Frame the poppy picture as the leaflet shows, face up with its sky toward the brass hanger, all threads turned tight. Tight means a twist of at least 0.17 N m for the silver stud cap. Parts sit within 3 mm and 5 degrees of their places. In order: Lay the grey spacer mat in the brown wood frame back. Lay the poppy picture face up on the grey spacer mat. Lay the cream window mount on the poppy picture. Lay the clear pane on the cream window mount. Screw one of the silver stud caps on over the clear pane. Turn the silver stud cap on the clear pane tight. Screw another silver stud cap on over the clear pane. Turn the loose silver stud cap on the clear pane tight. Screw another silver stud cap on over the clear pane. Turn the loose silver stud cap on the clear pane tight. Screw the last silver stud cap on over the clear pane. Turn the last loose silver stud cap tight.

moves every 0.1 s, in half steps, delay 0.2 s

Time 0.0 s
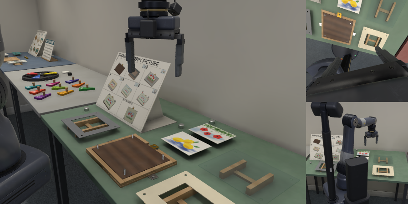C518 R498534407501600500593499462110e417455394

hold
R500494500
R500480500e500482500
R498464500e500464500
R498452500e498456500
R500450500e498458500
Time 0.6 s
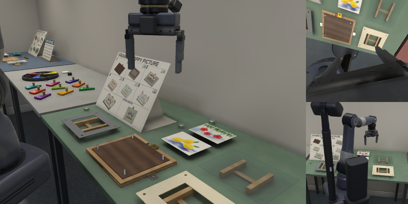C518 R498531407501600500593499462110e417453394

R500456500e500460500
R500470500e502460500
R500488500e504474500
hold
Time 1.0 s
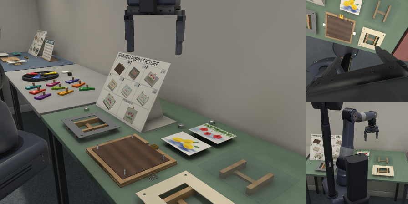C518 R498521407501600500593499462110e416444394

hold
hold
hold
B500501499
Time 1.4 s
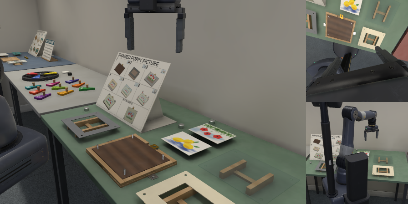C518 R498520407500600500593499462110e417441394

B504505493
B511513481
B519522467
B525530455
B531536445
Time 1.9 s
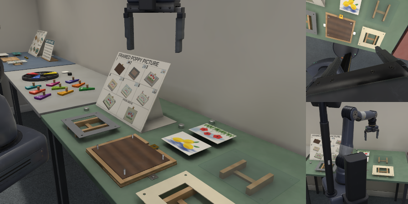C518 R497520406500600500591500459110e416441396

B537541437
B541544431
B542546428
B542546427
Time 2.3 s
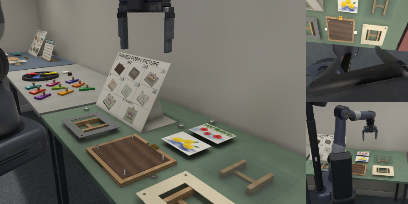C518 R492520407500600500584499445110e410441411

B539544432
B535540438
B531535445
B525529456
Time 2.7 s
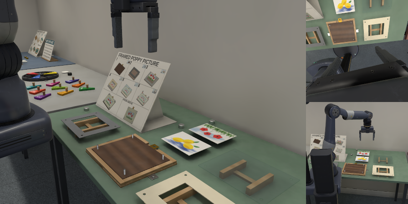C518 R485520410500600499570499428110e406441431

B519522467
B510512482
hold
hold
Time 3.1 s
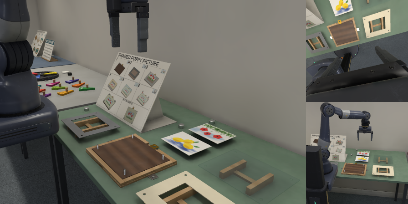C518 R482520413500600499559499419110e406441444

hold
hold
R491516525500504500460
R480534550500510500460
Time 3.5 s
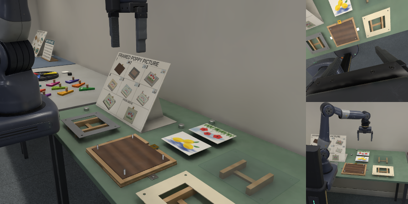C518 R481520412500600499558499418110e406441445

R472550573500524500460
R468560587500540500465
R465566595500546500500
R463568597500546500500
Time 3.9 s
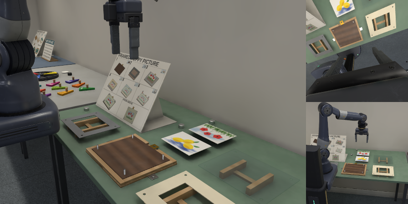C518 R478527422500600499550499413088e403440448

R463570597502548500500
R463568595502548500500
R463566595502548500500
R463568597500548500500
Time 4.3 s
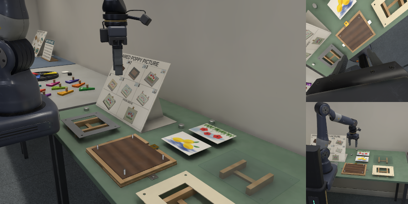C518 R471543444500600499516499401062e400439452

R465568595500548500500
R465570599502548500500
R465568597502548500500
R465568597502548500500
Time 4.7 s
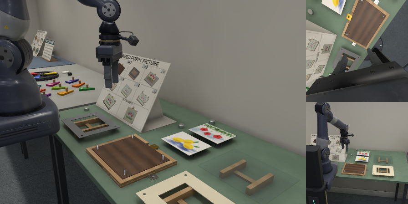C518 R463558465500600498479498402062e404440456

R465570597502548498500
R465570597502550498500
R465568597502548500500
R468568593502546500500
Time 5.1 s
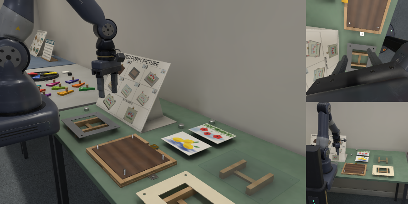C518 R455573486500600499446499416062e415444467

R471572583502538500500
R476574572502526500500
R487562543502512500500
R496546518
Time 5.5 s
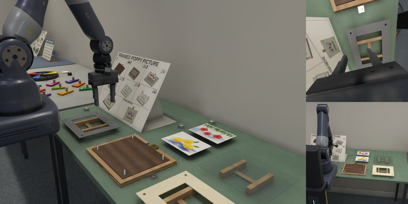C518 R448589507500600499421499439062e424453486

R500526504
hold
R500500500
hold
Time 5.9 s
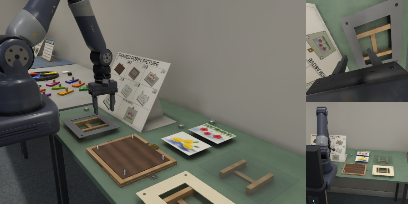C518 R446600513500600500418500443062e429460495

R500502500
R498510504
R493520509
R493526511500498498500
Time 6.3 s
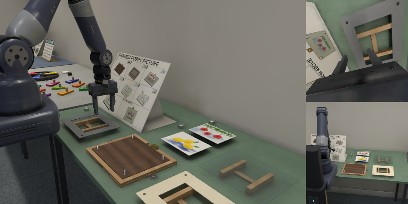C518 R446600513500600500418500443062e429461496

R493528509
R496526504
R498522500502500500500
R500512498
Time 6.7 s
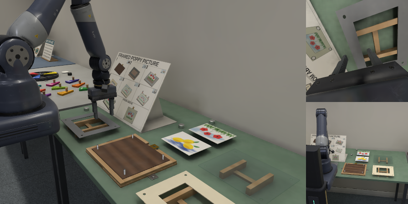C518 R445606516501600500418501442062e431465501

hold
hold
R500498500500500500460
R498498500500500500460
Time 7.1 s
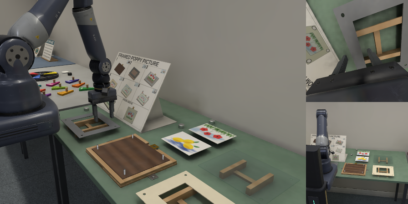C518 R445609516501600501418501442062e433468502

R498498498500500500460
R500498498500500500460
R500500498500500500460
hold
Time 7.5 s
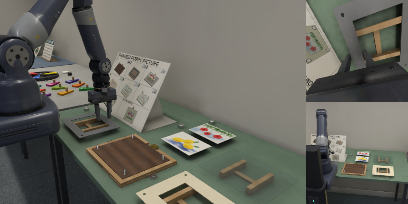C518 R445609516500600500418501442035e432467502

hold
hold
R500474498
R500448498
R505440489
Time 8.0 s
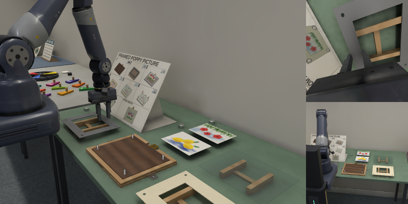C518 R445608516500600500418500442031e432467502

R517444476
R538458450
R554478426
R566490411
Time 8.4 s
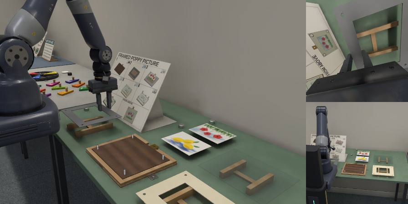C518 R448596512501600501418501442031e427458493

R566496409
R569500405498502500500
R571500405
R571500407
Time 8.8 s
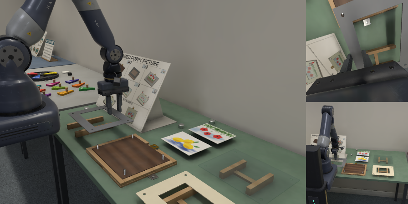C518 R462594493500600501418501443031e434456480

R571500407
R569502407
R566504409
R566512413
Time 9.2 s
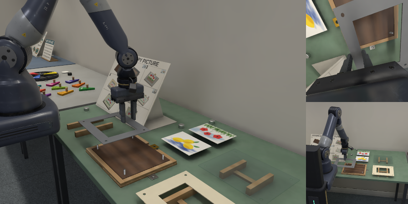C518 R477594472500600501418500443031e442458466

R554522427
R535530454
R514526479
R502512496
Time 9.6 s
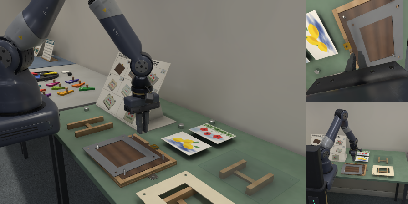C518 R489597454500600500418500443006e450463455

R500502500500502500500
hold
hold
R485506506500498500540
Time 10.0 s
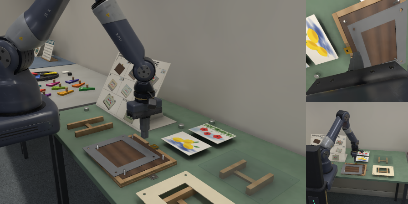C518 R491600453500600500417500444000e453466453

R472512513500494500540
R466516516500492498540
R464518518500494498537
R472520513500496500500
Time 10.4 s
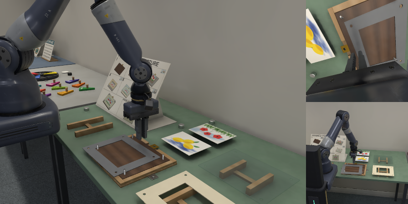C518 R487602455500600500419500441016e453466454

R483520506
R492520501500498500500
R498520500
R500512500
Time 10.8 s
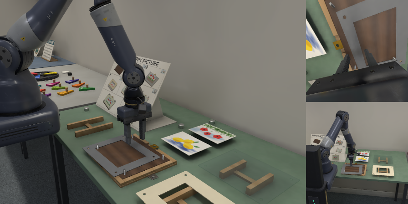C518 R482606458500600500421500439048e454467456

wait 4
R498500500
R498502500
R498504500
hold
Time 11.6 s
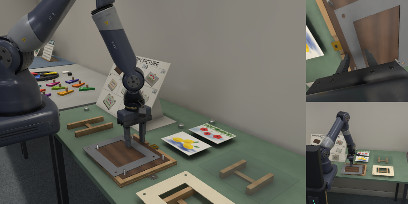C518 R482609458500600500421500439048e456470457

R500502500
hold
R500502500
hold
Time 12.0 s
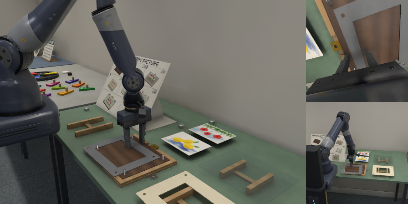C518 R482609458500600500421500439048e457470457

R498502500
hold
R498500500
hold
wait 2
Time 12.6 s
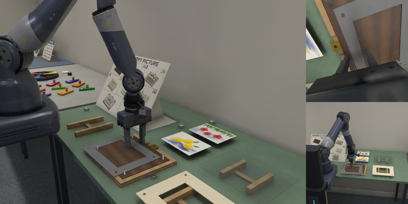C518 R482610458500600500421500439048e457471457

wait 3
R498500500500502498460
R498502500500502498460
R498502500500500500460
R502502500500500500460
hold
hold
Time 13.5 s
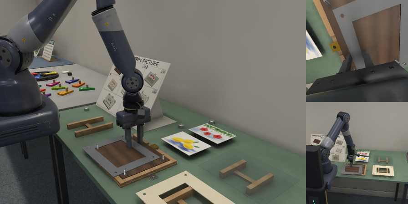C518 R481610457501600500421500439032e457470457

hold
hold
R500476500
R500450500500502500500
R500444500500504500500
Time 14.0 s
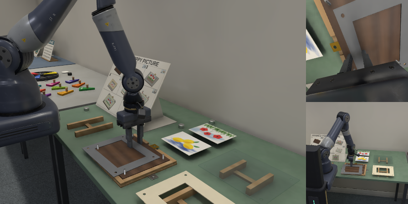C518 R482609458501600500421500439031e457470457

R506452499
R525468493500504502500
R542488486
R538508488500502500500
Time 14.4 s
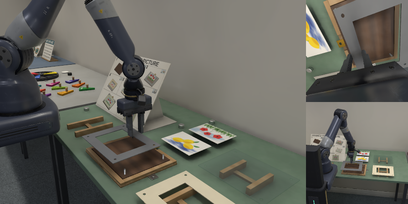C518 R483598457501600500419500441031e449463456

R525520493
R513516495
hold
hold
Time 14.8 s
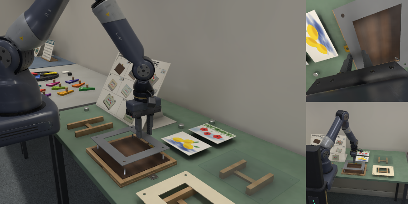C518 R490600455500600500418500442031e452465455

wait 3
R498498500
hold
R498498500
hold
hold
R498504500500502500500
R498510502
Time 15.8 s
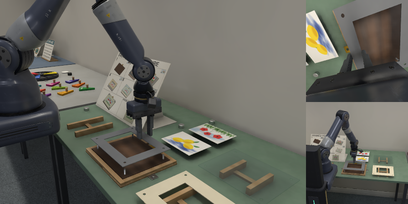C518 R490600455501600500418500442031e453466455

R500516502
R500520500
R498520500
R498520500
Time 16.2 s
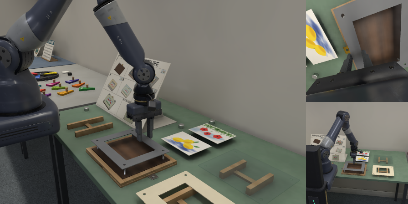C518 R490603455500600500418500443031e454467455

R498522500
R500522498
R500514498
R498504500
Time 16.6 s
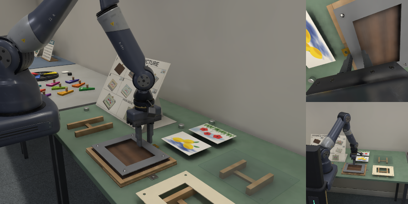C518 R490608455501600500418500443031e457471455

hold
hold
R498498500500500500510
R498498500500500500509
hold
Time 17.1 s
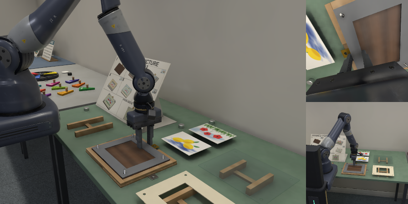C518 R490609455501600500418500443031e459472455

hold
hold
hold
R500474500500486500500
R500450500500468500500
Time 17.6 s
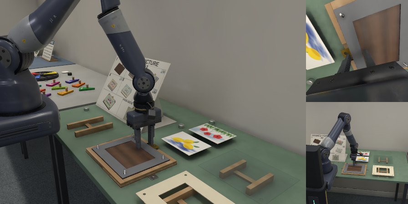C518 R490609455501600500418500443040e459472455

R504440500500446500500
R512446503500430500540
R533458512500418500540
R554476520500412502540
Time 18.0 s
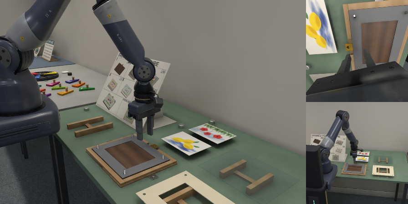C518 R491599456501600500439500421040e453466455

R566490525500408502540
R570496526502406500540
R570498526502406500540
R570500526500406498533
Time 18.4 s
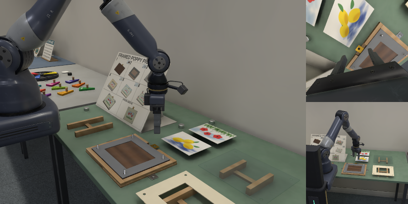C518 R503594460500600500503500400072e453466457

R572500526500404498500
R568498526500408500500
R568498526500408500500
R570500526502404498500
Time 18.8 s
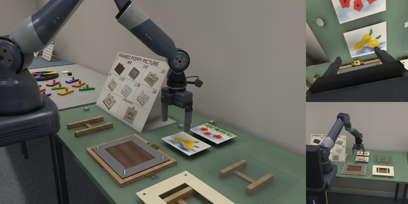C518 R519594466500600500568500427108e460474460

R570500526502404498500
R570500526500404498500
R570500526500406498500
R568504524500412498500
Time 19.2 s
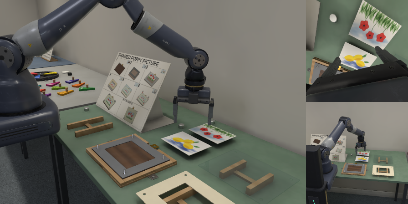C518 R535594471500600500600500491110e466484462

R562510523500426498500
R554514520502444498500
R537522514502470498500
R519526508
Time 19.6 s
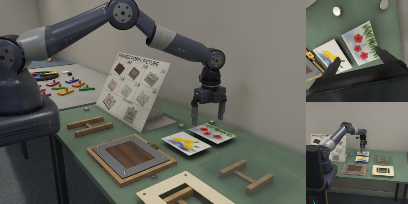C518 R550596476500600500587500550110e473500465

R508516503
hold
hold
R498498500500500500500
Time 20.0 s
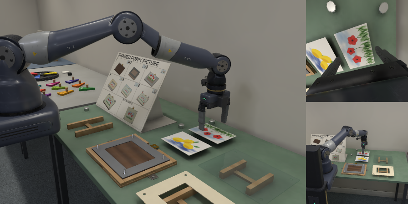C518 R554600478500600500582500557110e476510466

hold
hold
R496510500
R496522500498500498500
R496526500
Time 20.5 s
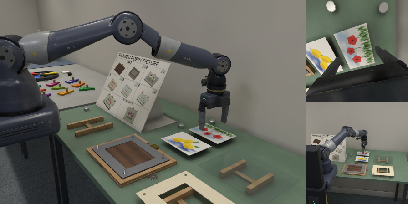C518 R554600478500600500582500557110e476511466

R498522502
R498520500
R498518500
hold
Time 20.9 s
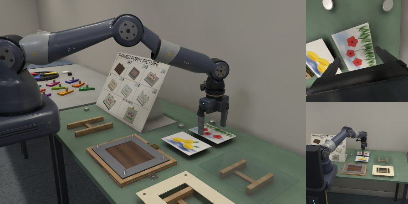C518 R554605478501600500582500557110e476513467

R498502500
R498498500500500500460
R498498500500500500460
R498498500500500500460
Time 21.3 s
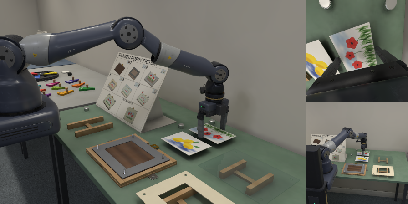C518 R554608478501600500582500557110e477515467

R498500500500500500490
R498498498500500500490
R498498498500500500490
hold
hold
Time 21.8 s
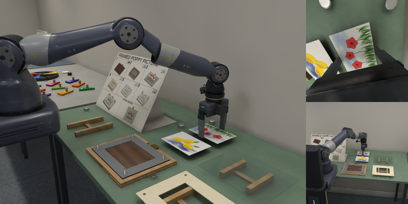C518 R554608478501600500582500557104e477515467

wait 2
R498468500500512500500
R496440500500528500500
R483434492500546500500
R464446482500564500500
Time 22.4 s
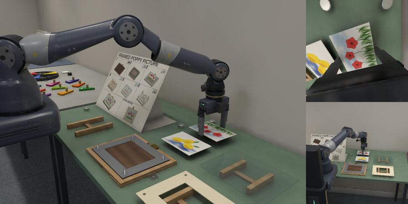C518 R554604478501600500586500552104e476513467

R441462469500578500500
R422480461500586502500
R410492456500596502500
R405496453500600500500
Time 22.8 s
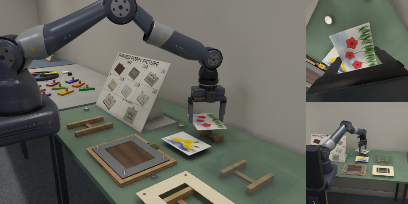C518 R544594473501600500600499502104e472496465

R403498453500602500500
R405498453500600502500
R403498451500602502500
R403498453500602502500
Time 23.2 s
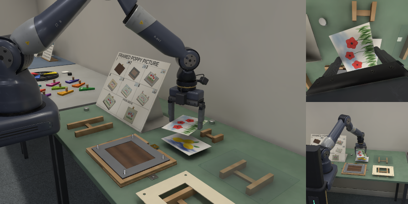C518 R523594464501600500574499432104e463478460

R403498453500602502500
R403498451500602500500
R405498451500602500500
R409500454500598502500
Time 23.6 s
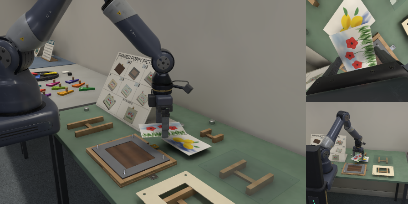C518 R502593453500600500505500400104e454467454

R414508458500592502500
R429516466500578500500
R456536479500560500500
R479554490500544500500
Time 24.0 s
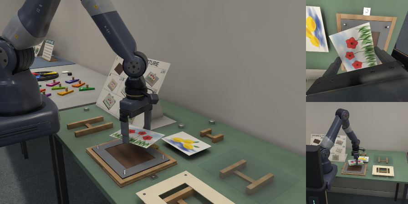C518 R483595444500600500438500422104e447460448

R492558497500524502500
R498546500500508500500
R500528500
hold
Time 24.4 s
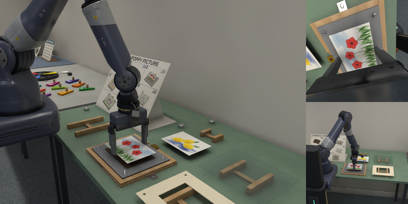C518 R478606442500600500418500442104e452466445

hold
hold
R496500504
R495502506
R495504506
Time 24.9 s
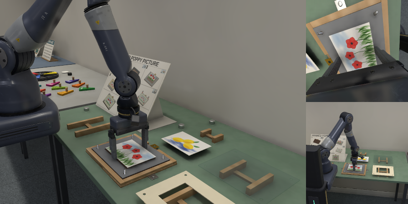C518 R479608442500600500418500442104e455469445

R496504504
hold
hold
hold
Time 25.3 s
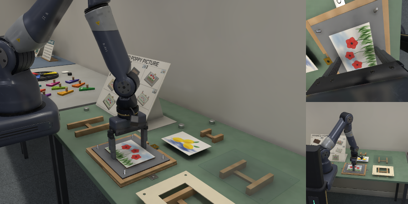C518 R478609443500600500418500442104e455469445

hold
R502500500500498500500
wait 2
R498498500
hold
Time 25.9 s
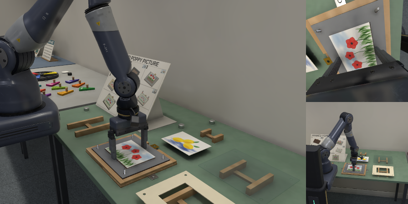C518 R478609443500600500419500442104e456469445

hold
hold
R498500500500502500500
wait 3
R498498500500500500510
hold
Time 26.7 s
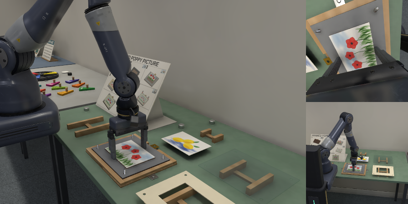C518 R478609443500600500418500442104e456469445

hold
hold
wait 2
R500470500
R502442498
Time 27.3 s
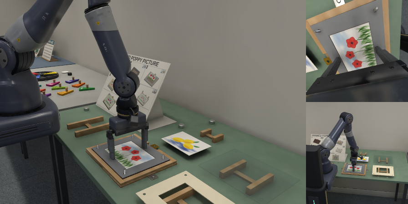C518 R478609443500600500418500442110e455469445

R509434491
R521444478500500500460
R549462453
R576480430
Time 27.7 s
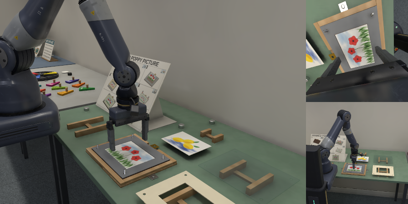C518 R479599442500600500418500442110e448462446

R589494419
R592500416
R592500414
R594500412
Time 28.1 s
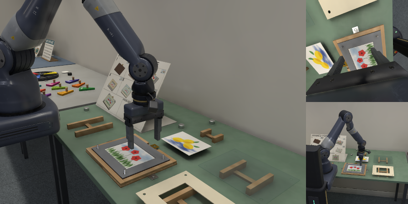C518 R493594428500600500418500442080e449464438

R592500414
R592502416
R585506423
R574514432
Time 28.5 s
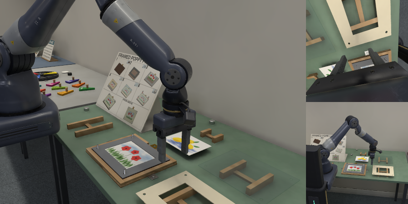C518 R514594408500600500418500442070e457476429

R549524453
R527530475
R513520491
hold
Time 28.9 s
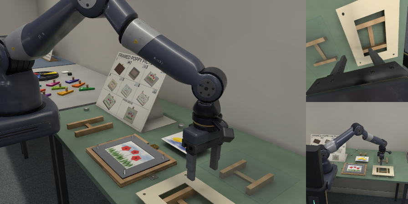C518 R529597394499600500418500443070e464492421

R498498502
hold
hold
hold
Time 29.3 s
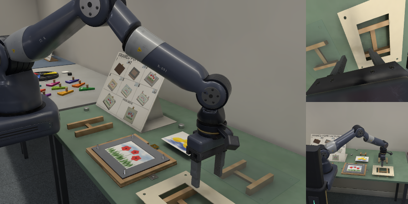C518 R531600392500600500418500443070e466495420

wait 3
R498514500
R496532498
R496538498
R498530500
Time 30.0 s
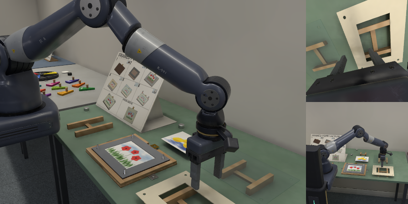C518 R531602392500600500418500443070e466496420

R498518502
hold
hold
R498498500498498500460
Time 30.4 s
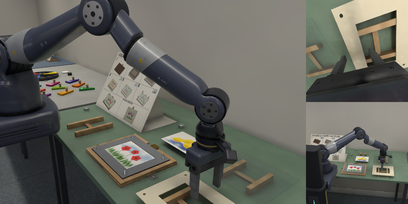C518 R531608392500600500418500443070e467500419

R498498500500498500460
R498498502500500500460
R498498502500500500460
R500498502500500498460
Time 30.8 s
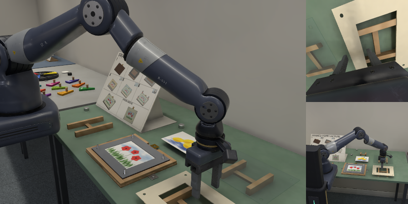C518 R531608392500600500419500442056e467500419

R500498500500500498460
R498498500500500500490
R498498500500500500490
R498498500500500500490
hold
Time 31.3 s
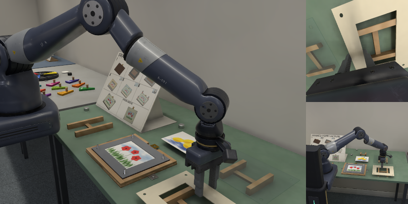C518 R531608392500600500419500442039e467500419

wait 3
R500470502
R498442504
R488436517
R476448534
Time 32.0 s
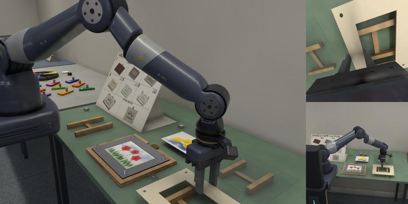C518 R531604392500600500419500442039e467499420

R457464562
R440480590
R431492601
R428496603
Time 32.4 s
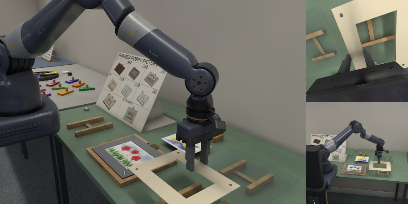C518 R524594402500600499419500442039e462485425

R428498603
R428498605
R428498603
R431498601
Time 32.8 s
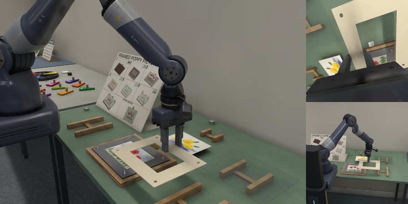C518 R509594426500600499419500442039e456472436

R433502599
R438506588
R455514561
R474520537
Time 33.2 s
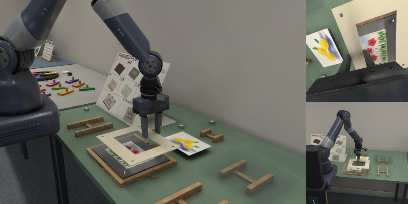C518 R494594448500600499419500442039e451464449

R488514515
R496504504
hold
hold
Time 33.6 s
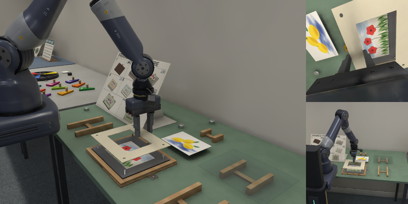C518 R489598455500600500419500442039e451464454

hold
hold
hold
R500500498
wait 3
R496504502
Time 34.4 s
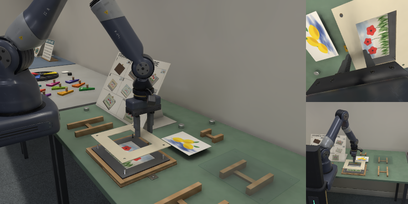C518 R490598455500600500419500442039e451464454

R496512502
R496520502
R498522500
R498522500500502500500
R500522498
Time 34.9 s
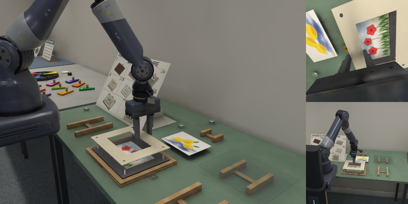C518 R489600455500600500419500442039e453466454

R500520498
R498516500
R498518500
R498518500
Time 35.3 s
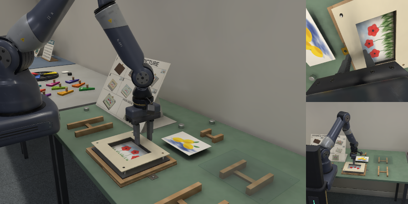C518 R489605455500600500418500443039e456469454

R498512500
hold
hold
R498492502
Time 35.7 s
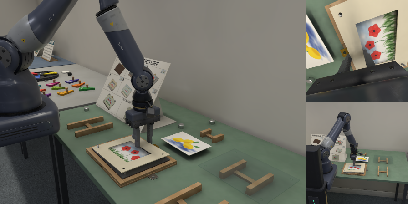C518 R489608455501600499418500443039e458471455

R498478502
R498464500
R498460500
R498464500
R500472500
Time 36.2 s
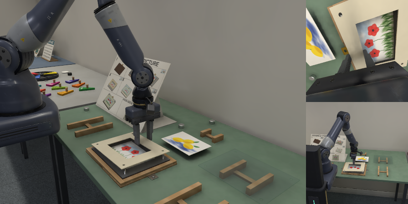C518 R489604455500600500418500442039e455468455

R500484500
R500494500
hold
hold
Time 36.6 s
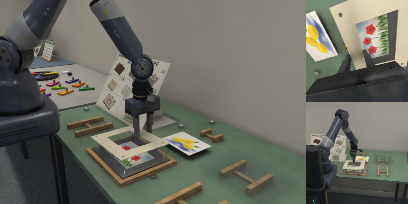C518 R489598455500600500418500443039e451464454

R498504498506498505500
R500512498511498507500
R500518500510500505500
R500522500
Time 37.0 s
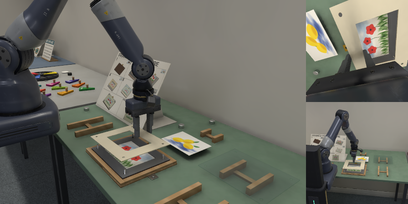C518 R489599455498600503419500442039e451464454

R498522500
R498522500
R498518500
R498516500
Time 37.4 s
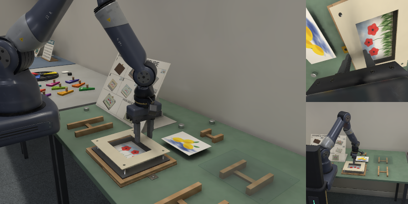C518 R489604455497600506419501442039e455468452

R498518500
R500516500
R500510498
hold
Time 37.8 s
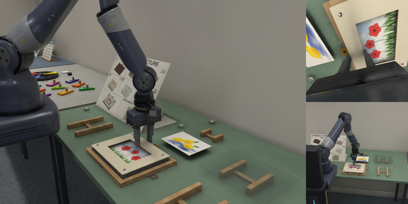C518 R489608455497600506419501442039e458471452

R498498500
hold
hold
hold
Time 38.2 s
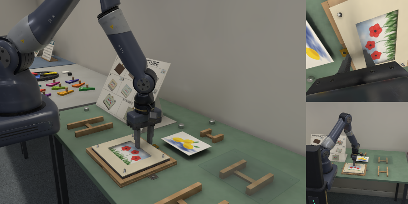C518 R489609455497600506419501442039e459472452

R500500500500500500510
R500500500500500500509
R498498500
hold
hold
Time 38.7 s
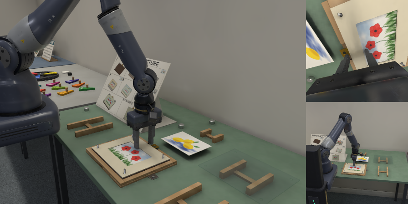C518 R489609455497600506419501442048e459472452

hold
R500472500502500496500
R504444500505500490500
R509434493510500483500
R520442482514502479540
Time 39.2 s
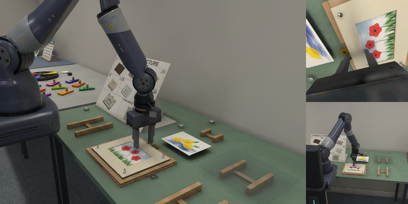C518 R490606455498600506419502442048e457470452

R543454458519502474540
R563468437522502468540
R577474422524502462540
R582478416524502460536
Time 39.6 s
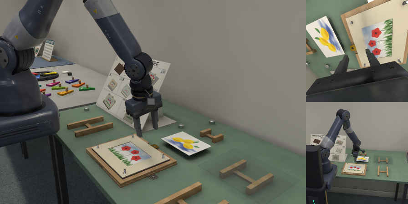C518 R495594451513598517420521444059e448462446

R584480413524502460500
R586478413525502458500
R586476411527502457500
R584476413527502459500
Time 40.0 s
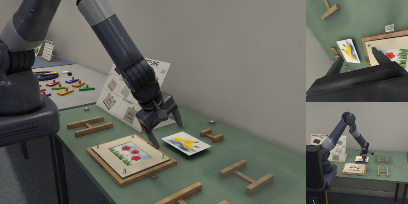C518 R512589432540585533429552452095e448466429

R584476411527502459500
R580476414524500460500
R569484425522502464500
R557494440519502470500
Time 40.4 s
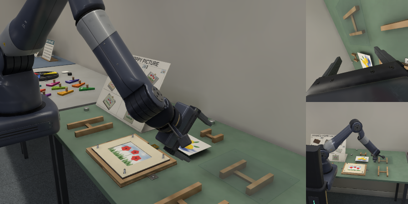C518 R531583412564560547450580466104e452480411

R538516466515500477500
R521538490509500487500
R513546506505502494500
R511540511
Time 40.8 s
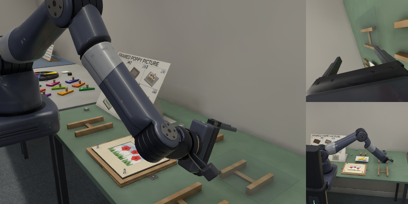C518 R543583398575538554470593478104e455497401

R507524509
R502508504
hold
hold
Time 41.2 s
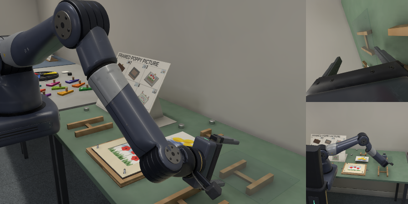C518 R546591399577534554472594480104e458506400

hold
hold
hold
R498498504
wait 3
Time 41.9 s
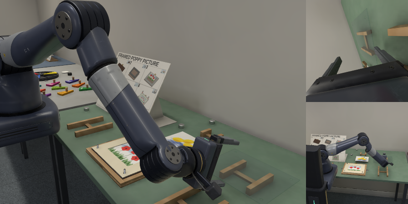C518 R546591399577535554472594480104e458506400

R509512509500498498500
R518526518
R524526523
R524516521
R524512519
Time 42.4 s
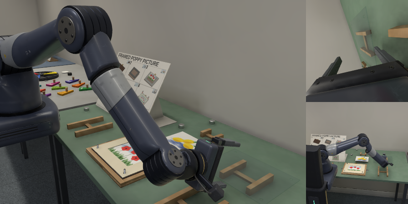C518 R548594401576534555472594480104e460509401

R522510519
R513504511
hold
hold
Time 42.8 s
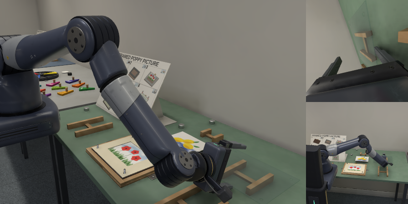C518 R554598405576534555472594480104e463514404

R498498500500500498460
R498498500500500498460
R498498502500500500460
R498498502498500500460
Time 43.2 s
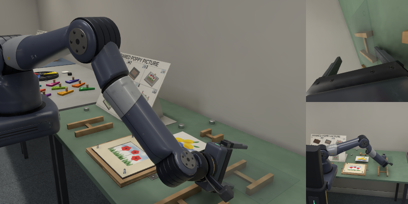C518 R554598406577534555473594480099e463514404

R498498502498500500460
R498498502500500500460
R500498502500500500460
R500498500500500500460
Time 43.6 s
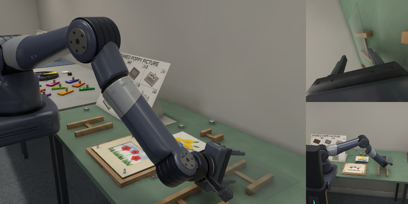C518 R554598406577534554473594480063e463514404

R498498500500500500460
R498498502500500500463
hold
hold
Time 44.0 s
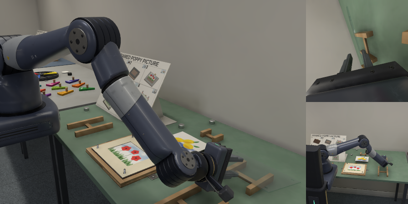C518 R554598406577534555473594480027e463514404

R498498500
hold
hold
hold
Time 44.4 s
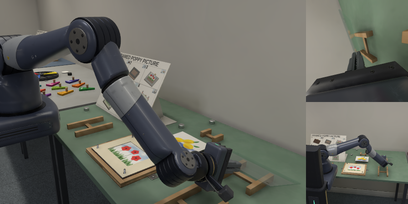C518 R554598406577534555473594480002e463514404

R498468502
R498440502502500498500
R492426503502500496500
R477430508503500494500
R446446516505500492500
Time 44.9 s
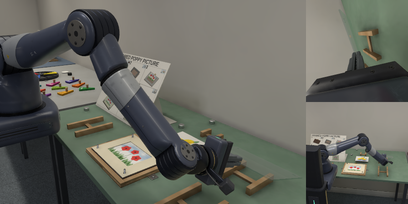C518 R554591406577534555473594480002e462509405

R413466527505498492500
R392484534507498493500
R383494537507500493500
R383500537505500492500
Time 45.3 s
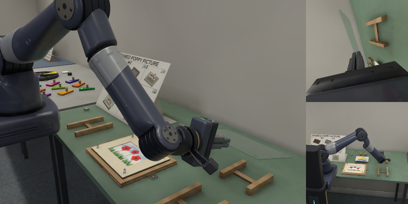C518 R543580409578529555477596483002e457495405

R381500537505498492500
R381500537507498493500
R381500537507500493500
R385500538507500493500
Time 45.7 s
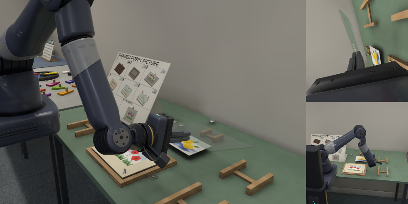C518 R518580417580522556482597486002e450487402

R383502539507498491500
R383504537505498490500
R385504536505498492500
R394512535507498493500
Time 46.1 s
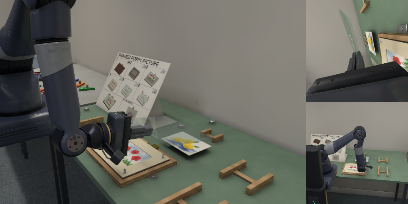C518 R492580426581515557488599491002e443487394

R404524532507498493500
R437544521
R471560511502500496500
R491560505
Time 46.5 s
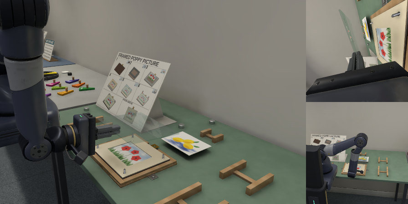C518 R469583433581508557493600495002e433497381

R498548504
R500528504
R500508502
hold
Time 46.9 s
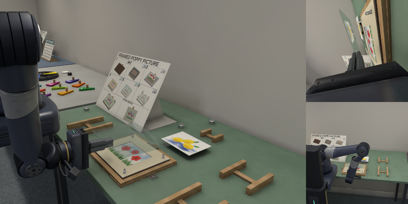C518 R465595434582506557495600496002e432513375

hold
R498506502
R498514502500498500500
R498516500
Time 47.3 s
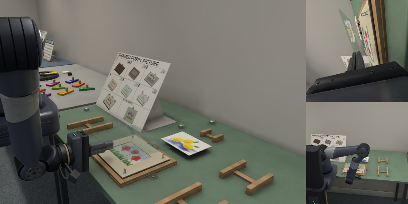C518 R465597434582507557495600496002e432514375

R498516502
R500516502
R500514500
R500512500
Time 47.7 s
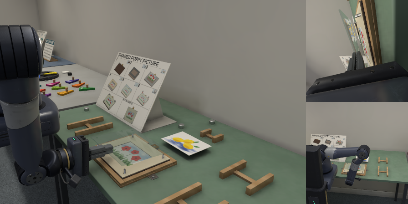C518 R465600434581507558494600496002e432517374

R500512502
R500510502
R500508502
R500504500
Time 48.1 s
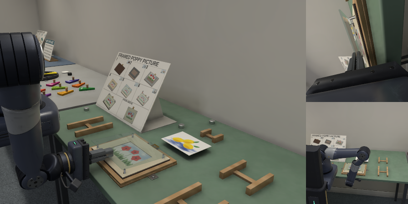C518 R465603434581507558494600496002e432520374

hold
hold
hold
R500500502500500498512
hold
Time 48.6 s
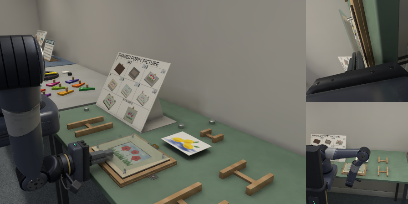C518 R465604434581507558494600496002e432522374

hold
hold
R498498500
R494498497
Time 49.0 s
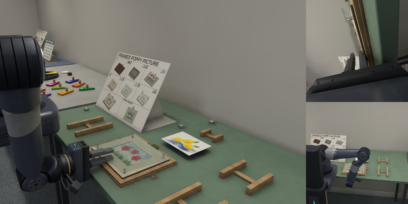C518 R465604434581507558495600496014e432522374

R489500493
R483500490
R477498485
R474498481
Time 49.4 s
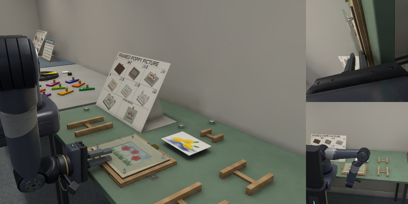C518 R463604433581506558495600496014e430522372

R479500486
R490500495
hold
hold
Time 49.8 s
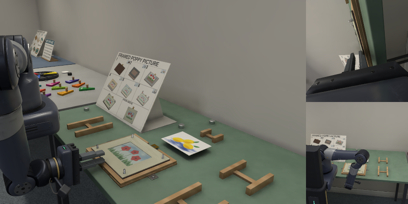C518 R458604430581506558495600496014e422522369

hold
hold
R500500500
R502500500
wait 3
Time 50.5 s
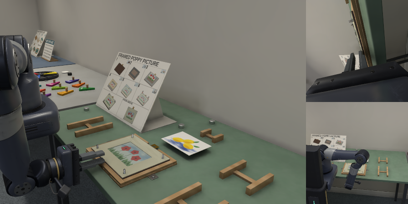C518 R459604430581506558495600496014e422522369

R496486500482498502532
R494472497457494503500
R492468497435488507500
R492466497419480509500
R490464497412472510500
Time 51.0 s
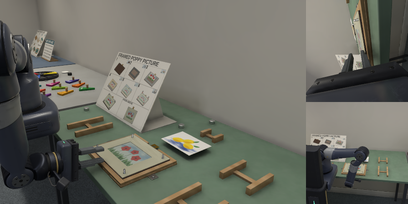C518 R458601429580517558494598480029e422512370

R492466497418466511500
R496466502422458514500
R499466508424452518500
R502466514427446522500
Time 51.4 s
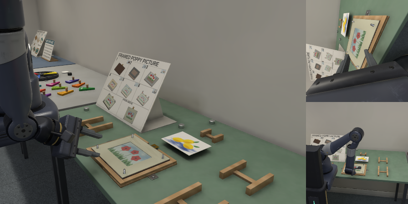C518 R456594428566557548497566425046e424477388

R506472519435444525500
R508476515447448522500
R509482511462458520500
R507486509472468517500
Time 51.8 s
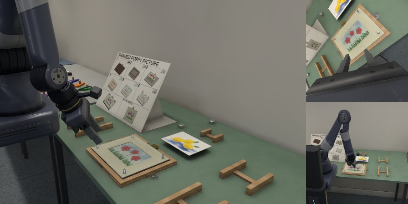C518 R457587431538588529526520406046e425452422

R505488509476470515500
R505486511478466520500
R505484513477464522500
R510480515480470520500
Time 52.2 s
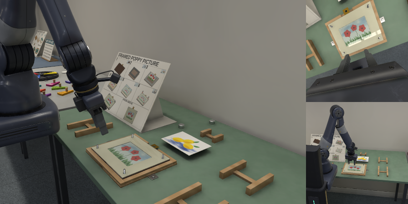C518 R459583433519597514551502414046e422447437

R510478523486476517500
R495488544493484509500
R477500566498490502500
R462508590500484500500
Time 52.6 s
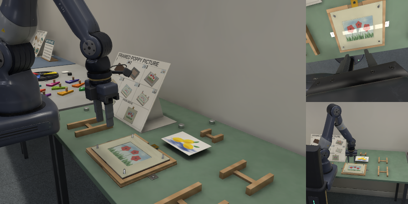C518 R461579437502600502569500428046e422445445

R456512606500478500500
R451514615500474500500
R451512617502474500500
R451512615502474500500
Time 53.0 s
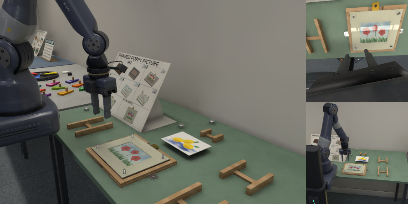C518 R454580456501600500577499437046e420444454

R451514613502474502500
R451514615502472502500
R453512618502472500500
R453512618502474500500
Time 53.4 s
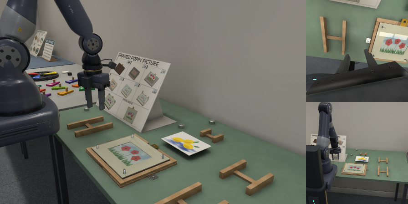C518 R444583482501600500589499453046e418445469

R453514618502474502500
R453514616502474502500
R453514618502472502500
R453512616502472502500
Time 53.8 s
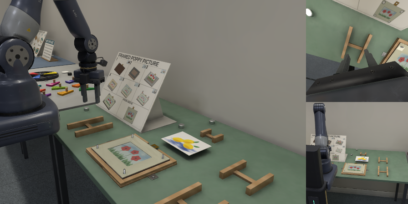C518 R434586508501600499596499473046e414448485

R453512618502474502500
R453514616502474502500
R456520610502474502500
R464540589502480502500
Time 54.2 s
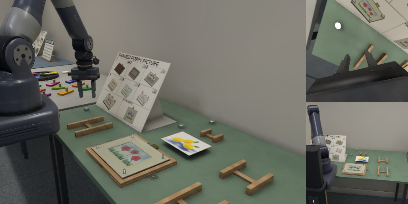C518 R424589534501600499600499493046e408454500

R473558565502486502500
R486560535
R497550512
R500528500502500500500
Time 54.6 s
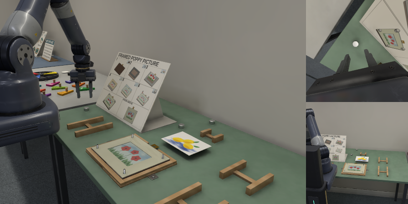C518 R416597554500600499600500509046e405465515

hold
hold
hold
hold
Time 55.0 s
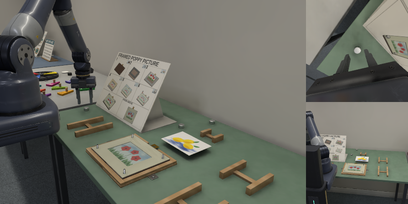C518 R415604556500600500600500509046e405470519

hold
R500498496
hold
R500498496
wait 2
R502518500
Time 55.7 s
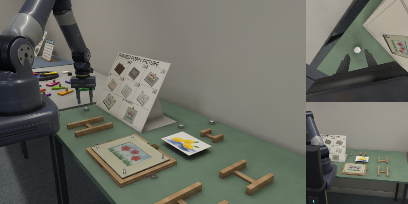C518 R415604555500600500600500509046e405470519

R504536504
R504540504
R502532500
R500518498
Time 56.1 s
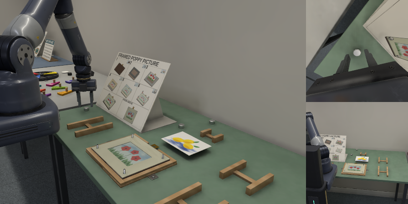C518 R416609556500600500600500509046e406473522

R500504498
hold
R500498498500500500474
hold
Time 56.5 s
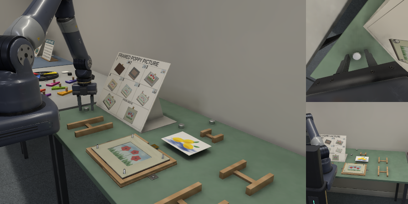C518 R416613556500600500600500509046e407476524

hold
hold
hold
hold
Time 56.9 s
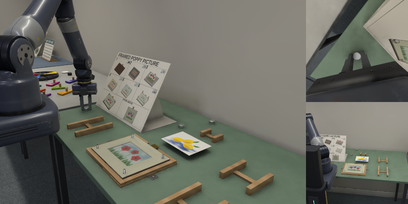C518 R416613556500600500600500509024e407476524

R500500498500500500495
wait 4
R500472498500496500500
R500442498500490500500
R503424490500482500500
R512420479500472500500
R531436455500464500500
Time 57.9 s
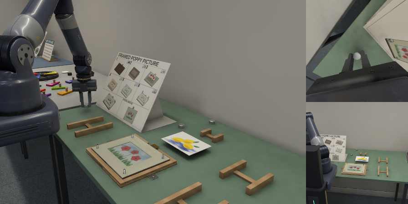C518 R416607557500600500599500513024e406472521

R550456427500460500500
R562478410500458500500
R567492403500458500500
R569498401500456500500
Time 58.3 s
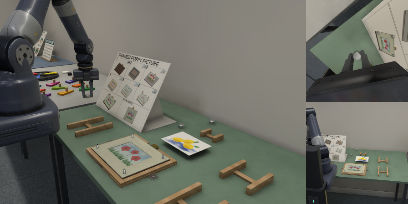C518 R422593547500600500593500538024e408460508

R569498401500454498500
R567500401500456498500
R569500399500456498500
R569500403498456498500
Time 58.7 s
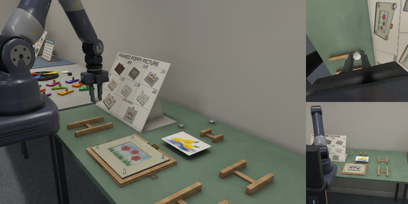C518 R437592526500600501575500566024e418456497

R569500403498456500500
R571500401500454500500
R571500401500454498500
R569502403498456498500
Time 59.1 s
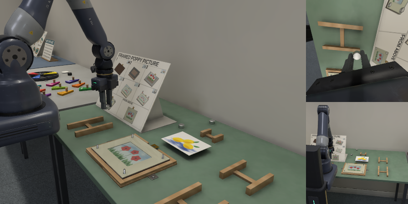C518 R452592504499600501549500587024e428455485

R567508405498458498500
R560524416500466498500
R548540433500476500500
R530546461498488500500
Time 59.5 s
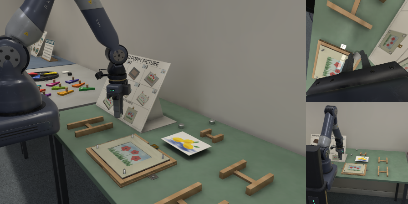C518 R467593482500600501517499599024e438456471

R514542483
R502526496
R500508500500500498500
R500500500
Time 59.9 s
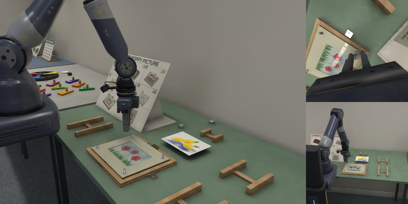C518 R474602472499600500506500600024e448463466

hold
hold
R504500498
R508500499
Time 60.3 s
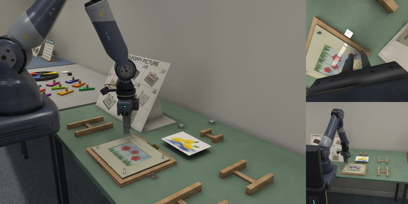C518 R474603472500600500506500600024e449464467

R510500499
R510500501
R510502499
R510502499
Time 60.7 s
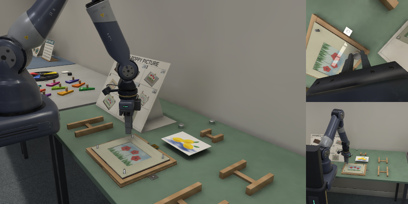C518 R476603472500600500506500600024e450464466

R510502499
R508502501
R504504500
R502504498
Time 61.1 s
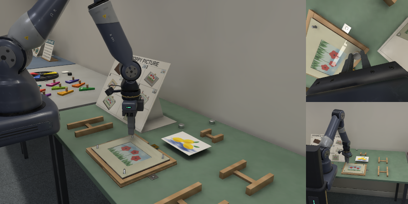C518 R478604472500600500506500600024e451465466

R502506498
R500506500
R498508500
R498510500
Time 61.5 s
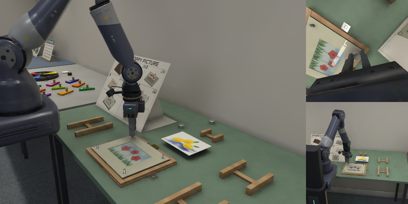C518 R479605472500600500506500600024e452467466

R500510500
R500506500
R500498500
hold
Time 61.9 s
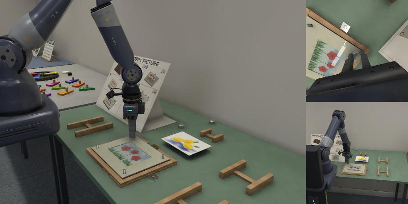C518 R479607472500600500506500600024e453468467

hold
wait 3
R500498500500550500500
R500498500500600500500
R498498498500614500500
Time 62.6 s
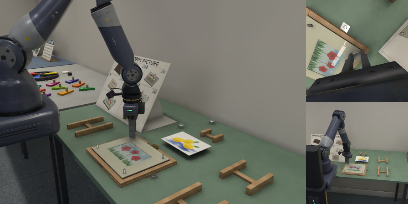C518 R479607472500600500506500600024e453468467

R498498498500616500500
R498498500500618502500
R500498500500616502500
R500498500500616500500
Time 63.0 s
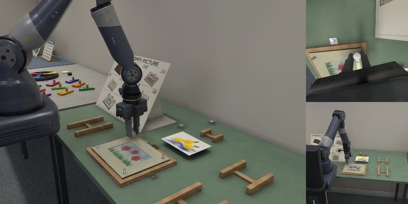C518 R479607472500600500577499564024e453468467

R498498500500618500500
R498498500500618502500
R500498500500618502500
R500498500500618500500
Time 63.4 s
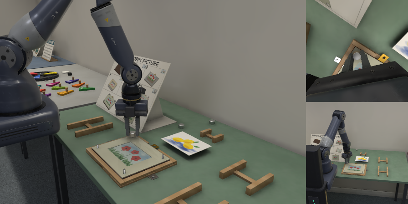C518 R479607472501600500598500480024e453468467

R500498500500618500500
R500498500500618500500
R500498498500616500500
R500498498500616500500
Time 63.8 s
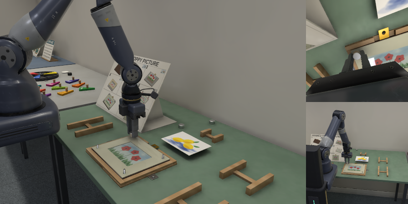C518 R479607472500600500545500411024e453468467

R500498500500616500500
R498498500500618500500
R498498500500618500500
R498498500500616502500
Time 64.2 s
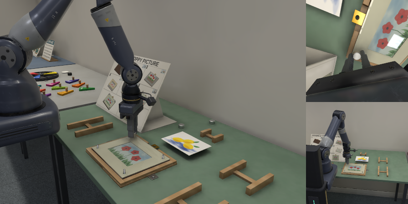C518 R479607472500600500459500409024e453468467

R498498500500616502500
R500500500500616500500
R498500498500618500500
R498500498500618500500
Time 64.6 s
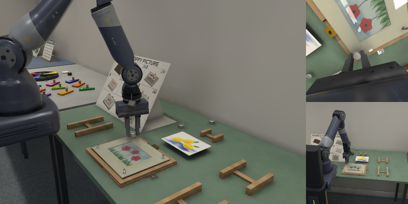C518 R479607472500600500403500475024e453468467

R498498500500620500500
R498498500500618502500
R500500500500606502500
R500498500500568500500
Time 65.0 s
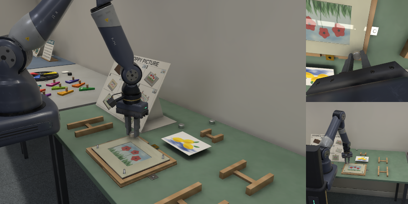C518 R479607472501600501421500561024e453468467

R500498500500524500500
hold
hold
R498498500500492500510
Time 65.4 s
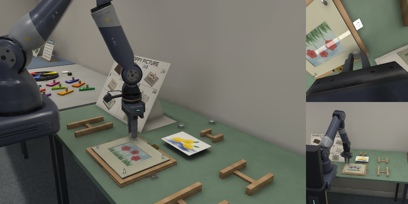C518 R479607472500600500461500592024e453468467

R498498500500478500507
R498500498500440500500
R500500498500404500500
R500500500500388498500
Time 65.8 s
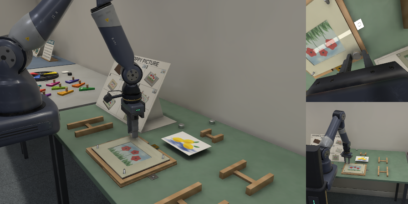C518 R479607472500600500454500589034e453468467

R498498500502388498500
R498498500500386500500
R500500498500386500500
R498500500500384500500
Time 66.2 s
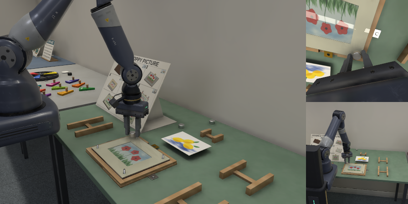C518 R479607472500600500405500530031e453468467

R498500500500386500500
R500498500500384500500
R500498498502384500500
R498498498502386500500
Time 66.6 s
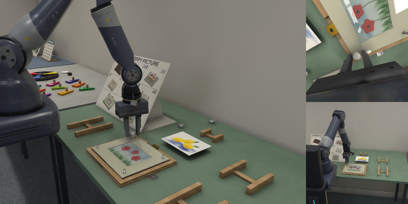C518 R479607472500600500415500447031e453468467

R498500500500388500500
R500500500500384500500
R500500500500386500500
R498498500500384498500
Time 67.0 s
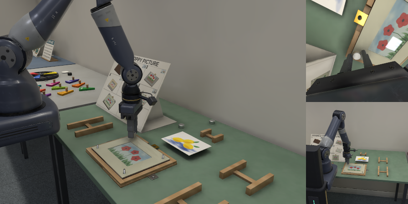C518 R479607472500600500487500401031e453468467

R498498500500386498500
R498500498500384500500
R500500498500386500500
R500498500500388500500
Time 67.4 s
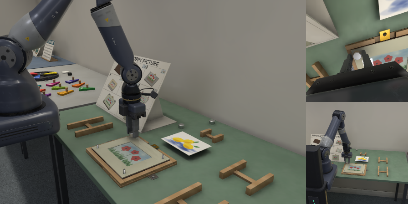C518 R479607472501600500568500426031e453468467

R500498500500386500500
R498500500500384500500
R498500500502396500490
R498498500502442500500
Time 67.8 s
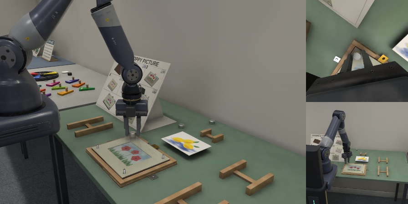C518 R479607472500600500600500505031e453468467

R500498498500498500500
R500498498498556500495
R498498498500596500500
R498498500500614500500
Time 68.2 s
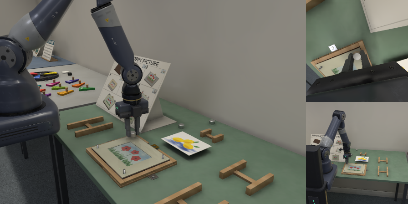C518 R479607472500600500588500547024e453468467

R498498500498616500500
R500498500498614500500
R500498500500614500500
R500500500500616500500
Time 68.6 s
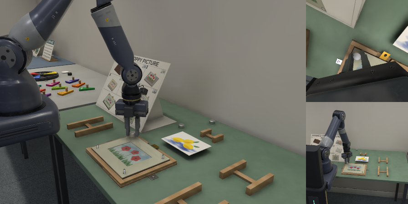C518 R479607472500600500595500470024e453468467

R498500500500616500500
R498498500500614500500
R498498500500612500500
R500498500500612500500
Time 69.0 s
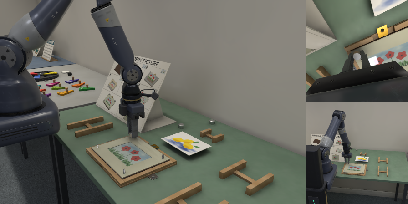C518 R479607472500600500537500407024e453468467

R500498500500614500500
R500500500500614500500
R498500500500614500500
R498498500500614500500
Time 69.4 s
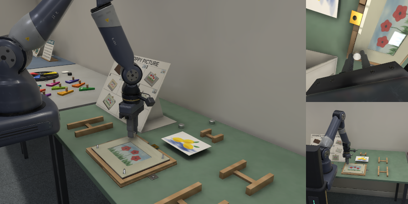C518 R479607472500600500453500412024e453468467

R498498500500614500500
R500498500500612500500
R500498500500612502500
R500500500500614502500
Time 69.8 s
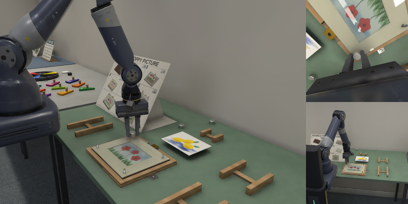C518 R479607472500600500402501480024e453468467

R500500500500616500500
R500500500500614500500
R500498500500606500500
R500498500500564500500
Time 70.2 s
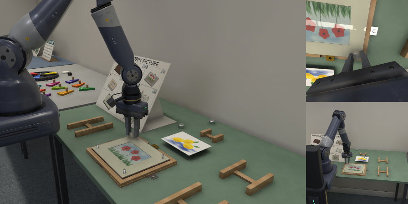C518 R479607472500600500421500561024e453468467

R500498498500524500500
hold
hold
R500498500500492500510
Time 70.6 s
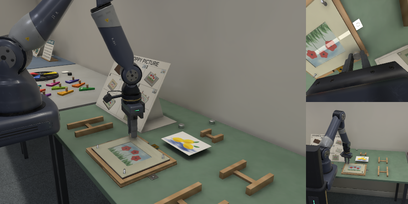C518 R479607472500600500462500592024e453468467

R500498500500478500507
R498498500500440500500
R498500500500404500500
R498500500500390500500
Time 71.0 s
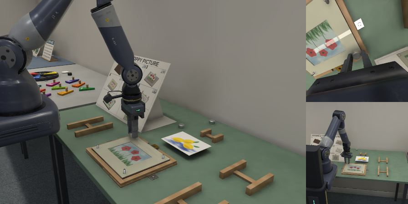C518 R479607472500600500455500589031e453468467

R498500500500388500500
R498500498502386500500
R498500498502384500500
R500498500500386500500
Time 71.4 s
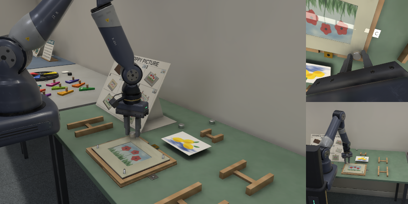C518 R479607472500600500405500531031e453468467

R500498500500388500500
R498498500500388500500
R498500500500388500500
R498500500502386500500
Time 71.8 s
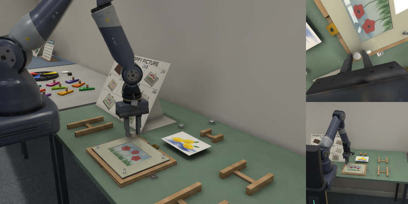C518 R479607472500600500416500446031e453468467

R500500498502384500500
R500498498500386498500
R498498500500386498500
R498500500500388500500
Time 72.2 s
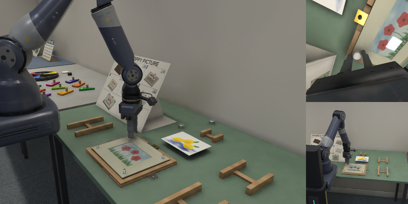C518 R479607472500600500487500401031e454468467

R500500500500386500500
R500498500500384500500
R498498500500386500500
R498500498500386500500
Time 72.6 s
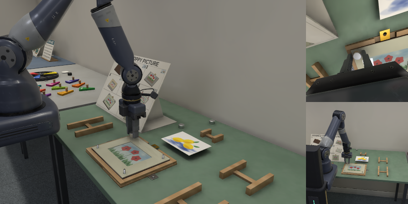C518 R479607472500600500567500426031e453468467

R500500498500384500500
R500498500502386500500
R498498500502396500490
R498500498500440498500
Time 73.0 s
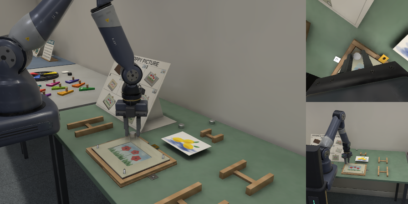C518 R479607472500600500600500504031e453468467

R498500500500498498500
R498500500500556500494
R500500500500596502500
R500500500500612502500
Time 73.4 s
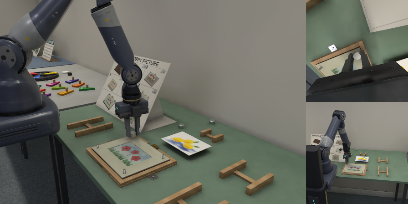C518 R479607472500600500589499546024e453468467

R500500500500614500500
R500500500500616500500
R498500500500614500500
R498500500500612500500
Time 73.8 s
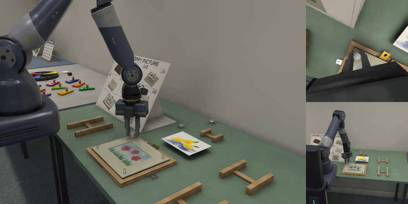C518 R479607472500600500595500469024e453468467

R498500500500612502500
R498500500500612502500
R498500500500612500500
R500500500500614500500
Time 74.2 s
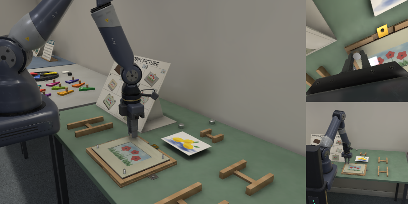C518 R479607472500600500537500407024e453468467

R500500500500616500500
R500500500500614500500
R500500500500614500500
R500500500500614500500
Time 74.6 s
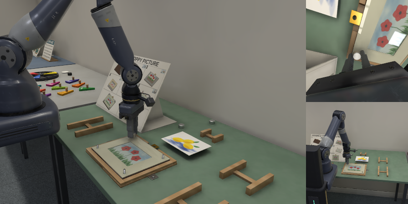C518 R479607472500600500453500412024e453468467

R500500500500612500500
R500500500500616502500
R500500500500614502500
R498500500500614500500
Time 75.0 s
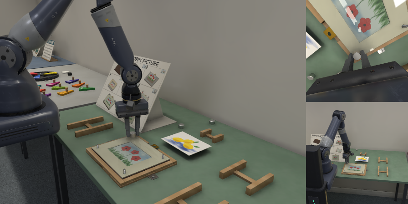C518 R479607472501600500402501479024e453468467

R498500500500614500500
R498500500500612500500
R498500500500606502500
R498500500500566502500
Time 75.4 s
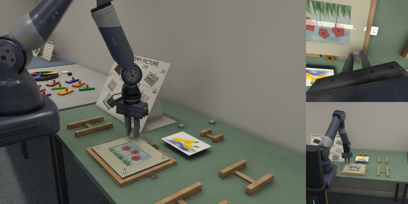C518 R479607472500600500421500561024e453468467

hold
R498498500500504500500
hold
hold
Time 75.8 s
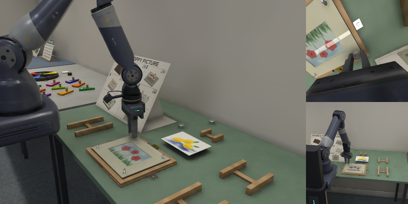C518 R479607472500600500461500592024e454468467

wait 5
R498498500500492500510
R498498500500476500507
R498498500500440500500
R500500500500406500500
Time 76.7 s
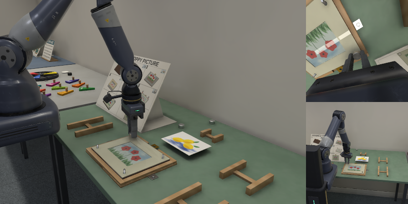C518 R479607472500600500459500591027e453468467

R500500500500388500500
R498500500500388500500
R498498500502386500500
R498498498502384500500
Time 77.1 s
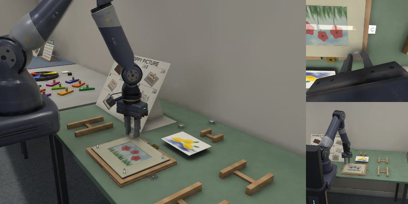C518 R479607472500600500413500550031e453468467

R500500498500388500500
R500500500500384500500
R500500500502386500500
R498498498502388500500
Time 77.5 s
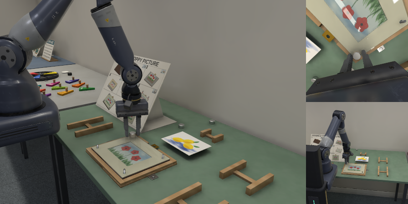C518 R479607472500600500406500466031e453468467

R498498498500386498500
R498500500500384498500
R500500500500386500500
R500498500500388500500
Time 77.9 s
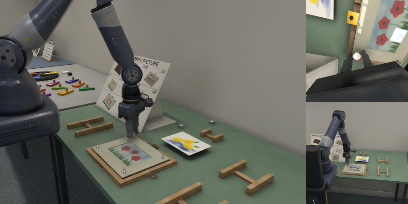C518 R479607472500600500466500406031e453468467

R498498500500388500500
R498500500500386500500
R500500500500384500500
R500498500502386500500
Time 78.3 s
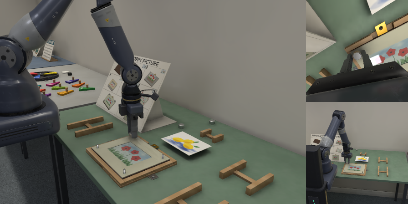C518 R479607472500600500549500413031e453468467

R498498498502386500500
R498500498500386498500
R500500500500388498500
R500500500500394500490
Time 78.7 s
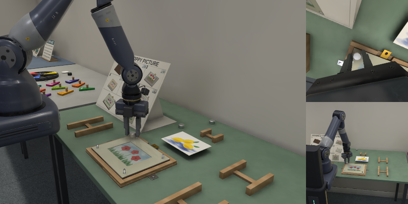C518 R479607472500600501599500484031e453468467

R500498498500444500500
R498498500500500500500
R498498500500554500494
R498498500500596500500
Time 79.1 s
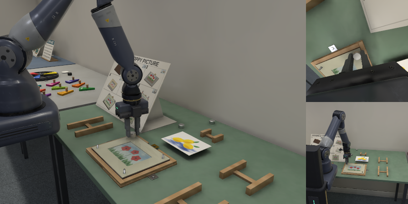C518 R479607472500600500587500549024e454468467

R498498500500610500500
R498498498500612500500
R500498498500614500500
R500498500500614500500
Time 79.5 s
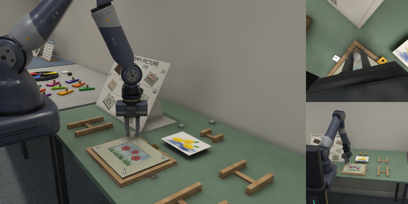C518 R479607472500600500600500492024e453468467

R500498500500616502500
R498498500500612502500
R498498500500612500500
R498498500500614500500
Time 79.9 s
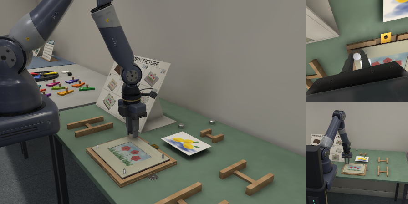C518 R479607472500600500557500418024e454468467

R498498500500614500500
R498498500500614500500
R498498500500614500500
R498498500500614502500
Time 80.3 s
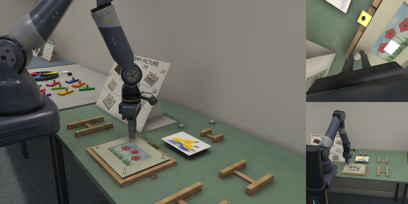C518 R479607472500600500475500403024e454468467

R498498500500612502500
R500500500500610500500
R500500500500590500500
R500498500500570500500
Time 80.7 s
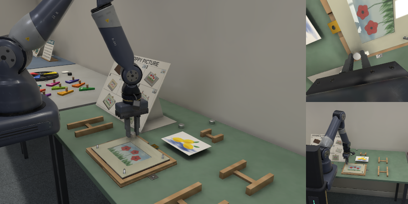C518 R479607472500600500410500456024e454468467

R500498500500558500500
R498498500500556500500
R498498500500556500500
R498498500500552500500
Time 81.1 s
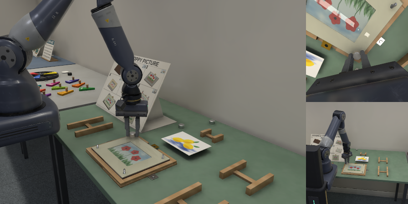C518 R479607472500600501401500512024e454468467

R498500500500532500500
R498500500500512500500
hold
hold
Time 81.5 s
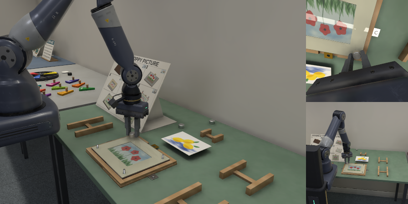C518 R479607472501600501411500545024e454468467

R496500498500524502500
R496500498500546502500
R498500500500554500500
R498500500500556500500
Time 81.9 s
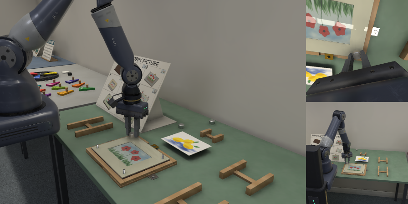C518 R479607472500600501415500552024e454468467

R498500500500558500500
R498498500500552500500
R498498500500534500500
hold
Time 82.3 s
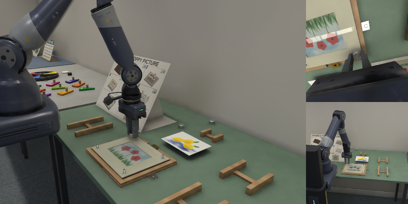C518 R479607472500600500442500582025e454468467

hold
R500498500500500500510
hold
hold
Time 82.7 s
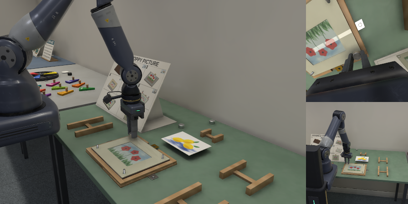C518 R479607472501600500455500589024e454468467

R498500500
hold
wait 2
R500474500500484500512
R500450500500462500500
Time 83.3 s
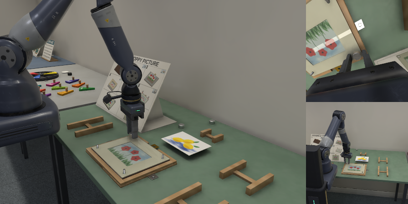C518 R479607472500600500455500589034e454468467

R498442500500436500500
R500444498500416500500
R507448495500408500500
R513454487500406502500
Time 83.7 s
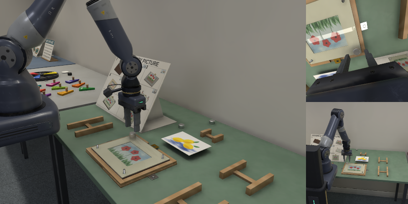C518 R479599472501600500432500574046e447462466

R526468479500404502500
R539484472502406500500
R544498469502404500500
R544508469500404500500
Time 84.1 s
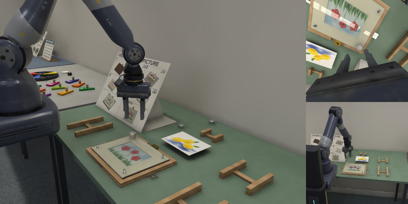C518 R482589470500600500401500511046e442457463

R547514475500402498500
R550514483500404498500
R551512498500404500500
R549512513500404500500
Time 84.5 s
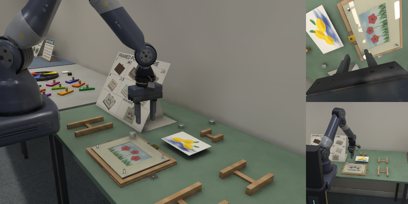C518 R492590463500600500419500441046e447461459

R543510527500404498500
R540508535500404498500
R538506538500404500500
R536504542500404500500
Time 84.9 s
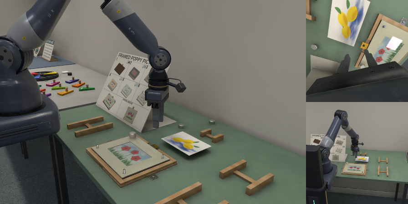C518 R503593465500600500480500402046e453467460

R533502544502404498500
R531502546502402498500
R527504547500402500500
R527504549500404500500
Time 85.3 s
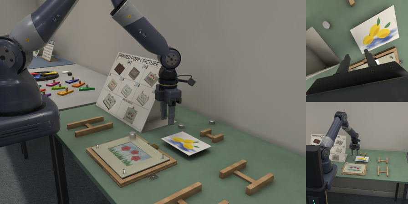C518 R512594474500600500550500414046e457472465

R527504547502404500500
R527504545502406498500
R527506547502404498500
R527510547500406500500
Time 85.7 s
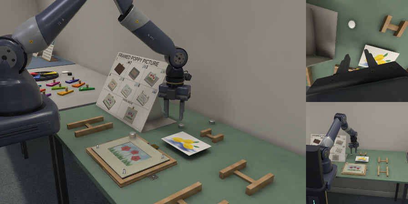C518 R518595485499600500595501470046e460477471

R527516549500412500500
R527522547502426498500
R520530536502454498500
R512532519
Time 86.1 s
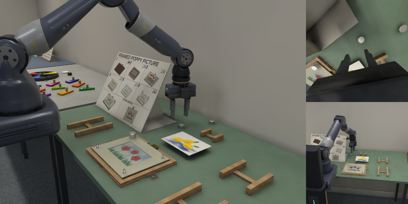C518 R525598496499600499592501540046e463485477

R503522508500498500500
hold
hold
hold
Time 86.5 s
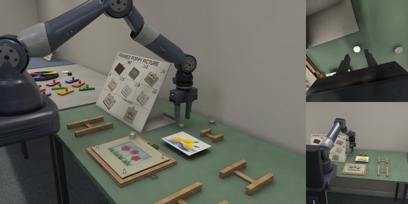C518 R528604501499600500582501558046e466492480

R498516504
R497534510
R495540508
R498532502
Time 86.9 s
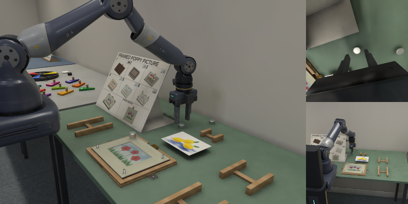C518 R528607502499600500582501557046e466493481

R498518500
hold
hold
R498498498500500500475
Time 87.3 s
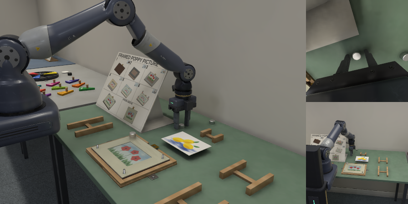C518 R528613503499600500582501557046e468498482

hold
hold
hold
hold
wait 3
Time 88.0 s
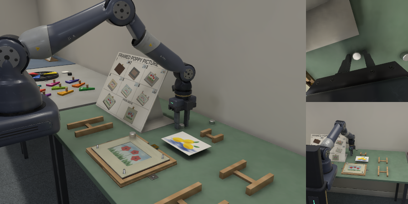C518 R528613503499600500582501557034e468498482

R498498500500500500494
hold
hold
R500498498
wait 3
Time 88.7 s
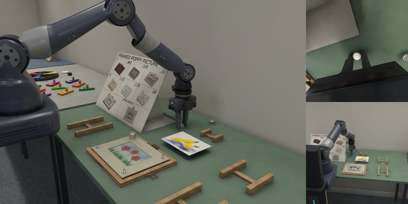C518 R528612503499600500582501558024e468498482

R498472500
R498442498500498498500
R495424493500496498500
R488420483500494500500
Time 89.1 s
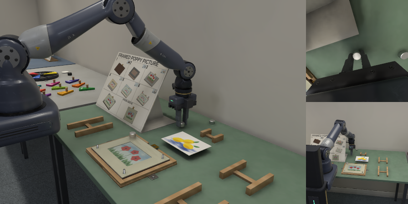C518 R528609503500600500582500558024e468496482

R471436453500492502500
R454456425500492500500
R442476407500492500500
R436490402500492500500
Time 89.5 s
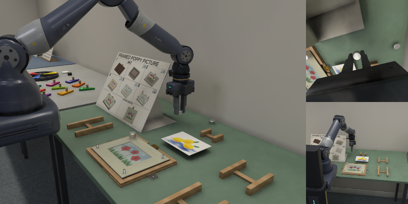C518 R523594496500600500579500562024e462483478

R436498400500492500500
R435498398500490502500
R437498398500490502500
R435500396500492500500
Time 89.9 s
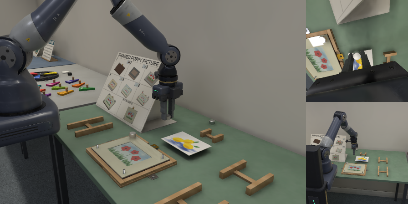C518 R509592474500600500575499567024e456470466

R435500398498492500500
R436498400498490500500
R437498398500490500500
R437500398500492500500
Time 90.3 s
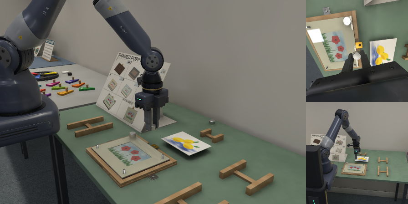C518 R495592452500600500570500572024e450463454

R437502398498492500500
R440506403498492500500
R445524413498494502500
R457540433498496502500
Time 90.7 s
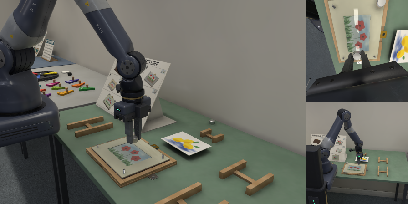C518 R481593430501600501565499576024e444459441

R476546461
R490540485
R496524498
hold
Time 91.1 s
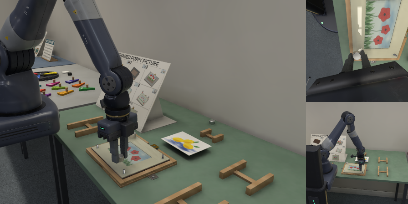C518 R473601417500600500563500578024e445463429

hold
hold
R502500498
R505500494
R507500493
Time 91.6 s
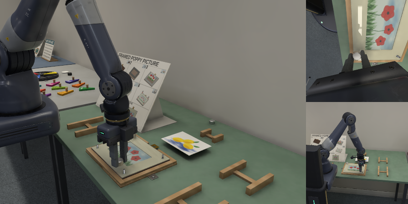C518 R473603417500600500563500578024e447465428

R509500493
R509500493
R507502493
R507502493
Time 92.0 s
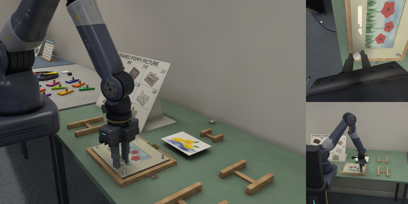C518 R474603416500600500563500578024e447466428

R507500493
R507502495
R504504496
R500504498
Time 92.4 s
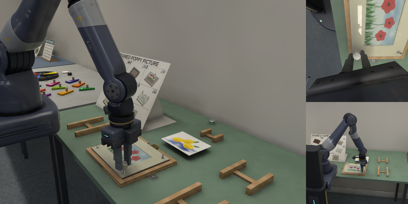C518 R476604414500600500563500578024e448467427

R498506500
R500508500
R500508500
R500508500
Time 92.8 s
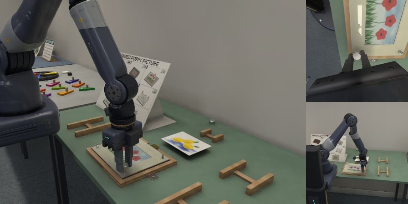C518 R477605414500600500563500578024e449468426

R500508500
R500506500
R500500500
hold
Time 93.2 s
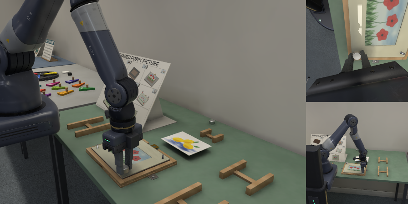C518 R477607414500600500563500578024e450469426

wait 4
R500500500500548498500
R500498500500598500500
R500498500500614500500
R498498500500616500500
R498498500500616500500
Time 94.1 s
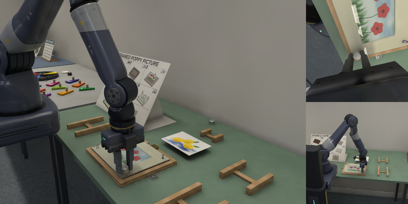C518 R477607413500600500587500550024e450469426

R498498500500616500500
R498498500500616500500
R498498500500616502500
R500498502500614502500
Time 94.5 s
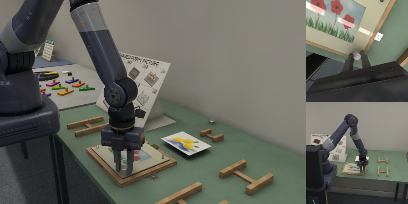C518 R477607413500600500593500464024e450469425

R500498502500618500500
R498498502500616500500
R498498500500618500500
R500498500500616500500
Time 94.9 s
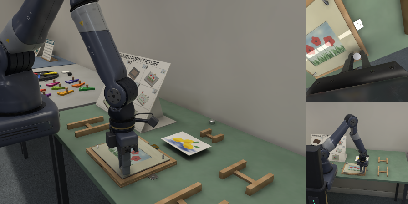C518 R477607414500600500531500405024e450469426

R500498500500616500500
R500498500500616500500
R500498500500618500500
R500498500500618500500
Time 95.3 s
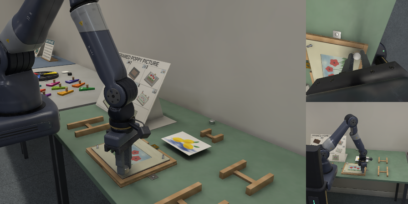C518 R477607414500600500445500416024e450469426

R500498500500616502500
R498498500500616502500
R498500500500616500500
R500500500500618500500
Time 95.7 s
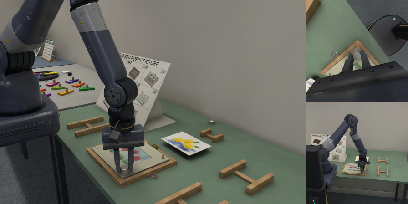C518 R477607414500600500400500491024e450469426

R500500500500614500500
R500500500500616500500
R498500500500618502500
R498500500500618502500
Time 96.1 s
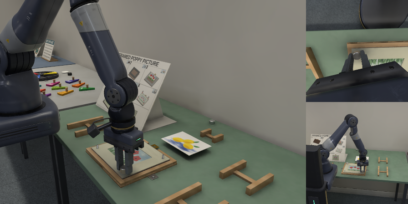C518 R477607414500600500430500571024e450469425

R498500500500610500500
R498498500500568500500
hold
R500498500500504500500
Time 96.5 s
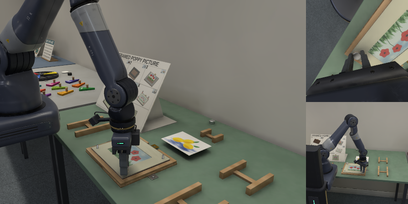C518 R477607413500600500510500599024e450469425

hold
hold
R498500500500492500510
R498500500500478500506
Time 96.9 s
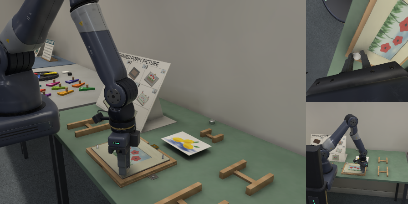C518 R477607413500600500520500598024e450469425

R500498502500440500500
R500498502500404500500
R498500500500388500500
R498500500500388500500
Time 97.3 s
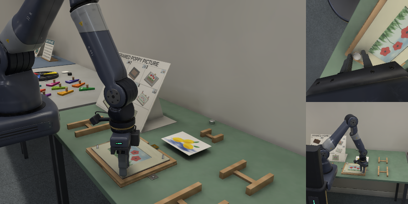C518 R477607413500600500498500600030e450469425

R500498500500384500500
R500498502500386498500
R500500502502384498500
R498500500500386500500
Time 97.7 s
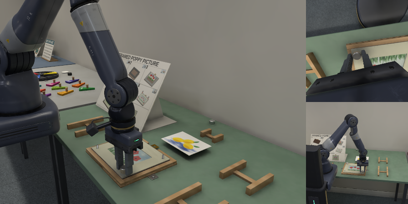C518 R477607413500600500423500564030e450469426

R498500500500386500500
R498498502500388500500
R500498500500386500500
R500500500500384500500
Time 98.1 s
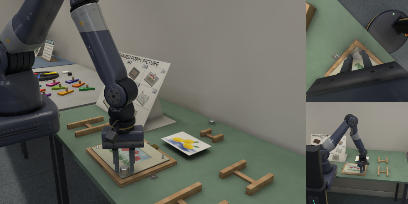C518 R477607414500600500402500481030e450469425

R498500500500386500500
R498500500500386500500
R500498500502386498500
R500498502502386500500
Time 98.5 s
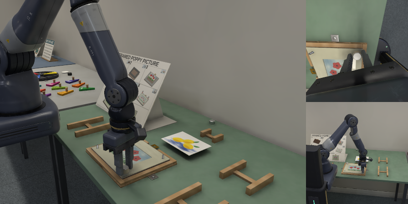C518 R477607414500600500451500413030e450469426

R498500500500386500500
R500500500500388498500
R500500500500386498500
R498498502500386500500
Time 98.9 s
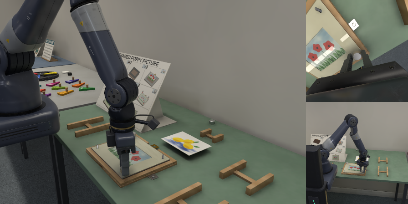C518 R477607414500600500535500406030e450469425

R498498502500384500500
R500498500500394498491
R500500500500442498500
R498500500500500500500
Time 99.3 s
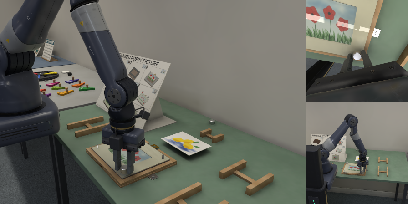C518 R477607414500600500594500467030e450469426

R498500500500556500494
R498500500500596500500
R498500500500612502500
R498500500500612502500
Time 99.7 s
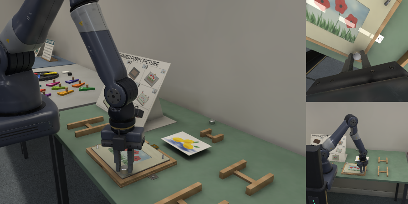C518 R477607414500600500596500473024e450469425

R498500500500614502500
R498500500500616502500
R498500502500614502500
R498500502500616500500
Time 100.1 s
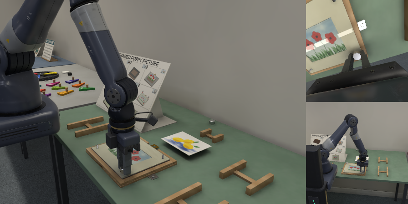C518 R477607414500600500542500409024e450469425

R498500502500614500500
R498500502500614500500
R498500502500614502500
R498500502500614502500
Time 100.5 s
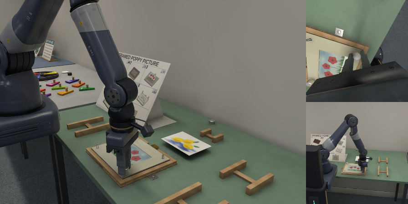C518 R477607413500600500457500410024e450469425

R498500502500614500500
R498500502500614500500
R500500502500614500500
R500500502500616500500
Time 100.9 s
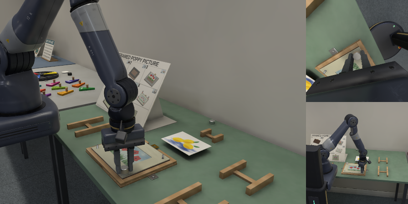C518 R477607413500600500403500475024e450469425

R500500502500614500500
R500500500500614500500
R500500500500616500500
R500500500500614502500
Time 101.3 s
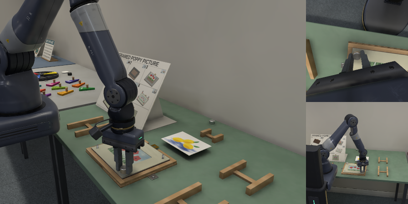C518 R477607414500600500418500558024e450469425

R500500500500616502500
R500500500500608500500
R500500500500566500500
R500500500500522500500
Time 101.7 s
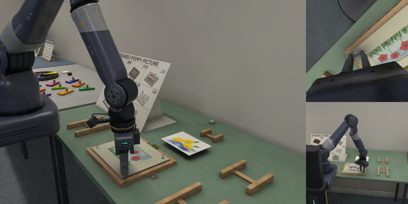C518 R476607414500600500492500600024e450469425

hold
hold
R500500500500492500510
R500500500500478498507
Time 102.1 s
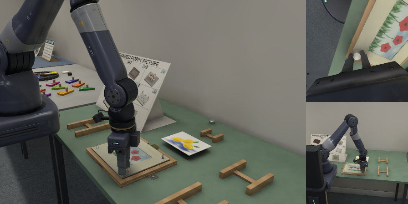C518 R476607414500600500522500598024e450469425

R500500500500440498500
R498498500500404500500
R498498502500390500500
R500500502500386498500
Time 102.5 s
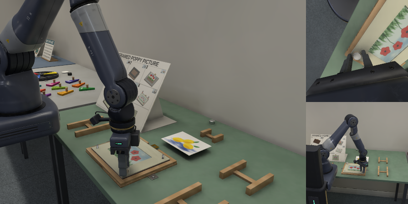C518 R477607413500600500499500600031e450469425

R500500500500386498500
R498500500500384500500
R498498500500388500500
R500498500500386500500
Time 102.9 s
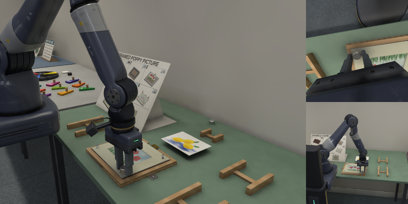C518 R477607414500600500424500565031e450469425

R500500500500388500500
R500500502500386500500
R498500502500386500500
R498500500500386498500
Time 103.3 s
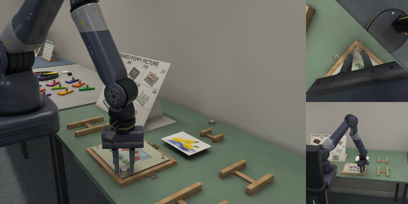C518 R477607413500600500401500484031e450469425

R500500500502386500500
R500498500500386500500
R500498500500386500500
R498498502500388500500
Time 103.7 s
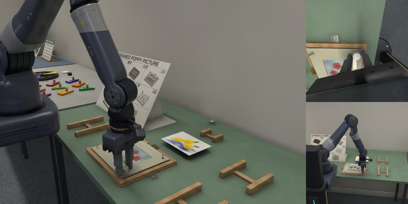C518 R477607414500600500449500414031e450469425

R498500502500388500500
R500500500500384498500
R500500500500386498500
R498500500500386500500
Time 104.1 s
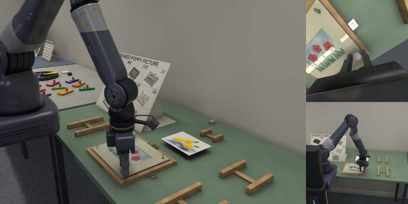C518 R477607414500600500534500406031e450469426

R498498500500386500500
R500498500500396500490
R500500500500440500500
R500500502500498500500
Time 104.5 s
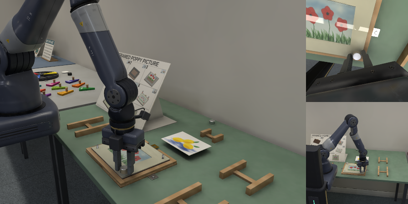C518 R477607414500600500593500464031e450469425

R500500500500556500495
R498500500500596500500
R498500500500614500500
R500500500500616500500
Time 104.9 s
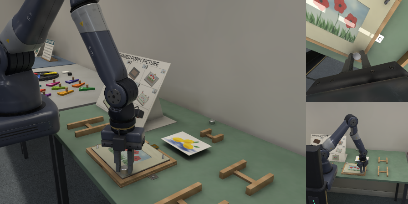C518 R477607414500600500596500472024e450469425

R500500500500614500500
R500500500500614502500
R500500500500614502500
R500500500500614500500
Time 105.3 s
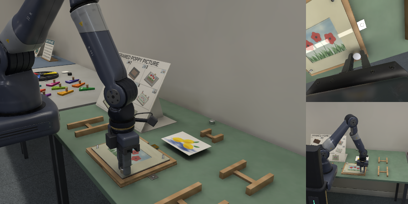C518 R477607414500600500541500409024e450469425

R500500500500614500500
R500500500500612500500
R500500500500612500500
R498500500500614502500
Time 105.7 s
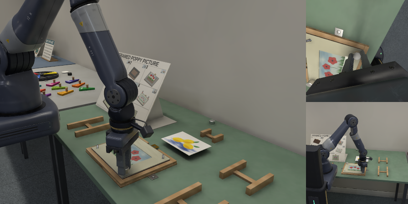C518 R477607414500600500456500410024e450469425

R498500500500614502500
R498500500500616502500
R498500500500614502500
R498500500500616502500
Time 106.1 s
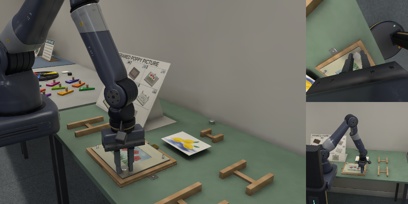C518 R477607414500600500403500476024e450469425

R498500500500616502500
R498500500500614502500
R498500500500614502500
R498500500500614502500
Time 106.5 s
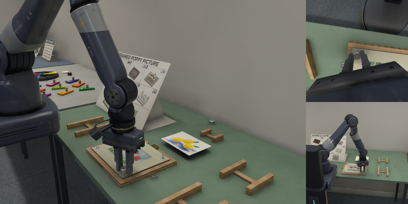C518 R477607414501600501419500559024e450469425

R498500500500614502500
R498500500500606502500
R498500500500564502500
R498500500500522500500
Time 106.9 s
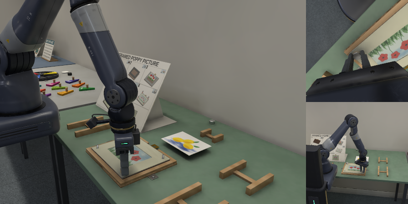C518 R477607414501600500493500600024e450469425

hold
hold
R500500502500492500510
R500500502500478500507
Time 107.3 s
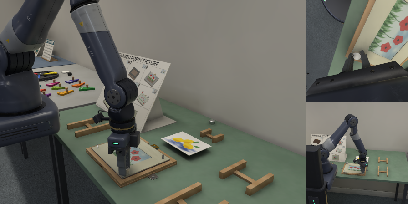C518 R477607414500600500522500598024e450469425

R498500500500440500500
R498498500500404500500
R500498500500388500500
R500500500500386498500
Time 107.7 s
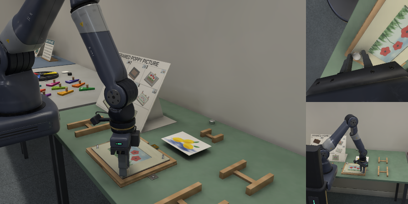C518 R477607414500600500499500600031e450469425

R500500500500386498500
R498498502500384500500
R500498502500386500500
R500500500500384500500
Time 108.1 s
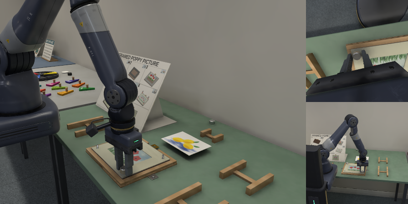C518 R477607413500600500424500565031e450469425

R500500500500386500500
R498500500502388500500
R498498500502386500500
R498498500500386498500
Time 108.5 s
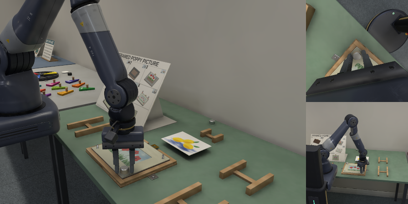C518 R477607414500600500401500483031e450469426

R500500502500386498500
R500500502500384500500
R500500500500386500500
R498498500500388500500
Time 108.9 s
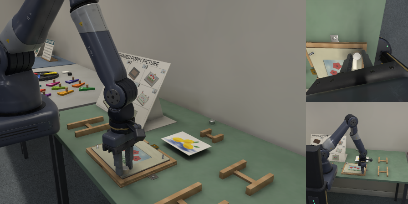C518 R477607414500600500449501414031e450469425

R498498500500386500500
R500500500500386498500
R500500500500386498500
R498500500500388500500
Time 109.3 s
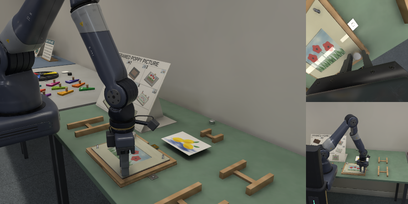C518 R477607414500600500533500406031e450469425

R498498502500384500500
R500498502500394500490
R500500500500442500500
R500500500500498500500
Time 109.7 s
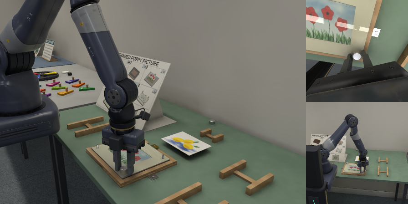C518 R477607414500600500594500465031e450469425

R498500500500556500494
R498500500500596500500
R498500500500612500500
R498500500498614500500
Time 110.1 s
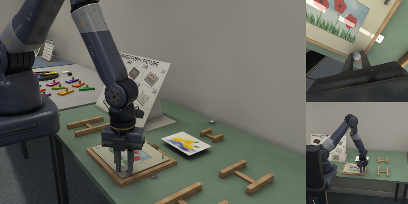C518 R477607414500600500596500472024e450469425

R498500500500614500500
R498500502500612500500
R498500502500612502500
R498500502500614502500
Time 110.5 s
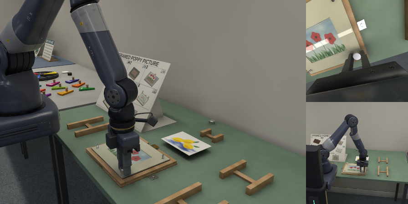C518 R477607414501600500541500409024e450469425

R498500502500616500500
R498500502500614500500
R500500500500614500500
R500500500500614500500
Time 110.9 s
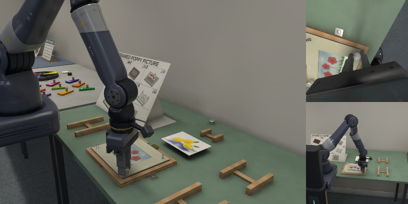C518 R477607414500600500457500410024e450469425

R500500502500614500500
R500500502500614500500
R500500502500614502500
R500500500500610502500
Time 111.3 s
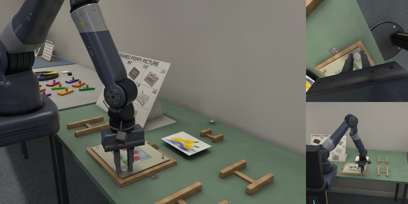C518 R477607414500600500403500474024e450469425

R500500500500588500500
R500500500500568500500
R500500500500558500500
R500500500500556500500
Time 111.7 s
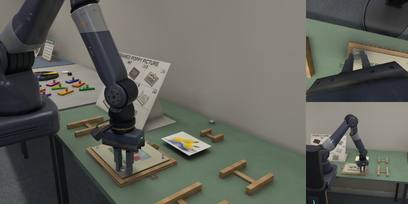C518 R477607414500600500413500550024e450469425

R500500500500556500500
R500500500500552500500
R500500500500532500500
R500500500500512500500
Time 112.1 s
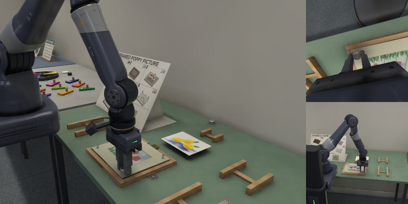C518 R477607414500600500442500581025e450469425

hold
hold
R500500500500524500500
R500500500500546500500
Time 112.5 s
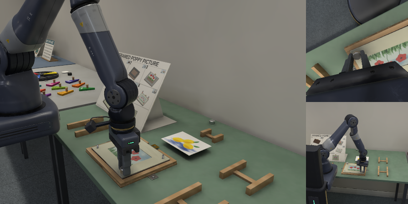C518 R477607414500600500454500589024e450469425

R498500500498554500500
R498500500498556500500
R498500500500556500500
R500500500502552500500
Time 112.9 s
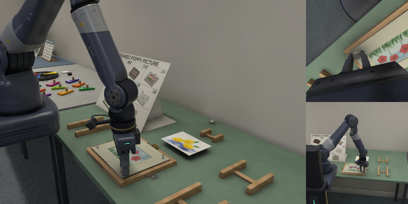C518 R477607414500600500480500598024e450469425

R500500500500532500500
hold
hold
R498498500500500500500
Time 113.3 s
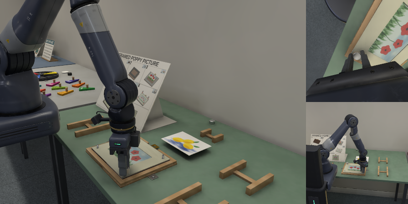C518 R477607414500600500515500599024e450469425

R498498500500500500510
hold
hold
hold
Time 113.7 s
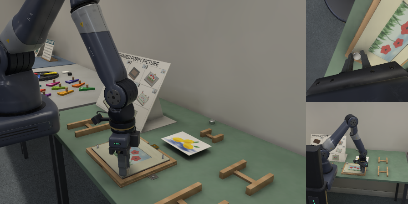C518 R477607414500600500515500599028e450469425

R500500502
hold
hold
hold
R498472500500482500538
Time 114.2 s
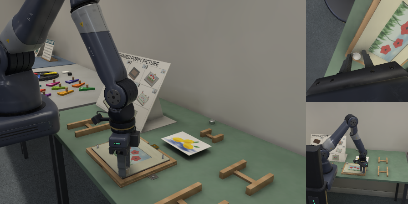C518 R477607414500600500515500599034e450469425

R500446502500460500500
R509438509500434500500
R520440520500410500500
R532456536500402500500
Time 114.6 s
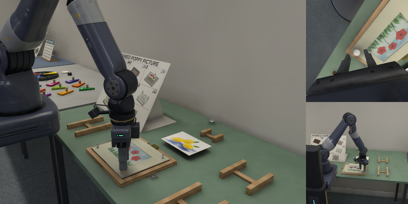C518 R477600414500600500494500600048e447465427

R543472547500398500500
R549482552502398500500
R551484552502400500500
R549484552500400498500
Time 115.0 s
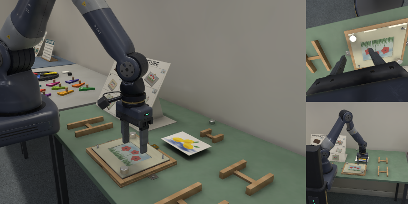C518 R485591422500600500427500568072e444460435

R548484554500400498500
R548484554502400500500
R549486552502400500500
R549486552502400500500
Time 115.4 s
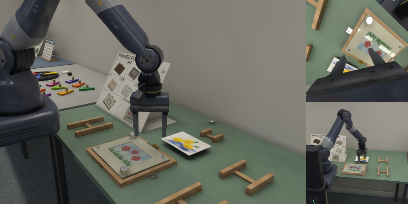C518 R497588434500600500400500497072e447461442

R551484552500398500500
R550484554500396498500
R548484554502398498500
R547484551502400500500
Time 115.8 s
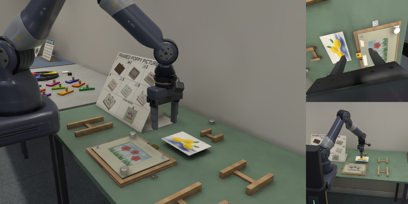C518 R508584446500600499431499427072e450464449

R549484552500402500500
R552484554500404498500
R550484554502416500500
R541486545502450500500
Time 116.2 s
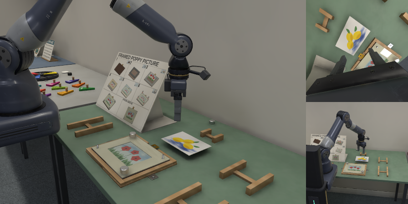C518 R519581457500600500501500400072e454467455

R532488536500482498500
R518492520
hold
hold
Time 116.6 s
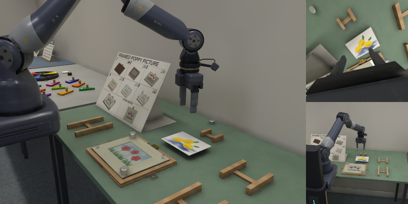C518 R528578467500600500532500405072e458472460

hold
B501499500
B509496500
B522489500
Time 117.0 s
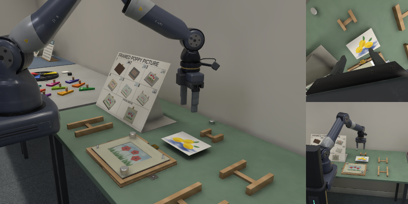C518 R529578467500600500532500405072e458473460

B532484500
R504504500500500502500 B533483500
B527487500
B513494500
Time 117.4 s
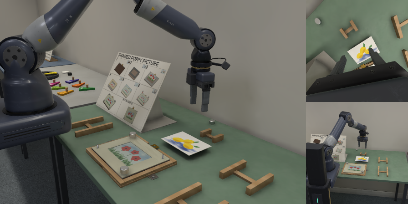C518 R540578468500600500532500405072e467473461

hold
hold
hold
hold
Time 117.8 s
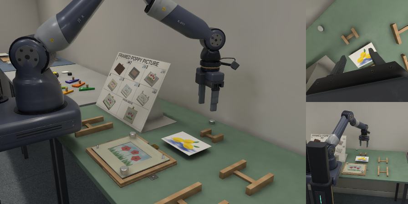C518 R545578469500600500532500405072e475472463

hold
hold
R504506519500484500500
R510516541500464500500
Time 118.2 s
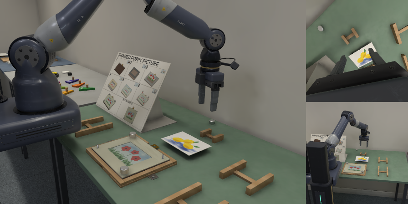C518 R545578470500600500532500405072e475473463

R516524558500440500500
R519526562500422498500
R519526568502412498500
R518526570502408500500
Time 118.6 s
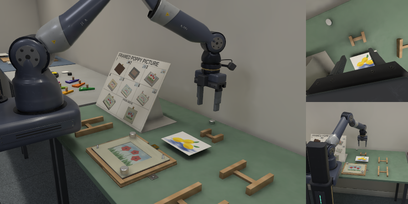C518 R548582479500600500562500421072e478477467

R519528568500408500500
R520530571500408498500
R519528568502410498500
R519530568502408500500
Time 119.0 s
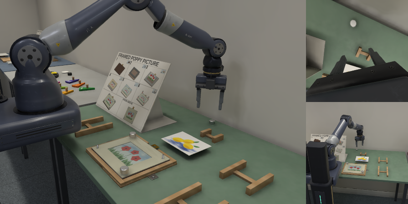C518 R553589495500600499598500479072e482486475

R516536556500416500500
R512544542502428498500
R505544525502454498500
R503538510500480498500
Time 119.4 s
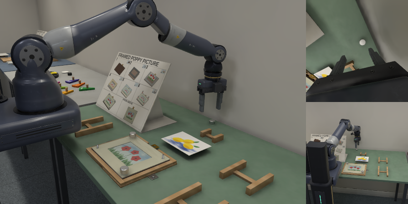C518 R557597508499600499590501545072e486499483

R500522502
hold
hold
hold
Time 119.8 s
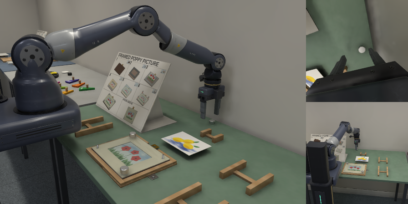C518 R558604511500600500582500558072e487506486

R502518498
R502536498
R500542500
R500532500
R498518500
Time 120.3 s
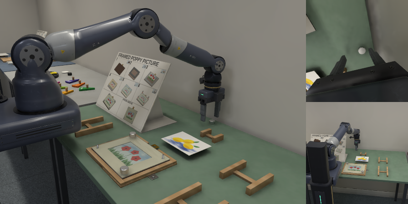C518 R558608511500600500582500557072e488509486

R498504498
hold
R500498498500500500460
R500498500500500500460
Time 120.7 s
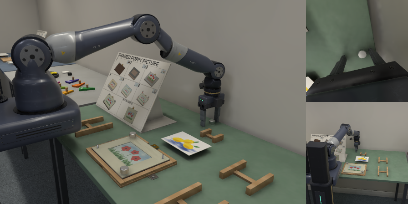C518 R559612511500600500582500557072e489513486

R498500500500500500460
R498498500500500500461
hold
hold
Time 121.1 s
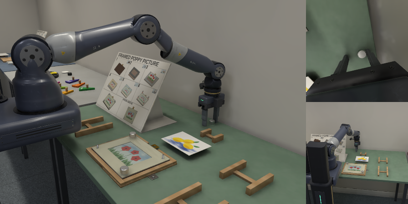C518 R559612511500600500582500557051e489513486

hold
hold
R498498498502500500495
hold
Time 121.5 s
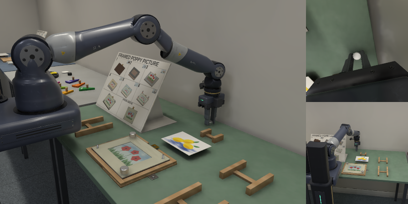C518 R559612511500600500582500557024e489513486

hold
hold
R498470500500498500500
R498438500500496500500
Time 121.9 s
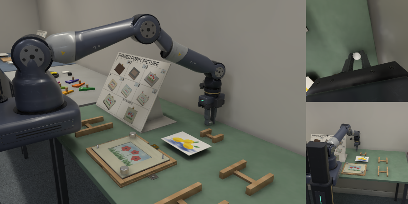C518 R559612511500600501582500557024e489513486

R493420491500492500500
R482422478500488500500
R463440452500486500500
R444462427500486500500
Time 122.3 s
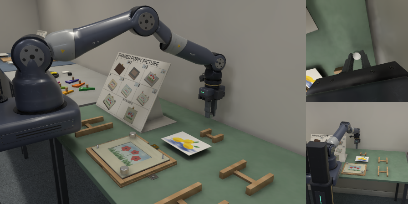C518 R558602510500600500580500560024e487504485

R432480408500484500500
R424490401498484500500
R423498399498484502500
R422498401500484502500
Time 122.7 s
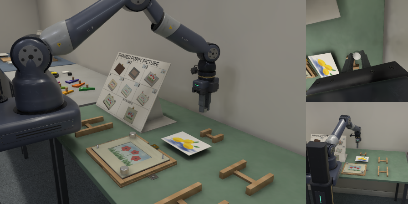C518 R547593496501600501573499569024e481484477

R423498399500484500500
R423498399498482500500
R424498401498482500500
R423498399500484500500
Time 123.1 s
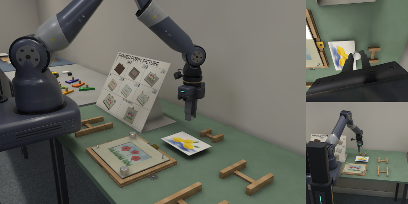C518 R530592474501600501563499577024e474471466

R424500401500484502500
R426506403500484502500
R433520410498486500500
R444536425498490500500
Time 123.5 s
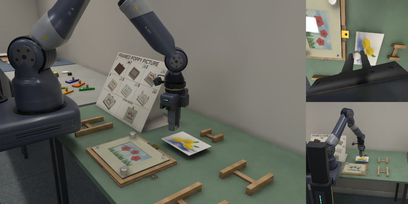C518 R513592452500600501553499585024e467463454

R467544456
R484542482
R496526496
hold
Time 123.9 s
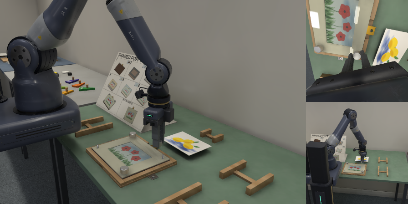C518 R501599436500600500546500589024e467464443

hold
hold
R502500500
R504500498
R508502497
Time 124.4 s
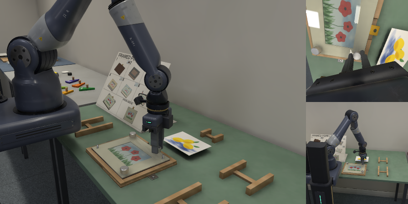C518 R501603436500600500546500589024e469466443

R509502495
R509502495
R509500495
R509500495
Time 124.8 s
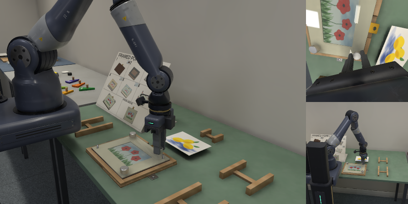C518 R503603435500600500546500589024e470467442

R508502497
R508504497
hold
R502504498
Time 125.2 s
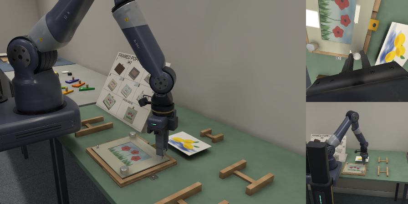C518 R505604434500600500546500589024e471468442

R500506500
R498508500
R498510500
R500512500
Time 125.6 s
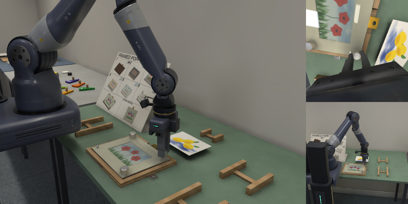C518 R506605434500600500546500589024e471469441

R500508500
R500500500
hold
hold
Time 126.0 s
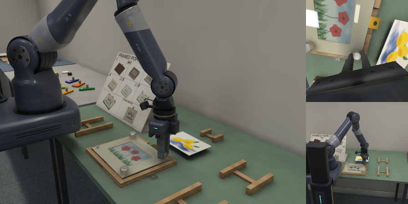C518 R505607434500600500546500589024e473471441

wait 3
R500498500500548500500
R500498500500598500500
R500498500500616500500
R500498500500616500500
R500498500500618500500
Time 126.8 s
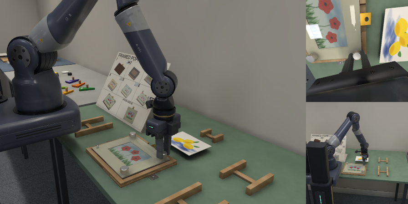C518 R505607434500600500575500566024e472471441

R500498500500618500500
R500498500500616500500
R500498500500618502500
R500498500500616502500
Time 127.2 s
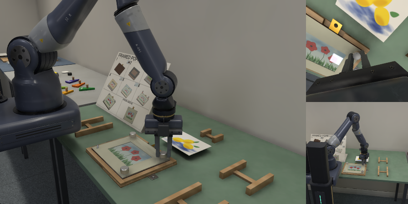C518 R505607434500600500599500484024e472471441

R500498500500618500500
R500498500500616500500
R500498498500618500500
R500498498500618500500
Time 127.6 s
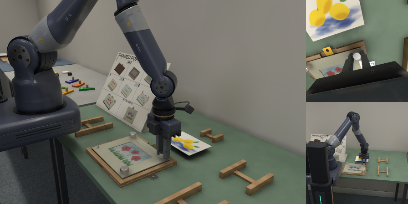C518 R505607434500600500549500413024e472471441

R500498498500616500500
R500498498500618500500
R500498498500616500500
R500498498500616502500
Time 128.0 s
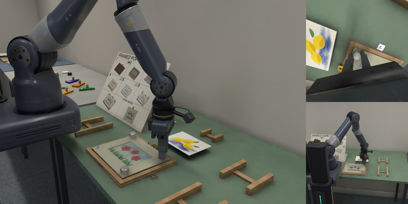C518 R505607434500600500462500408024e472471441

R500498498500616502500
R500498498498616500500
R500498498498616500500
R500498498500618500500
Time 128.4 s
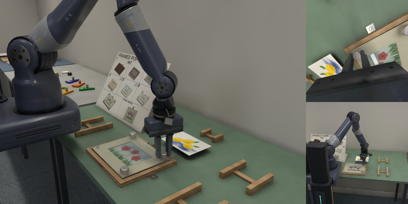C518 R505607434500600501404500472024e473471441

R498498498500616500500
R498498498500618502500
R498498498500620502500
R498498498500616502500
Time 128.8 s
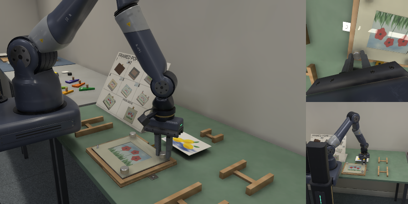C518 R506607434501600500417500556024e472471441

R498498498500608502500
R498498498498566500500
R498498498498524500500
hold
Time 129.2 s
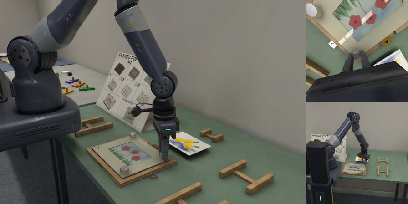C518 R506607434500600500490500599024e473471441

R498498498500500500500
hold
hold
R498498498500492500510
R498498498500476500507
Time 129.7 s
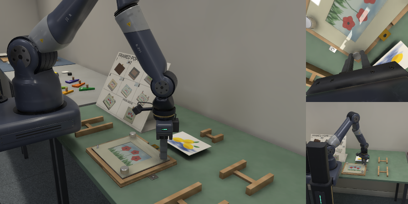C518 R506607434500600500501500600024e472471441

R498500500500440500500
R498500502500404500500
R498500500500388500500
R498500500500388500500
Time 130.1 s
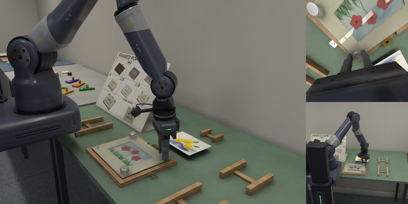C518 R506607434500600500468500595031e472471441

R498500500500388500500
R500498500500388500500
R500498500500386500500
R498498502502386500500
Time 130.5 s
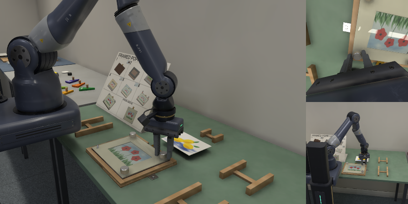C518 R505607434500600500407500537031e473471441

R498500502502388500500
R498500500500388498500
R500500500500386498500
R500498500500384500500
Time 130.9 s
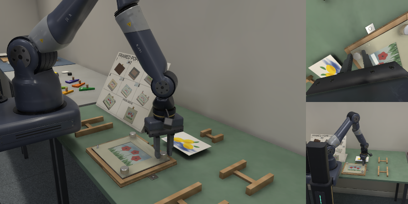C518 R506607434500600500412500453031e473471441

R498498500500384500500
R498498500500386500500
R498500500500384500500
R500500500500388500500
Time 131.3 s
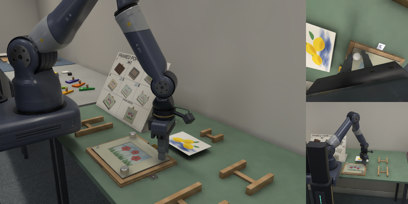C518 R505607434500600500480500402031e472471441

R500500500500388500500
R498498500500386500500
R498498500500386500500
R498500500500386500500
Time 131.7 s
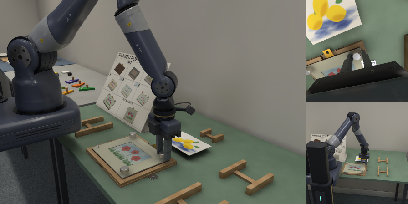C518 R506607434500600500562500421031e473471441

R500500500502384500500
R500498500502394500490
R498498500500442498500
R498500500500498498500
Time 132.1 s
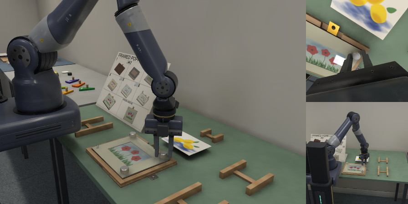C518 R506607434499600500600501496031e473471441

R500500500500554500494
R500500500500596500500
R500500500498610500500
R500500500500616500500
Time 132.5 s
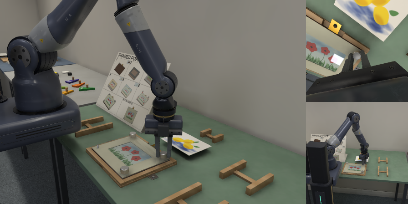C518 R505607434500600500599500484024e473471441

R500500500500614500500
R500500500500616500500
R500500500500616500500
R500500500500616500500
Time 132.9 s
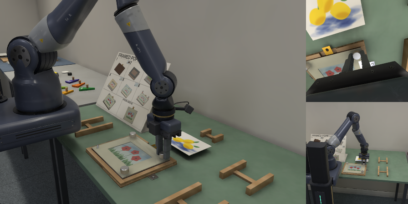C518 R505607434500600500551500414024e472471441

R500500498500614502500
R500500498500614502500
R500500498500612500500
R500500498498614500500
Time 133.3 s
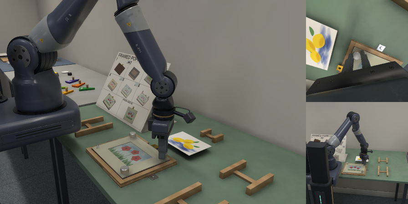C518 R505607434500600500466500406024e473471441

R500500498498616500500
R500500498498616500500
R500500496498616500500
R500500496500612500500
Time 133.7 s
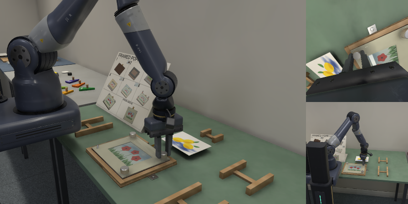C518 R505607434500600500406500466024e473471441

R498500496500614500500
R498500496498614502500
R498500496498614502500
R498500498500616502500
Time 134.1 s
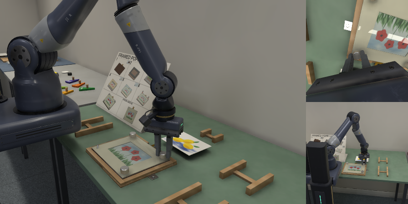C518 R506607434501600501413500550024e473471441

R498500498500616500500
R498500498500604500500
R498500498500564502500
R498500498500524502500
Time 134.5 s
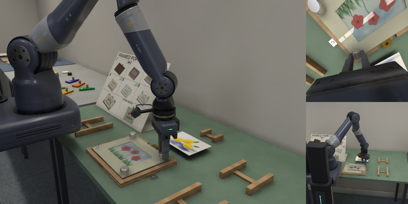C518 R506607434501600500482500598024e473471441

hold
hold
R498498498500490500510
R498498498500476500507
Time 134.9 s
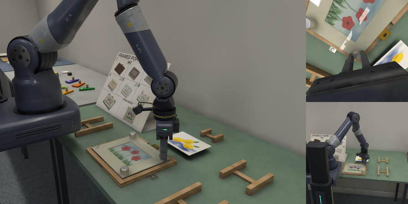C518 R506607434500600500502500600024e473471441

R498500500500440500500
R498500500500404500500
R498500500500390500500
R498498500500386498500
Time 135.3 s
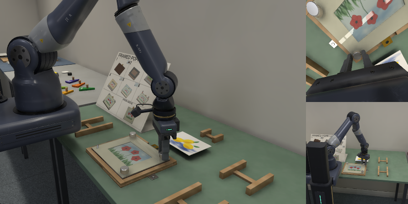C518 R506607434500600500470500595031e473471441

R500498502500388498500
R500498500500384500500
R500500500500384500500
R498500500500388500500
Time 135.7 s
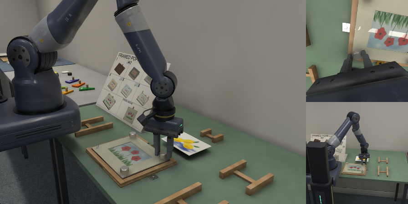C518 R506607434500600500407500538031e473471441

R498500500500384500500
R498498500502386500500
R498498500502386500500
R500500500500388500500
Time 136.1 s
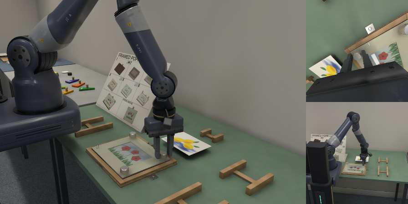C518 R506607434500600500412500453031e473471441

R500500500500386500500
R498500502500386500500
R498498500500384498500
R498498500500386498500
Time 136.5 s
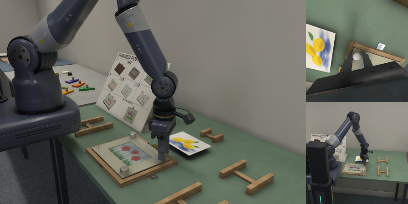C518 R506607434500600500479500402031e473471441

R498500500500388500500
R500500500500386500500
R500498500500386500500
R498498500500386500500
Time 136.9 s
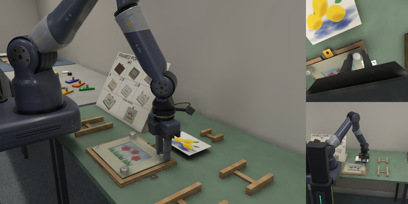C518 R505607434500600500561500421031e473471441

R498500500500386500500
R500500500500396500490
R500500500500444500500
R498498502500500500500
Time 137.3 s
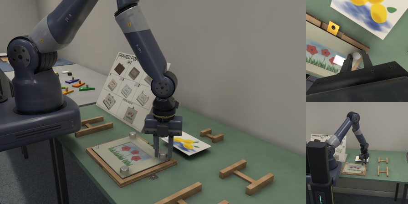C518 R505607434500600500600500495031e473471441

R498498500500554500500
R498500500500594500500
R500498500500612500494
R500498500500614500500
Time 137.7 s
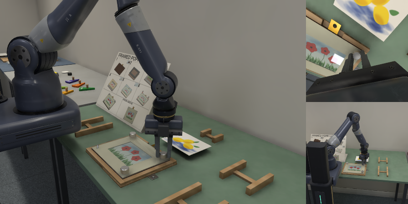C518 R505607434500600500598500482024e473471441

R500498500500614500500
R500498500500616500500
R500500500498612500500
R500500498498612500500
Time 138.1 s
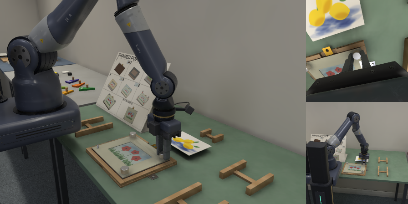C518 R505607434500600500549500413024e473471441

R500498498500614500500
R500498498500614500500
R500498498500614500500
R500498498500614500500
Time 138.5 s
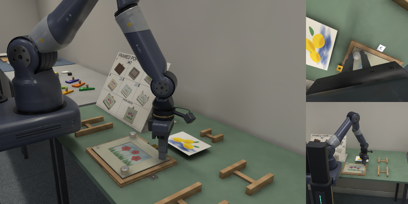C518 R505607434500600500466500406024e473471441

R500498496500614500500
R500500496498612500500
R498498498498616500500
R498498498498614500500
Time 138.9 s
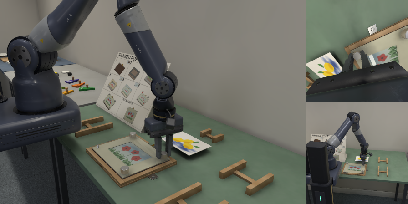C518 R506607434500600501406500466024e473471441

R498498498500614502500
R498498498500614502500
R498498498498614502500
R498498498498616502500
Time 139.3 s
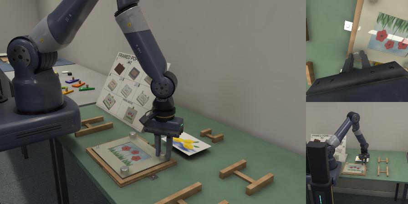C518 R506607434500600501413500550024e473471441

R498498498500614500500
R498498498500608500500
R498498498500566500500
R498498498500524500500
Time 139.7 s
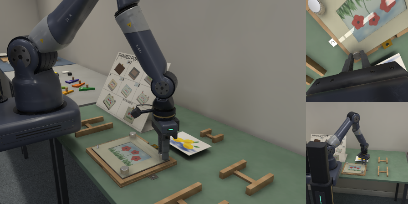C518 R506607434500600500482500598024e473471441

hold
hold
R498498498500490500510
R498498498500476500507
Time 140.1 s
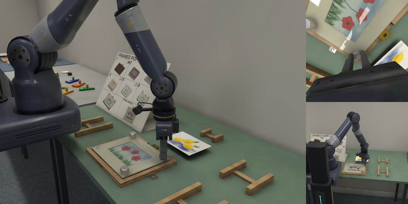C518 R506607434500600500502500600023e473471441

R498500500500440500500
R500500500500404500500
R500500500500388500500
R498498502500388500500
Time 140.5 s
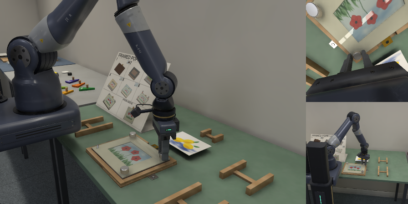C518 R505607434500600500469500595030e473471441

R498498502500386500500
R498500500500386500500
R498500500502388500500
R500498500502388500500
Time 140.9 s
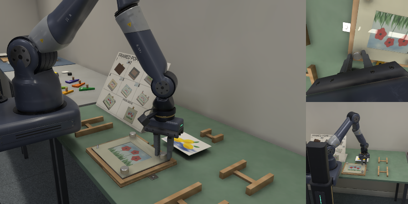C518 R505607434500600500407500537030e473471441

R500498500500386498500
R498500500500386498500
R498500500500386500500
R500500500500386500500
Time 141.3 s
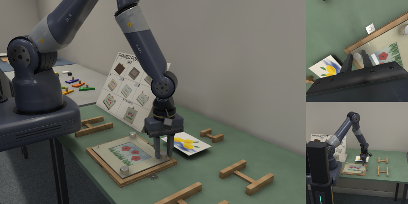C518 R506607434500600500411500454030e473471441

R500498500500386500500
R498498500500388500500
R498498500500384500500
R498500500500388500500
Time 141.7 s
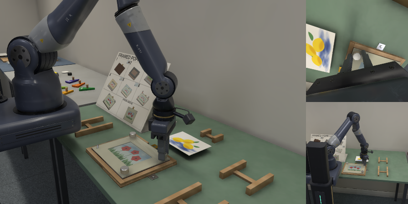C518 R506607434500600500479500402031e473471441

R500500500500386500500
R500500502500386500500
R498498502500384500500
R498498500502386500500
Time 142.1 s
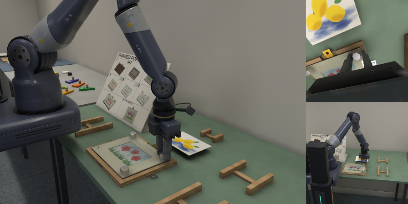C518 R506607434500600500561500421030e473471441

R498500500502388500500
R498500500500396498490
R500498500500440498500
R500498500500500500500
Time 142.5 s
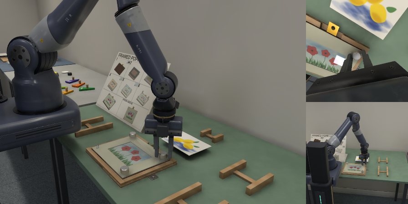C518 R505607434500600500600500495030e473471441

R500498500500556500500
R500498500500596500500
R500498500498610500494
R500498500500612502500
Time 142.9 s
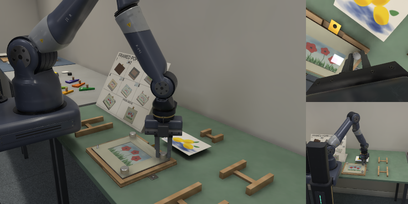C518 R505607434500600500598500482024e473471441

R500498500500612500500
R500498498500616500500
R500500498500616500500
R500500498500614500500
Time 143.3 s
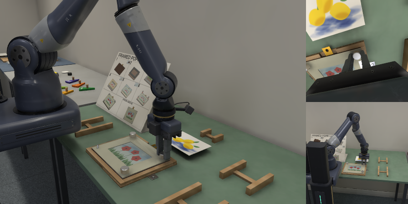C518 R505607434500600500550500414024e473471441

R500500498500614500500
R500498498500612500500
R500498498500612500500
R500500498500614500500
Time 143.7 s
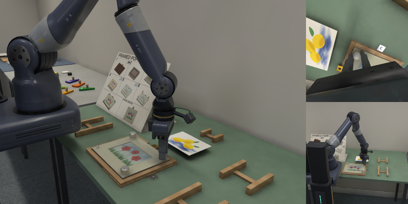C518 R505607434500600500466500406024e473471441

R500500498498616500500
R498500498498614500500
R498498498500612500500
R498498498500608500500
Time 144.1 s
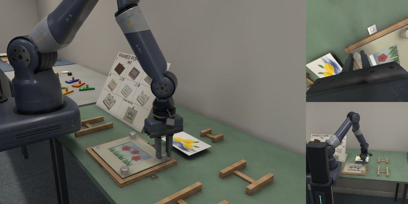C518 R506607434500600500406500466024e473471441

R498498498500588500500
R498498498500568500500
R498498498500558500500
R498498498500556500500
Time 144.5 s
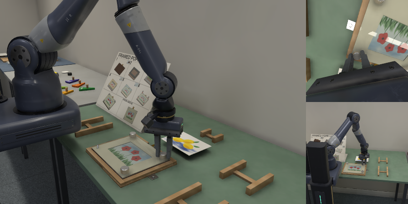C518 R506607434500600500407500537024e473471441

R500498500500556502500
R500498500500552502500
R500498500500532500500
hold
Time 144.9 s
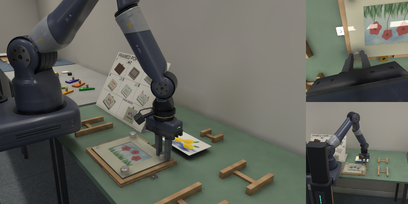C518 R505607434500600500430500571024e473471441

R500498498500504500500
hold
R500498498498502500510
hold
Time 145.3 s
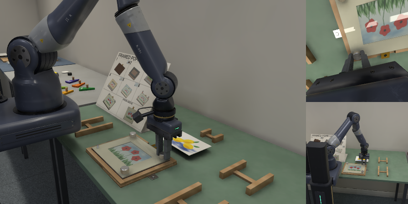C518 R505607434500600500437499578024e473471441

hold
R498500502
hold
hold
hold
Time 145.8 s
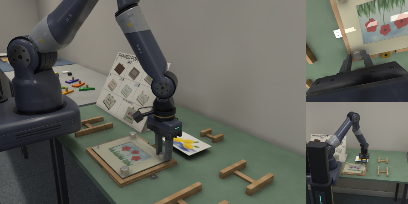C518 R506607434500600500438500578034e473471441

hold
R498472500502490500512
R498442502502476500500
R494422517500452498500
R488418537500428498500
R479426562500412500500
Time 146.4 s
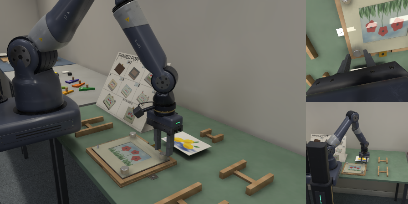C518 R505601434500600500431500572045e469467442

R473438580500406500500
R470442589500404500500
R470444589500406500500
R470444589502406502500
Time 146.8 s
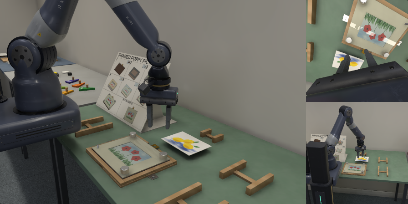C518 R502585447501600500401501517046e456455451

R470444591502404502500
R470444591502404500500
R470442591502402500500
R470442591502402500500
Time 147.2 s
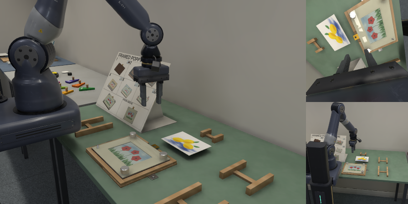C518 R495573467500600500415500448046e444447461

R470444589502406500500
R472444589500406502500
R472442593500402502500
R472444593502402500500
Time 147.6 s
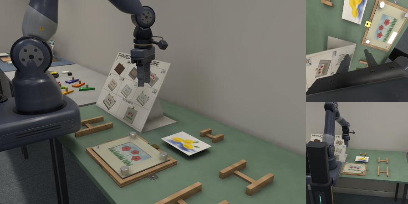C518 R489560487501600500472500404046e431443466

R472446589502410500500
R472446587502424502500
R475450580502444502500
R481460562502470500500
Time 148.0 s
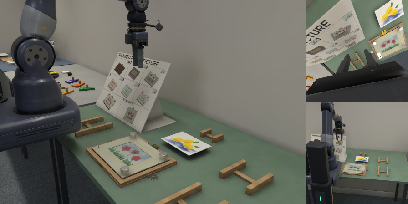C518 R482547507501600499544499410046e424442469

R487472545
R494486519
R498496504
hold
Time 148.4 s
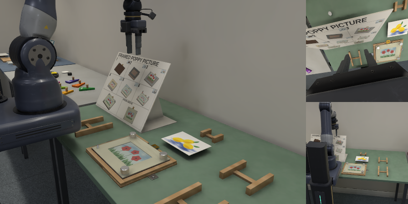C518 R478538522501600500566499425046e422442471

hold
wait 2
R502500498
hold
hold
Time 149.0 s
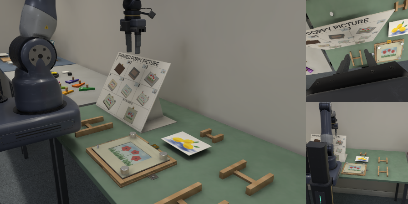C518 R478538522500600500566500425046e422442471

hold
B503499500
B514494500
B528488500
B540483500
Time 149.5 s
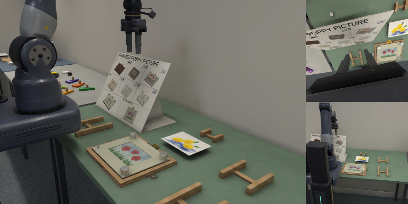C518 R479538523501600500566500425046e422442472

R506502499 B547480499
B550479499
B549479500
B545481500
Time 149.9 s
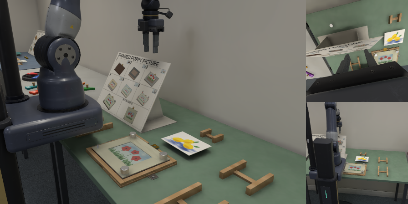C518 R499538527500600500566500425046e440442475

B533486499
B522491499
hold
hold
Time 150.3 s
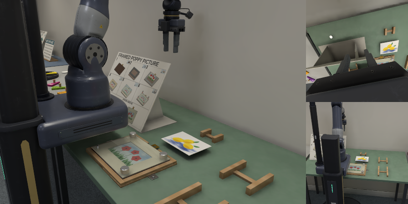C518 R518538531500600500566500425046e460442480

hold
hold
hold
hold
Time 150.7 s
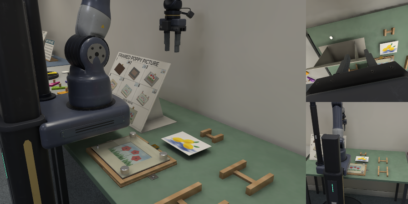C518 R518538531500600500566500425046e462442480

hold
R492506521500482500500
R483514546500460500500
R477522566500434500500
R476526576500414500500
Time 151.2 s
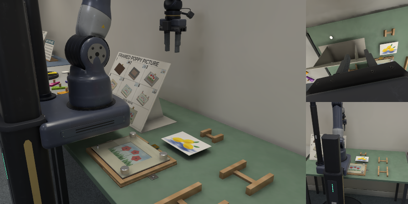C518 R518539533500600500570500428046e462442481

R473526580500406500500
R471526581502404500500
R471526579502404500500
R473526580502404502500
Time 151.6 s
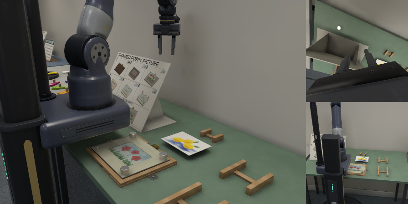C518 R512544549500600499598499481046e466445492

R474524576502410502500
R476522570502420500500
R480518556502448500500
R485514541500476500500
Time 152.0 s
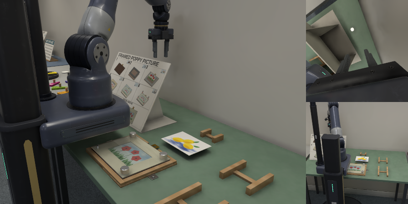C518 R506550567500600500586501551046e468451504

R492506521502492500500
R497502506502498500500
hold
R500498496
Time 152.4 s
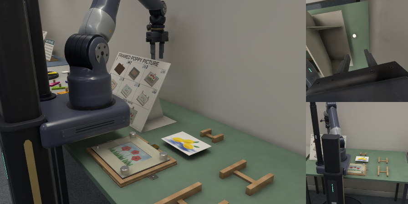C518 R503554577500600499570501571046e469455511

hold
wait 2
R500496496
hold
hold
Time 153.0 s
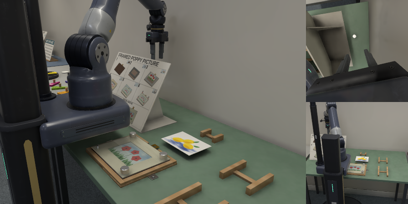C518 R503553577500600500570500571046e469455511

hold
R498528500500506500526
R496560504500512500500
R493590505500522500500
R491608505500530498500
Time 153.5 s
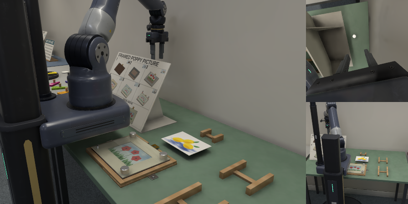C518 R503555577500600500572500570051e469456512

R491616507500534498500
R491616507500534500500
R491612505500532500500
R494598503502528500500
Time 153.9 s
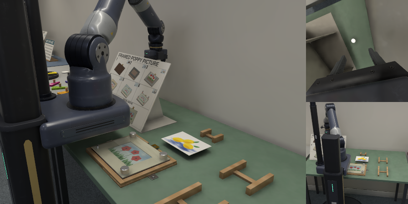C518 R502578579500600500584500554072e473465522

R496578500502518500500
R498552498
R500524498500502498500
hold
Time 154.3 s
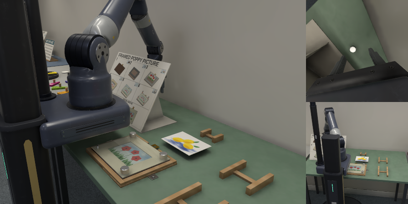C518 R500601581500600500593501536072e477477532

R500496498502500500500
hold
R500498498
hold
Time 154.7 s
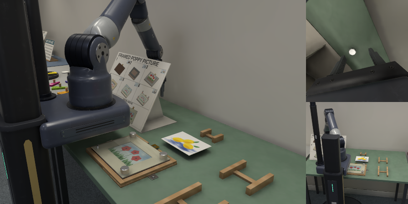C518 R500604581500600500594500535072e477479533

hold
R498516498
R498534500
R498540500
R498532500
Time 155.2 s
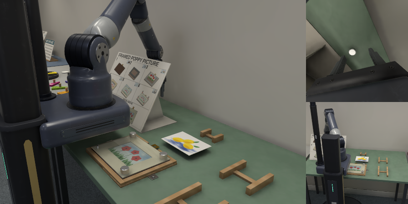C518 R500605581500600500594500535072e477480534

R498518498
hold
R500500496
R500500496500500500460
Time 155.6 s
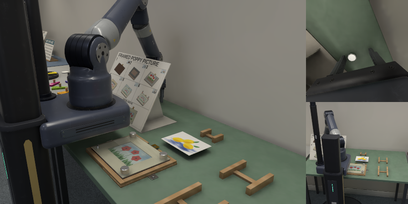C518 R500613581500600500594500535072e478485537

R500498498500500500460
R500498498500500500460
R500498498500500500460
R500498498500500500468
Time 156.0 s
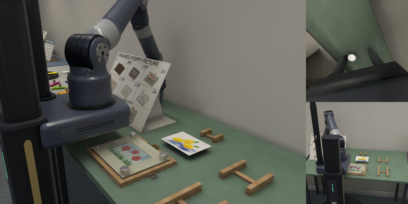C518 R500613581500600500594500535062e478486537

hold
hold
hold
R498498496500500500495
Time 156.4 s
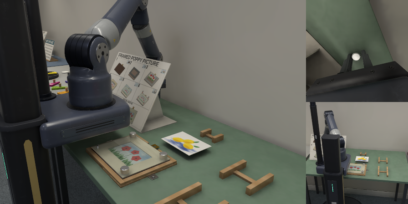C518 R500613581500600500594500535026e478486537

hold
R500498498
hold
hold
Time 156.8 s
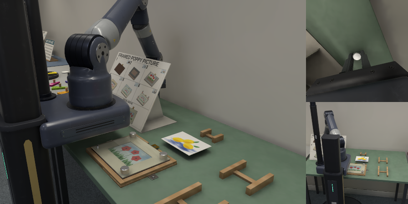C518 R500613581500600500594500535024e478485537

R500470498
R500440498
R500412496
R503392490
R509392471
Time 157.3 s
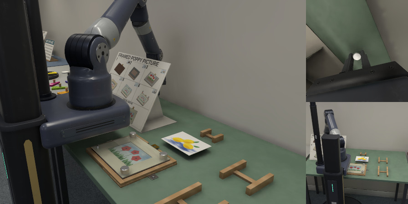C518 R500607581500600500594500535024e477481534

R519398452
R528412431
R535426415
R540432408500500500500
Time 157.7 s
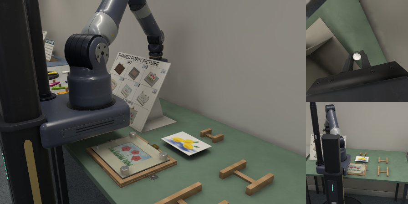C518 R502583576500600500594500535024e474465522

R540436408
R539436406
R539438406
R541436406
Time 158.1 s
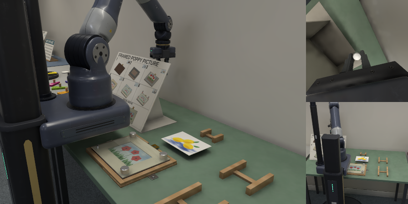C518 R510568556500600500594500535024e473453505

R541436406
R541436406
R540438408
R540442414
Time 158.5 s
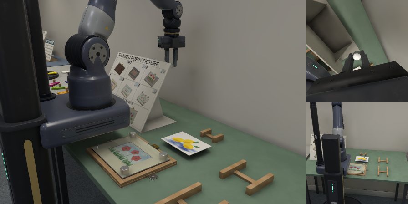C518 R519554535500600500594500535024e469445488

R535448423
R527460441
R519472460500500500500
R510486479
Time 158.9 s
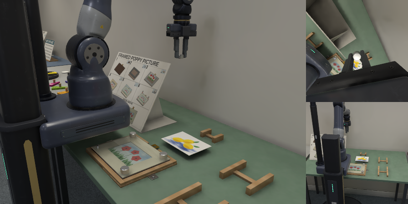C518 R526541516500600500594500535024e464442477

hold
hold
hold
hold
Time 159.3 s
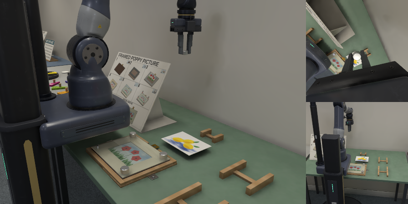C518 R529538511500600500594500535024e463441475

hold
R500500500
hold
R500500500
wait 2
B498501500
B491505500
B481511500
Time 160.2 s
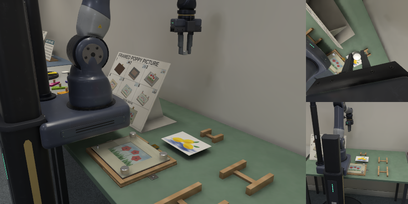C518 R529538511500600500594500535024e463441475

B471517501
B463521501
B456525501
B449529501
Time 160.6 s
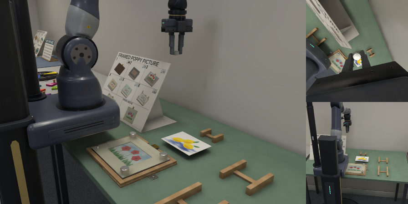C518 R518538510500600500594500535024e454441474

B445531501
B443532501
B445532501
B446531501
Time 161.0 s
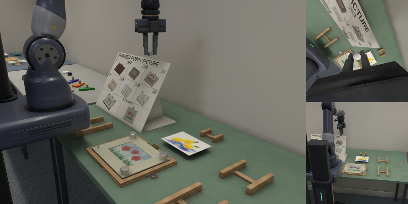C518 R491538508500600500594500535024e429441472

B449529501
B455526501
B463522500
B470517500
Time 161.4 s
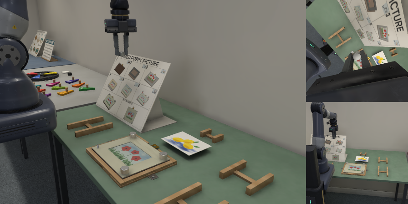C518 R464538505500600500594500535024e402441469

B479511500
B490505500
hold
hold
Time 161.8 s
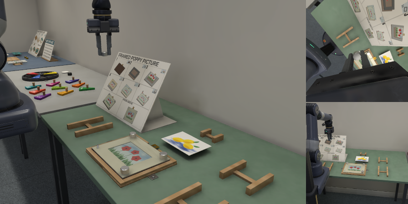C518 R451537504500600500594500535024e386441467

hold
hold
R498518482500496500500
R496540461500490500500
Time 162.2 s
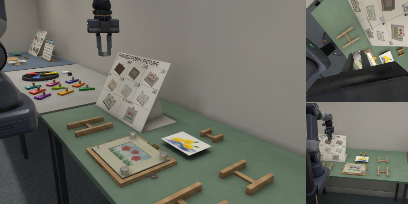C518 R452538504500600500594500535024e386441467

R494560445500478500500
R493574433500468498500
R492580425500462498500
R492582423500460500500
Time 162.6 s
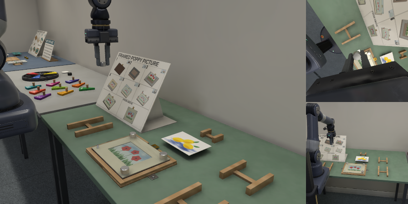C518 R451548495500600500588500547024e387441466

R492580425500462500500
R492582423498462498500
R492584423498460498500
R492584423500460500500
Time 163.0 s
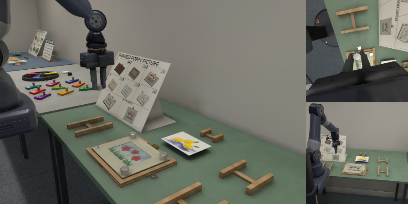C518 R449567478499600501571500571024e395443464

R492582425500462500500
R492584425498462498500
R494580441498468498500
R495578457498472500500
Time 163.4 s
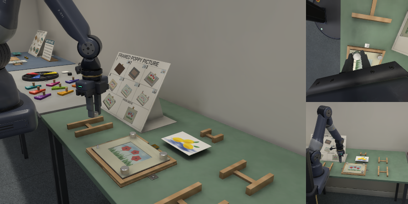C518 R447586461499600501547500588024e410449460

R497564475500484500500
R499546490
R500522498
hold
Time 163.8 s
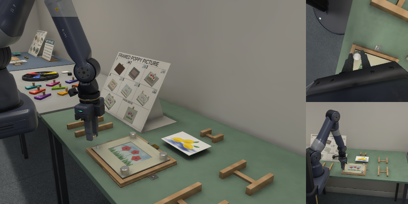C518 R446601453499600500532500595024e426460454

hold
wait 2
R502500500
R506500497
R509500495
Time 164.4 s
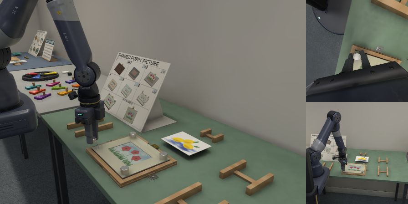C518 R446603453500600500532500595024e428462454

R508500497
R508502497
R511502495
R511502495
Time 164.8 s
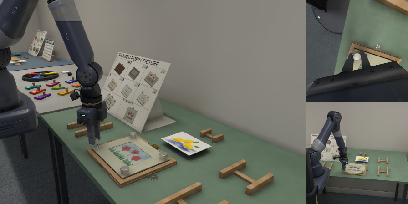C518 R448603452500600500532500595024e429463453

R506502497
R504502498
R502504498
R500506500
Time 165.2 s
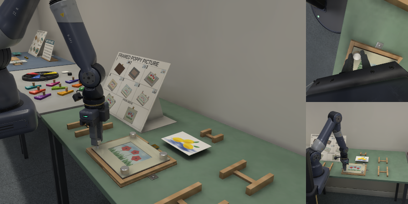C518 R450604452500600500532500595024e430464453

R500508500
R500508500
R500510500
R500510500
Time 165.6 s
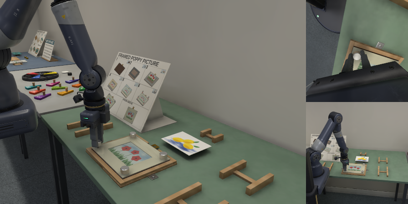C518 R451606451500600500532500595024e431465453

R500506500
R500500500
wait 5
R500500500498550498500
R500500500498600498500
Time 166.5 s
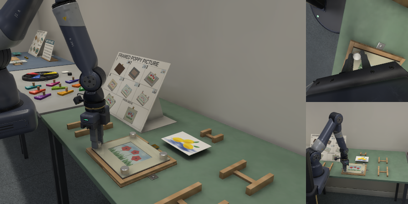C518 R450607452499600500532500595024e432466453

R500500500500616500500
R500500500500614500500
R500500500500616500500
R500500500500620500500
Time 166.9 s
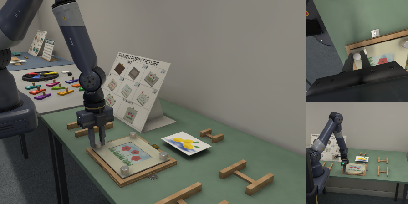C518 R450607452500600500585500552024e432466453

R500500500500618500500
R500500500500618500500
R500500500500620500500
R500500498500616500500
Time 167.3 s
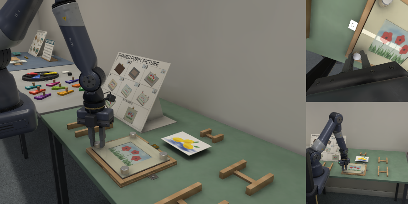C518 R451607452500600500594500465024e432466453

R500500498500618502500
R500500500500618502500
R500500500500616500500
R500500500500618500500
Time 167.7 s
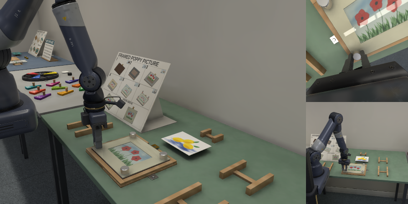C518 R451607451500600500531500405024e432466453

R500500500500618500500
R500498500498618500500
R500498500500618500500
R500500500500620500500
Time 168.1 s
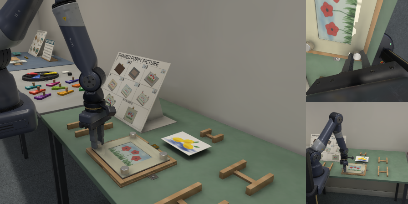C518 R451607451500600500446500416024e432466453

R500500500500618500500
R500500500500616500500
R500500500500616500500
R500500500500620500500
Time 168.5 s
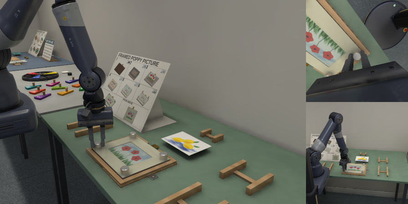C518 R450607451500600500401500490024e432466453

R500500500500616502500
R500500500500616502500
R500500500500616500500
R500500500500608500500
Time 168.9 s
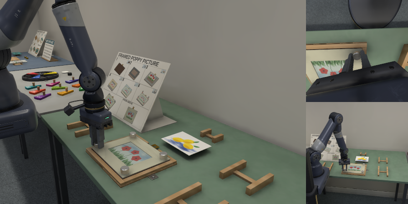C518 R450607451500600500430500572024e432466453

R500498500500570500500
hold
hold
hold
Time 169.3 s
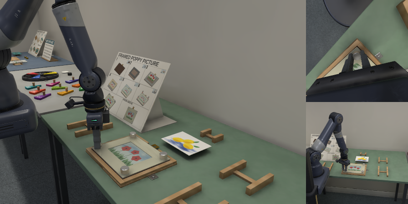C518 R450607451500600500487500599024e432466453

R500500500500492500510
R500500500500478500507
R500498500500442500500
R498498500500406500500
R498500500500388500500
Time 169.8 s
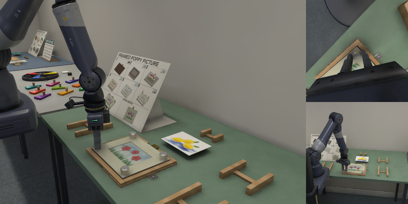C518 R451607451500600500479500598031e433466453

R498500500500388500500
R500500500500386500500
R500500500500386500500
R498500500500386500500
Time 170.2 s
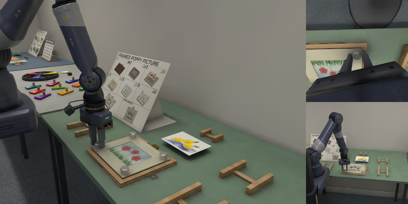C518 R451607451500600500416500554031e432466453

R498498500502386500500
R500498500502386500500
R500500498500386500500
R498500500500384500500
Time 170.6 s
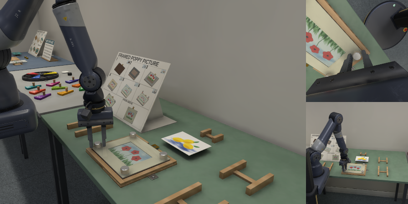C518 R450607452500600500405500470031e432466453

R498498500500386500500
R500498500500388500500
R500500500500386500500
R498500500500386500500
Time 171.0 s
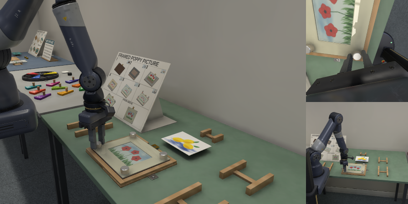C518 R451607451500600500461500408031e432466453

R498500500500386500500
R500500500500386500500
R500500500500388500500
R500498500502388500500
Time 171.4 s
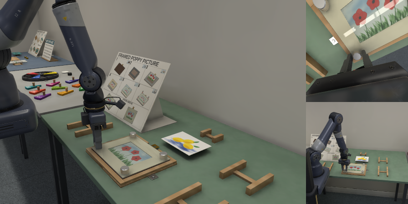C518 R450607451500600500546500411031e432466453

R498498500502384500500
R498500498500386500500
R498500500500396500490
R500498500500442500500
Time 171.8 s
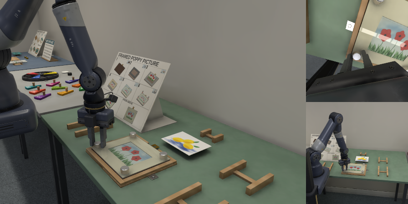C518 R451607452500600500598500478031e432466453

R500498500500500500500
R500500500500556500500
R500500500498596500494
R500500500498612500500
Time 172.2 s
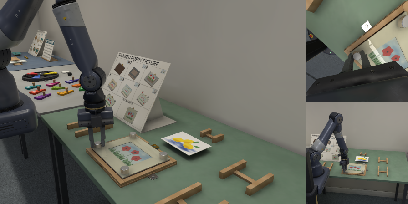C518 R450607451500600500598500521024e432466453

R500500500500614500500
R500500500500614500500
R500500500500612500500
R500500500500616500500
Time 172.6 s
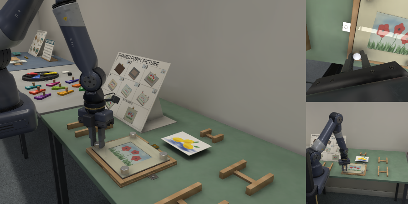C518 R450607451500600500584500445024e433466453

R500500500500616500500
R500500500498616500500
R500500500498616500500
R500500500500614500500
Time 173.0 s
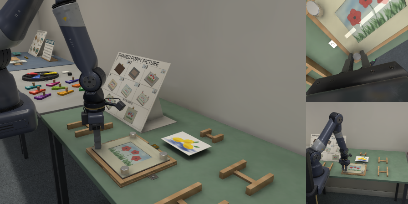C518 R450607451500600500513500401024e433466453

R500500500500614500500
R500500500500616500500
R500500500498612500500
R500500500498616500500
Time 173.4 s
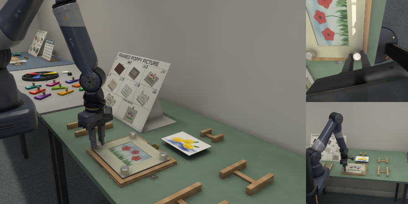C518 R451607451500600500431500427024e433466453

R500498500500616500500
R500498500500614500500
R500500500500614500500
R500500500500614500500
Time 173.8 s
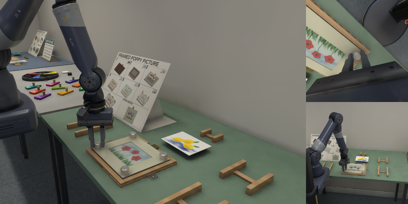C518 R450607451500600500400500506024e433466453

R500500500500616500500
R500500500498616500500
R500498500498604500500
R500498500500566500500
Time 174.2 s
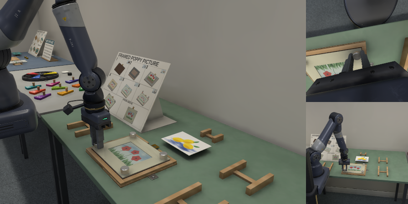C518 R450607451500600500440500580024e433466453

hold
hold
R500498500500500500500
hold
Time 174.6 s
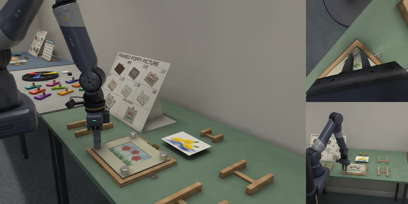C518 R450607451500600500487500599024e433466453

hold
R500498500500492500510
R500498500500478500507
R500498500500442500500
R498500500500404500500
R498500500500388500500
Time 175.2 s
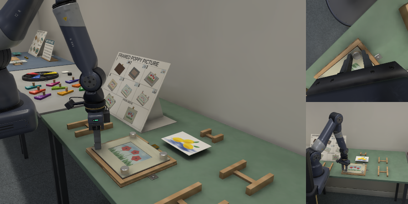C518 R451607451500600500474500597031e433466453

R498500500502388500500
R500500500502386500500
R500500498500384500500
R498498500500386500500
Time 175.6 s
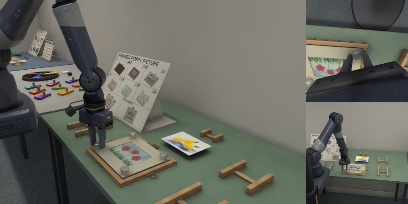C518 R451607452500600500410500544031e433466453

R498498500500388500500
R498500500500386500500
R500500500500386500500
R500500500502386500500
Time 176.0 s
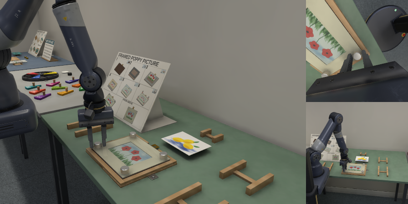C518 R451607451500600500408500461031e432466453

R500498500502384500500
R498498500500388500500
R498500500500388500500
R500500500500386500500
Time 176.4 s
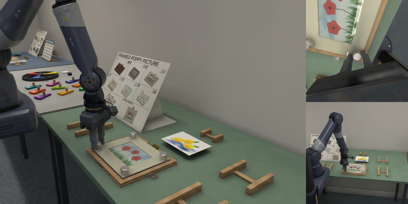C518 R451607451500600500472500404031e433466453

R500500500500384500500
R498498500500386500500
R498498500500386500500
R500500500500388500500
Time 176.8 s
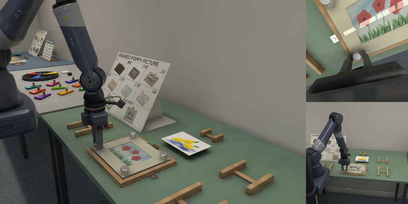C518 R451607452500600500556500417031e433466453

R500500500502388500500
R498500500502386500500
R498498498500394500490
R498498500500440500500
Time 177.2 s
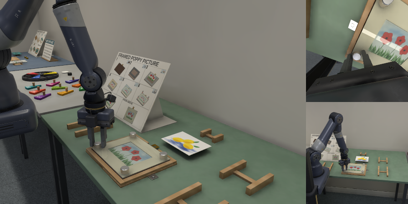C518 R451607452500600500599500488031e433466453

R500500500500498500500
R500500500500556500500
R500500500500596498500
R500500500498610500494
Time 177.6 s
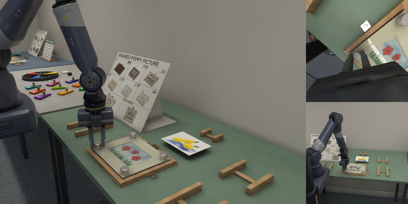C518 R450607451500600500599500515024e433466453

R500500500500612500500
R500500500500614500500
R500500500500614500500
R500500500500612500500
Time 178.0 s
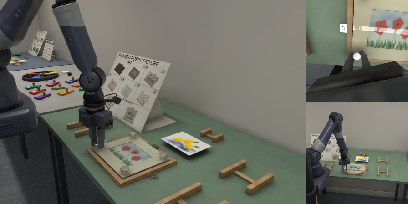C518 R450607451500600500577500436024e433466453

R500500500500614500500
R502500500500614500500
R502500500498614500500
R502500500498616500500
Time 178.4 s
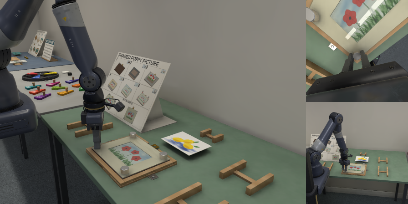C518 R450607451500600500502500400024e433466453

R500500500500614500500
R500500500500612498500
R500500500500612500500
R500500500500614500500
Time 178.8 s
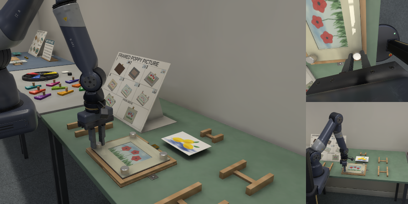C518 R451607451500600500424500434024e433466453

R500500500498616500500
R500500500498614500500
R500500500500614500500
R500500500500614500500
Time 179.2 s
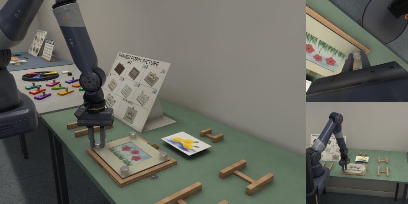C518 R450607451500600500401500515024e433466453

R500500500500616500500
R500500500498614500500
R500500500498604500500
R500500500500566500500
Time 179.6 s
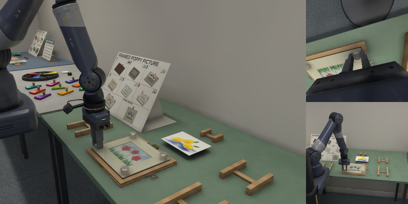C518 R450607451500600500448500585024e433466453

R500500500500524500500
hold
hold
R500500500500492500510
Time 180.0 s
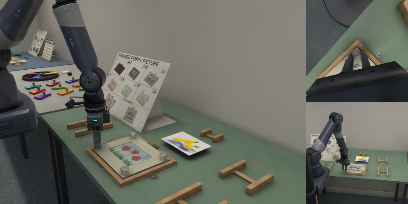C518 R450607451500600500486500599024e433466453

R500500500500478500507
R500500500500440500500
R498498500500404500500
R498498500500390500500
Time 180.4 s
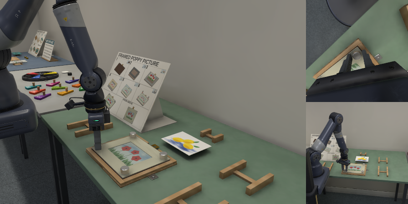C518 R451607451500600500472500596031e433466453

R498500500502388500500
R500500500502386500500
R500500500500388500500
R498498500500386500500
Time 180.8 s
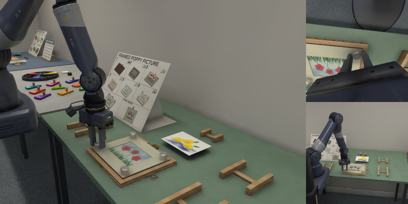C518 R451607451500600500410500543031e433466453

R498498500502386500500
R500500498502386500500
R500500500500386500500
R498500500500386500500
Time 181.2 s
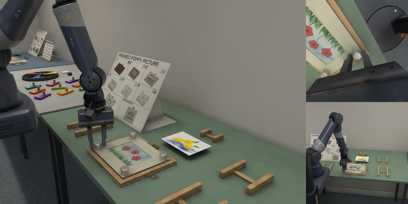C518 R451607451500600500409500459031e433466453

R498498500500384500500
R500500500502386500500
R500500500502384500500
R498500500500386500500
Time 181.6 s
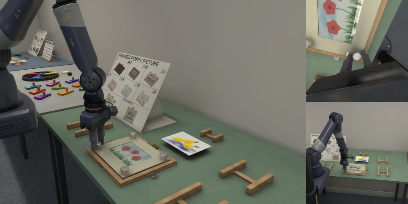C518 R451607451500600500473500404031e433466453

R498498500500386500500
R500498500500386500500
R500500500500386500500
R498500500502386500500
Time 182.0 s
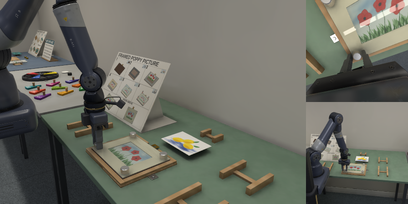C518 R451607452500600500557500418031e433466453

R498500500502384500500
R500498500500384498500
R500498500500396498490
R500500500500444500500
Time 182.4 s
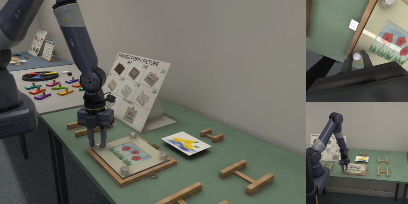C518 R451607452500600500600500491031e433466453

R500500498500498500500
R500500498500556500500
R500500500500596500500
R500500500500614500495
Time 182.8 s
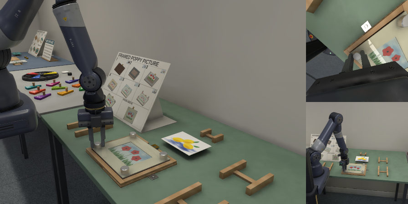C518 R450607452500600500598500518024e433466453

R500500500498614500500
R500500500498616500500
R500500500500612500500
R500500500500612500500
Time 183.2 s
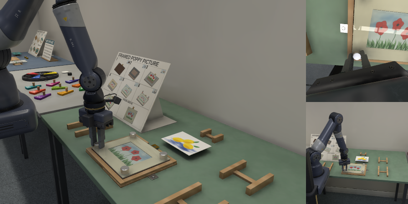C518 R451607451500600499578500437024e433466453

R500500500500614500500
R500500500500616500500
R500500500500614500500
R500500500500612500500
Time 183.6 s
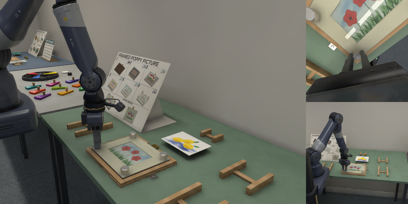C518 R451607451500600500502500400024e433466453

R500500500498614500500
R500500500498614500500
R500500500500614500500
R500500500500616500500
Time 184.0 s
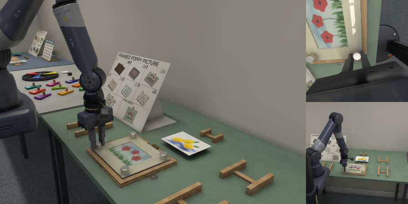C518 R451607451500600500426500433024e433466453

R500500500498610500500
R500500500498590500500
R500500500500566500500
R500500500500556500500
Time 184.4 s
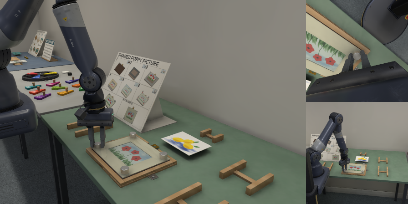C518 R450607451500600500401500511024e433466453

R500500500500556500500
R500500500500558500500
R500500500500552500500
R500500500500534500500
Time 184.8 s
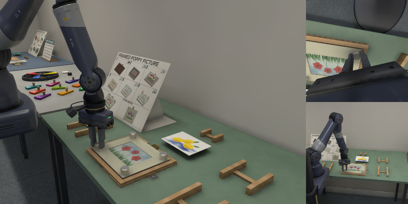C518 R450607451500600500414500551024e433466453

hold
hold
R500500500500522500504
R500500500500540500500
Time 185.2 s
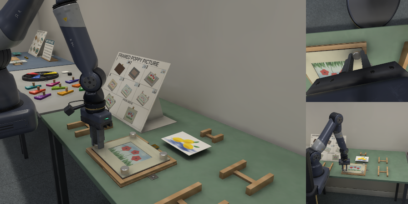C518 R451607452500600500426500567024e433466453

R500500500500528500500
hold
hold
hold
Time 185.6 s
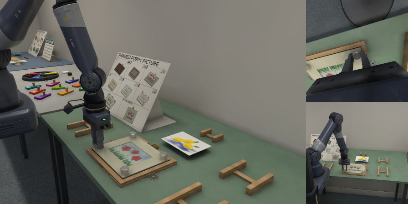C518 R451607452500600500440500580024e433466453

hold
R498500498500516500500
R498500498500534500500
R498500500498540500500
R500500500498538500500
R500500500500538500500
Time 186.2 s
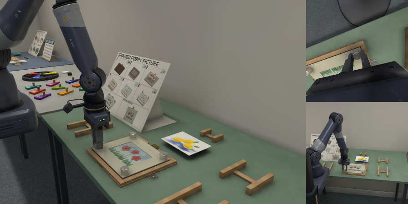C518 R451608451500600500451500587024e433466453

R500500500500536500500
R500498500500524500500
hold
hold
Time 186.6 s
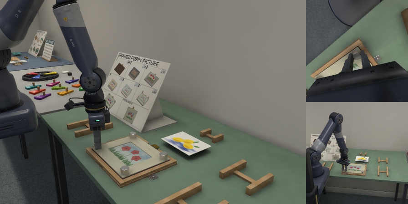C518 R451608452500600500476500597024e433466453

hold
hold
R498498500
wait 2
R498498500500500500510
hold
R498498500
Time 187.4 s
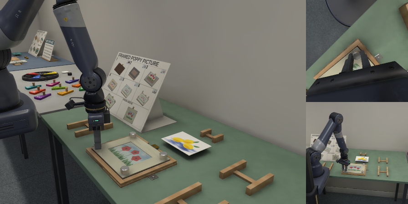C518 R451608452500600500480500598024e433466453

hold
hold
hold
R498472498
R494444495500500500540
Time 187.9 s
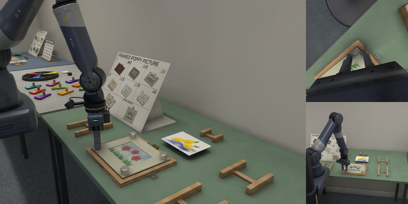C518 R450607452500600500480500598034e433466453

R485420490500500498540
R475406485500500500540
R470404481500500500540
R472414481500500500540
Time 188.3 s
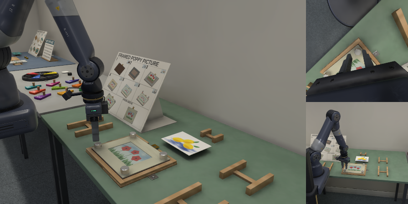C518 R449596450500600500480500598034e423458453

R478434483500500502535
R485454488
R492478495
hold
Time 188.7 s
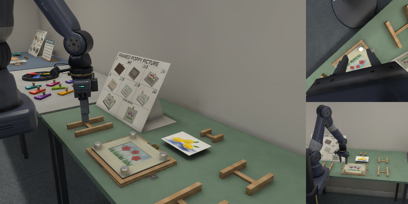C518 R443578446500600500480500598063e402445452

R500500500
hold
hold
hold
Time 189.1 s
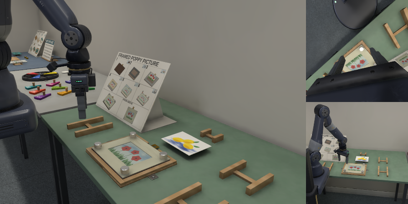C518 R442575446500600500480500598080e399444452

hold
R502500498
hold
R500500500
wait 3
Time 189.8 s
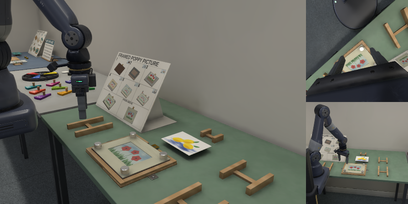C518 R442575446500600500480500598080e399444452

hold
hold
hold
hold
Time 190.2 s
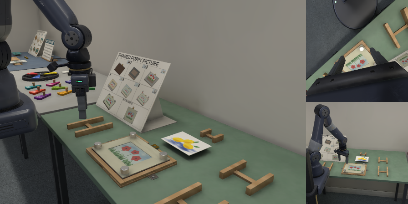C518 R442575446500600500480500598080e399444452

hold
hold
hold
hold
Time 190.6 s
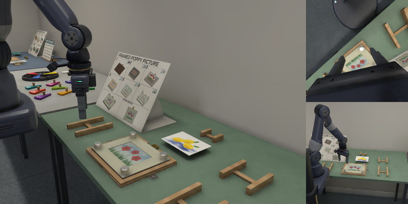C518 R442575446500600500480500598080e399444452

done
